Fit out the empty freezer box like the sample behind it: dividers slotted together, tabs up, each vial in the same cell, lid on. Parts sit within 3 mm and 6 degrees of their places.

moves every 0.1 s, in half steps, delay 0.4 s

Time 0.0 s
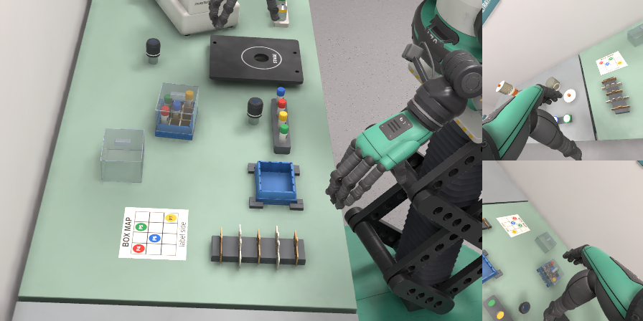C540 R515699588500600500407501464096t515488623i521606624m504606625r487607622l472604602e538680678 L562699474501600500593499537096t515512623i521394624m504394625r487393622l472396602e647707476

hold
B503504500
B510514500
B520527500
B528538500
B531543500
B530541500
B525534500
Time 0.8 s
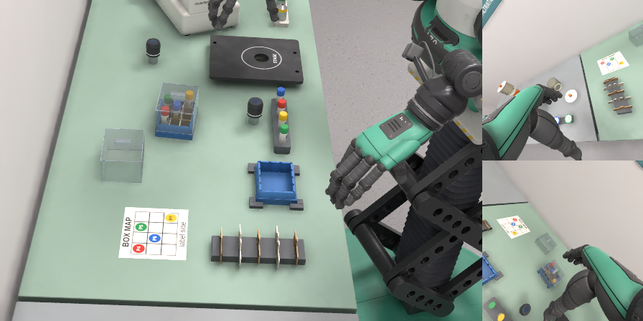C540 R515699585500600500407500464096t515488623i521606624m504606625r487607622l472604602e538680675 L561698471500600499593500537096t515512623i521394624m504394625r487393622l472396602e647707474

R503496511 L503492511 B517522500
B507509500
hold
hold
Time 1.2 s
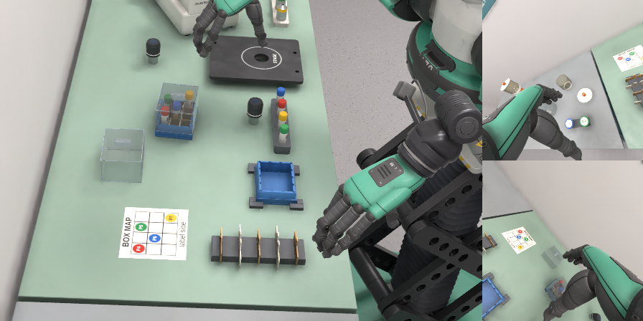C540 R508700562501600501407501464096t515488623i521606624m504606625r487607622l472604602e532680655 L555700448501600501593499537096t515512623i521394624m504394625r487393622l472396602e641707454

hold
hold
hold
hold
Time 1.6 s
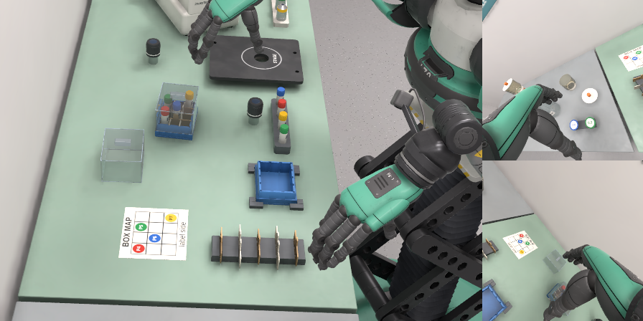C540 R507699558501600501407501464096t515488623i521606624m504606625r487607622l472604602e530680648 L554700444501600501593499537096t515512623i521394624m504394625r487393622l472396602e639707447

hold
hold
hold
hold
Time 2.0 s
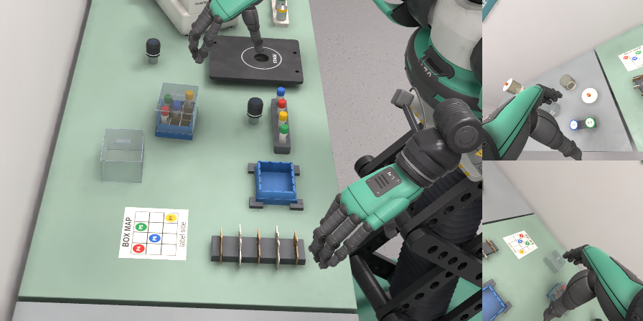C540 R507699558500600501407501464096t515488623i521606624m504606625r487607622l472604602e530680648 L554700444501600501593499537096t515512623i521394624m504394625r487393622l472396602e639707447

Lm500502500
Li498500500m500519499r500511501l500502501
Li496500500m500544485r500542494l502524507
Li495500500m502556462r502564467l506554496
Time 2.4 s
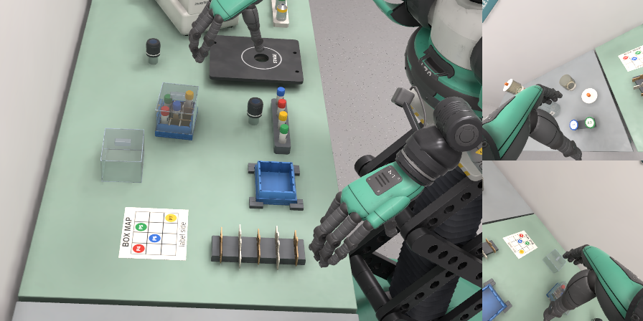C540 R507699559500600500407501464096t515488623i521606624m504606625r487607622l472604602e530680648 L554699444501600500593499537096t515512623i521394624m504394625r487393622l472396602e639707447

Lm502543456r503553448l507562468
Li498500500m502519467r502525453l504539454
Lr501504475l502513464
Lm500501494
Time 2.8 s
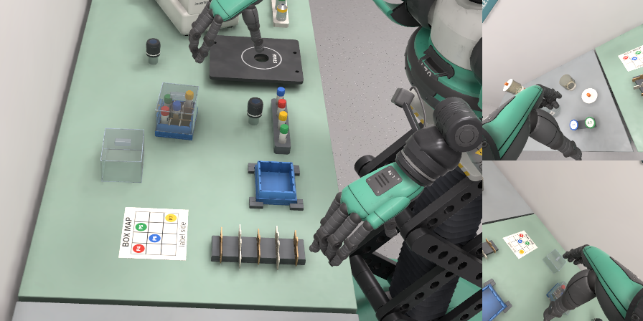C540 R507699559500600500407501464096t515488623i521606624m504606625r487607622l472604602e530680648 L554699444501600500593499537087t515512623i518395624m504426618r487421621l473409608e639707447

Li499501500m500500496r500500497l501500494
R502506513500506500500 L497506509t500494501i499506501
R505518530500516500500 L492518523t500489501i500511501
R506530544501534501500 L486534542500504500500t500488501i500514501
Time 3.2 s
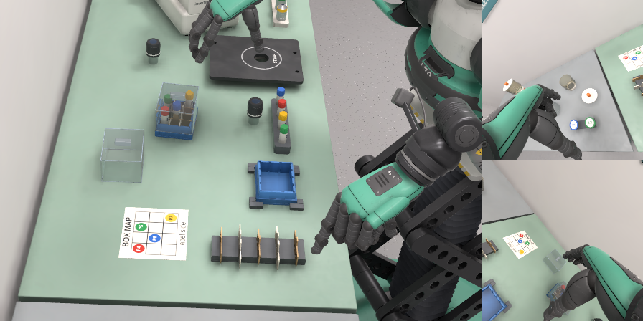C540 R507699559500600500407501464096t515488623i521606624m504606625r487607622l472604602e530680648 L554699444501600500593499537072t515512623i516395624m506456578r490460568l478461564e639707447

R507534551501550501500 L481548559500506503500t500487500i500513500
R506536552501562501500e505494510 L477558569500508503500t500487500i500513500
R507536551501566501500e504474507 L476562573500508503500t500487500i500513500
R507534551501566501500e504466507 L476562573499510504500t500486500i500513500
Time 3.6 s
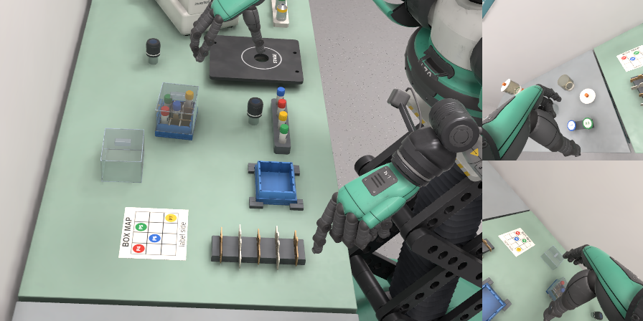C540 R508702562500600500404500471096t515488623i521606624m504606625r487607622l472604602e531681650 L553702447501600500593499536060t515504624i515404625m506456575r490460566l479461560e639708447

R508534554501564501500e506464505 L477564574499510504500t500488500i500512500
R508534554501564501500e506464500 L474562575502510504500t500490500i500512500
R506534552501566501500e506460500 L474560575502510504500t500492500i500512500
R506536552501566501500e506456497 L476562573500510503500t500491500i500510500
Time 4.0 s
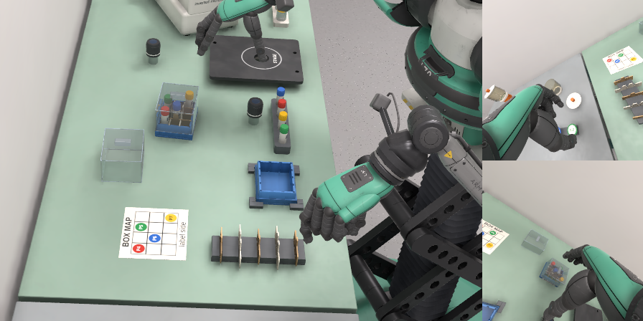C540 R509708572499600501400499509096t515488623i521606624m504606625r487607622l472604602e533679653 L548712460499600500595501532039t515491624i515418625m506456575r490460566l479461560e639714450

R506534552501566501500e508458497 L476562573499508504500t500490500i500505500
R507534551501564501500e507466498 L477566572500508506500t500496499i500505499m500500499l500500499
R506534552501564501500e507472498 L478566567502510504500t501484495i503518494m500500497r500499498l500500498
R506536552501562501500e506488505 L482566557500508503500t500497500i500501500m500501500r500499500l500500499
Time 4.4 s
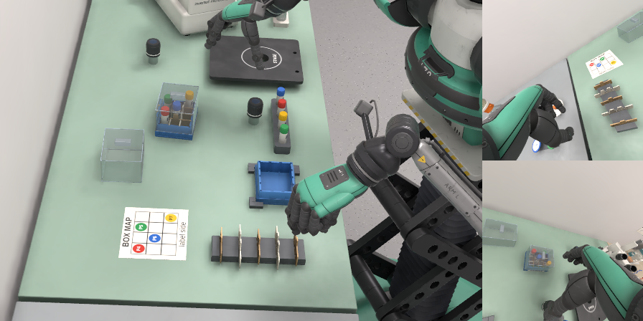C540 R511717585499600502419498559096t515488623i521606624m504606625r487607622l472604602e534672654 L542727477496600500597504524017t515477624i515434625m506456575r490460566l479461560e637721454

R506536555501556501500e509492511 L485558543500504503500t501491498i501507498m500500499r500500499
R506534549500538500500e513490518 L491552527t501484494i502512494m500500498r500500497l500499498
R504524539500518500500e515490519 L495538514t500502501i500497501m500500501r500500501l500500501
R505514524e509502514 L500524506t499507503i498490503
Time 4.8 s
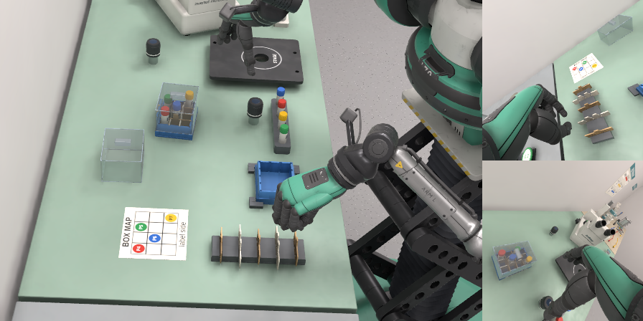C540 R512725596498600504454496589096t515488623i521606624m504606625r487607622l472604602e536665654 L537741492494600500598506518000t516465622i517447623m506456573r490460565l479461559e634729459

Lt499508503m500500502r500500502
hold
R500500500 L499498499500502500500
hold
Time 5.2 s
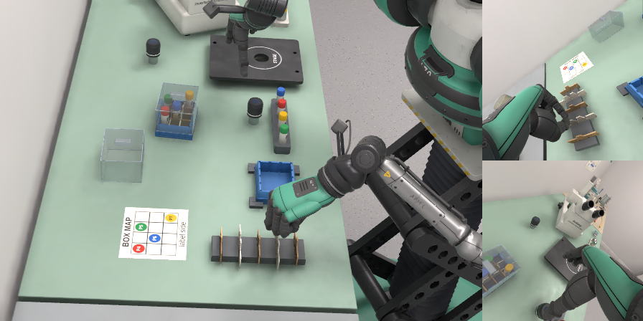C540 R513731606499600504477496597096t515488623i521606624m504606625r487607622l472604602e538663657 L535751497493600500598507517000t516461622i517447623m506457573r490460565l478461559e634733463

Li500499500
hold
Rm500498500
Ri498500500m500481499r500489501l500498501
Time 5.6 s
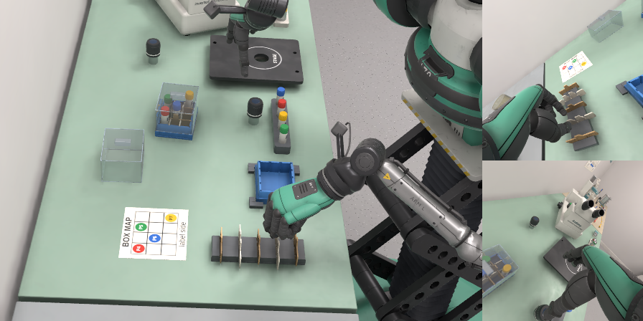C540 R513731606499600504476496597096t515488623i521606624m504606625r487607622l472604602e539663658 L535752497493600500598507516005t515468625i516440625m506456574r490460566l478461560e635733463

Ri496500500m500456485r500458494l502476507
Ri495500500m502444462r502436467l506446496
Rm502457456r503448447l507438468
Ri498500500m502481467r502475453l504461454
Rr501496475l501488464
Rm500499493r500500493l501500483
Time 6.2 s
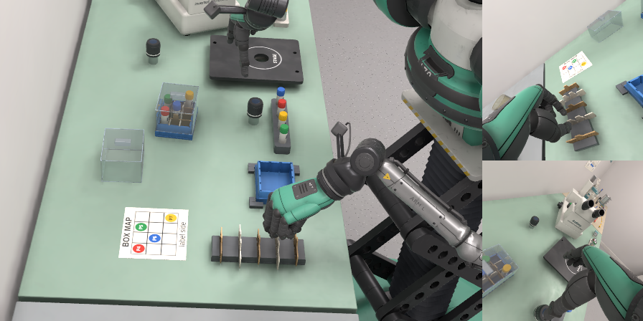C540 R514731606499600504476496597093t515488623i519606624m504586623r487592623l472599605e539663658 L535752497493600500598507516005t515468625i516439625m506456574r490460566l478461560e634733463

Rm500500496r500500498l501500495
Rr500500498l501499497 L501504499
Rl500500498 L500508497
L498512496
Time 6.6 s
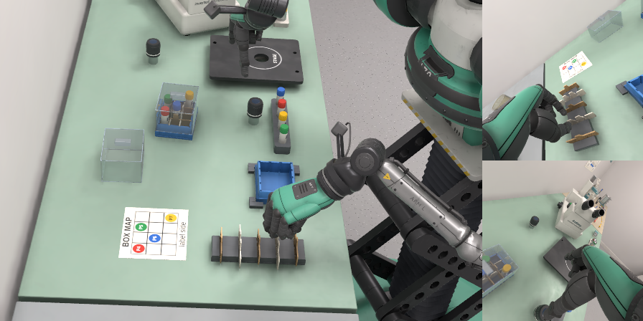C540 R514731606499600504476496597071t515488623i516604624m506544580r490540571l478538570e539663658 L535752497493600500598507516005t515468625i516439625m506456574r490460566l478461560e634733463

L498516496t500499500
L500518497t500494500i500504500
L500516500
L499510501t500494500i500504500
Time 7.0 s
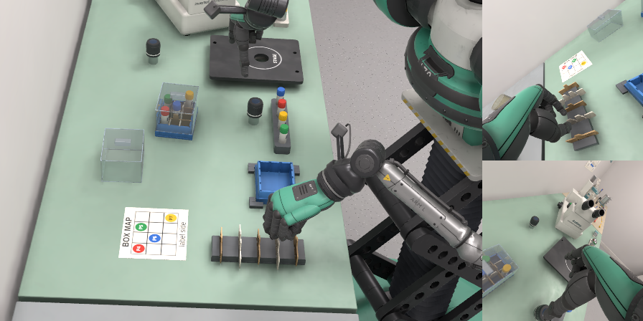C540 R514731606499600504476496597072t515488623i516605624m506544575r490540567l479539561e539663658 L535753497493600500598507516005t515468625i516439625m506456574r490460566l478461560e635733463

L500506500t500495500i500505500
L500504500t500495500
Lt500496500i500505500
Lt500497499i500502499
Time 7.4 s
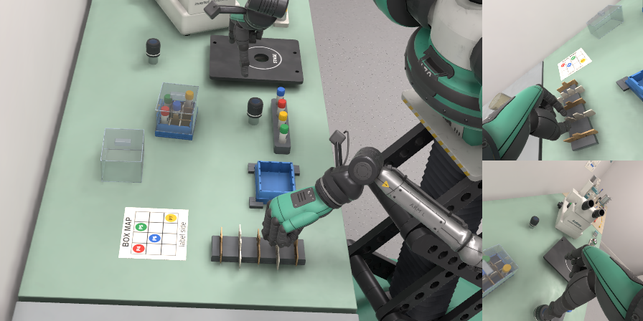C540 R514731606499600504476496597072t515488623i516605624m506544575r490540566l478539560e539663658 L535756496493600500598507516002t515465625i516441625m506456574r490460566l478461560e636734463

Lt501493497i501507497m500500498r500500498l501500498
Lt501491496i501509496m500500497r500500497
Rt500506501i499495501 L500488500m500500497l501499497
Rt500511501i499489501 L500466500i501508497m500500497r500500497l501499497
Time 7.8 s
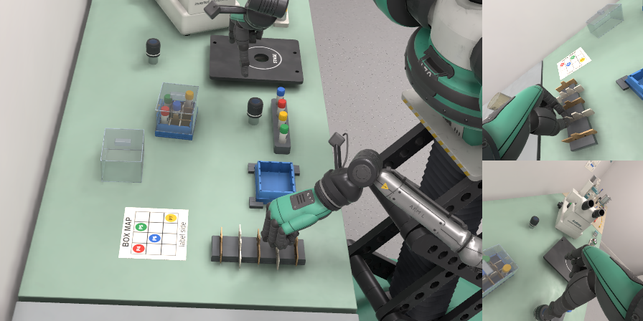C540 R514731606499600504476496597072t515488623i516605624m506544575r490540566l478539560e539663658 L535757496493600500598507516000t515459625i516445626m506456574r490460566l478461560e636734464

Rt500512501i500489501 L501450501m500500497r500500497
Rt500513500i500488500 L502446507m500500497l500500498
Rt500513500i500487500 L499452518m500500497r500500497l500500498
Rt500513500i500487500 L498460531
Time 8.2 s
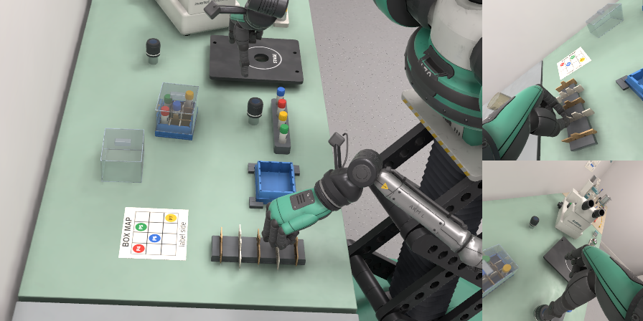C540 R514731606499600504476496597070t515489623i515604624m506544575r490540566l478539560e539663658 L535757496493600500598507516000t515458624i516446625m506456572r490460564l479461558e636734464

Rt500514500i500487500 L498470550m500500497r500499497l500499498
Rt500512500i500488500 L497480568
Rt500510500i500489500 L497488585m500500497r500499498l500499498
Rt500507500i500495500 L496494598
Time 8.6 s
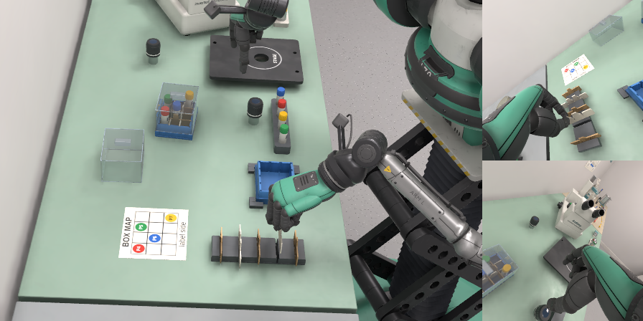C540 R514731606499600504476496597046t515505624i515588625m506544575r490540566l478539560e539663658 L535746498493600500598507516000t515458624i516446625m506456568r490460561l479460555e631733463

Rt500501500i500496500 L495500602
Rt500503500 L495504602m500499498r500499499l500499499
Rt500503499i500494499m500500499r500501500 L495508594
Rt501514497i502485497m500500497r500501498l501501498 L496512581e461508545
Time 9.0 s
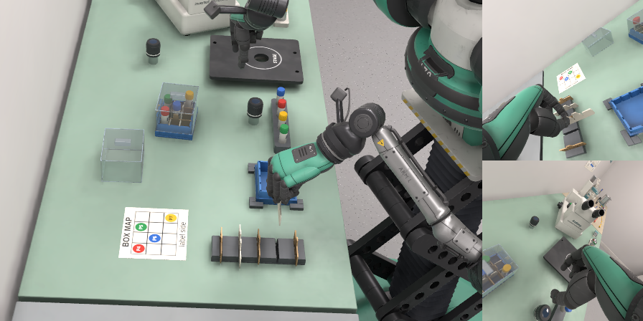C540 R514731606499600504476496597024t515520624i515573625m506544575r490540566l478539560e539663658 L534742511493600500598507516000t515458624i516446625m506456565r490459558l478459553e621736468

Rt500503500i500497500m500500499r500501500l501500500 L498518558r499499499
Rt499498501i499504501m500500501r500500501 L498522534
Rt499493502l500500501 L501518517
hold
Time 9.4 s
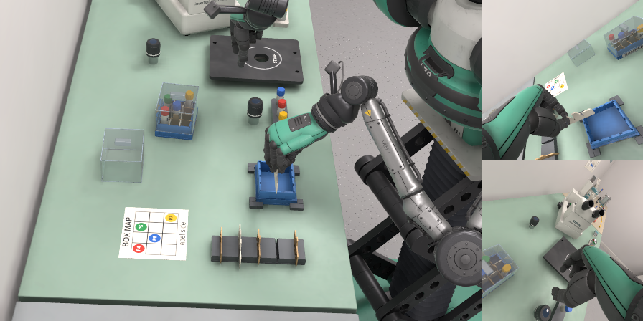C540 R514731606499600504476496597018t515524624i515569625m506544574r490540566l478539560e539663658 L533742532493600500598507516000t515458624i516446625m506455563r490458557l478458551e609740480

hold
L500500500
L500504500500500503500
L500508500499500504500
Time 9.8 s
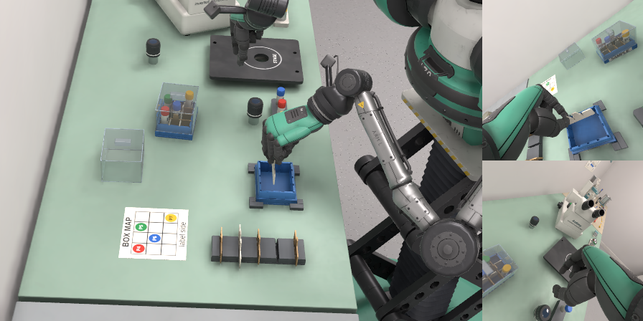C540 R514731606499600504476496597013t515527624i515566625m506544574r490540566l479539560e539663658 L532746541493600500598507516000t515458624i516446625m506455563r490457556l478458551e606741485

L500512500
L500512500
L500512500501500501500
L500512500
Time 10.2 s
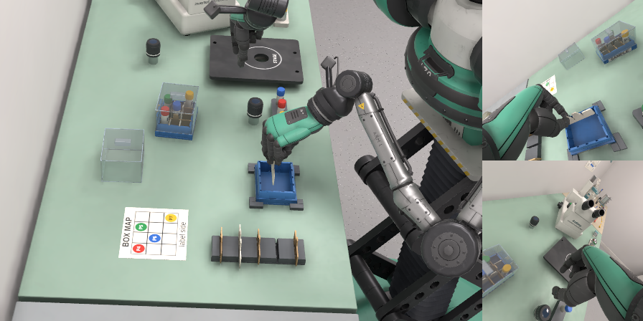C540 R514731606499600504476496597017t515524625i515569625m506544574r490540566l479539560e539663658 L532747541491600500598508516000t515458624i516446625m506455563r490457556l478458551e606741485

L500512500
L500510500
L501506501
hold
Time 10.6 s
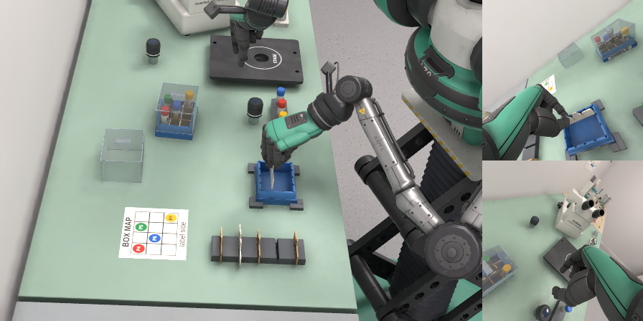C540 R514731606499600504476496597017t515524625i515569625m506544574r490540566l479539560e539663658 L532750541491600499598509516000t515458624i516446625m506455563r490457556l478458551e608742484

L500500500
hold
hold
L501504499
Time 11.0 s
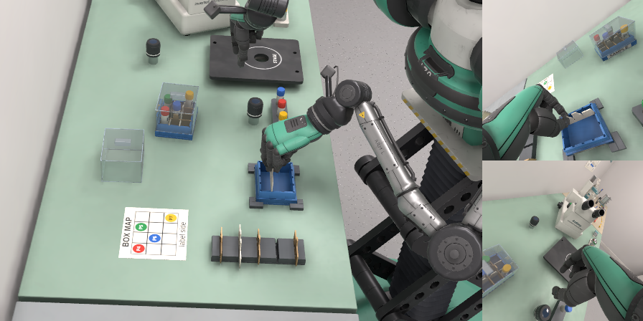C540 R514731606499600504476496597017t515524625i515569625m506544574r490540566l479539560e539663658 L532752541490600500598510516000t515458624i516446625m506455563r490457556l478458551e610743484

L501512499499500499500
L500518500
L500520500
L500520500
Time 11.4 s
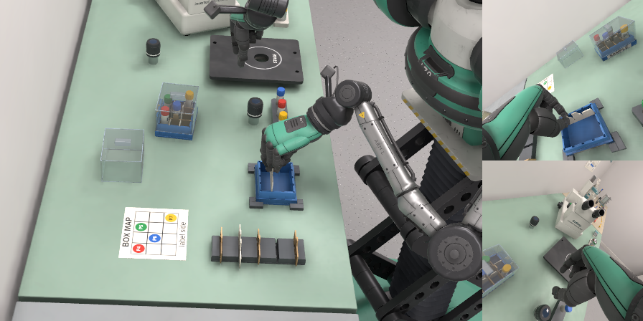C540 R514731606499600504476496597017t515524625i515569625m506544574r490540566l479539560e539663658 L532752541490600500598510516000t515458624i516446625m506455563r490457556l478458551e610743484

L500516500
L500510500t502492497
hold
hold
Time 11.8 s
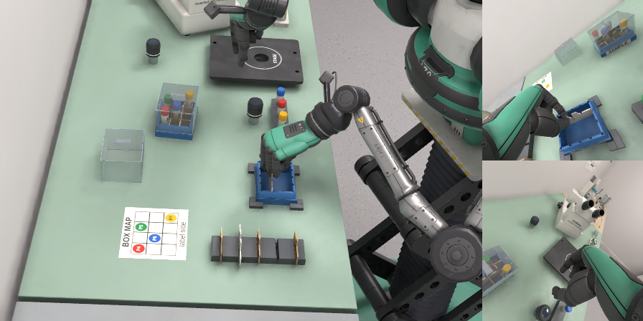C540 R514731606499600504476496597017t515524625i515569625m506544574r490540566l479539560e539663658 L532755541491600499598509516000t515458624i516446625m506455563r490457556l478458551e611743484

Lt501494498i501506498
Lt500498499i500502499
Lt500501500i500499500
Lt500501500i500499500
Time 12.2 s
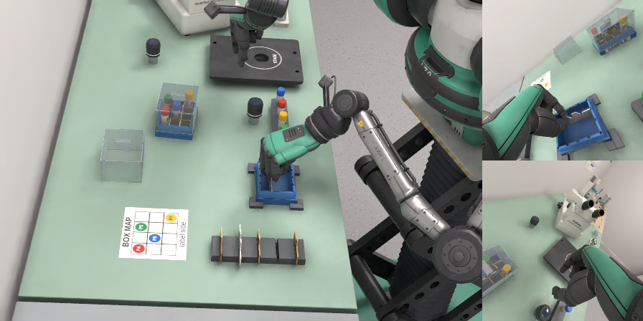C540 R514731606499600504476496597017t515524625i515569625m506544574r490540566l479539560e539663658 L532757541491600499598509516000t515458624i516446625m506455563r490457556l478458551e612744484

Lt500502500i500498500
hold
L500496500t500502500i499497500
L500478500t500506500i499495500m500500502r500502502l500501501
L500458500m500501507r500502506l501502505
L500450494m500501505r500500505l500501503e474488498
L495452485m500501508r500500503l501502505e477484492
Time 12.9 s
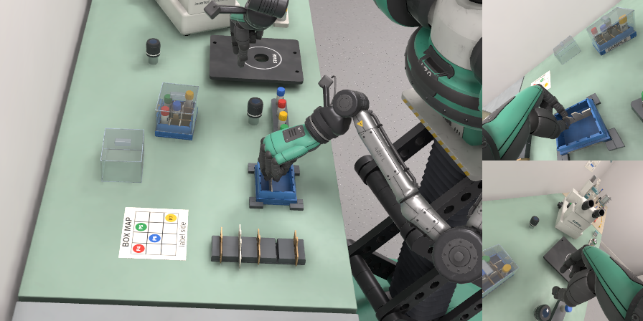C540 R514731606499600504476496597017t515524625i515569625m506544574r490540566l479539560e539663658 L532758541491600499598509516000t515461624i516444625m506455563r490457556l478458551e612744484

L489460465t500501500r500500502l501501504
L482470445m500500505r500500502l501501504
L476484423r500500502l500500502
L470492406r500500502l500500502
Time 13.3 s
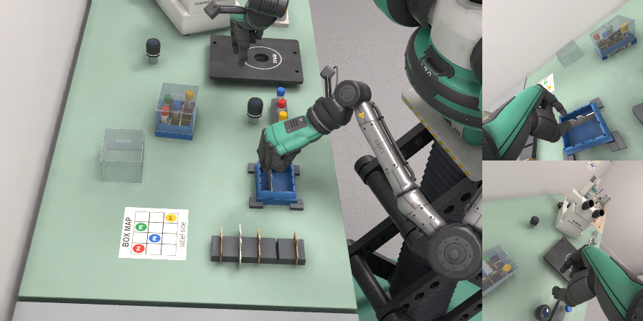C540 R514731606499600504476496597017t515524625i515569625m506544574r490540566l479539560e539663658 L532752541491600499598509516003t515466624i516440625m506456567r490459560l478460554e609742484

L467498398m500500501r500500502
L467500398500498497500r500500502
L470504403
L470508412r500501501
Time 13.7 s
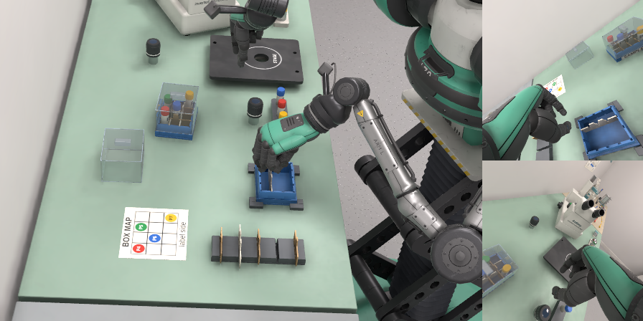C540 R514731606499600504476496597017t515524625i515569625m506544574r490540566l479539560e539663658 L529744530491600499598509516004t515467624i515439625m506456573r490459563l479461559e609739479

L476518426
L482524443
L489528465
L495528482
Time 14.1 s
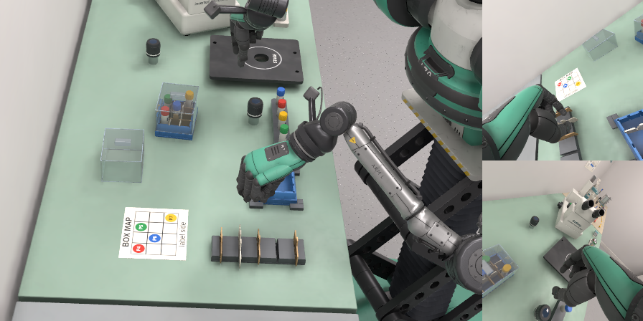C540 R514731606499600504476496597017t515524625i515569625m506544574r490540566l479539560e539663658 L522744509493600500598507517004t515467624i515439625m507456574r490459565l478461560e614735470

L498518493
L500506497500500500500
hold
hold
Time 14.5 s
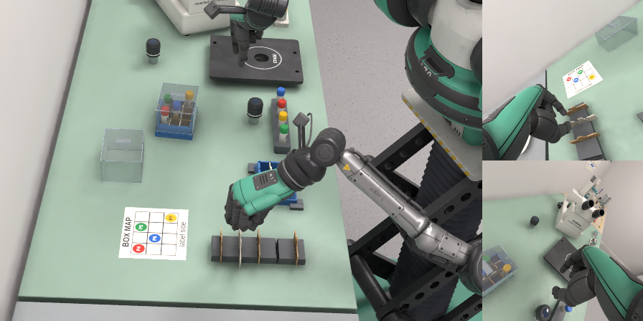C540 R514731606499600504476496597017t515524625i515569625m506544574r490540566l479539560e539663658 L518748497493600500598507516004t515467624i515439625m507456574r490460566l478461560e618734467

L500506503
L500512503
L500516503
L501518501t500499500i500502500
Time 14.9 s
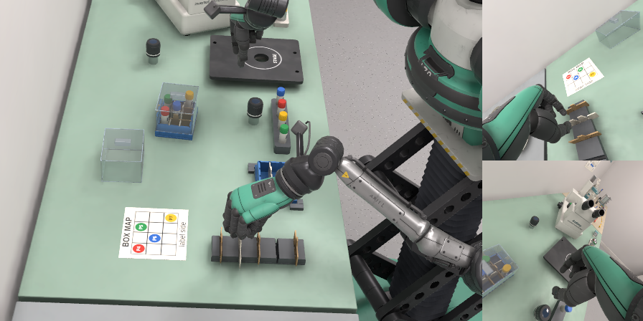C540 R514731606499600504476496597017t515524625i515569625m506544574r490540566l479539560e539663658 L518752495493600500598507516004t515467624i515439625m507456574r490460566l478461560e619734467

L501518501t500496500i500504500
L500514500
L500510500i500504500
L500506500t500497500i500504500
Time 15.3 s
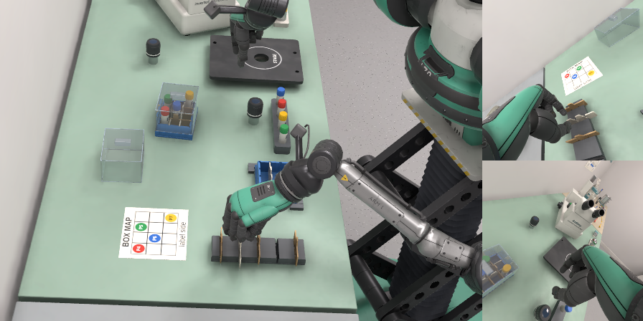C540 R514731606499600504476496597017t515524625i515569625m506544574r490540566l479539560e539663658 L518754496493600500598507516004t515467624i515439625m507456574r490460566l478461560e620734467

Lt500497500i500504500
Li501505500
Lt500497501
Lt500499500i500502500
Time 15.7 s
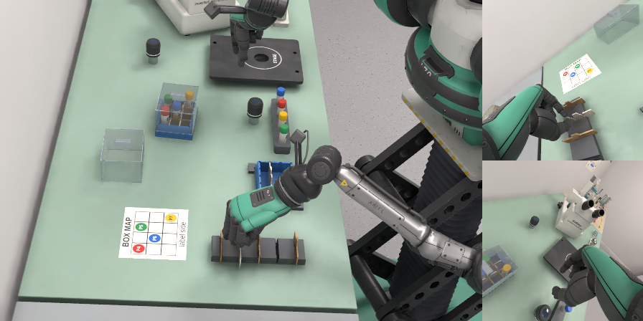C540 R514731606499600504476496597017t515524625i515569625m506544574r490540566l479539560e539663658 L518757496493600500598507516000t515463624i516443625m507456574r490460566l478461560e621735468

Lt501496498i501504498m500500499l500500499
Lt501492496i501509496m500500497r500500497l501500497
Lt501492497
Lm500500497r500500497
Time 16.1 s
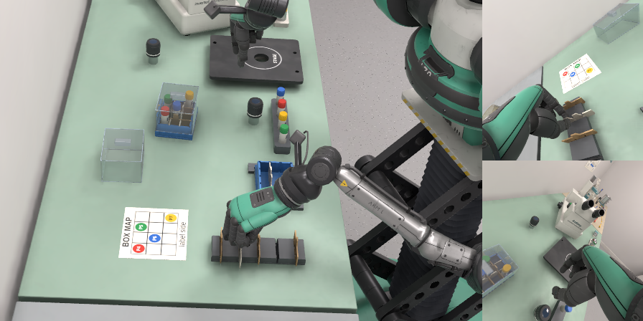C540 R514731606499600504476496597017t515524625i515569625m506544574r490540566l479539560e539663658 L518757496493600500598507516000t515461625i517447626m507456574r490460566l478461560e621735468

Li501507498m500500497r500500497l501500497
Lm500500497
Lm500500497r500500497
L500496500m500500497r500499497l500500498
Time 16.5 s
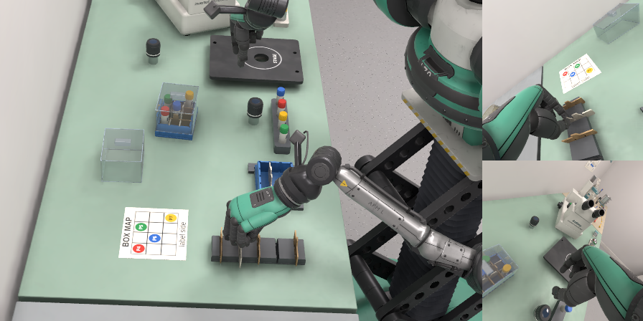C540 R514731606499600504476496597017t515524625i515569625m506544574r490540566l479539560e539663658 L518757496493600500598507516000t515461624i517448625m507456572r490460563l479461557e621735468

L501480501
L501460501m500500497r500499497l500500498
L504450507e484484491
L508450515
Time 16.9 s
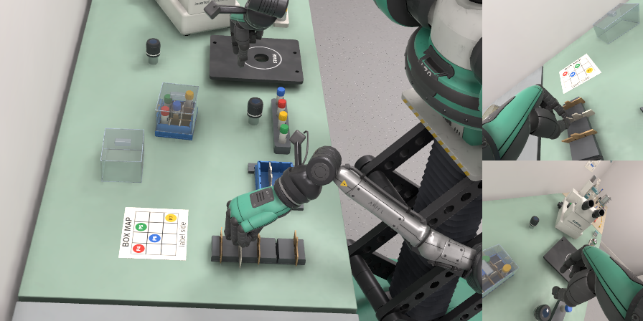C540 R514731606499600504476496597017t515524625i515569625m506544574r490540566l479539560e539663658 L518757496493600500598507516000t515461624i517448625m507456568r490460561l479461555e621735468

L514458532m500499498r500499499l500499499
R500500500 L520468549
L528480564
L534488578r499499499l500499499
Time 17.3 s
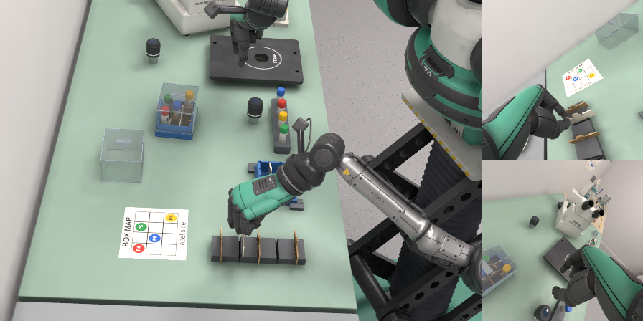C540 R514731606499600504476496597017t515524625i515569625m506544574r490540566l479539560e539663658 L518749497493600500598507517000t515461624i517448625m507456565r490459557l479461553e619734467

L540496589
L543498595
L543502598
L543504595
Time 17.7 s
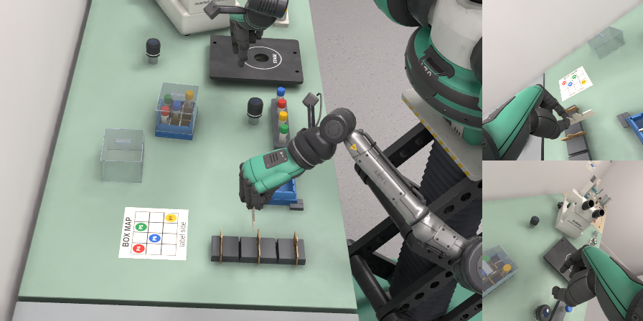C540 R513731606499600504476496597017t515524625i515569625m506544574r490540566l479539560e539663658 L523743508492600500598508517000t515461624i517448625m507455563r490458557l478460552e615734469

L538510585
L531514570
L522520547
L512522528501502499500
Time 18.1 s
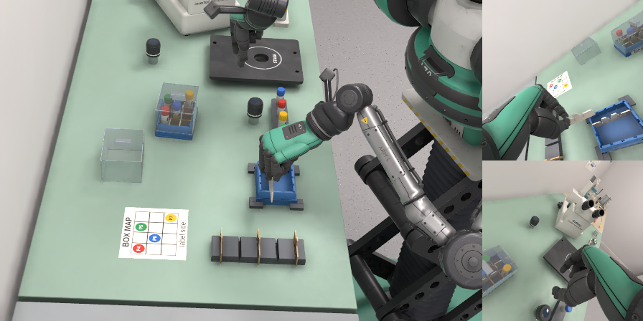C540 R513731606499600504476496597017t515524625i515569625m506544574r490540566l479539560e539663658 L530743525492600499598508517000t515461624i517448625m507455563r490458556l478459551e611738476

L505516510
L501506501
hold
hold
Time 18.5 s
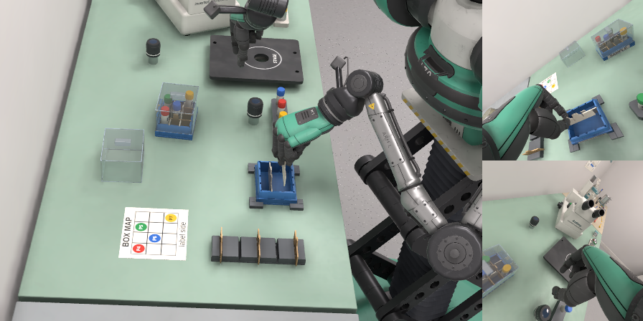C540 R513731606499600504476496597017t515524625i515569625m506544574r490540566l479539560e539663658 L537747541492600499598508517000t515461624i517448625m507455563r490458556l478459551e609742484

L499502499500500503500
L497506500500500506500e504498490
L499510499
L500510500
L500510500
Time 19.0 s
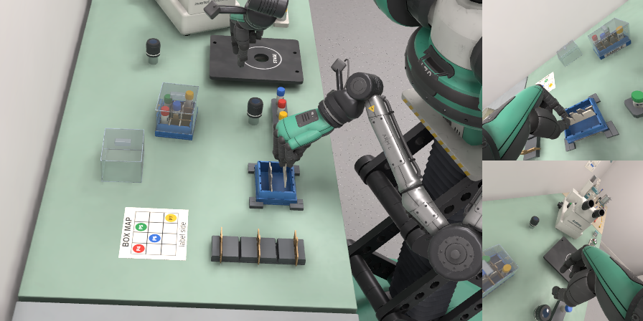C540 R513731606499600504476496597017t515524625i515569625m506544574r490540566l479539560e539663658 L538748541493600500598507516000t515461624i517448625m507455563r490458556l478459551e610742484

L500512500
hold
hold
hold
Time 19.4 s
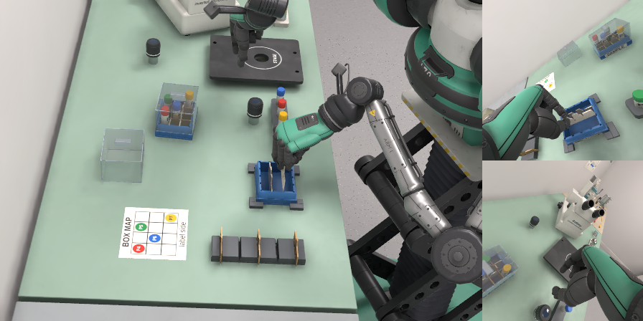C540 R513731606499600504476496597017t515524625i515569625m506544574r490540566l479539560e539664658 L537750541490600500598510516000t515461624i517448625m507455563r490458556l478459551e611742482

hold
L500504500
L500510500500498500500
L500518500
L501520501
L501520501
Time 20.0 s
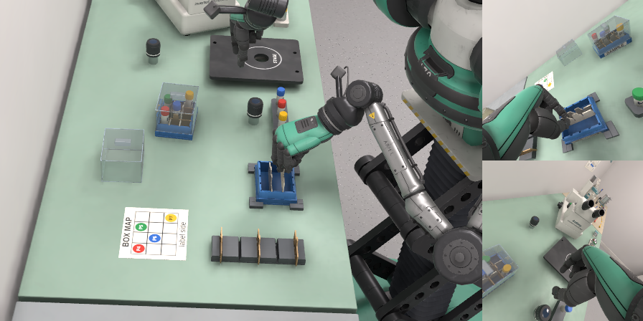C540 R513731606499600504476496597017t515524625i515569625m506544574r490540566l479539560e539663658 L537752541490600500598510516000t515461624i517448625m507455563r490458556l478459551e612743482

L500518500
hold
hold
hold
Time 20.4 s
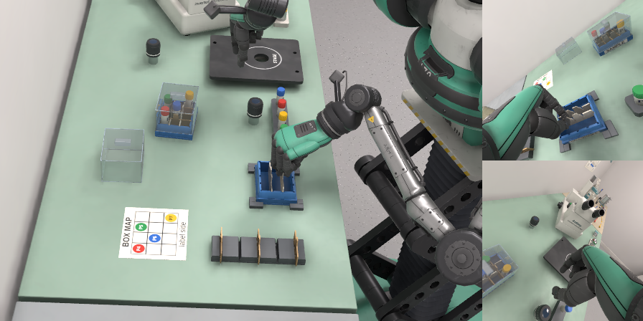C540 R513731606499600504476496597017t515524625i515569625m506544574r490540566l479539560e539663658 L537754541490600500598510517000t515461624i517448625m507455563r490458556l478459551e613743482

hold
Lt501494498i501506498r500499500l500499500
Lt500498499i500502499l500499500
Lt500501500i500499500r500501500l500501500
Lt500501500r500501500l500501500
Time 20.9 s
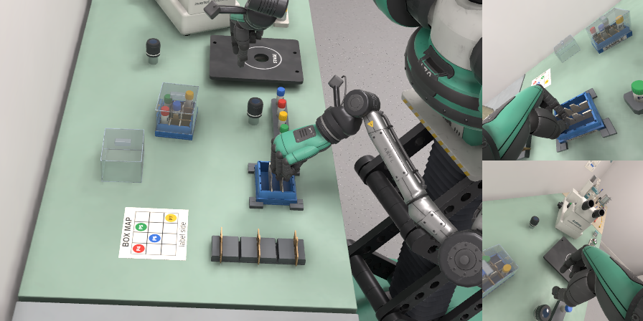C540 R513731606499600504476496597017t515524625i515569625m506544574r490540566l479539560e539663658 L537757541490600500598510517000t515461624i517448625m507455563r490458556l478459551e614744482

Lt500502500i500498500
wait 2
Li499497500m500500502r500500502l501500501
L500496500t500502500i499495500r500500504l501500503
L500480500t500504500i499493500m500501507r500501503l501501503
L501462499m500501504r500501506l501501505
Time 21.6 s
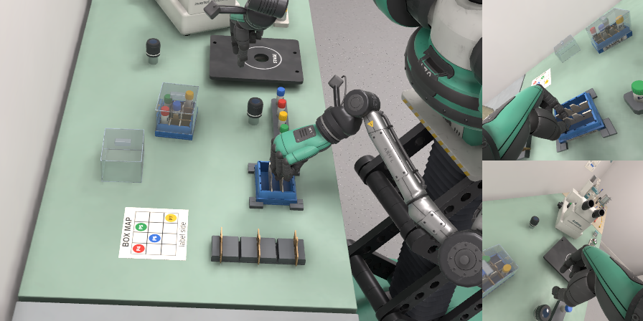C540 R513731606499600504476496597017t515524625i515569625m506544574r490540566l479539560e539663658 L537757541490600500598510517000t515463624i517446625m507455563r490458556l477459551e614744482

L501454496m500502505
L502456489m500501504r500500504l500500503
L505462472r500500502l500500502
L508472453t500501501r500500502l500500502
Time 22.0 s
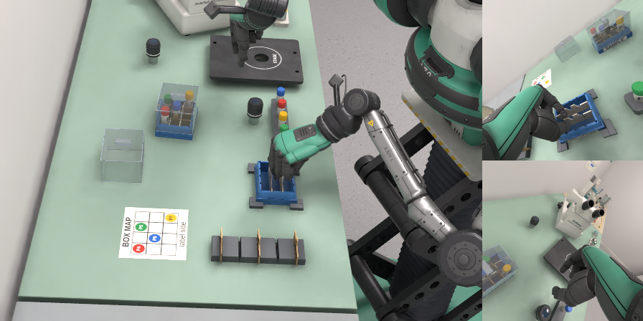C540 R513731606499600504476496597017t515524625i515569625m506544574r490540566l479539560e539663658 L537756541490600500598509517001t515465624i516442625m507455566r490459559l478460554e614743482

L510482430499500499500m499499502e532480451
L511490415
L508496403500500497500r500500501
L505502401m500500501l501501501
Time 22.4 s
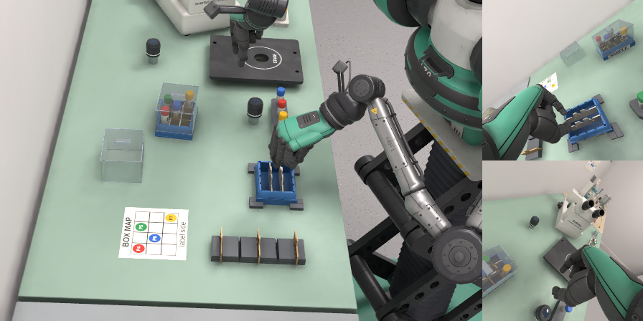C540 R513731606499600504476496597017t515524625i515569625m506544574r490540566l479539560e539663658 L537747539490600500598510517004t515467624i515439625m507457572r490459564l478460557e611742482

L507506405
L510510416
L513518433499502499500
L515524451
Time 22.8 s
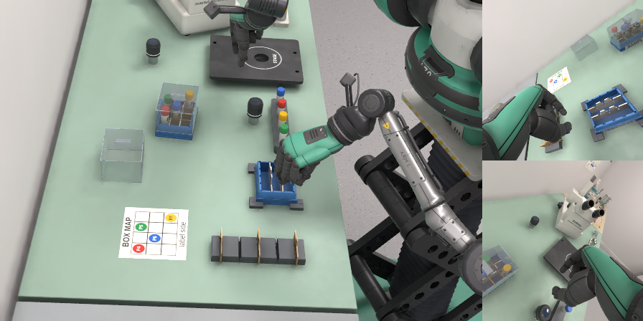C540 R514731606499600504476496597017t515524625i515569625m506544574r490540566l479539560e539663658 L540744521491600500598509517006t515468625i516438625m506456574r490460566l478460559e621737470

L513528468
L507526484500498500500
L503516494
L501506499
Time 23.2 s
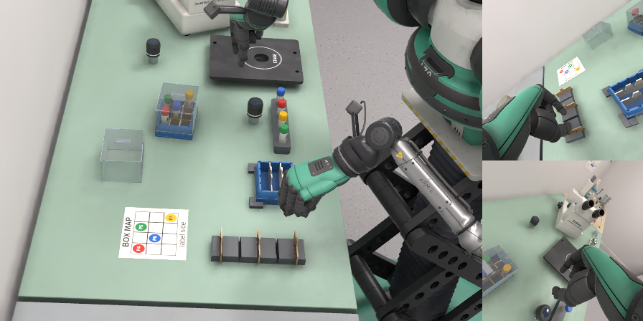C540 R513731606499600504476496597017t515524625i515569625m506544574r490540566l479539560e539663658 L541746505492600500598508517006t515468625i516438625m506457574r490460566l479461560e635731461

hold
hold
L499504499
L499510499
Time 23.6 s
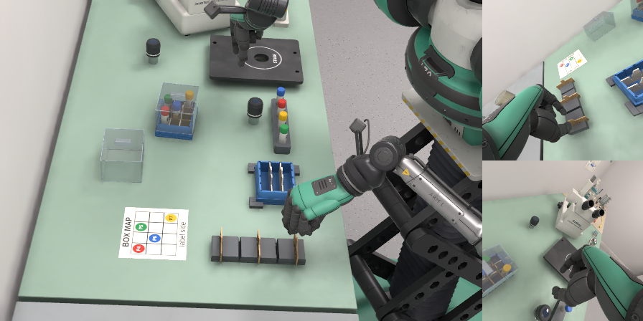C540 R514731606499600504476496597017t515524625i515569625m506544574r490540566l479539560e539663658 L543752499493600500598507516006t515468625i516438625m506457574r490460566l479461560e641729459

L499516499
L500518500t500496500i500503500
L500518500t500494500i500505500
L500514500t500494500
L500510500t500494500i500505500
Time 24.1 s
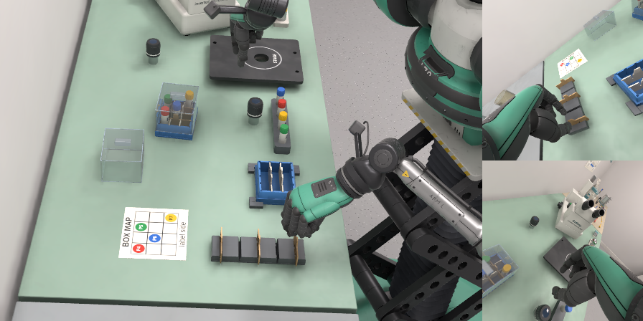C540 R513731606499600504476496597017t515524625i515569625m506544574r490540566l479539560e539663658 L543753499493600499598507517006t515468625i516438625m506457574r490460566l479461560e641729460

L500506500t500494500i500505500
Li500505500
Lt500497499i500503499
Lt501493497i501506497m500500498r500500498l500499498
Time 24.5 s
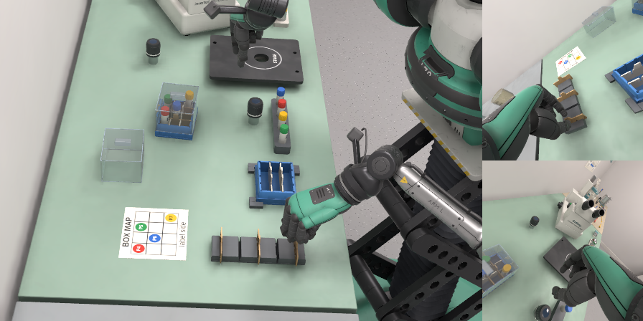C540 R514731606499600504476496597017t515524625i515569625m506544574r490540566l479539560e539663658 L543756499493600499598507517000t515463625i516442626m506457574r490460566l479461560e642730460

Lt501490496i501509496m500500497r500500497l501500497
L500496500
L500478500m500500497r500500497l501500497
L500458503m500500497r500500497
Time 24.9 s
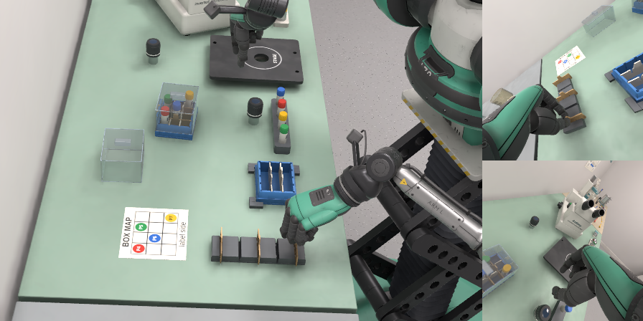C540 R514731606499600504476496597017t515524625i515569625m506544574r490540566l479539560e539663658 L543757499493600499598507517000t515459625i516445626m506457574r490460566l479461560e643730460

L497446506m500500497l500500497
L495446512500504500500m500500497r500500497l500500498
L492454526500516500500
L494464541500530500500m500500497r500499497l500499498
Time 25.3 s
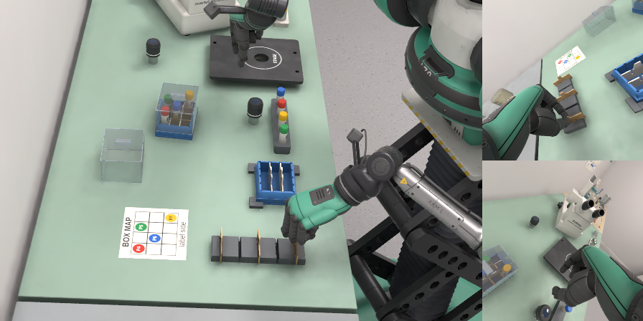C540 R513731606499600504476496597017t515524625i515569625m506544574r490540566l479539560e539663658 L543755499493600499598507517000t515458624i516446625m506457571r490460563l479461557e642730460

L496476551500544500500
L493486554500554500500m500500497r500499498l500499498
L493494554500558500500
L492498555501558499500m500499497r500499498l500499499
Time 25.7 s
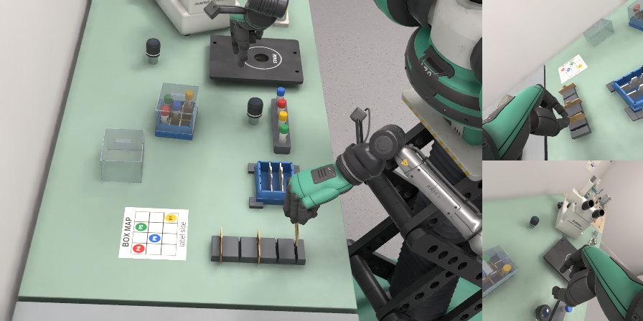C540 R513731606499600504476496597017t515524625i515569625m506544574r490540566l479539560e539663658 L542745501492600500599507512000t515458624i516446625m506456568r490460560l479461554e636729459

L491500554503558500500
L491500554501558501500
L491500554501556501500r499498499l500499499
L489498556500556500500
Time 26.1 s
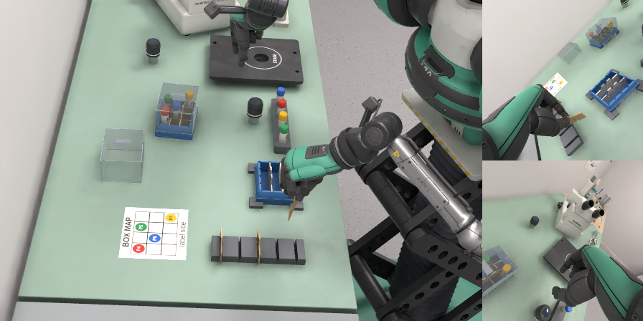C540 R514731606499600504476496597017t515524625i515569625m506544574r490540566l479539560e539663658 L541741513493600502597507476000t515458624i516446625m506456565r490459557l479460552e630729459

L489498556500558500500
L491500554500558500500
L491502554501558501500
L491504554501556501500
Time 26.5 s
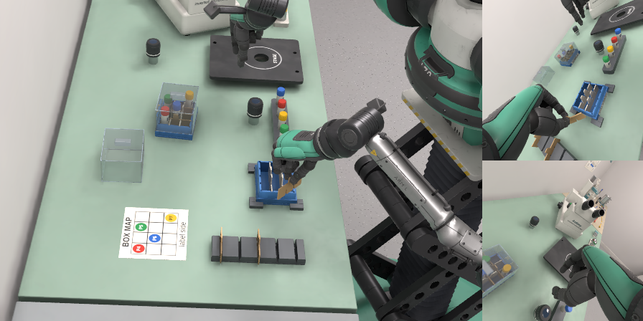C540 R513731606499600504476496597017t515524625i515569625m506544574r490540566l479539560e539663658 L539742523495600505582507443000t515458624i516446625m506455563r490458556l478459551e622729462

L491508557500552500500
L492514555500544500500
L493520543500526500500
L494522527500510500500
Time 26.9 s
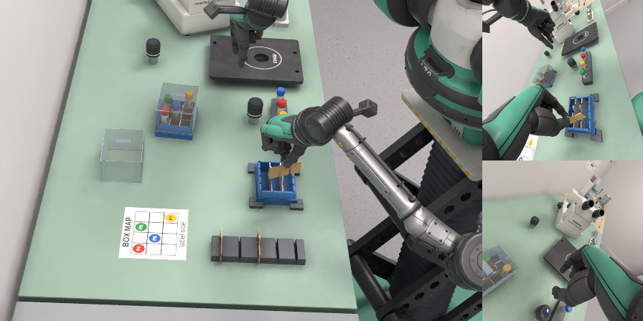C540 R513731606499600504476496597017t515524625i515569625m506544574r490540566l479539560e539663658 L537742536498600507546507412000t515458624i516446625m506455563r490457556l478458550e609729467

L499514513
hold
hold
hold
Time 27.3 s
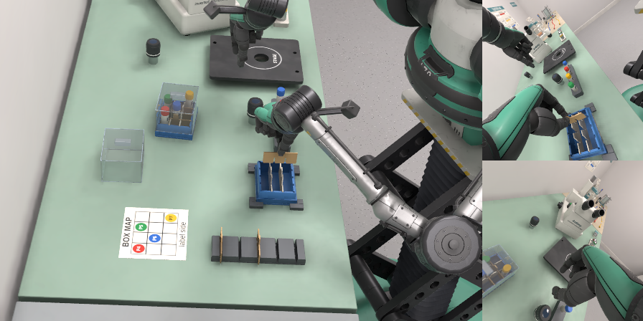C540 R513731606499600504476496597017t515524625i515569625m506544574r490540566l479539560e539663658 L535744547500600507518507402000t515458624i516446625m506455563r490457556l478458550e599729475

L497504500501500501500
L497510500503500503500
L497514500
L500512500
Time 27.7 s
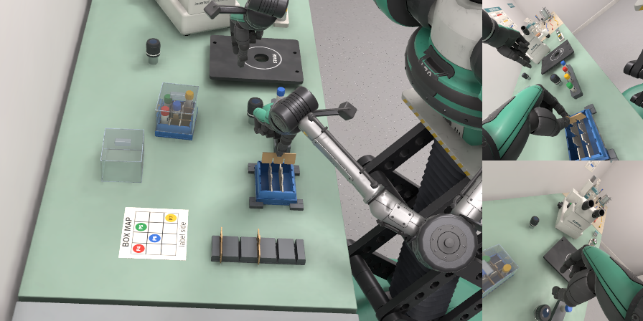C540 R514731606499600504476496597017t515524625i515569625m506544574r490540566l479539560e539663658 L535746549500600507516507402000t515458624i516446625m506455563r490457556l478458550e599730476

L500510500
L500510500
L500512500
L501512501
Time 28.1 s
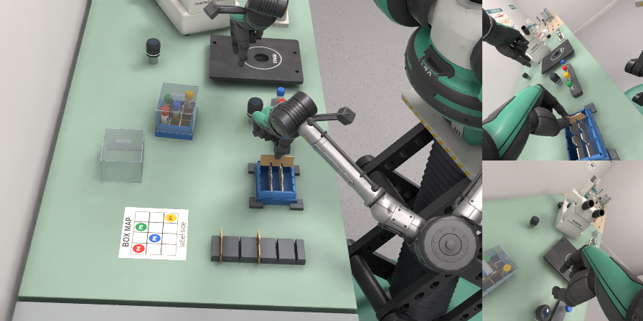C540 R513731606499600504476496597017t515524625i515569625m506544574r490540566l479539560e539663658 L534748549499600508516509402000t515458624i516446625m506455563r490457556l478458550e600731476

hold
L500502500
hold
hold
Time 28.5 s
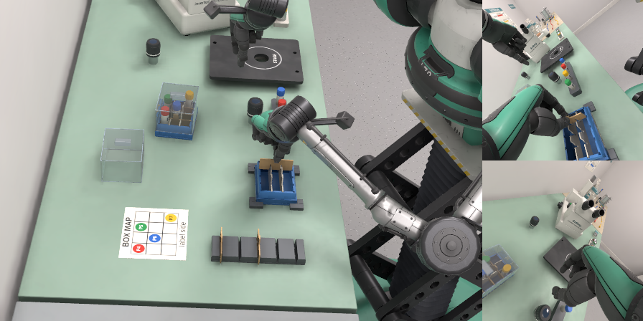C540 R513731606499600504476496597017t515524625i515569625m506544574r490540566l479539560e539663658 L534751549499600508516509402000t515458624i516446625m506455563r490457556l478458550e600731476

L503504500
L503510500503500500500
L501518501
L500520500
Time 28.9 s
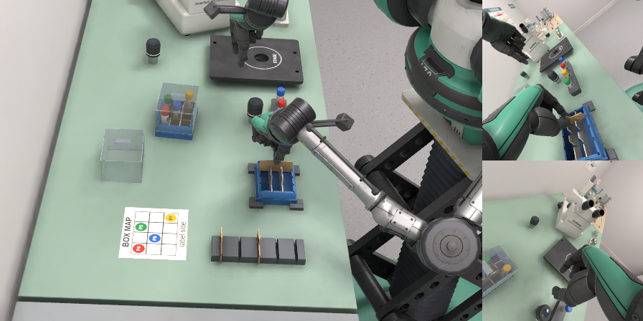C540 R513731606499600504476496597017t515524625i515569625m506544574r490540566l479539560e539663658 L534752549499600508516509402000t515458624i516446625m506455563r490457556l478458550e601732476

L500520500
L500516500t502492497
L500510500
hold
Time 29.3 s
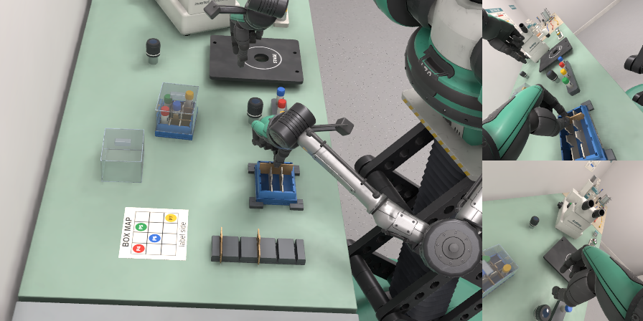C540 R514731606499600504476496597017t515524625i515569625m506544574r490540566l479539560e539663658 L534754549499600510516510402000t515458624i516446625m506455563r490457556l478458550e602733476

hold
hold
Lt501494498i501506498
Lt500498499i500502499
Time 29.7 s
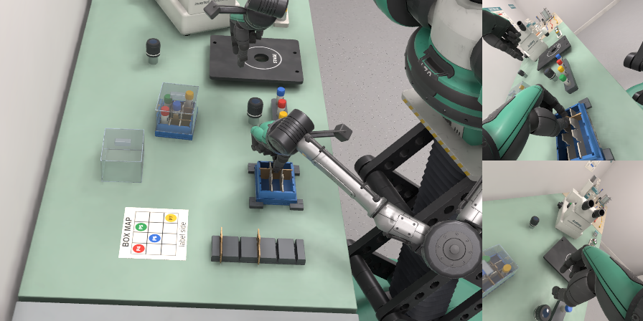C540 R513731606499600504476496597017t515524625i515569625m506544574r490540566l479539560e539663658 L534757549499600510516510402000t515458624i516446625m506455563r490457556l478458550e603734477

Lt500501500i500499500
Lt500501500
Lt500502500i500498500
hold
Li499498500
Lt500502500m500500502r500501501l500501501
L500496500t500504500i499497500r500501502l501503503
L500478500t500506500i499496500m500501507r500502506l500501504
L501458499500498500500m500501504r500501504l501501506
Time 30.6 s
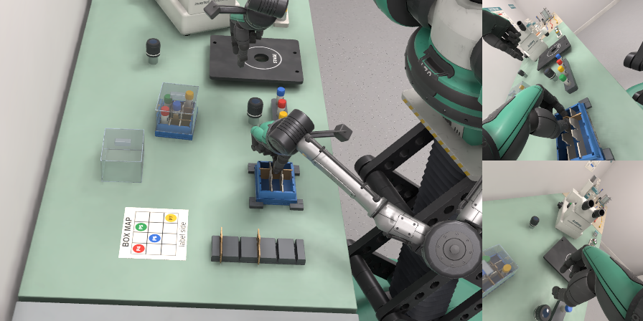C540 R513731606499600504476496597017t515524625i515569625m506544574r490540566l479539560e539663658 L534757549499600510516510402000t515461624i516444625m506455563r490457556l478458550e603734477

L501450493499492499500m500501507r500501507l501501505
L498452485499484499500i500499500m500500505r500501505l500500503
L494460465500468500500m500500505r500501504l500500502
L494474448500450500500l500500502
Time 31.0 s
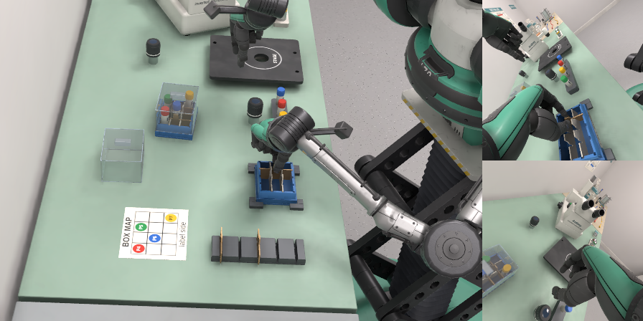C540 R513731606499600504476496597017t515524625i515569625m506544574r490540566l479539560e539663658 L534756549499600510516510402001t515464624i516441625m506456566r490458558l478460553e602733476

L492486438500440500500r500500501l501500501
L492492435501438499500l501500501
L491496434501438499500
L489498435499438499500
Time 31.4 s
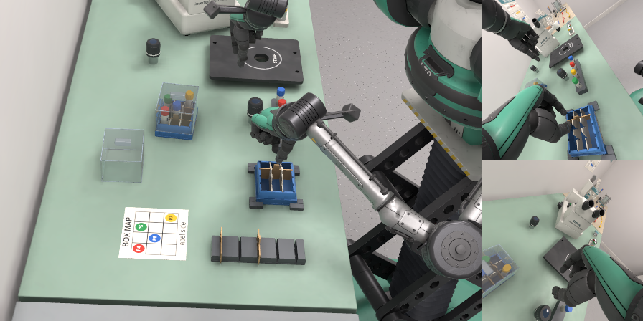C540 R513731606499600504476496597017t515524625i515569625m506544574r490540566l479539560e539663658 L533746545498600509529509405005t515467624i516439625m506456573r490460565l478460558e603730473

L489500435499438499500
L489500435499438499500
L491500434499438499500
L489502432499436499500
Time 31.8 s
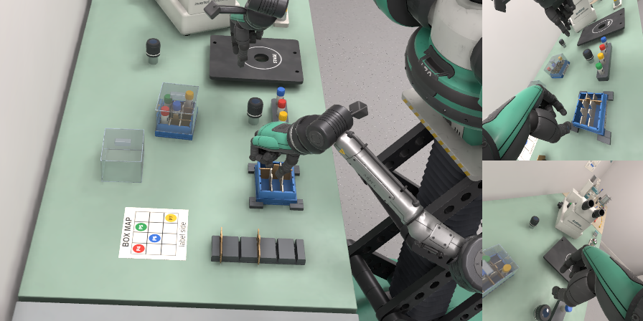C540 R514731606499600504476496597017t515524625i515569625m506544574r490540566l479539560e539663658 L531744530495600508571509430005t515467624i516439625m506456574r490460566l479461559e613730466

L488504434500436500500
L489510435500438500500
L491516439499448499500
L491524448499460499500
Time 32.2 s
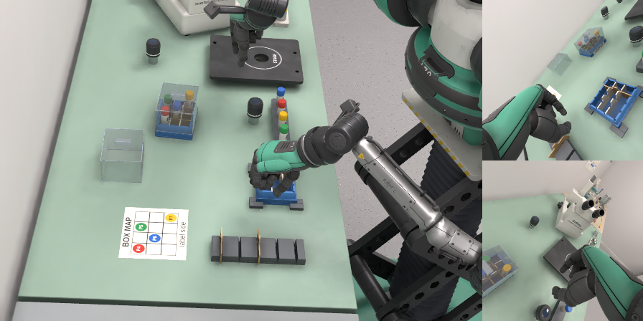C540 R513731606499600504476496597017t515524625i515569625m506544574r490540566l479539560e539663658 L529744516493600504595508469005t515467624i516439625m506456574r490460566l479461559e620730463

L493530463499476499500
L496530480
L500518492
L500506497
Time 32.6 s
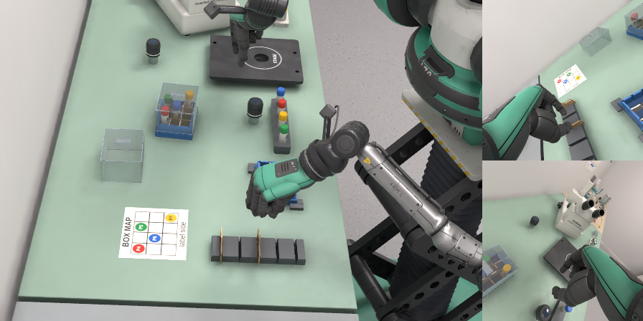C540 R513731606499600504476496597017t515524625i515569625m506544574r490540566l479539560e539663658 L527747502492600501599507509005t515467624i516439625m506456574r490460566l479461559e623731463

hold
hold
L501504501
L500510503
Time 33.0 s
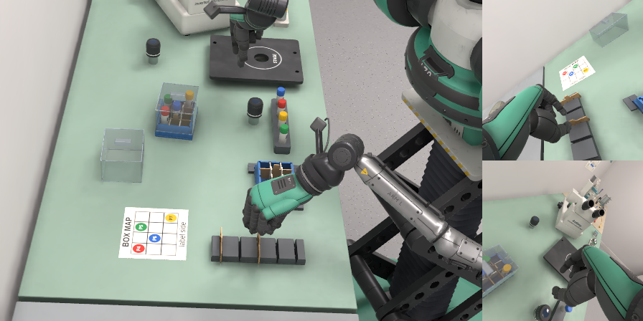C540 R513731606499600504476496597017t515524625i515569625m506544574r490540566l479539560e539663658 L526751498493600500598507516005t515467624i516439625m506456574r490460566l479461559e625732464

L500516503
L501520501t500498500i500502500
L500518500t500496500i500504500
L500514500i500505500
L500508500t500496500i500505500
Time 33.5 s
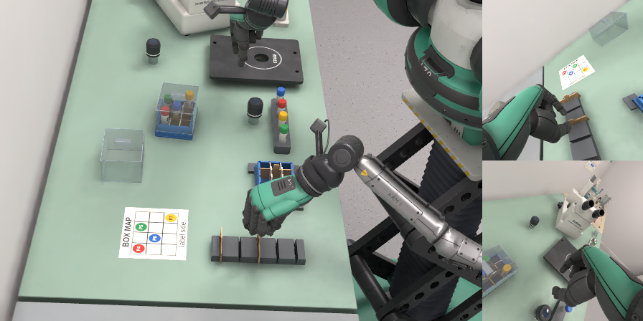C540 R513731606499600504476496597017t515524625i515569625m506544574r490540566l479539560e539663658 L526752498493600500598507516005t515467624i516439625m506456574r490460566l479461559e626733464

L500506500t500496500i500505500
Lt500496500i500505500
Lt500496500i501505500
Lt500498500i500502499
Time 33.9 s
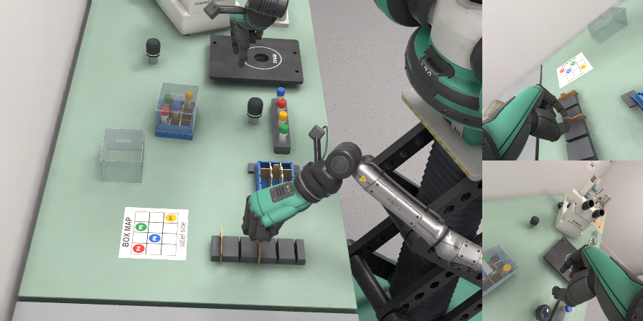C540 R513731606499600504476496597017t515524625i515569625m506544574r490540566l479539560e539663658 L526756498493600500598507516001t515465624i516441625m506456574r490460566l479461559e627734465

Lt501497499i501505498
L500496500t501492497i501508497m500500497r500500497l500500498
L501478501t501490496
L501458501t501485496i501508497m500500497r500500497l501500497
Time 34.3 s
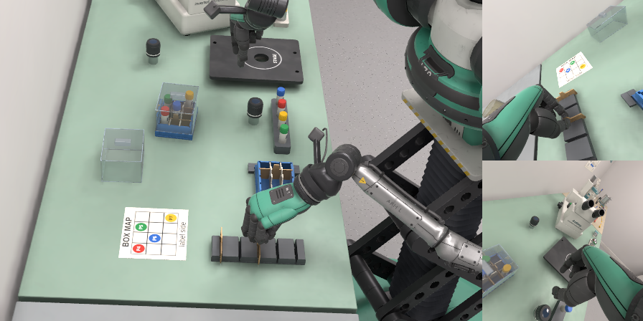C540 R513731606499600504476496597017t515524625i515569625m506544574r490540566l479539560e539663658 L526757498493600500598507516000t515461624i516446626m506456574r490460566l479461559e627734465

L502446504t501486497m500500497r500500497
L502446510500502500500m500500497l501499498
L505454524500516500500t502487496m500500497r500500497l500500498
L507464537500530500500
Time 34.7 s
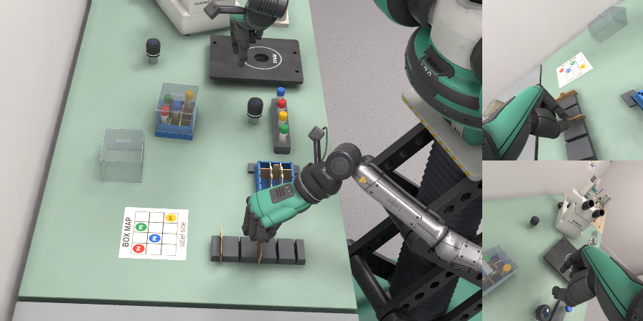C540 R513731606499600504476496597017t515524625i515569625m506544574r490540566l479539560e539663658 L526757498493600500598507516000t515462625i517450625m506456573r490460565l479460558e627734464

L509476544500544500500m500500497r500499497l500500498
L510484548500554500500
L510492548500558500500
L510496548500558500500t502486496i501507498m500500497r500499498l500499498
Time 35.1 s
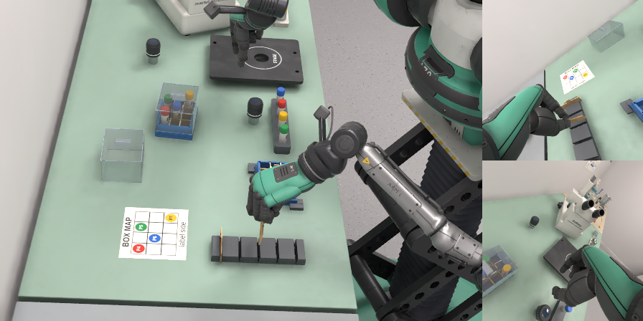C540 R513731606499600504476496597017t515524625i515569625m506544574r490540566l479539560e539663658 L526746500493600500599507515000t514462626i517450625m506456569r490460561l479460556e623732464

L510500548501558501500
L509500549503558500500
L510500551501556499500m500499499r500499499l500499499
L509498549500556500500
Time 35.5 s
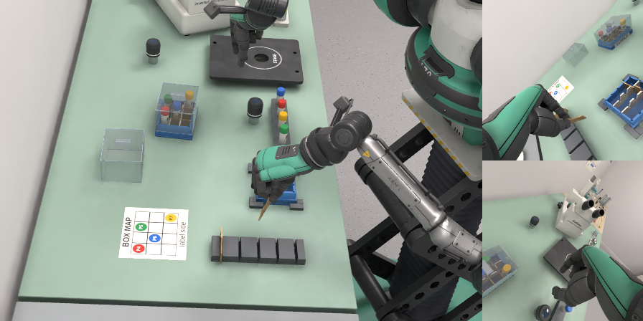C540 R514731606499600504476496597017t515524625i515569625m506544574r490540566l479539560e539663658 L529741511493600502597507476000t514462625i517450625m506456566r490459558l479460553e621729462

L509500549500558500500
L509500549500558500500
L509502549500558500500
L509504549500556500500
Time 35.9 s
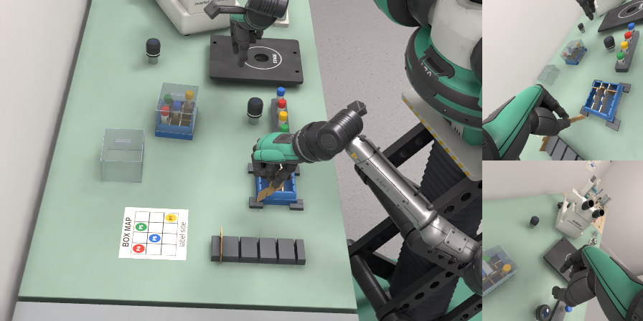C540 R514731606499600504476496597017t515524625i515569625m506544574r490540566l479539560e539663658 L530741521495600505579507439000t514461625i517449625m506456563r490458557l478459552e617728463

L510510551500552500500
L510514551500546500500
L509518541500528500500
L505520527500512500500t503487495
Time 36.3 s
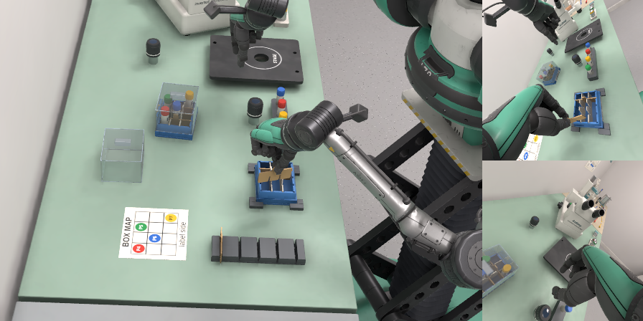C540 R513731606499600504476496597017t515524625i515569625m506544574r490540566l479539560e539663658 L532741532497600507546507412000t514461625i517449625m506455563r490458556l478458551e608728467

L503516511
hold
hold
hold
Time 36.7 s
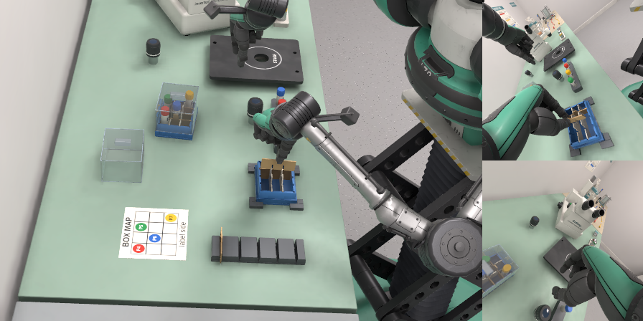C540 R513731606499600504476496597017t515524625i515569625m506544574r490540566l479539560e539663658 L534744542500600507516507402000t514461625i517449625m506455563r490458556l478458551e600728473

L499504504493492499500
L496508507487488499500
L497510506490492499500
L500512503496496499500
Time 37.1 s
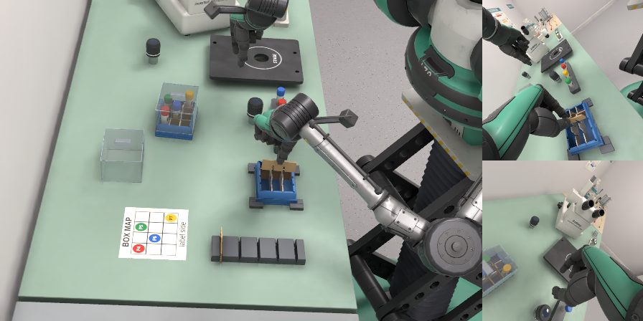C540 R514731606499600504476496597017t515524625i515569625m506544574r490540566l479539560e539663658 L535746544500600507515507401000t515461625i517449625m506455563r490458556l478458551e601729474

L500512500
L500512500
L500512500
L501512501
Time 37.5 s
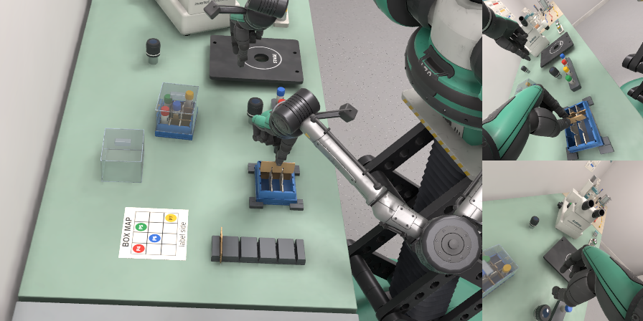C540 R513731606499600504476496597017t515524625i515569625m506544574r490540566l479539560e539663658 L534748544500600501521501402000t515461625i517449625m506455563r490458556l478458551e599729474

hold
hold
hold
hold
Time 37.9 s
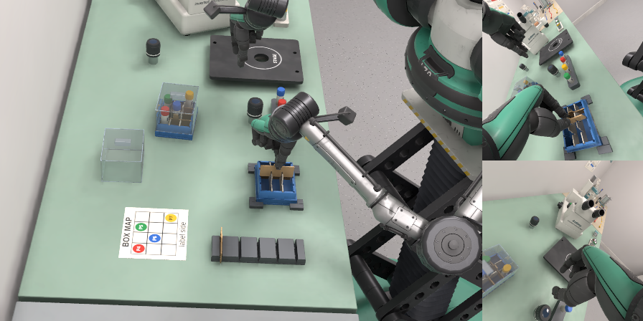C540 R513731606499600504476496597017t515524625i515569625m506544574r490540566l479539560e539663658 L534750544501600501521500402000t515461625i517449625m506455563r490458556l478458551e600730474

L499506499
L499512499
L500518500
L500520500
L500520500
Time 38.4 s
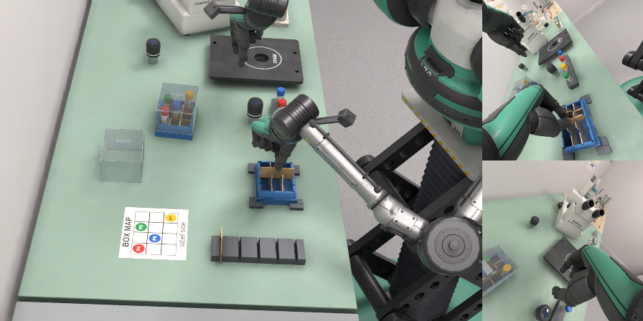C540 R513731606499600504476496597017t515524625i515569625m506544574r490540566l479539560e539663658 L534751545501600501521500402000t515461625i517449625m506455563r490458556l478458551e600730474

L500516500
L500510500
hold
hold
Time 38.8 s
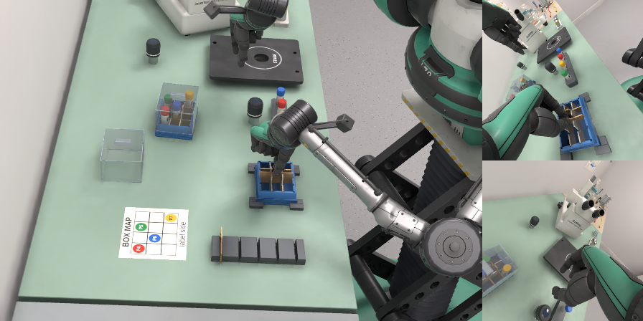C540 R513731606499600504476496597017t515524625i515569625m506544574r490540566l479539560e539663658 L534755544501600500521500402000t515461625i517449625m506455563r490458556l478458551e601731475

Lt501493498i500504499
Lt501500500i500499500
Lt500501500
Lt500502500i500498501
Lt500502500
Lt500502500i499496501
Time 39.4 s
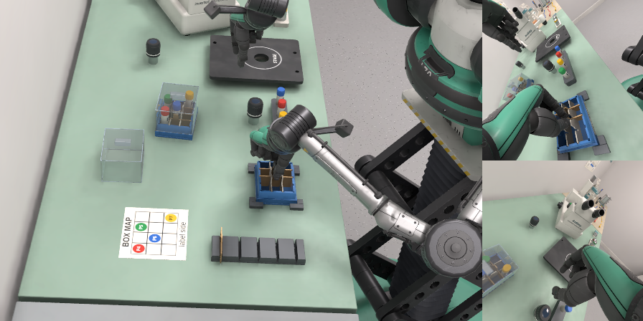C540 R514731606499600504476496597017t515524625i515569625m506544574r490540566l479539560e539663658 L534757544501600501521500402000t515461625i517449625m506455563r490458556l478458551e602731475

L501500499t500503499i498492500m500501504r500501502l501502502
Lt500502499i498491499m500502507r500502506l500501502
Lt500499500i499495499m500501509l501502506
Li500499500l500500504
L501488501t501502500i500496500m500499504r500500502l500501503
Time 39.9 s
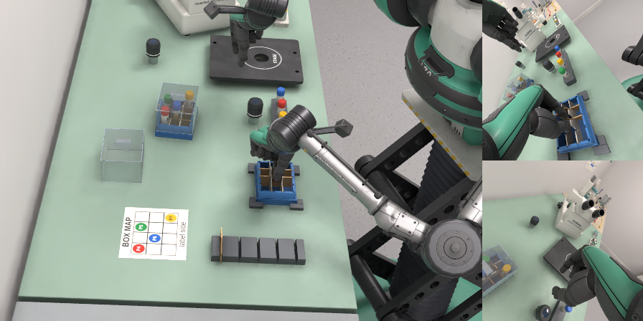C540 R513731606499600504476496597017t515524625i515569625m506544574r490540566l479539560e539663658 L534757544501600501521500402000t515464625i517448626m506455563r490458556l478458551e602732475

L501468501m500500502r500500502l500500502
L497452497501498501500i499497500m500500502r500500502
L494450492501492501500t500502500r500500502
L488458478500478500500r500500502l500500501
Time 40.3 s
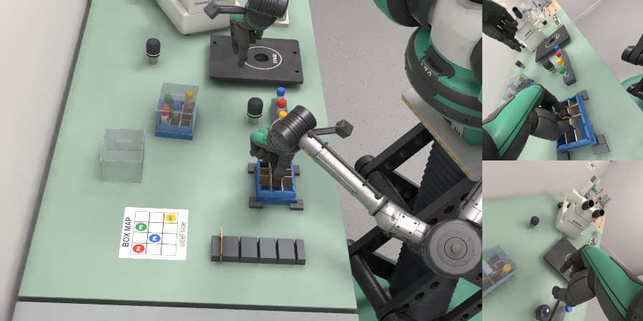C540 R513731606499600504476496597017t515524625i515569625m506544574r490540566l479539560e539663658 L534757544501600501521500402001t514465625i516441625m507457571r490460562l479460556e602732475

L480468460501460501500i500501500
L471478446501446501500
L470488439501440501500l501500501
L467494439503438503500
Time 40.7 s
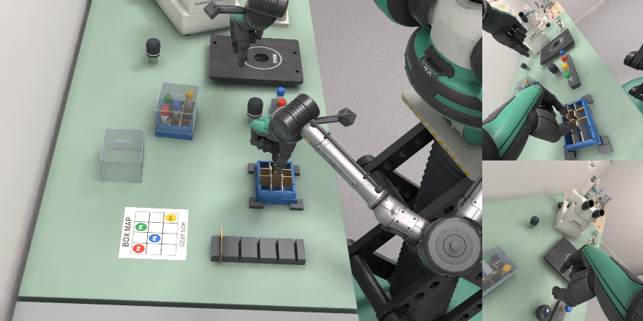C540 R513731606499600504476496597017t515524625i515569625m506544574r490540566l479539560e539663658 L534749544500600501524501403005t515467624i515438625m507457574r490460564l478460558e600729474

L467498439503438503500
L467500439500438503500
L467500439500438503500
L468500437500438503500
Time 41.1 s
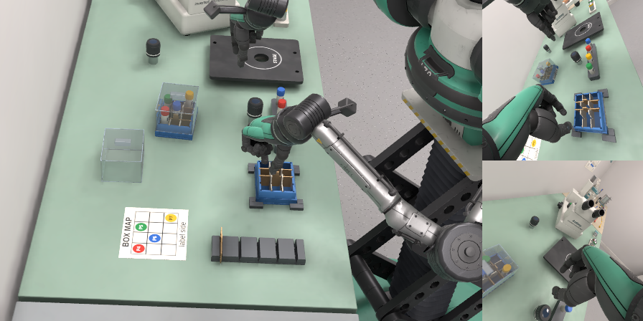C540 R514731606499600504476496597017t515524625i515569625m506544574r490540566l479539560e539663658 L528744533499600502556502417005t515468624i515439626m507457574r490460566l478460559e605728469

L467500439502438504500
L467504439502438504500
L467508439501438501500
L468512443501444501500
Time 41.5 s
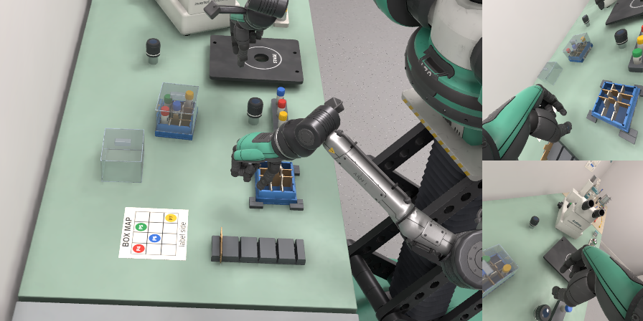C540 R513731606499600504476496597017t515524625i515569625m506544574r490540566l479539560e539663658 L521744520496600502587504450005t515468624i515439626m507457574r490460566l479460559e610729466

L471520449500456503500
L477528460499470501500
L486530476
L495524490500496500500
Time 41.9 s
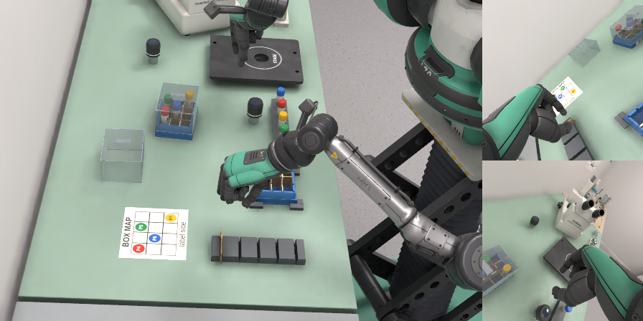C540 R514731606499600504476496597017t515524625i515569625m506544574r490540566l479539560e539663658 L514745507494600501600507493005t515468624i515439626m507457574r490460566l479460559e611730467

L498512496
hold
hold
hold
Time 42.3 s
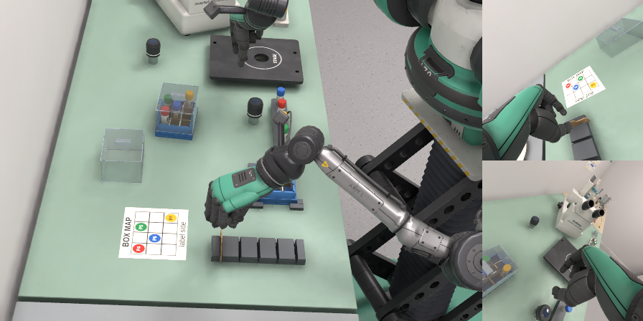C540 R513731606499600504476496597017t515524625i515569625m506544574r490540566l479539560e539663658 L509750498493600500598507516005t515468624i515439626m507457574r490460566l479460559e611732469

hold
L501504501
L503510503
L501516501
L501518501500502500500t500497500i501503500
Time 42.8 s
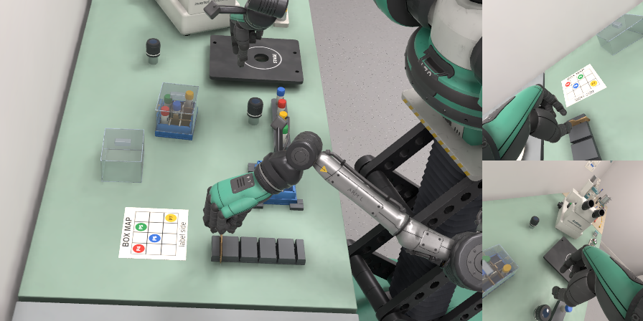C540 R513731606499600504476496597017t515524625i515569625m506544574r490540566l479539560e539663658 L509752498493600500598507517005t515468624i515439626m507457574r490460566l479460559e611732469

L500518500t500495500i501505500
L500516500t500495500i501505500
L500510500t500495500i500505500
Lt500495500i500505500
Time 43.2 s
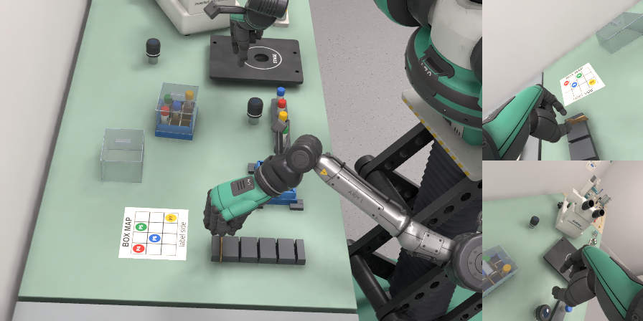C540 R513731606499600504476496597017t515524625i515569625m506544574r490540566l479539560e539663658 L509754498492600500598507516005t515468624i515439626m507457574r490460566l479460559e612733469

L500502500t500495500i501505500
Li501504500
Lt500496498i501505498m500500499
Lt500492497i501510496m500500497r500500497l500500497
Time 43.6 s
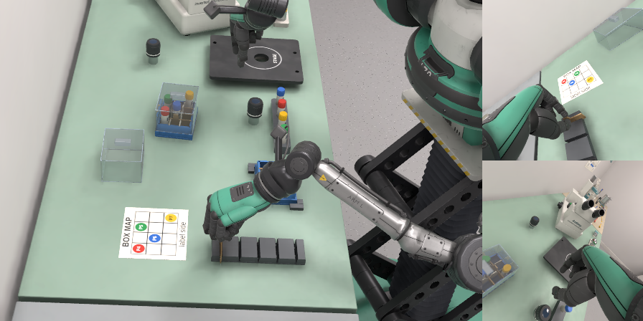C540 R513731606499600504476496597017t515524625i515569625m506544574r490540566l479539560e539663658 L509757498493600500599507515000t515462625i516444626m507457574r490460566l479460559e613733469

R501500499 L500496500i501509496
R517506494 L500478500t501491497i502509497m500500497
R536516487 L501456501m500500497r500500497l501500498
R560526479 L504444504i501509497m500500497l501499498
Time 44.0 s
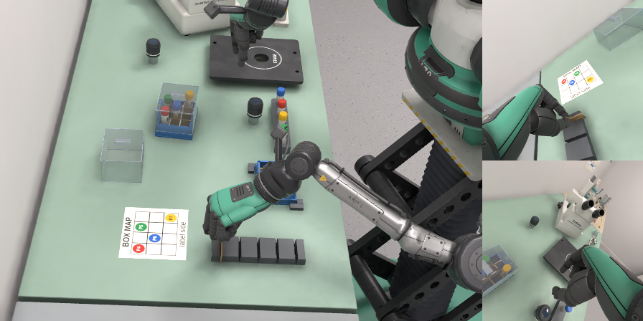C540 R514731606499600504476496597017t515524625i515569625m506544574r490540566l479539560e539663658 L509757498493600500599507516000t515460625i517447626m507457574r490460566l479460559e613733470

R574532473 L507444510500502500500m500500497r500500497l501499498
R575536472500502500500 L513454521500514500500m500500497r500500497l500500498
R567538475 L522464532499530499500
R556536481 L527476539499546499500m500500497r500499497l500500498e508484480
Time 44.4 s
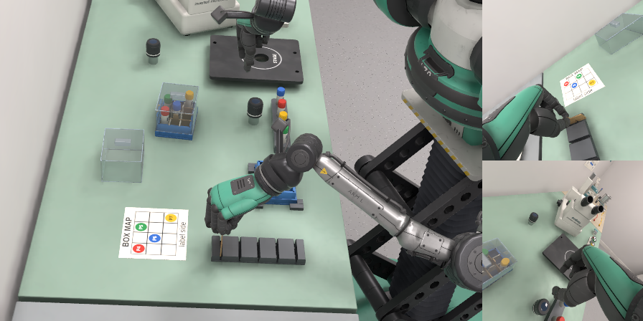C540 R518734604499600504476496597017t515524625i515569625m506544574r490540566l479539560e538664657 L509751498493600500598507516000t515459624i518447626m507456570r490460562l479460556e612732469

R543534486 L528486543500554500500
R528532491 L528494543500556500500
R517528494 L528498543501558499500m500499498r499499499l500499499
R506516497 L528498543501558499500
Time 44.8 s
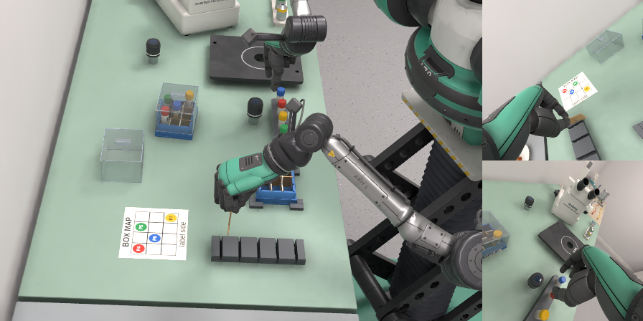C540 R533741599498600505477495597017t515524625i515569625m506544574r490540566l479539560e534665650 L513742504493600500600507501000t515459624i516447626m507456566r491460559l479460553e610730468

L529500546500558500500
R500500500 L529500546501558501500r500499499l500499499
L529500546501558499500
L528500543501558499500
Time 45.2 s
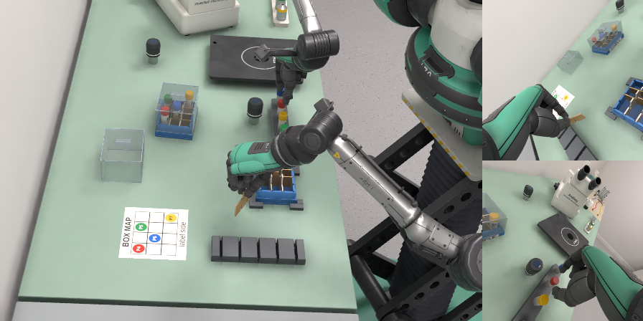C540 R539747597499600505477495597017t515524625i515569625m506544574r490540566l479539560e531668644 L519741513494600503592507461000t515459624i516447626m507456564r490459557l479459552e612728464

L528502543500558500500
L528502543500558500500
L527504544501556499500
L529508546501552499500
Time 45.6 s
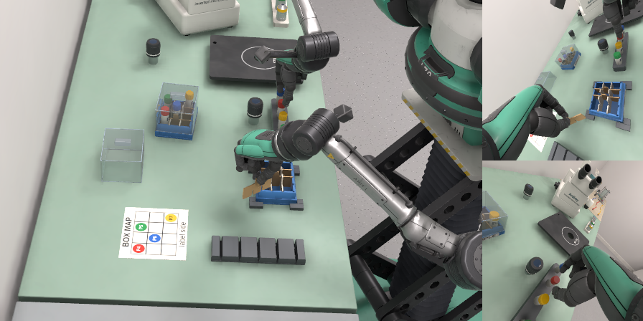C540 R539748597499600504477495597017t515524625i515569625m506544574r490540566l479539560e530668644 L524741521495600505571507430000t515459624i516447626m507455563r490458556l478458551e610727465

L529514546500546500500
L524520536500528500500
L515522522
L507514510
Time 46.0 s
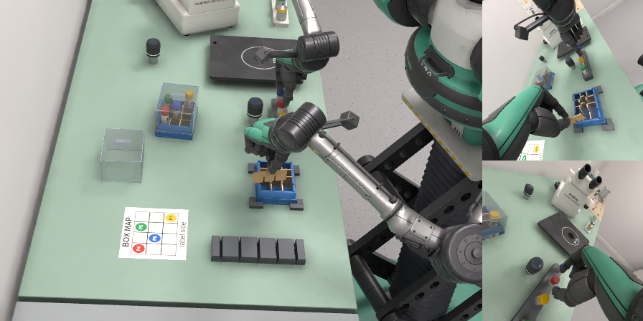C540 R539748597499600504477495597017t515524625i515569625m506544574r490540566l479539560e531668644 L530742532498600507532507406000t515459624i516447626m507455563r490458556l478458551e605727467

L503504503500500500500
hold
hold
L499506501
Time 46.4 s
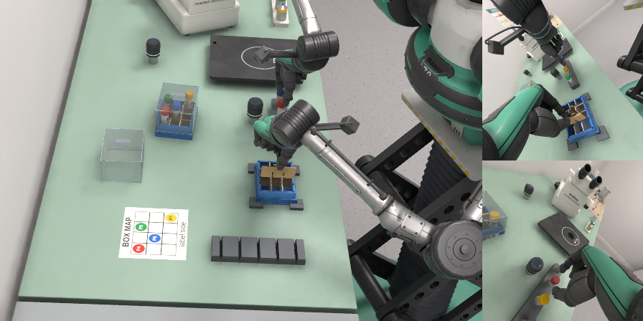C540 R539748597499600504477496597017t515524625i515569625m506544574r490540566l479539560e531668644 L535746538500600507516507402000t515459624i516447626m507455563r490458556l478458551e603728471

L497512503501498499500
L500514503
L501512501
L500512500
L500512500
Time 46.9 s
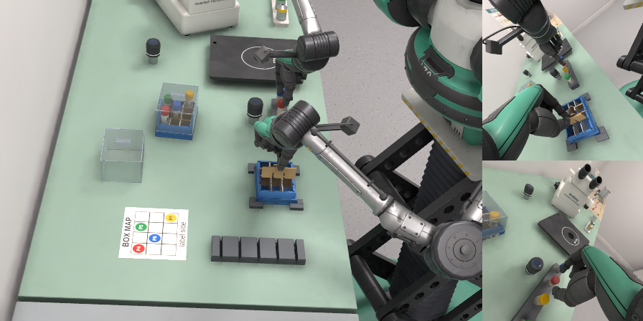C540 R539748597499600504477496597017t515524625i515569625m506544574r490540566l479539560e531668644 L535747539500600507516507401000t515459624i516447626m507455563r490458556l478458551e603729471

L500512500
L500510500
L500506500t502491497r500499500
hold
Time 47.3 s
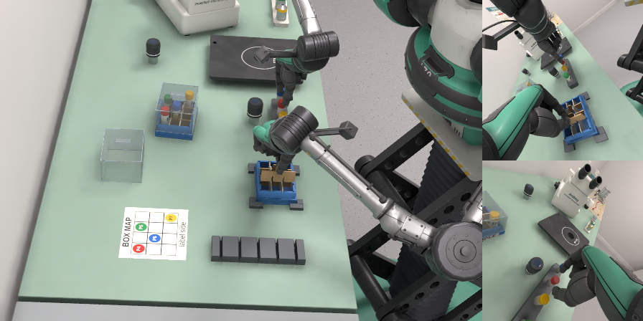C540 R539748597499600504477496597017t515524625i515569625m506544574r490540566l479539560e531668644 L535749539500600508516508402000t515459624i516447626m507455563r490458556l478458551e604730471

hold
hold
L500504500501502501500
L500510500
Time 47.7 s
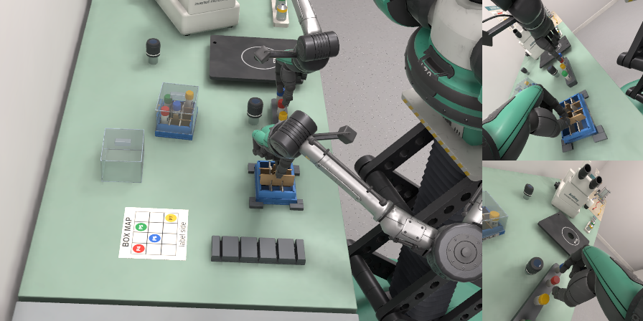C540 R539748597499600504477496597017t515524625i515569625m506544574r490540566l479539560e531668644 L534752539500600508516508402000t515459624i516447626m507455563r490457556l478458551e604730472

L500518500503502500500
L500520500
L500520500
L500516500
L500510500
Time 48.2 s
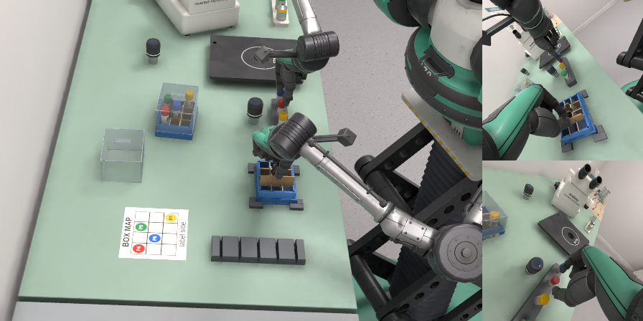C540 R539748597499600504477496597017t515524625i515569625m506544574r490540566l479539560e531668644 L534753539500600509515508402000t515459624i516447626m507455563r490457556l478458551e605731472

hold
hold
R502504504 Lt501496499i501505499
R502510507t500502500i500499500e501496499 Lt500501500i500501500
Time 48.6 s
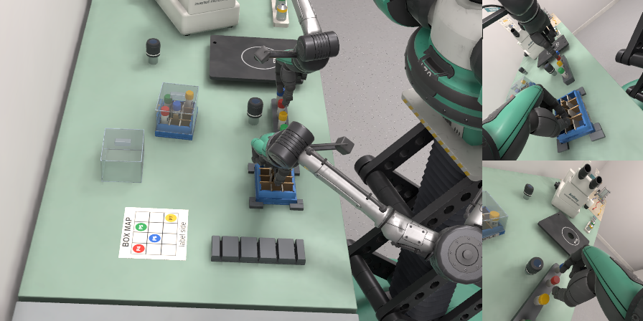C540 R539748597499600504477496597017t515524625i515569625m506544574r490540566l479539560e531668644 L534756539500600509515509402000t515459624i516447626m507455563r490457556l478458551e606732472

R502518507e499502501 Li500499500
R502520504t500505500i500497500e497508500 Lt500502500i500498500
R501520501t500507500i500495500e496512499 Lt500501500i499496500
R499512499i500495500e497502497 Lt500502500i499495500
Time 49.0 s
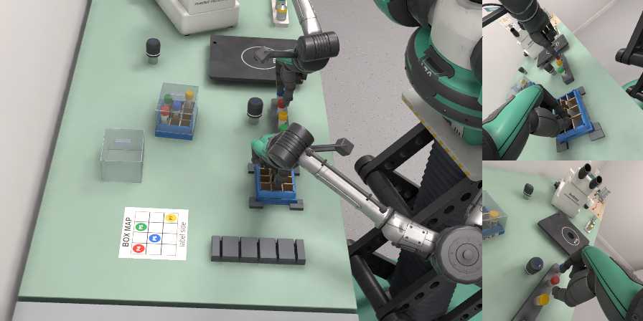C540 R539748598499600504477496597017t515524625i515569625m506544574r490540566l479539560e531669644 L534757539500600509515509402000t515460624i516447626m507455563r490457556l478458551e606732472

R501512501t500506500i500495500 Li499494499
R500506500t500506500i500495500 Li499493499
Rt500506500i500495500 Lt501500500i500495499m500501502r500501502l500501501
Rt501504499i501496499r500500499 Li499498500m500500504r500503503l500502503
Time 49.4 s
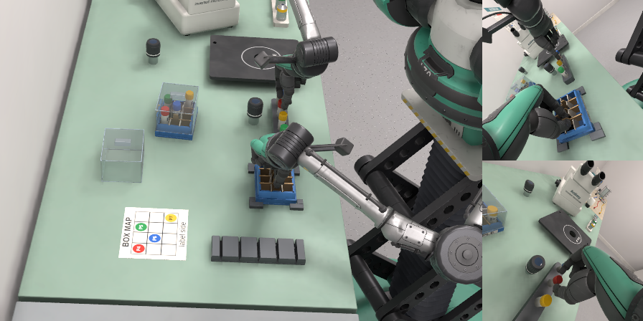C540 R539752598499600504477496597010t515530625i515565626m506544574r490540566l479539560e530669644 L534757539500600509515509402000t515463625i516448626m507455563r490457556l478458551e606732472

Rt501508497i501491497m500500498r500500498l500500498 Lt500499500i500500501m500501504r500503505l501502506
Rt501513495i502486495m500500497r500500497 Lr500503504
R500496500r500500497l501500497 L500496500t500503500i500498500m500500502r500500502
R500478500t501515495i502486495m500500497r500500497 L500478500t500508500i499493500m500500502r500500502l500501502
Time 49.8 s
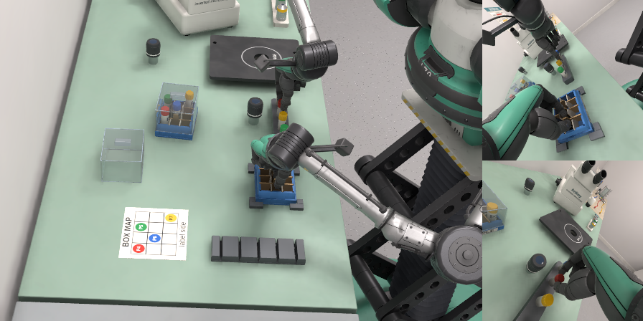C540 R539753598499600504477495597005t515534625i515562626m506544574r490540566l479539560e530670643 L534757539500600509515509402000t515464625i516442625m507456563r490457556l478458551e606732472

R500456500m500500497r500500497l501501498 L501458501r500500502l500500502
R500434497m500500497r500500497l500500498e513466512 L501438501499500501500m500500502l500500502e493492496
R497420492e519442504 L501428499m500500502r500500502l500500502e479478494
R498424482i502487496m500500497r500500497l500500498e518432487 L501430484r500500502
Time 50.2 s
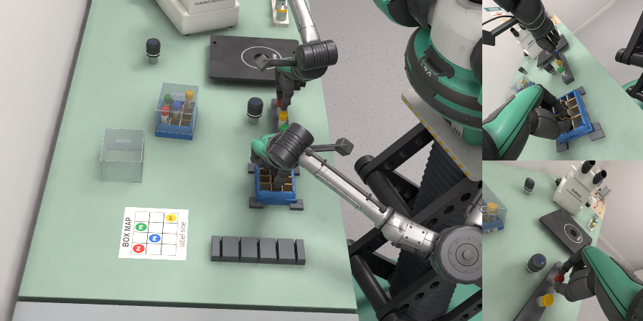C540 R539753598499600504477496597003t515534625i515561625m506544572r490540563l479539557e530670643 L534757539500600509515509402001t515465625i516441626m507456568r490460561l479460557e606732472

R499440469e512440470 L503440467499500499500m499500502
R497464451m500500497r500501497l500501498e500460448 L506452440496500499500m499500502r500499502
R493484431e495462427 L506458418m500500502
R490496414t502514496m500500497l500501498e495466403 L508468403496500499500m500500502
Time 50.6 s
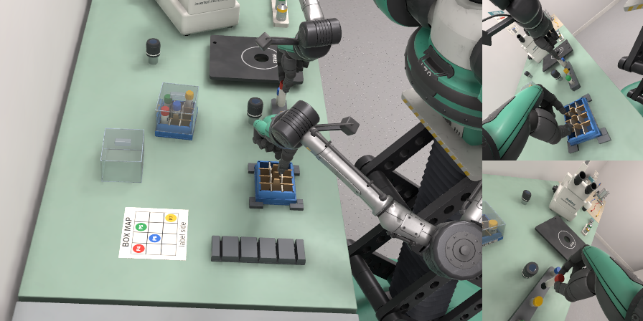C540 R539741598499600504477496597003t515534625i515561625m506544569r490540560l479540555e533663646 L534746539499600509515509402010t515471625i515435626m507456570r490460564l479460559e603729471

R488498401e494482398 L509472399m500500502
R488498396m500501498r499501499e494500401 L509474399496500499500
R488500396499500499500e499506404 L509474399496500499500
R486500397e513494400 L508474401496500499500
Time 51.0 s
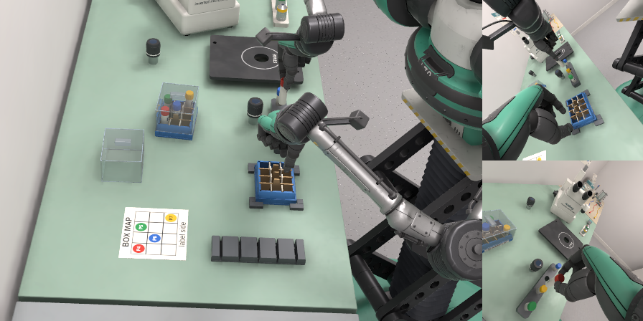C540 R537732586499600505477495597003t515535624i515561626m506544566r490541557l478541553e533652635 L536734525499600507515507401011t515471625i515435626m506457572r490460566l478461560e603723466

R485500396i502486495m500500499r500502499l500501499e519496403 L508474401494500500500
R486502397e519510409 L509474399
R488508404 L509474399496500499500e519464474
R490520423 L508474401496500499500e517456472
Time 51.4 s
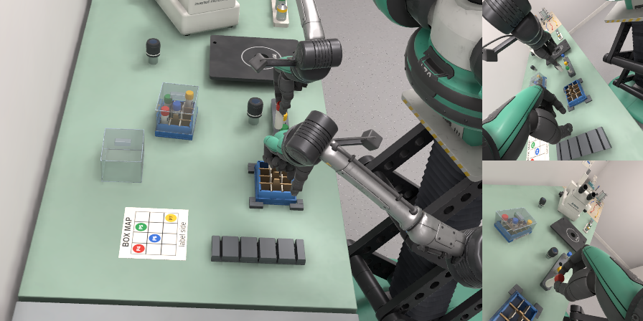C540 R535732567499600505478495597004t515535625i515561626m506545563r490541556l478541552e533651614 L537729506500600505515505401011t515471625i515435626m506457574r490460566l478461560e609718459

R491528442e504542452 L508472403e518450475
R493534466e496542472 L508478415497500500500e516456480
R497530486e491536489 L506480429e508464486
R499518499e492522500 L505486447497500500500e504472490
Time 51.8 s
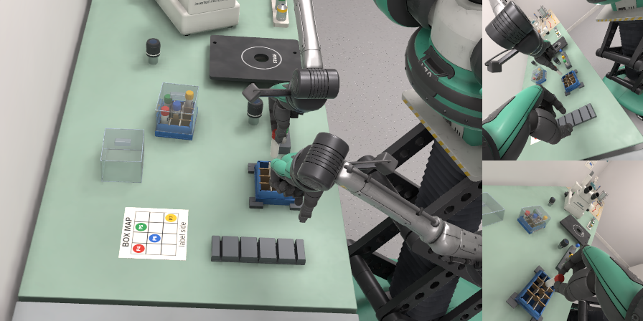C540 R532733543499600505478495597004t515534625i515561625m506545562r490543556l478542551e537653594 L540723482500600502515502401011t515471625i515435626m506457574r490460566l478461560e614712454

R499506501 L503490465e504476493
L501494482e504484496
hold
hold
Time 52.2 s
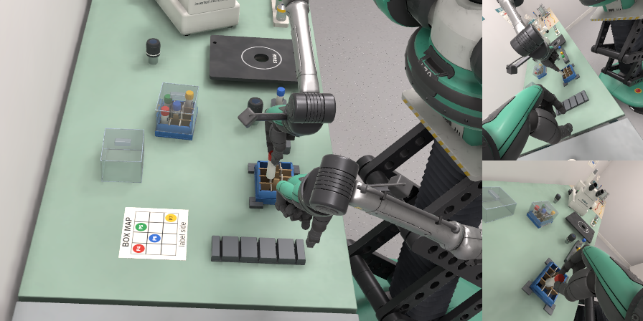C540 R531740537499600505477495597004t515534625i515561625m506545562r490543556l478542551e537661586 L541718465500600501515501401011t515471625i515435626m506457574r490460566l478461560e617703449

hold
R494502500
R490506502
R493510502
R497514500
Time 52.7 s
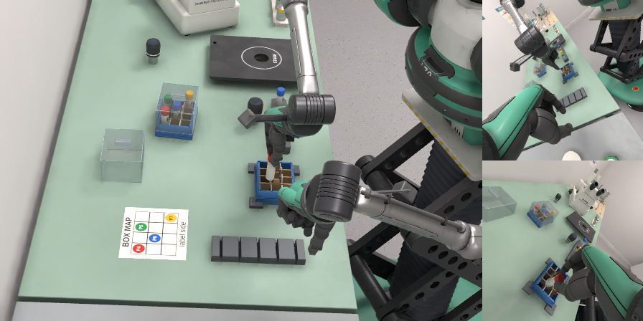C540 R531740537499600505477495597004t515534625i515561625m506545562r490543556l478542551e536662586 L542717462500600500515500401011t515471625i515435626m506457574r490460566l478461560e617699448

R500520500
R500524500e494518503
R500524500499500501500e493522502
R499524501
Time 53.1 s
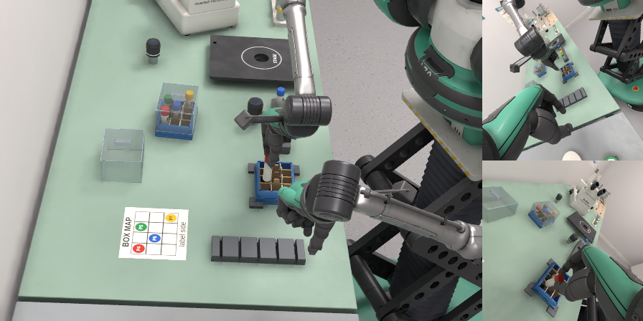C540 R529741537498600504477495597004t515534625i515561625m506545562r490543556l478542551e536663586 L541717462500600500515500401011t515471625i515435626m506457574r490460566l478461560e617699448

R499526501
R500524500e494524500
R501522501
R500520500
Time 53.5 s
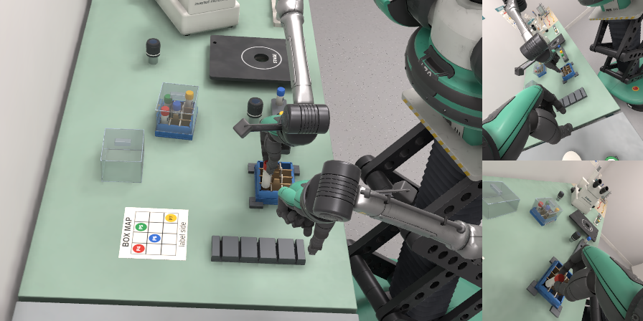C540 R529746537498600504477495597004t515534625i515561625m506545562r490543556l478542551e535666586 L541717462500600500515500401011t515471625i515435626m506457574r490460566l478461560e617700448

R500512500
hold
hold
Rt501507498i501493498
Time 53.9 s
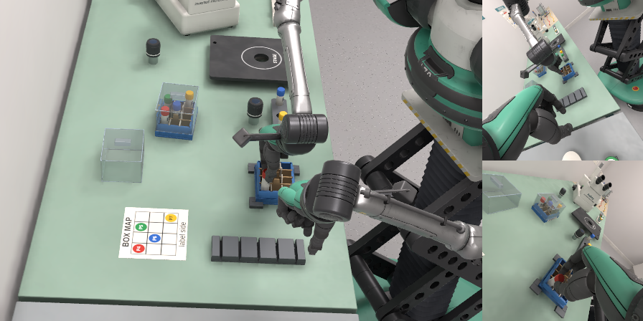C540 R529751537498600504477496597004t515534625i515561625m506545562r490543556l478542551e534671586 L541718462500600500515500401011t515471625i515435626m506457574r490460566l478461560e617700448

Rt499500500i500499500 L500500500
Rt500499500i500501500
Rt500498500i500502500
Ri500502500
Rt500497500i499503500
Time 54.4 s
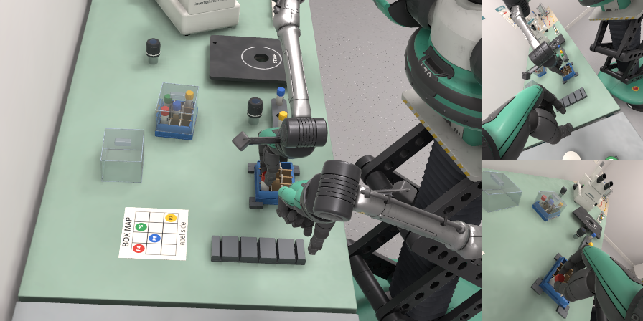C540 R529753537498600504477496597005t515533625i515562626m506545562r490543556l478542551e534671585 L541717462500600500515500401011t515471625i515435626m506457574r490460566l478461560e617700448

Rt500496500i499503500
Rt500496500i500502500m500500502r500499502l500499501
Ri500500499m500499507r500498506l501497503
Ri500499500m500499505r500498504l501498506
R500488500t501496500i500503500m500499508r500497504l501499504
R500470500r500498504l500500502
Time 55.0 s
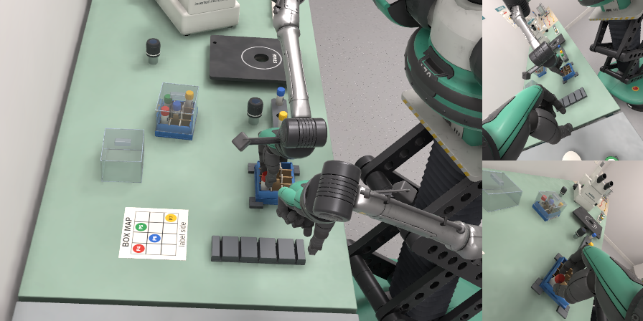C540 R529753537498600504477496597010t515530625i515565626m506545562r490543556l478542551e534671585 L541717462500600500515500401011t515471625i515435626m506457574r490460566l478461560e617700448

R502458507i500503500m500500505l500500502
R505460515
R508466532m500500502r500500502
R513474550501498499500l500500502
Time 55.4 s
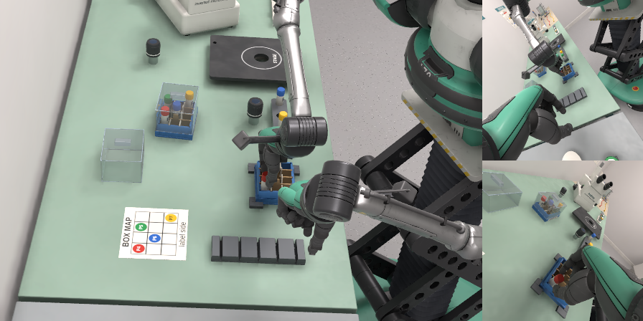C540 R529752537498600504477496597014t515526625i515567626m507543570r490540561l478540556e534671586 L541717462500600500515500401011t515471625i515435626m506457574r490460566l478461560e617700448

R518482572501496499500r500501501
R524492588501496499500r500501501e484470573
R526498598500496500500l501500501e497452571
R528502599500496500500e501456569
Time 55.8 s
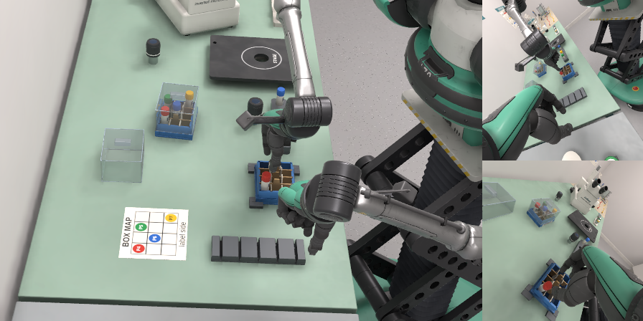C540 R530744542498600504477496597017t515524625i515569626m507543574r490539565l478540557e533666590 L541717462500600500515500401011t515471625i515435626m506457574r490460566l478461560e617700448

R526510592501496499500e499474565
R520514579e496494557
R515520557e497502535
R508524535503500500500e496506516
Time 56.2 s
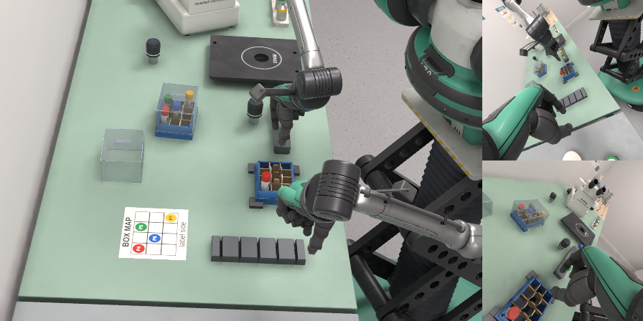C540 R535742560498600503474496596018t515524625i515569626m507543574r490540566l479540559e531658604 L541717462500600500515500401011t515471625i515435626m506457574r490460566l478461560e617699448

R505520515e496506504
R503512506
hold
hold
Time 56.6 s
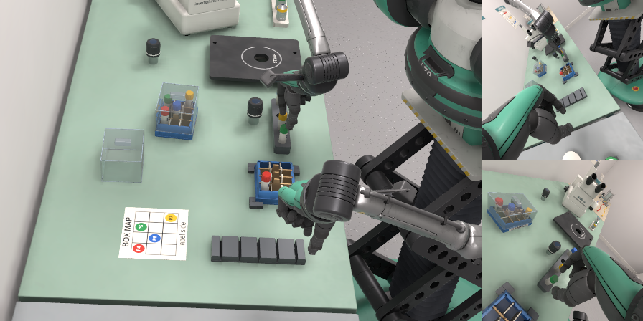C540 R539745574499600503472496596018t515524625i515569626m507543574r490540566l479540559e530656616 L541717462500600500515500401011t515471625i515435626m506457574r490460566l478461560e617700448

hold
R499504501
R497510503t500502500i500499500
R497516503i500498500
R499520501t500504500i500497500
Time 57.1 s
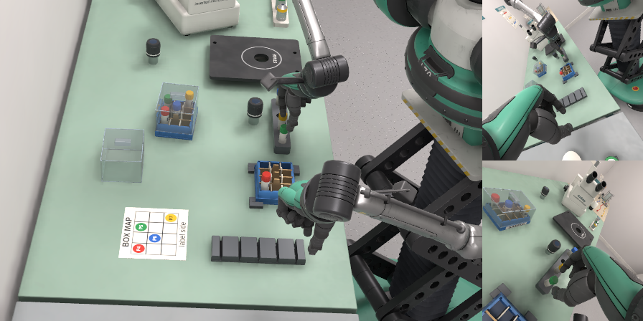C540 R540748576499600504472495596018t515524625i515569626m507543574r490540566l479540559e530657616 L541717462500600500515500401011t515471625i515435626m506457574r490460566l478461560e617700448

R499518501t499506500i500494500
R500514500t499506500i500494500
R500510500t499506500i500494500
R500506500t500506500i500494500
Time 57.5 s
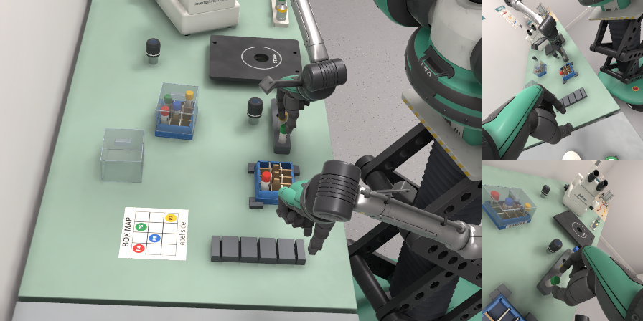C540 R539750577499600505472495596015t516526625i515568626m507543574r490540566l479540559e529658616 L541717462500600500515500401011t515471625i515435626m506457574r490460566l478461560e617700448

Rt501506500i501494500
Rt501504499i501496499
Rt501509497i501491497m500500498r500500498l500500499
Rt501513495i502487495m500500497r500500497l500500497
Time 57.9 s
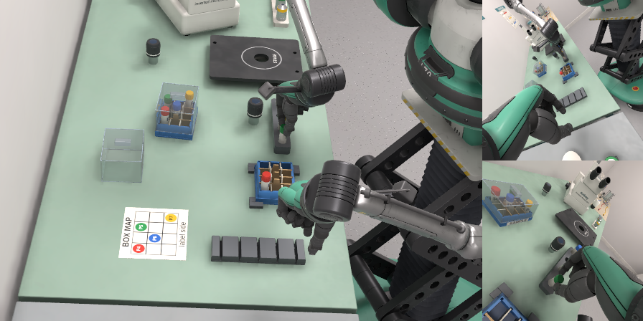C540 R539753577499600505472495596007t515531625i515563626m507543574r490540566l479540559e529660615 L541717462500600500515500401011t515471625i515435626m506457574r490460566l478461560e617700448

R500498500t501514495i502487495
R500480500t501515495i502485495m500500497r500500497
R500458500m500500497r500500497l501501498
R500448494m500500497l501501498
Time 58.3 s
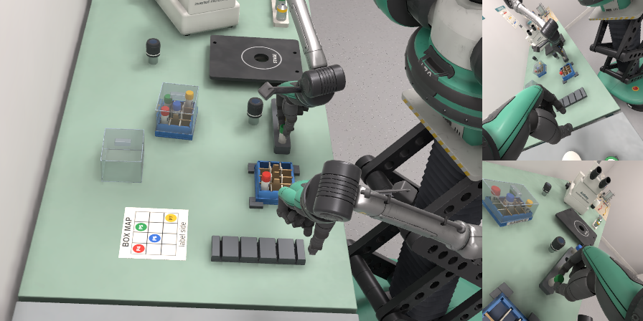C540 R539753577499600505472495596004t515533625i516561626m507543574r490540566l479540559e529660615 L541717462500600500515500401011t515471625i515435626m506457574r490460566l478461560e617700448

R495448487m500500497r500500497l501501498
R494456478m500500497l500500498
R489464468m500500497r500501497l500500498
R486472457
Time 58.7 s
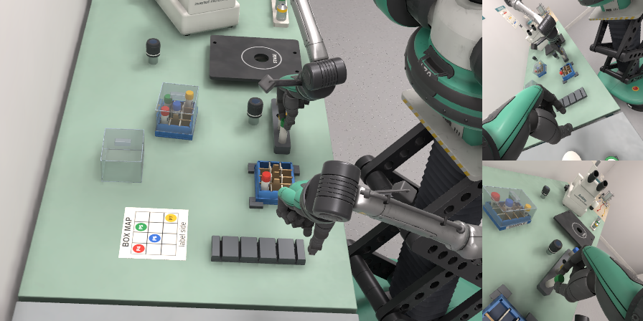C540 R539748576499600504472495596003t514534625i515560626m507544570r490540561l479540556e529658617 L541717462500600500515500401011t515471625i515435626m506457574r490460566l478461560e617700448

R481480450t502515495m500500497l500500498
R478490436
R475498427m500501498r499501499l500501498
R475504424
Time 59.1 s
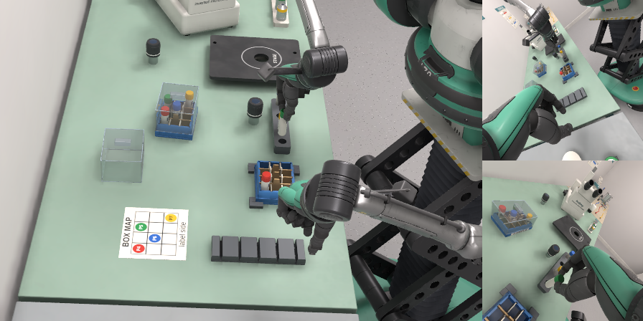C540 R537739571499600505472495596003t514534625i515560626m507544566r490540558l479541553e531654616 L541717462500600500515500401011t515471625i515435626m506457574r490460566l478461560e617700448

R475512430
R481518450m500501499r500501499e508514453
R489522474
R495514490
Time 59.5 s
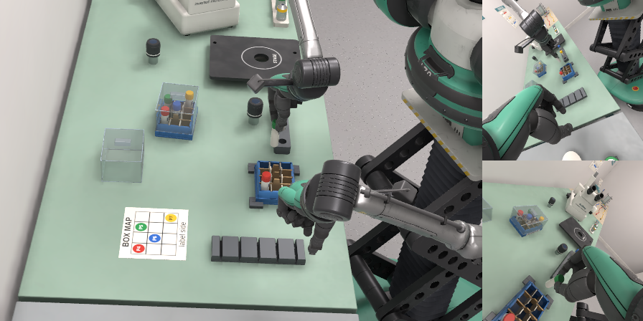C540 R532737557499600505472495596004t514534624i515560626m507544564r490541557l478541551e532655606 L541717462500600500515500401011t515471625i515435626m506457574r490460566l478461560e617700448

hold
R500500500
hold
hold
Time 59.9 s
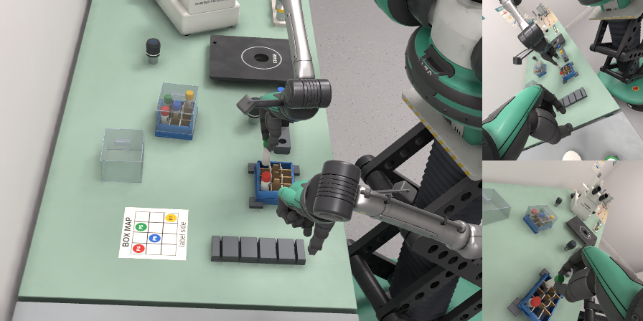C540 R529741548499600505472495596004t514534624i515560626m507545563r490542556l478542551e533659596 L541717462500600500515500401011t515471625i515435626m506457574r490460566l478461560e617699448

R500502500
R503506500501500501500
R503514500
R500522500
R500526500
R501526501
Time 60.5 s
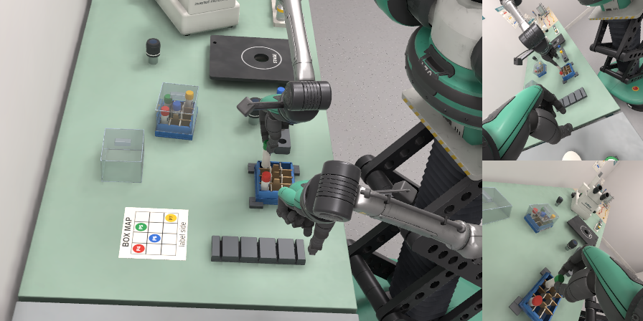C540 R529742548498600505472495596004t514534624i515560626m507546563r490542556l478542551e533659596 L541717462500600500515500401011t515471625i515435626m506457574r490460566l478461560e617699448

R501524501
R500524500
R500524500
R500520500t503514496r500501500
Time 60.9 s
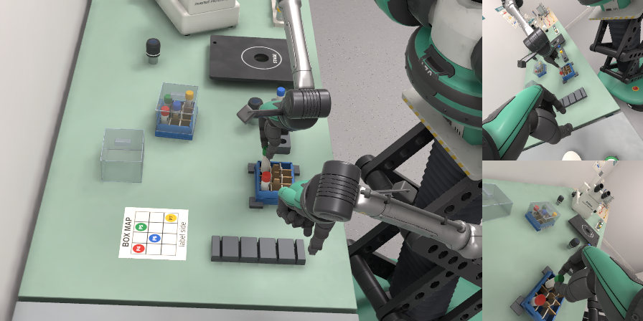C540 R529746548498600505472494596004t514534624i515560626m507546563r490542556l478542551e533662594 L541717462500600500515500401011t515471625i515435626m506457574r490460566l478461560e617699448

R500510500
R500504500
hold
hold
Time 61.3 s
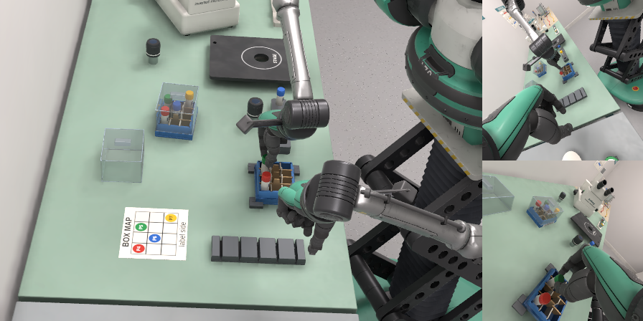C540 R529751548498600505472494596004t514534624i515560626m507546563r490542556l478542551e532665593 L541717462500600500515500401011t515471625i515435626m506457574r490460566l478461560e617699448

Rt501507498i501493498
Rt499500500i500499500
Rt500499500i500501500
Rt500498500i500502500
Rt501498500i500502500
Rt501497500i500503500
Rt500497500i499504500m500498503r500498503l500499503
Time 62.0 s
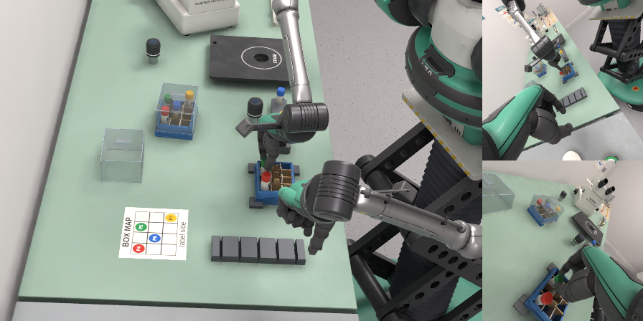C540 R529753548498600505472494596006t515532625i515561626m507546563r490543556l478542551e532665593 L541717462500600500515500401011t515471625i515435626m506457574r490460566l478461560e617699448

Ri500502500m500499503r500497504
Rm499500506r500498507l501498506
Rm499500504l500499503
Rm500498505r500500504
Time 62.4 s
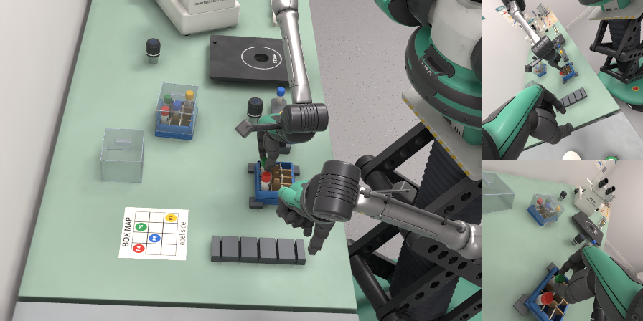C540 R529753548498600505472494596010t515530625i515564626m507545563r490543556l478542551e532665593 L541717462500600500515500401011t515471625i515435626m506457574r490460566l478461560e617699448

Rm500498505r500500502l500500502
R500488500t500496500i500504500r500500502
R501468501r500500502
R502456513m500501502l500500502
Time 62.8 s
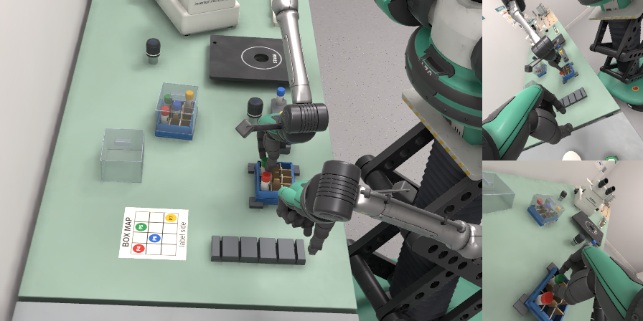C540 R529753548498600505472494596012t515528625i515566626m506544568r490540563l478540556e532665593 L541717462500600500515500401011t515471625i515435626m506457574r490460566l478461560e617699448

R504454528500502500500i499501499
R508464554500506500500
R511478579500510500500
R513490600500512500500
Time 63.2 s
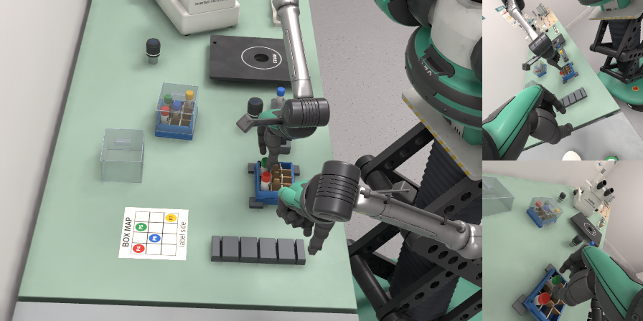C540 R529749548498600505472494596016t515525625i516569626m506542573r490540566l478540558e532664593 L541718462500600500515500401011t515471625i515435626m506457574r490460566l478461560e617699448

R515496610500514500500e495480594
R515498613500516500500e501482599
R517500614501518499500e506486602
R517500614501516499500
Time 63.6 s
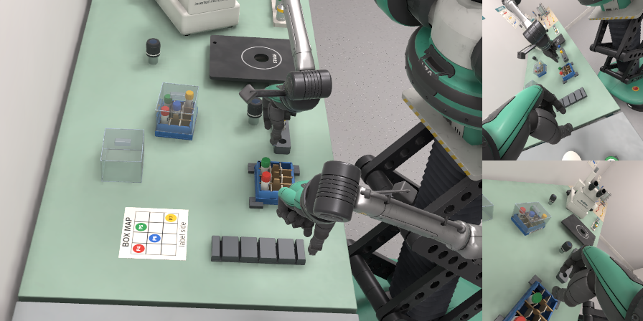C540 R531743558498600505476495597017t515524625i515569625m506543574r490540566l478540559e531658604 L541718462500600500515500401011t515471625i515435626m506457574r490460566l478461560e617699448

R515502615501516499500
R514508608501514499500
R513514594501512499500
R511522570503508500500
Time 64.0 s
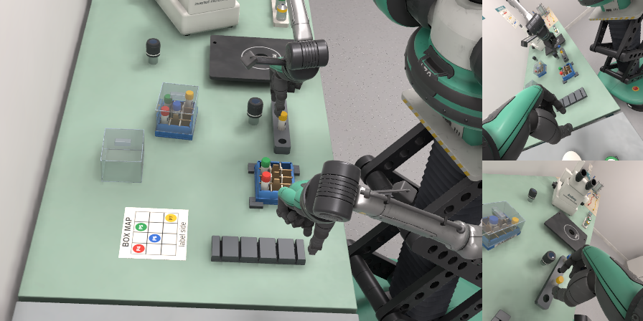C540 R534742584499600504488496599017t515524625i515569625m506543574r490540566l478540559e531654625 L541717462500600500515500401011t515471625i515435626m506457574r490460566l478461560e617700448

R507526545
R504522523
hold
hold
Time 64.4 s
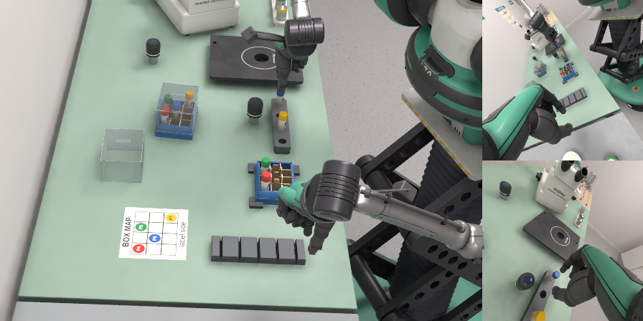C540 R538744605500600504497496600017t515524625i515569625m506543574r490540566l478540559e536656647 L541717462500600500515500401011t515471625i515435626m506457574r490460566l478461560e617699448

hold
R501506501
R501512501t500502499i500498500e497498494
R501516501499502501500t501506499i501497500l501500500
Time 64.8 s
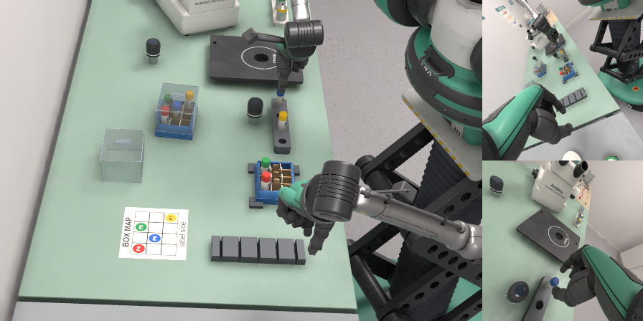C540 R538748609500600505497495600017t515524625i515569625m506543574r490540566l478540559e537659652 L541717462500600500515500401011t515471625i515435626m506457574r490460566l478461560e617699448

R501518501t500503500i500499500
R503518500t500504500i500496500
R500516500t500503500e493520499
R500510500t500504500i500496500e496520504
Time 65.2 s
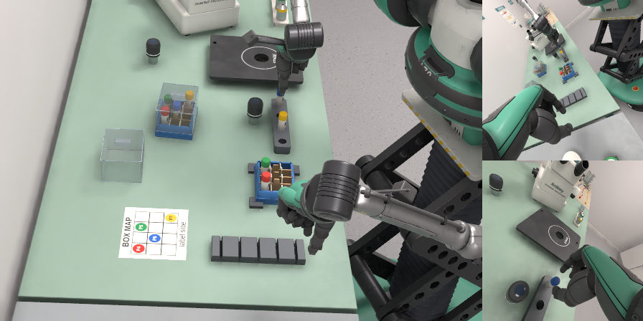C540 R539749609500600505498495600016t515525624i515568625m506543574r490540566l478540559e536659651 L541718462500600500515500401011t515471625i515435626m506457574r490460566l478461560e617700448

R500506500i500496500e497518509
Rt499503500i500496500
Rt499504500i500496500
Rt499500500i500499500
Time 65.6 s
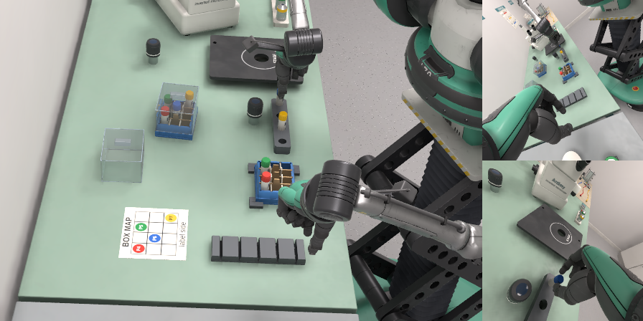C540 R539753609499600504498495600009t515530624i515565625m506543574r490540566l479540559e535661650 L541717462500600500515500401011t515471625i515435626m506457574r490460566l478461560e617700448

Rt501504499i501496499r500500499
R500496500t502508497i502491497m500500497r500500497l500500498
R499480499t502512496i502489496
R497458497m500500497r500500497l501500497
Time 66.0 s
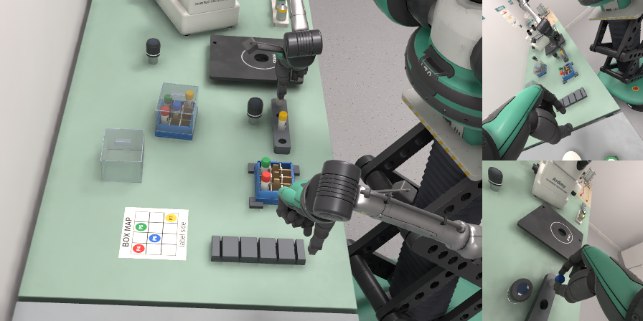C540 R539754609499600504498496600006t515532624i515562626m506543574r490540566l479540559e535664651 L541717462500600500515500401011t515471625i515435626m506457574r490460566l478461560e617699448

R496438493t501511497i501489497m500500497r500500497
R494428489t501511497m500500497l501500498
R499432480t501512497m500500497r500500497l500500498
R506444470i502488496m500500497l500500498
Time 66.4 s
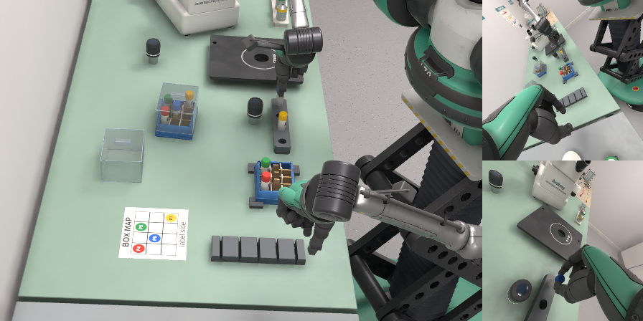C540 R538751609499600504498496600004t515534624i516561625m506543571r490540563l479540557e535663652 L541718462500600500515500401011t515471625i515435626m506457574r490460566l478461560e617700448

R504460452m500500497r500500497l500500498
R499474434m500500497l500501498e481470430
R496488414500500497500e475476406
R494494401m500501497r500501498l500501498
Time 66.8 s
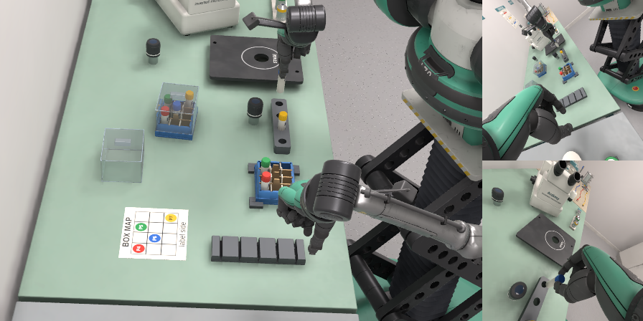C540 R538737606499600504498496600004t515534624i515561625m507544568r490540560l479540555e538658654 L541717462500600500515500401011t515471625i515435626m506457574r490460566l478461560e617700448

R495500397
R495500397
R495500397t502512496r499501499l500501499
R495500394e506492396
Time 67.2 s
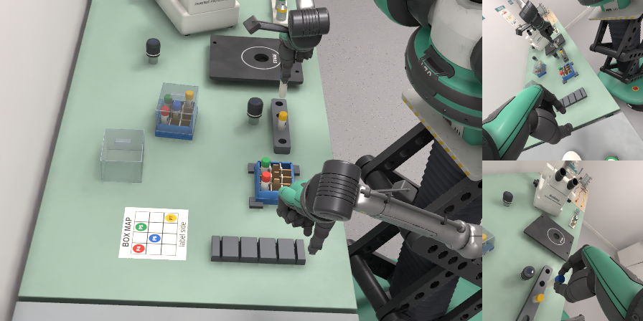C540 R537732591500600505498495600004t515534624i516560625m507544565r490540558l479541552e535652641 L541718462500600500515500401011t515471625i515435626m506457574r490460566l478461560e617699448

R493500396e519484395
R494500398r500502499
R494502410
R494508424
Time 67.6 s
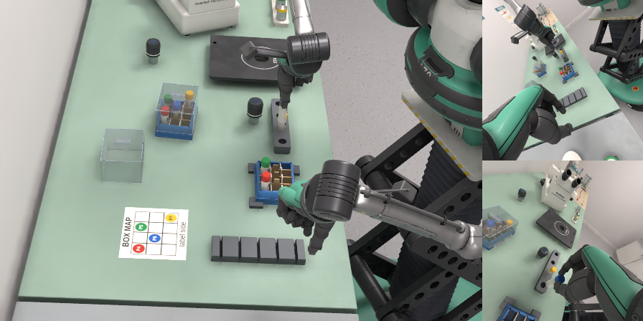C540 R536732572500600505498495600004t515534624i516560625m507545563r490541557l478541551e531653619 L541717462500600500515500401011t515471625i515435626m506457574r490460566l478461560e617700448

R494526448497498500500
R496542469
R497544486
R498534496
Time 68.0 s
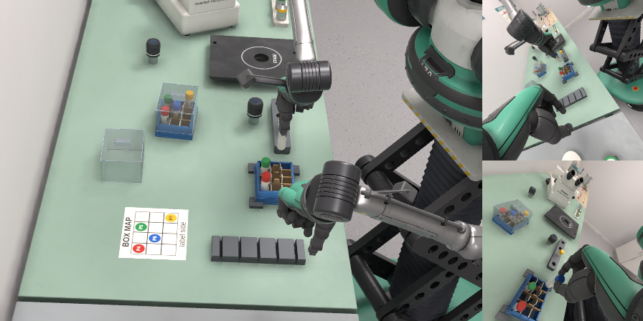C540 R535732551500600505498495600004t516534624i516560625m507545563r490543556l478542551e535653598 L542718462500600500515500401011t515471625i515435626m506457574r490460566l478461560e617699448

R500518500
R500506500500500500500
hold
hold
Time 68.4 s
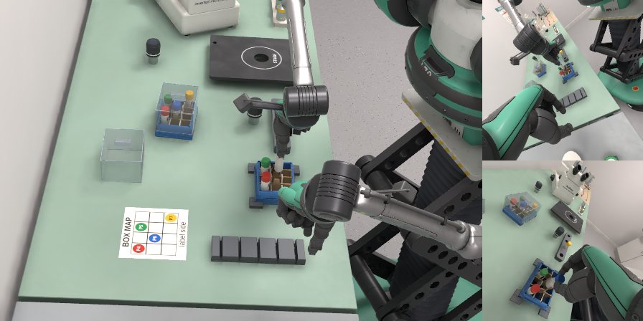C540 R534740543500600505498495600004t516534624i516560625m507545563r490543555l478542551e535659590 L541717462500600500515500401011t515471625i515435626m506457574r490460566l478461560e617699448

R500502503500500503500
R500506503
R501514501
R500522500
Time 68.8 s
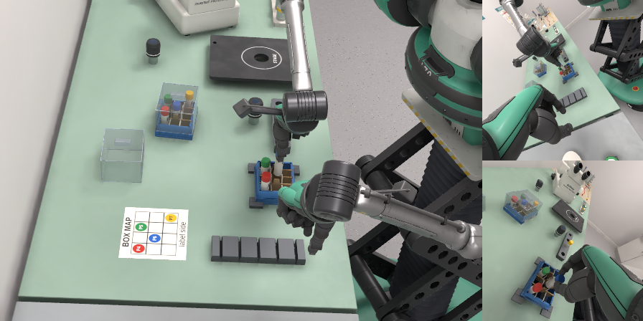C540 R534742542500600505498495600004t516534624i516560625m507545563r490543555l478542551e535661589 L541717462500600500515500401011t515471625i515435626m506457574r490460566l478461560e617699448

R499526501
R499526501
R500524500
R500524500
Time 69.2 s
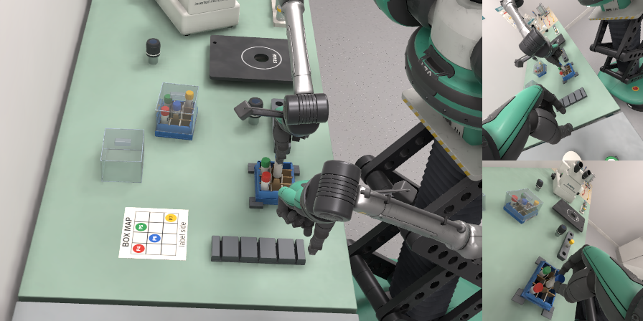C540 R535744543499600505498495600004t516534624i516560625m507545563r490543555l478542551e535661589 L541717462500600500515500401011t515471625i515435626m506457574r490460566l478461560e617699448

R500522500
R500520500
hold
hold
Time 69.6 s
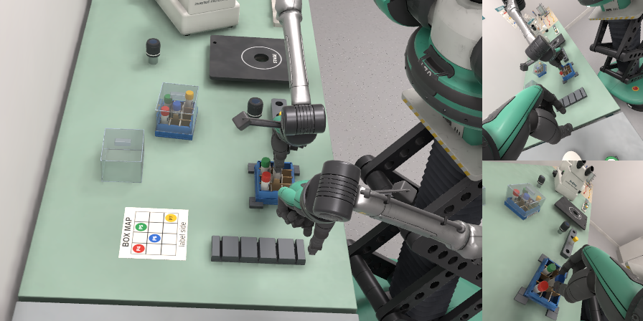C540 R534749543499600505498495600004t516534624i516560625m507545563r490543555l478542551e535664588 L541717462500600500515500401011t515471625i515435626m506457574r490460566l478461560e617699448

hold
Rt501509497i501492497
Rt500503499i500497499
Rt500499500i500501500
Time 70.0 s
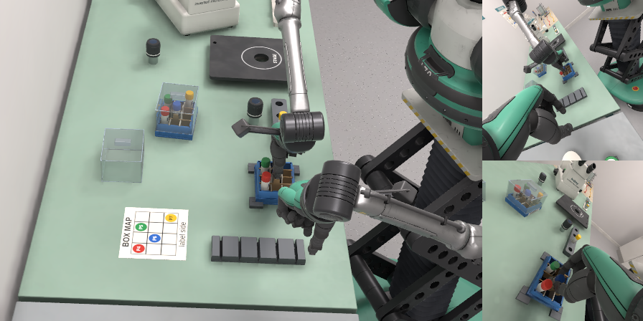C540 R534753543499600505498495600004t516534624i516560625m507545563r490543555l478542551e535666587 L541717462500600500515500401011t515471625i515435626m506457574r490460566l478461560e617699448

Rt500499500i500501500
Rt500498500i500502500
Rt500498500i500502500
Rt500497500i500502500
Rm500500502r500499502l500499501
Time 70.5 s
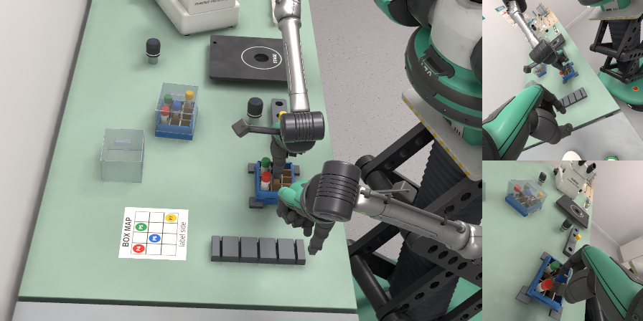C540 R534753543499600505498495600006t516532624i516562625m507545563r490543555l478542551e535666587 L541717462500600500515500401011t515471625i515435626m506457574r490460566l478461560e617699448

R500496500t500497500i500503500m500499505r500498504l500498504
R500480500t500495500i500505500m500499504r500498507l501498506
R500462503m500499507r500500505l500500504e503474508
R503456514m500500504r500499503l500500502e501464517
R504460528m499500506r500500502l500500502
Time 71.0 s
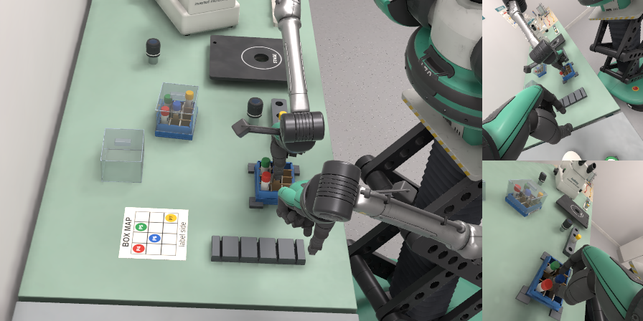C540 R534753543499600505498495600010t515529624i516564625m507545563r490543556l478542551e535666587 L541717462500600500515500401011t515471625i515435626m506457574r490460566l478461560e617699448

R506470549m499500502r500500502
R507480572m500500502r500500502
R509490593m500500502r500500502l500500502
R511496606
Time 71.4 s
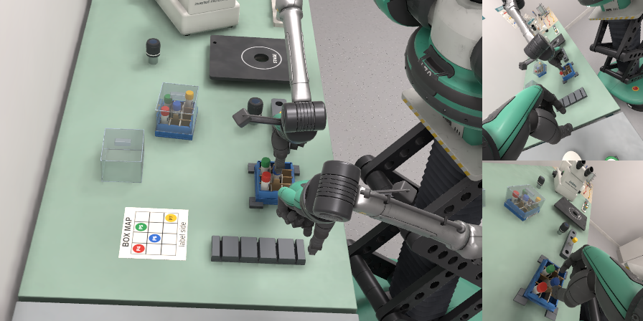C540 R534748543499600504498496600016t515525624i516569625m507543569r490541562l478540556e535662589 L541717462500600500515500401011t515471625i515435626m506457574r490460566l478461560e617699448

R512500610
R512504607r500499501l501499501e499482589
R510512594e503486576
R508518576501500499500
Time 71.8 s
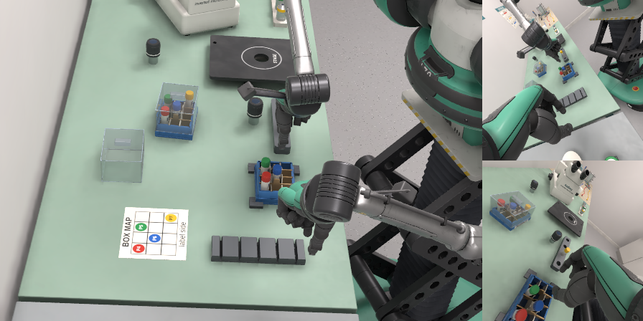C540 R536742558499600504498496600017t515524624i516569625m506543573r490541564l478540558e532656602 L541717462500600500515500401011t515471625i515435626m506457574r490460566l478461560e617700448

R506522552
R504524531
R500516511
hold
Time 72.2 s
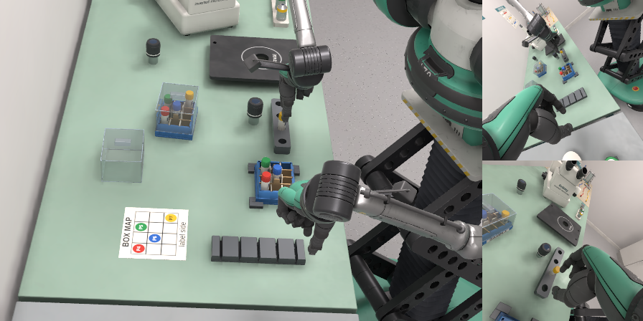C540 R539743580499600504498496600017t515524624i516569625m506543574r490540566l479539560e532652621 L541717462500600500515500401011t515471625i515435626m506457574r490460566l478461560e617700448

hold
hold
R500504503
R500512503t500502500i500498500
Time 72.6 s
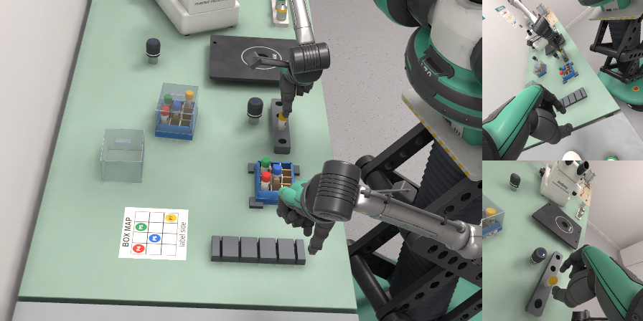C540 R539748587500600504497496600017t515524624i516569625m506543574r490540566l479539560e531653626 L541717462500600500515500401011t515471625i515435626m506457574r490460566l478461560e617700448

R500518503t500503500i500497500
R499520501t500501500i500499500
R499518501t500504500i500496500
R500516500i499496500
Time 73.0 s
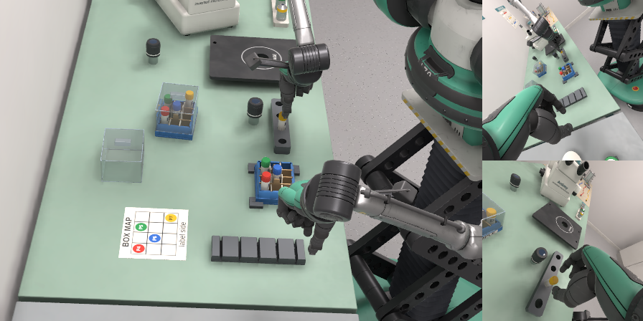C540 R539748587500600504497496600017t515524624i516569625m506543574r490540566l479539560e531654626 L541717462500600500515500401011t515471625i515435626m506457574r490460566l478461560e617700448

R500510500t500504500
R500506500t500504500i500495500
Ri500495500
Rt500503500i501495500
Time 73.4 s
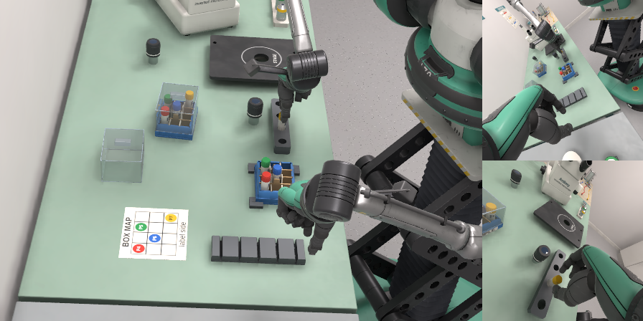C540 R539752588500600504497496600014t515527624i516567625m506543574r490540566l479539560e530656625 L541717462500600500515500401011t515471625i515435626m506457574r490460566l478461560e617700448

Rt499500500i500499500
Rt500505498i501495498m500500499r500500499l500500499
R501496501t500510497i501490497m500500497r500500497l500500497
R501478501t502513496i502488496l501500497
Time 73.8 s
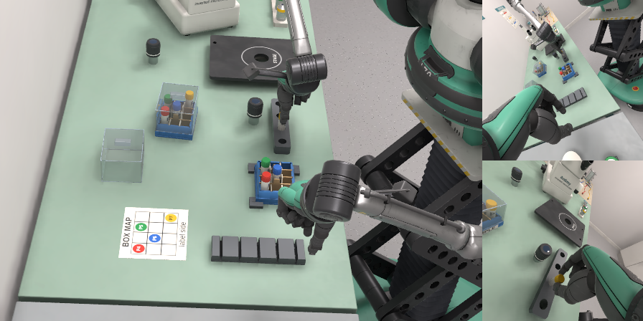C540 R539754588500600504497496600006t516531624i515562626m506543574r490540566l479539560e530657624 L541717462500600500515500401011t515471625i515435626m506457574r490460566l478461560e617700448

R501458499m500500497r500500497
R501446493i502488496m500500497r500500497l501501497
R501446484m500500497
R500454473m500500497r500500497
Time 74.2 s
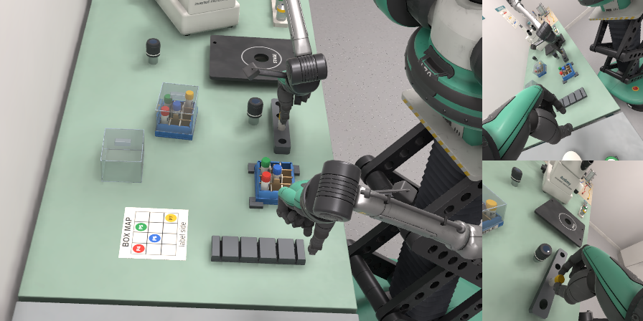C540 R539754588500600504497496600005t515532624i516560625m506543574r490540566l479539559e530657624 L541717462500600500515500401011t515471625i515435626m506457574r490460566l478461560e617700448

R500464462m500500497r500500497l500500498
R501474449
R502482439m500500497r500501497l500500498e502496442
R501492422e502500428
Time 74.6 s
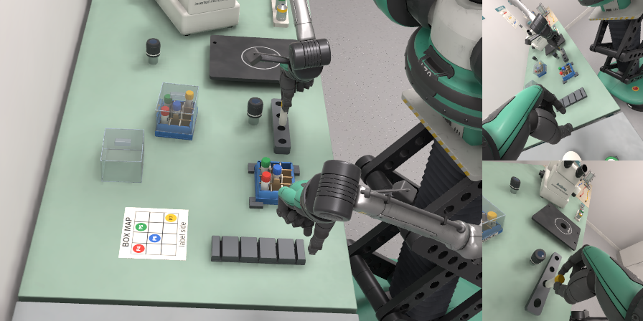C540 R539745587500600504497496600004t515533624i516560625m506544570r490540562l479539556e532652627 L541717462500600500515500401011t515471625i515435626m506457574r490460566l478461560e617700448

R501498411m500500497l500501499e503510418
R502506409e504516419
R503512421499500499500m500501498r499501499l500501499
R501518443
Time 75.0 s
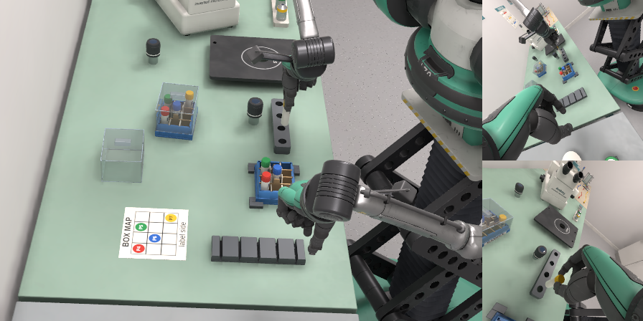C540 R539738576500600505498495600004t515532624i516559625m506544567r491540558l479540553e533650619 L541717462500600500515500401011t515471625i515435626m506457574r490460566l478461560e617700448

R500522467
R498516487r500502499l500501499
hold
hold
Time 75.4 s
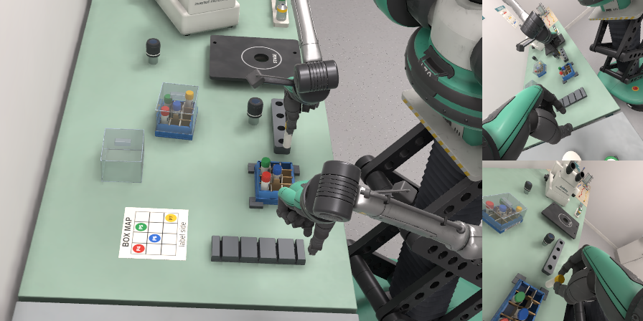C540 R539738560500600505498495600004t516532624i516559625m506544564r491541557l479541552e534653602 L541718462500600500515500401011t515471625i515435626m506457574r490460566l478461560e617699448

R501498501
hold
hold
R501502501
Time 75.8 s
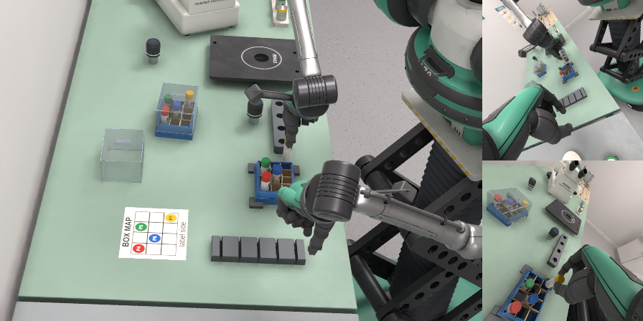C540 R539742553500600505498495600005t516532624i516559625m506545563r490543556l478542551e534656598 L541717462500600500515500401011t515471625i515435626m506457574r490460566l478461560e617700448

R501506501
R501516501
R501522501
R501526501
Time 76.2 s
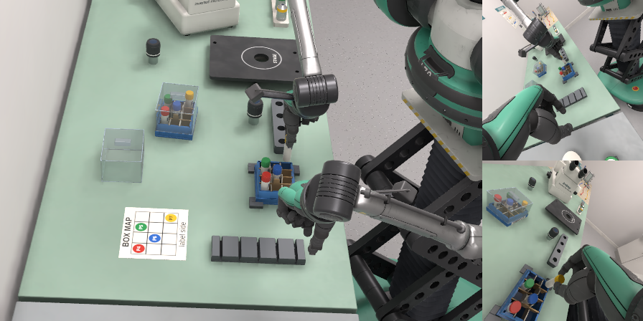C540 R539742554500600504498496600005t516532624i516559625m506545563r490543556l478542550e534656598 L541717462500600500515500401011t515471625i515435626m506457574r490460566l478461560e617700448

R499526501
R499526501
R500526500
R501522501
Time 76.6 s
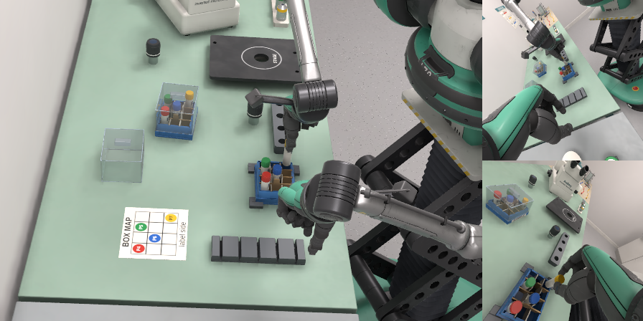C540 R540745554500600504498496600005t516532624i516559625m506545563r490543556l478542550e533657597 L541717462500600500515500401011t515471625i515435626m506457574r490460566l478461560e617700448

R500518500
R500512500
hold
hold
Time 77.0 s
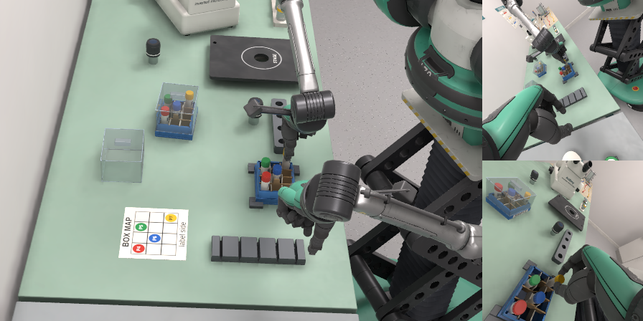C540 R540751554500600504498496600005t516532624i516559625m506545563r490543556l478542550e533661596 L541717462500600500515500401011t515471625i515435626m506457574r490460566l478461560e617700448

Rt501509497i501492497
Rt500503499i500497499
Rt500499500i500501500
Rt500499500i500501500
Rt500498500i500502500
Rt500498500i500502500
Rt500498500
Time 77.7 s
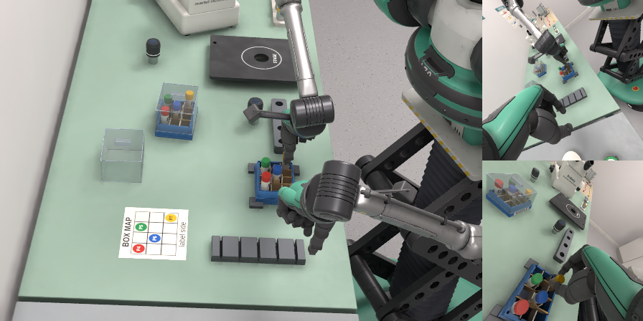C540 R540753554500600504498496600005t515532624i516560625m506545563r490543556l478542550e532662595 L541717462500600500515500401011t515471625i515435626m506457574r490460566l478461560e617700448

Ri499503500m500500502r500499502l500499501
R500496500r500498504l500499503
R501476501m500499507r500497505l501498506
R500454500500502500500i500501500m500499504r500499506l500499504
R493442502500510500500m500498505
R483442501500522500500m500499504r500500502l500500502
R466456501500540500500r500500502e501486514
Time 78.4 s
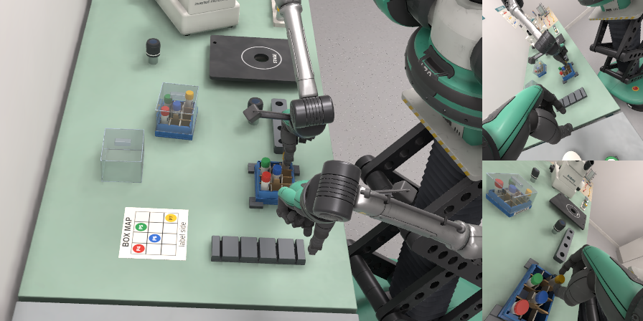C540 R540753554500600504498496600010t515529624i515564625m506545564r490542556l478541551e532662595 L541717462500600500515500401011t515471625i515435626m506457574r490460566l478461560e617700448

R450472500500556500500r500500502 L500500500
R443486499501564501500m500501502r500500502l500500502
R443494499501564501500r500500502
R445496501499564501500
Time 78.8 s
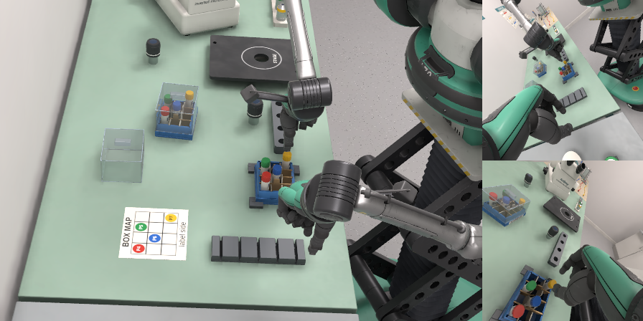C540 R538742554500600504505496600010t515529624i515566625m507542570r490541563l478540556e533657599 L542717462500600500515500401011t515471625i515435626m506457574r490460566l478461560e617699448

R445498501499566501500m500501501l501500501
R445500501499566501500l501499501
R445500501500564500500
R445500501499564501500
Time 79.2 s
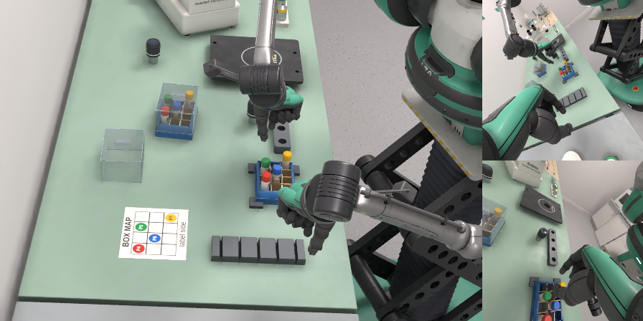C540 R527738554501600505547495588011t515529624i515566625m507543573r490541565l478540558e531659601 L541718462500600500515500401011t515471625i515435626m506457574r490460566l478461560e617699448

R445500501500566503500
R445498501500566503500
R445498501499564501500e495512512
R445498501499564501500
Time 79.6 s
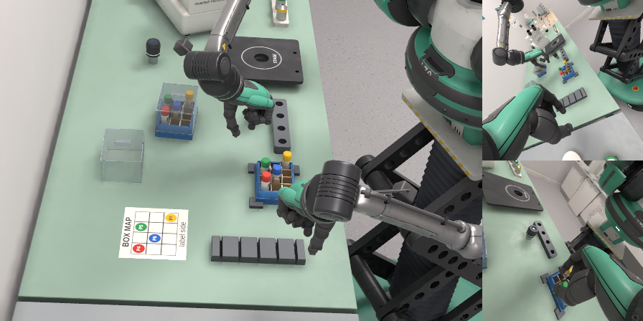C540 R516738554502600504582496557011t515529624i515566625m507544574r490541566l479539560e529664604 L541717462500600500515500401011t515471625i515435626m506457574r490460566l478461560e617699448

R445500501499564501500
R445500501499564501500
R445498501499566501500
R445498501499566501500e493518529
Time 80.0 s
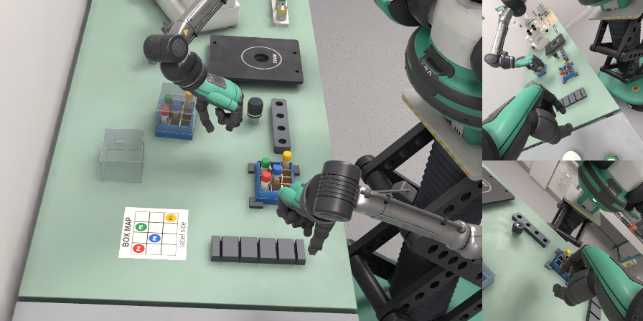C540 R505738553502600503598497518011t515529624i515566625m507544574r490541566l479539560e527668607 L541717462500600500515500401011t515471625i515435626m506457574r490460566l478461560e617699448

R445500501500564503500
R445500501500564503500
R445498501499566501500
R446498502499566501500
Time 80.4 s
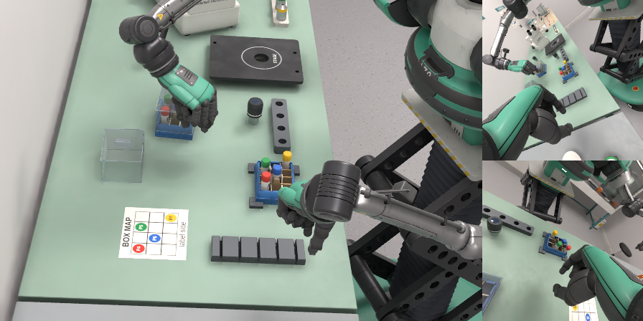C540 R492738553502600501594498466011t515529624i515566625m507544574r490541566l479539560e526672610 L541717462500600500515500401011t515471625i515435626m506457574r490460566l478461560e617700448

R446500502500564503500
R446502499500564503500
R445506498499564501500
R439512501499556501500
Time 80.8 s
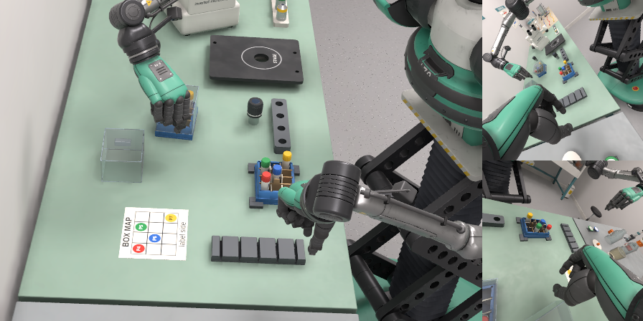C540 R481738553502600501568499426011t515529624i515566625m507544574r490541566l479539560e525674616 L541717462500600500515500401011t515471625i515435626m506457574r490460566l478461560e617700448

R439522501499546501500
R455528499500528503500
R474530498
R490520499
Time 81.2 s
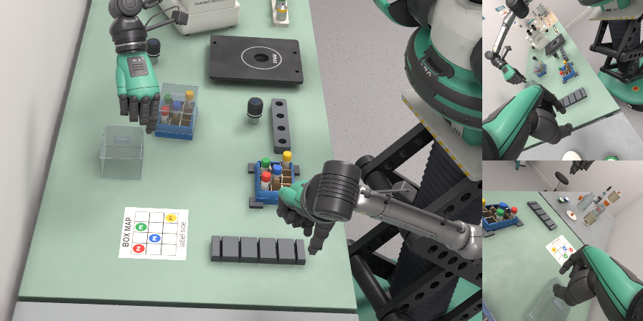C540 R469739553501600500527500404011t515529624i515566625m507544574r490541566l479539560e525673621 L541717462500600500515500401011t515471625i515435626m506457574r490460566l478461560e617700448

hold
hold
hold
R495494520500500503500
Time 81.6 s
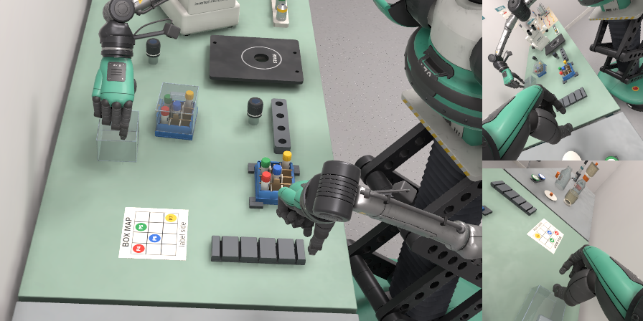C540 R459744553500600500505500400011t515529624i515566625m507544574r490541566l479539560e525677617 L541718462500600500515500401011t515471625i515435626m506457574r490460566l478461560e617700448

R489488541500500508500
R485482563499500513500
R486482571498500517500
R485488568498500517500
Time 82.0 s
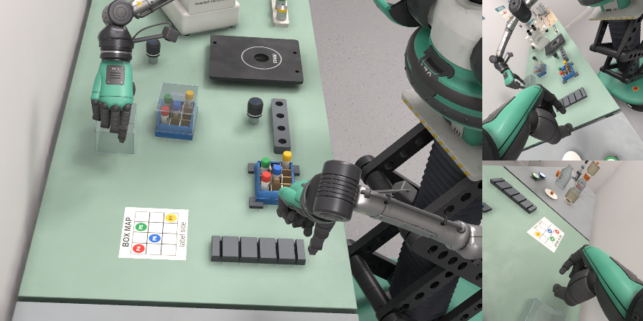C540 R459745553500600500505500400011t515529624i515566625m507544574r490541566l479539560e525678617 L542717462500600500515500401011t515471625i515435626m506457574r490460566l478461560e617700448

R488496557501500514500
R490504546502500510500
R493510534500500506500
R495516523
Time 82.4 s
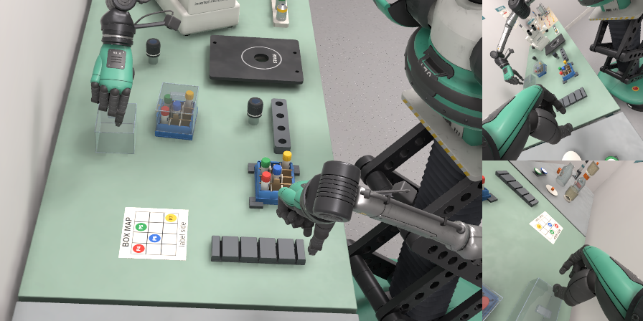C540 R456742565491600499505500400011t515529624i515566625m507544574r490541566l479539560e526674628 L541717462500600500515500401011t515471625i515435626m506457574r490460566l478461560e617700448

R498520514499500501500
R499514507
R499506501
hold
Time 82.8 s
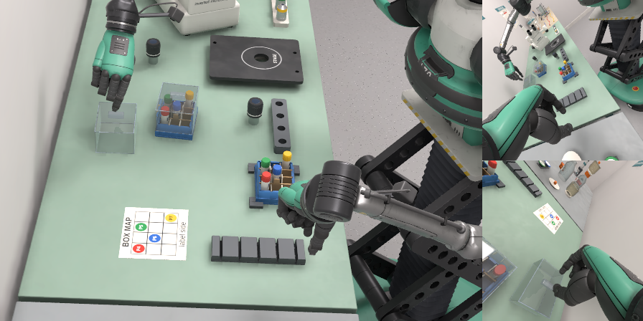C540 R453743575483599499505500400011t515529624i515566625m507544574r490541566l479539560e527673637 L541718462500600500515500401011t515471625i515435626m506457574r490460566l478461560e617700448

hold
R503504497
R503510497
R503516497503500500500
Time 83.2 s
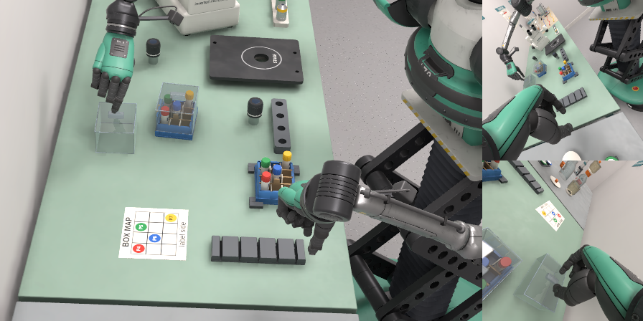C540 R453746577483598499505499400011t515529624i515566625m507544574r490541566l479539560e527675638 L541717462500600500515500401011t515471625i515435626m506457574r490460566l478461560e617700448

R500520497t500501501i500497500
R500520497500500500500t500503501i500495500
R501516499t500504500
R501508501t500505500i501495500
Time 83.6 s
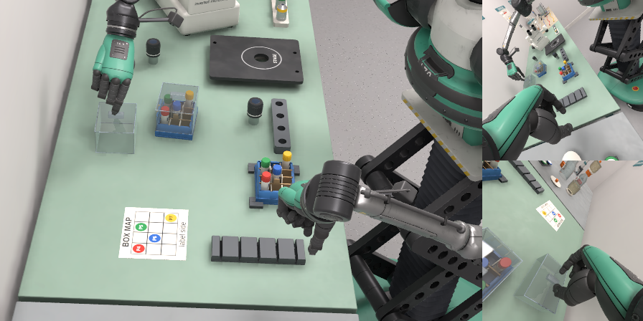C540 R453747576483598499505499400011t515529624i515566625m507544574r490541566l479539560e527675638 L541717462500600500515500401011t515471625i515435626m506457574r490460566l478461560e617700448

R501504501t500505500i501495500
Rt500504500i501495500
Rt500505500
R500502500t500504499i500496499
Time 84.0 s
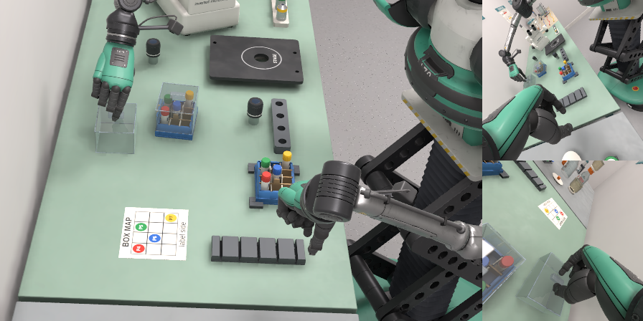C540 R453751576483599499505500400008t515530625i515563625m507544574r490541566l479539560e527677636 L541718462500600500515500401011t515471625i515435626m506457574r490460566l478461560e617700448

Rt501508497i501492497m500500498r500500498l500500498
Rt501513495i502487495m500500497r500500497l501500497
Rm500500497e500518508
Rt501514496i502487496m500500497r500500497l501501497e502528513
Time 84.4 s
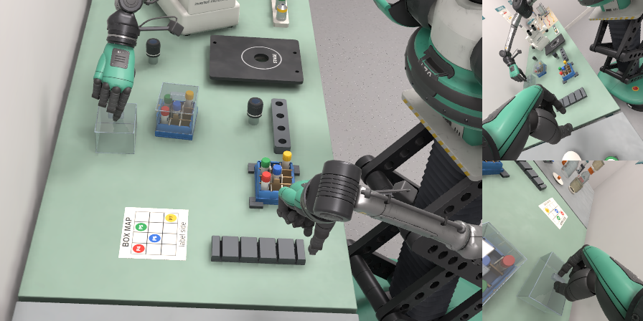C540 R453751576483598499505500400002t515534625i516559626m507544574r490541566l479539560e527678637 L542717462500600500515500401011t515471625i515435626m506457574r490460566l478461560e617700448

Rm500500497r500500497e503534514
Rt502513496m500500497l500500498e505532513
R500502503m500500497r500500497l500500498e503536511
Re503536508
Rm500500497r500500497l500501498e504538507
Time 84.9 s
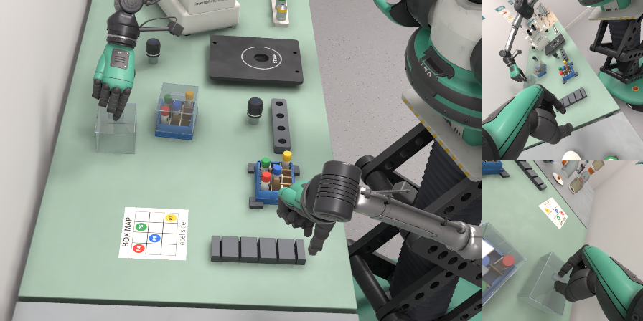C540 R453751575483598499505500400000t515535624i516557625m507544571r490540563l479539557e527681638 L542718462500600500515500401011t515471625i515435626m506457574r490460566l478461560e617700448

Re504538504
Re504538501
Ri502488495m500500497r499501498l500501498e506536497
R500502500e505536494
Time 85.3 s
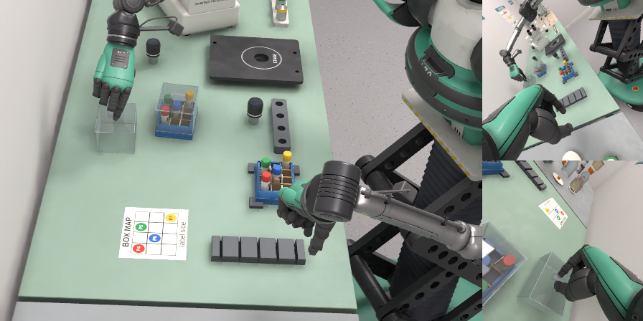C540 R453751576483598499505500400000t515535624i516557626m507544567r490540560l479540554e528688640 L542718462500600500515500401011t515471625i515435626m506457574r490460566l478461560e617700448

R501502501e507538493
Rm500501499r500502499e505540491
R500504500e507538487
R500504500e507538484
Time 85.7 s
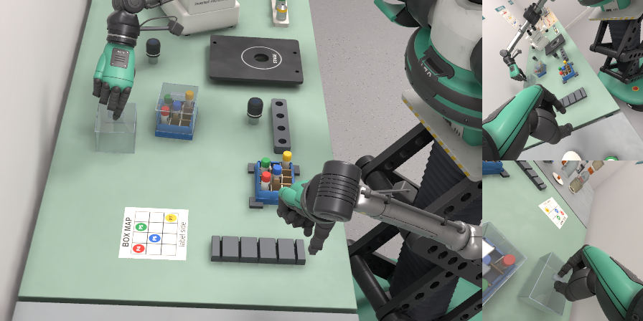C540 R453751576482598499505500400000t515535625i516557626m507544565r490540558l479541552e529695641 L542717462500600500515500401011t515471625i515435626m506457574r490460566l478461560e617700448

Re506536481
R500504500501500499500e508538477
Re508536474
Re509534473
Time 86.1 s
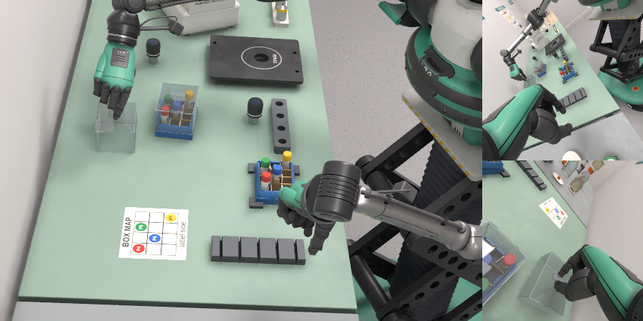C540 R453751576482598499505500400001t515535624i516557625m507545563r490542556l478541551e530703639 L542718462500600500515500401011t515471625i515435626m506457574r490460566l478461560e617700448

R501506499e510532469
Re510532466
R503504500e509528464
R503488500e503514476
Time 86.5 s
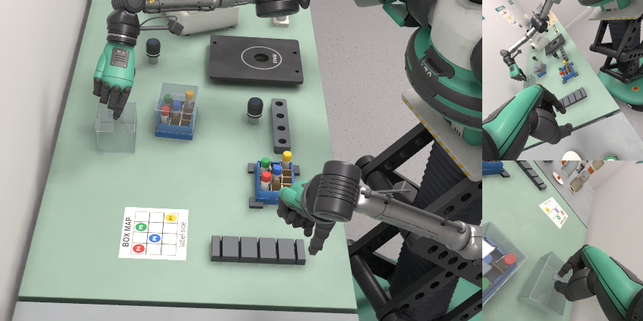C540 R453751576483598499505500400001t515536624i516557625m507545563r490543556l478541551e531711635 L542718462500600500515500401011t515471625i515435626m506457574r490460566l478461560e617700448

R501466499e497494489
R499430499e489478498
R501406499e484468499
R513410495e490474502
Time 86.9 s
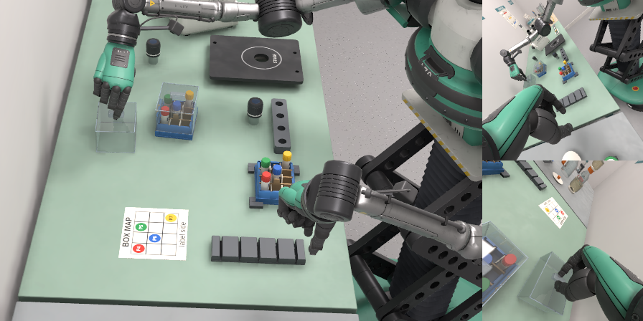C540 R453751576482598499505500400001t515536624i516557625m507545563r490543556l478541551e533717628 L542717462500600500515500401011t515471625i515435626m506457574r490460566l478461560e617700448

R526424489
R547448481
R570472475500502500500
R587488469
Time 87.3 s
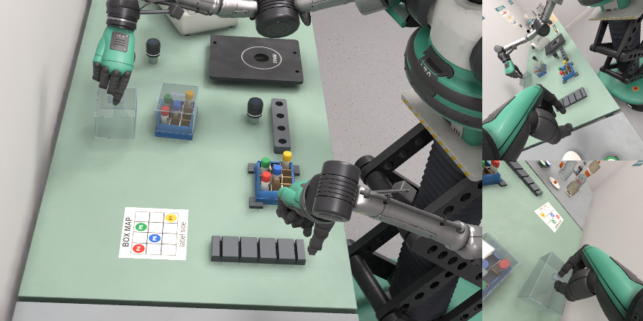C540 R453742576482598499505500400001t515536624i516557625m507545563r490543556l478541551e531714627 L541718462500600500515500401011t515471625i515435626m506457574r490460566l478461560e617700448

R595496465
R599498464
R601500462500500497500e531544507
R601500462e528540502
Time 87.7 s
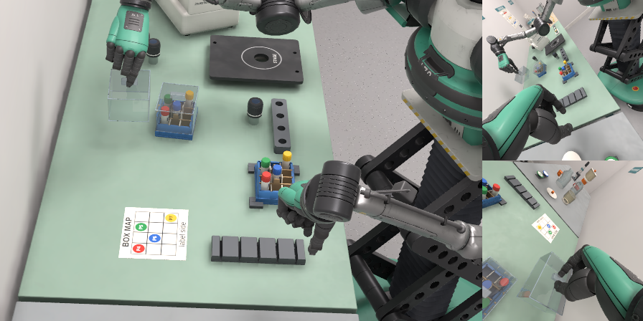C540 R462727572482598500504500400001t515536624i516557625m507545563r490543556l478541551e533716629 L541718462500600500515500401011t515471625i515435626m506457574r490460566l478461560e617700448

R599500461500502497500e527536500
R599500461e525532499
R599500461
R601500462500500500500
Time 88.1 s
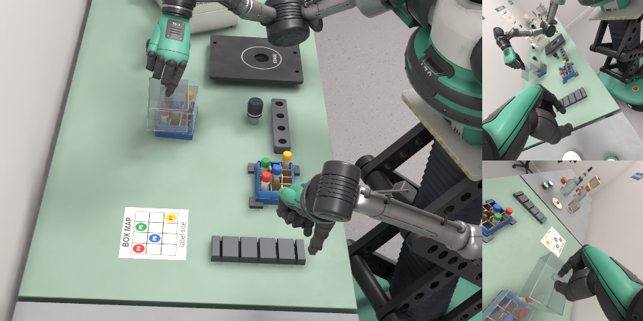C540 R483727565482598500504500400001t515536624i516557625m507545563r490543556l478541551e539725633 L541717462500600500515500401011t515471625i515435626m506457574r490460566l478461560e617699448

R601500462
R599500461
R595502463500502497500
R584510469
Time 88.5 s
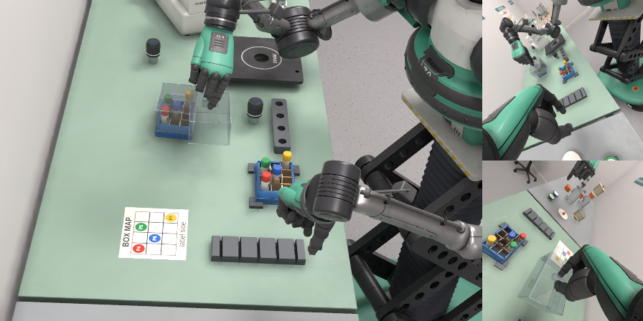C540 R504727557482598500503500400001t515536624i516557625m507545563r490543556l478541551e545732633 L541717462500600500515500401011t515471625i515435626m506457574r490460566l478461560e617700448

R567518475
R542526484
R521528492
R507520498
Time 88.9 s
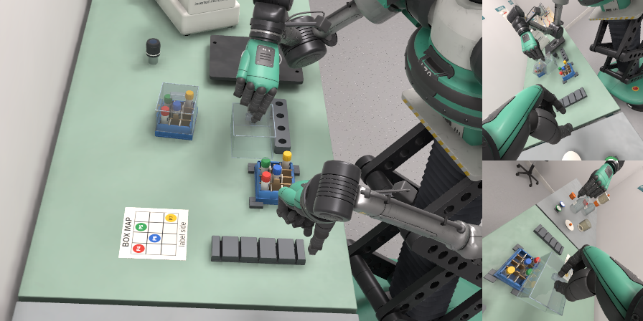C540 R522727550482598500503500400001t515536624i516557625m507545563r490543556l478541551e548736630 L541717462500600500515500401011t515471625i515435626m506457574r490460566l478461560e617700448

hold
hold
hold
hold
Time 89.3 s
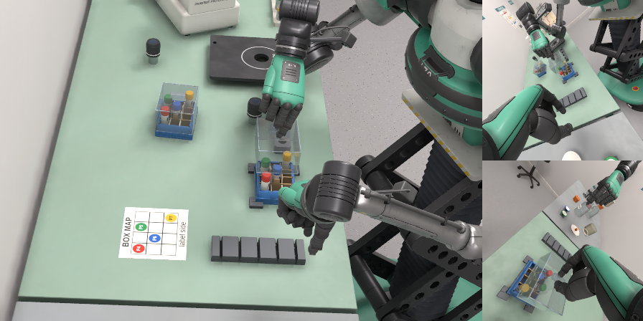C540 R534732545483599500502500400001t515536624i516557625m507545563r490543556l478541551e552740630 L542717462500600500515500401011t515471625i515435626m506457574r490460566l478461560e617700448

R505500494499500504500
R512502490499502507500
R510508493
R503514497
R500522500
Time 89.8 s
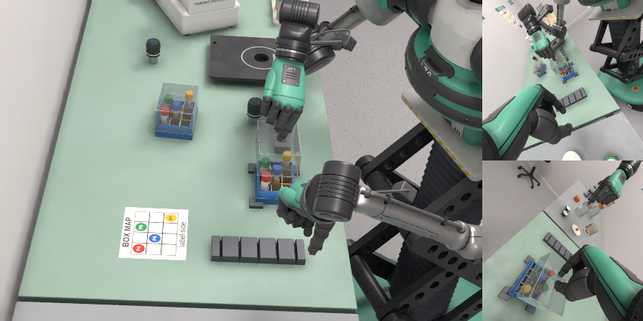C540 R535733545483599500502500400001t515536624i516557625m507545563r490543556l478541551e553740631 L541717462500600500515500401011t515471625i515435626m506457574r490460566l478461560e617700448

R501528501
R501528501
R501524501
R500514500
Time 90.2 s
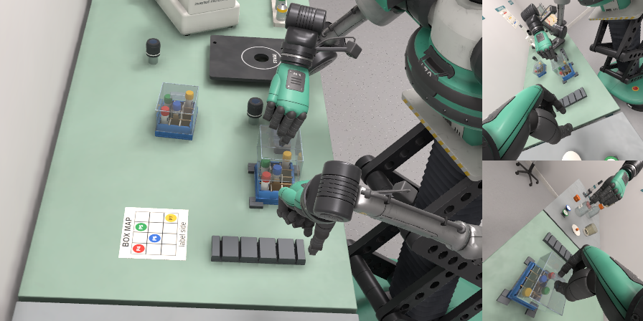C540 R536735544480598499501499400001t515536624i516557625m507545563r490543556l478541551e554741631 L542717462500600500515500401011t515471625i515435626m506457574r490460566l478461560e617700448

R500506500
R500502500
hold
hold
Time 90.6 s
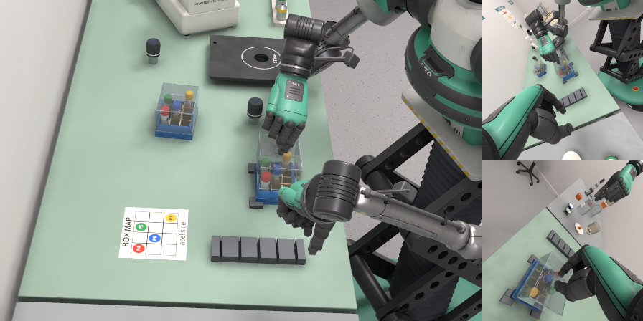C540 R536741544480598499501499400001t515536624i516557625m507545563r490543556l478541551e557742634 L542717462500600500515500401011t515471625i515435626m506457574r490460566l478461560e617700448

hold
R500504500
R499512501
R499516501
R501516501
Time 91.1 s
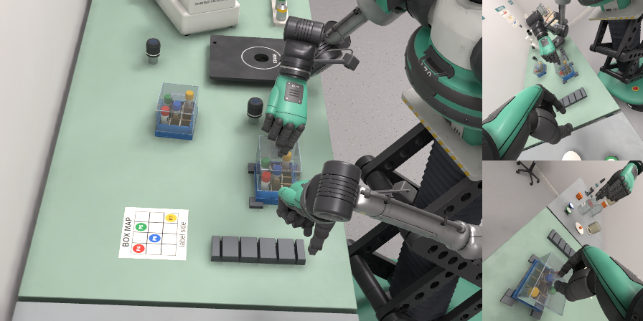C540 R536742544480598499501499400001t515536624i516557625m507545563r490543556l478541551e557743634 L541717462500600500515500401011t515471625i515435626m506457574r490460566l478461560e617700448

R501516501
R500514500
R500508500
hold
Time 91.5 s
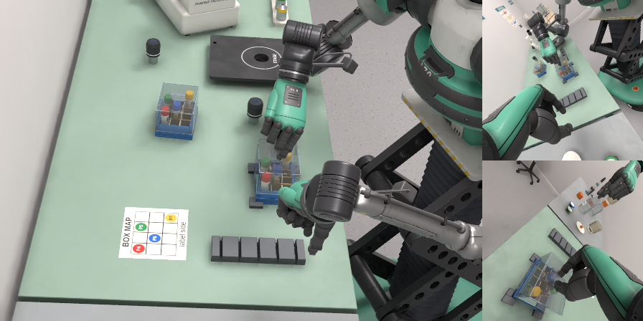C540 R536744544480598499501499400001t515536624i516557625m507545563r490543556l478541551e558743635 L541718462500600500515500401011t515471625i515435626m506457574r490460566l478461560e617700448

hold
hold
Rt501507498i501494498
Rt500499500i500499500
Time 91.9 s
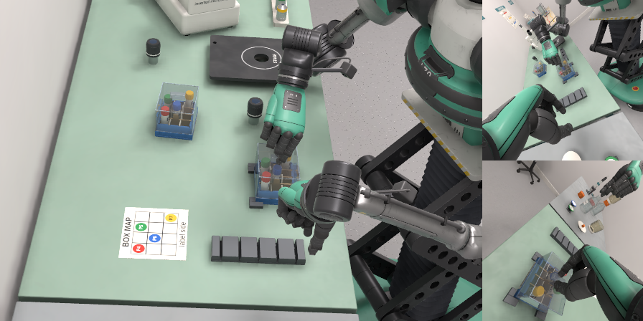C540 R536747544480598499501499400001t515536624i516557625m507545563r490543556l478541551e560744637 L541717462500600500515500401011t515471625i515435626m506457574r490460566l478461560e617700448

Ri500501500
Rt500498500i500501500
Rt500498500i500502500
Rt500498500i499503500
Rt500497500i499503500
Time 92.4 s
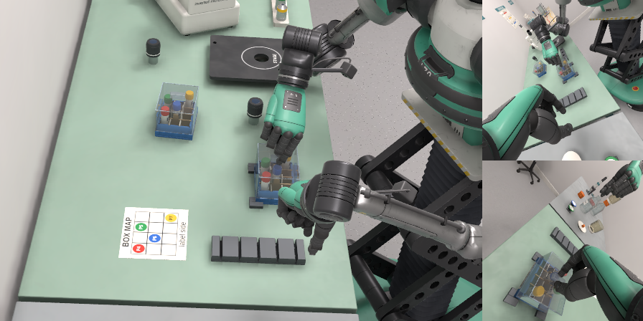C540 R536747544480598499501499400003t515534625i516558626m507545563r490543556l478541551e560744637 L541717462500600500515500401011t515471625i515435626m506457574r490460566l478461560e617700448

Rm500499504r500500503l500500502
Ri500502500r500499504l500499503
Rm499499508r500498507l501498506
R500488500t500496500i500504500m499500505l500499504
R500466500t500491500i499509500m499500504r500500504
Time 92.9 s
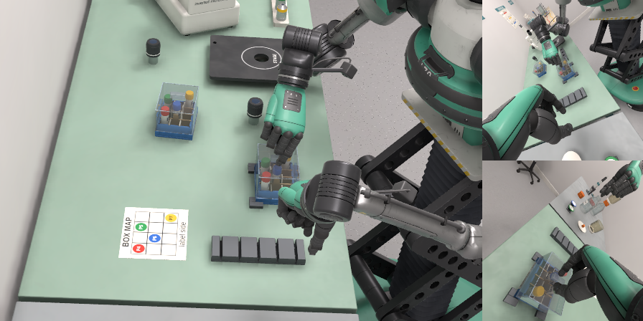C540 R536746544480598499501499400006t515532625i515561626m507545563r490543556l478541551e560744637 L541717462500600500515500401011t515471625i515435626m506457574r490460566l478461560e617700448

R500448500t500490500i499510500m500500502r500500502l500500502
R500442500i500508500m500500502r500500502
R497444503m500500502
R493452510m500500502r500500502l500500502
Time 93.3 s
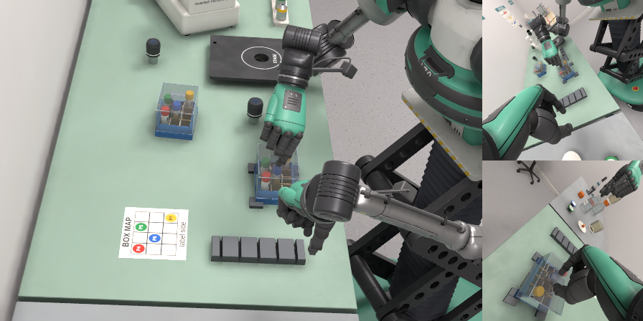C540 R536746544480598499501499400010t515529625i515564626m506544570r490541562l479540556e560744636 L541717462500600500515500401011t515471625i515435626m506457574r490460566l478461560e617700448

R482460522m500500502r500499501
R471464534
R463468542l501500501
R456474550
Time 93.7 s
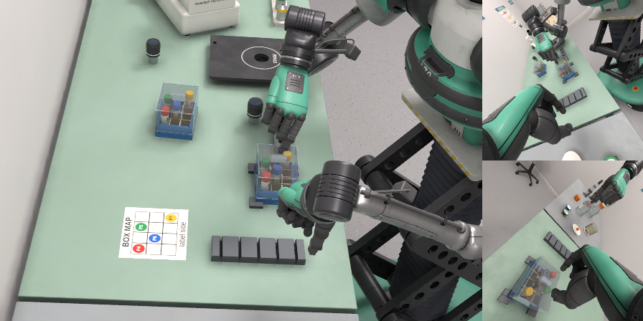C540 R536735544480598499501499400024t515520625i515574626m506544572r490541565l478540558e554741631 L541718462500600500515500401011t515471625i515435626m506457574r490460566l478461560e617700448

R459480547
R467486538
R481490523
R493496510
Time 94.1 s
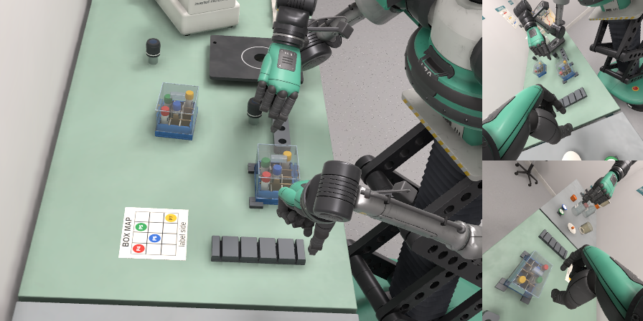C540 R530727551480598499501499400025t515519625i515575626m506544574r490540566l478540560e551738632 L541717462500600500515500401011t515471625i515435626m506457574r490460566l478461560e617700448

hold
R500500500
hold
hold
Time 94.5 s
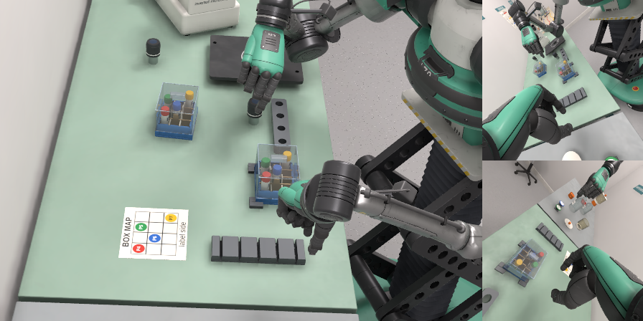C540 R523724558480598499501499400025t515519625i515575626m506544574r490540566l479540560e550736637 L541717462500600500515500401011t515471625i515435626m506457574r490460566l478461560e617700448

hold
hold
hold
hold
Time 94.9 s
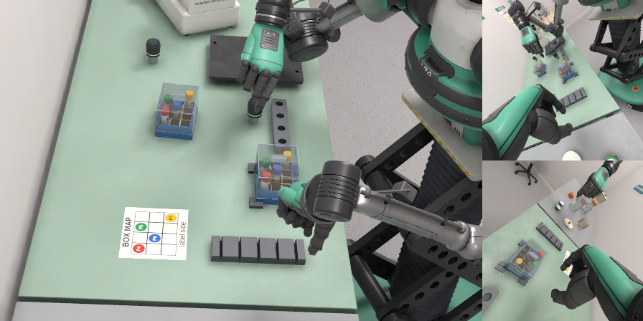C540 R523724559480598499501500400025t515519625i515575626m506544574r490540566l479540560e550736637 L542717462500600500515500401011t515471625i515435626m506457574r490460566l478461560e617700448

hold
hold
hold
hold
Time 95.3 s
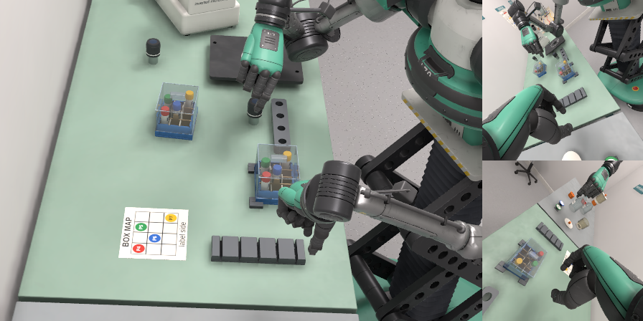C540 R523724559480598499501500400025t515519625i515575626m506544574r490540566l479540560e550736637 L541717462500600500515500401011t515471625i515435626m506457574r490460566l478461560e617700448

done
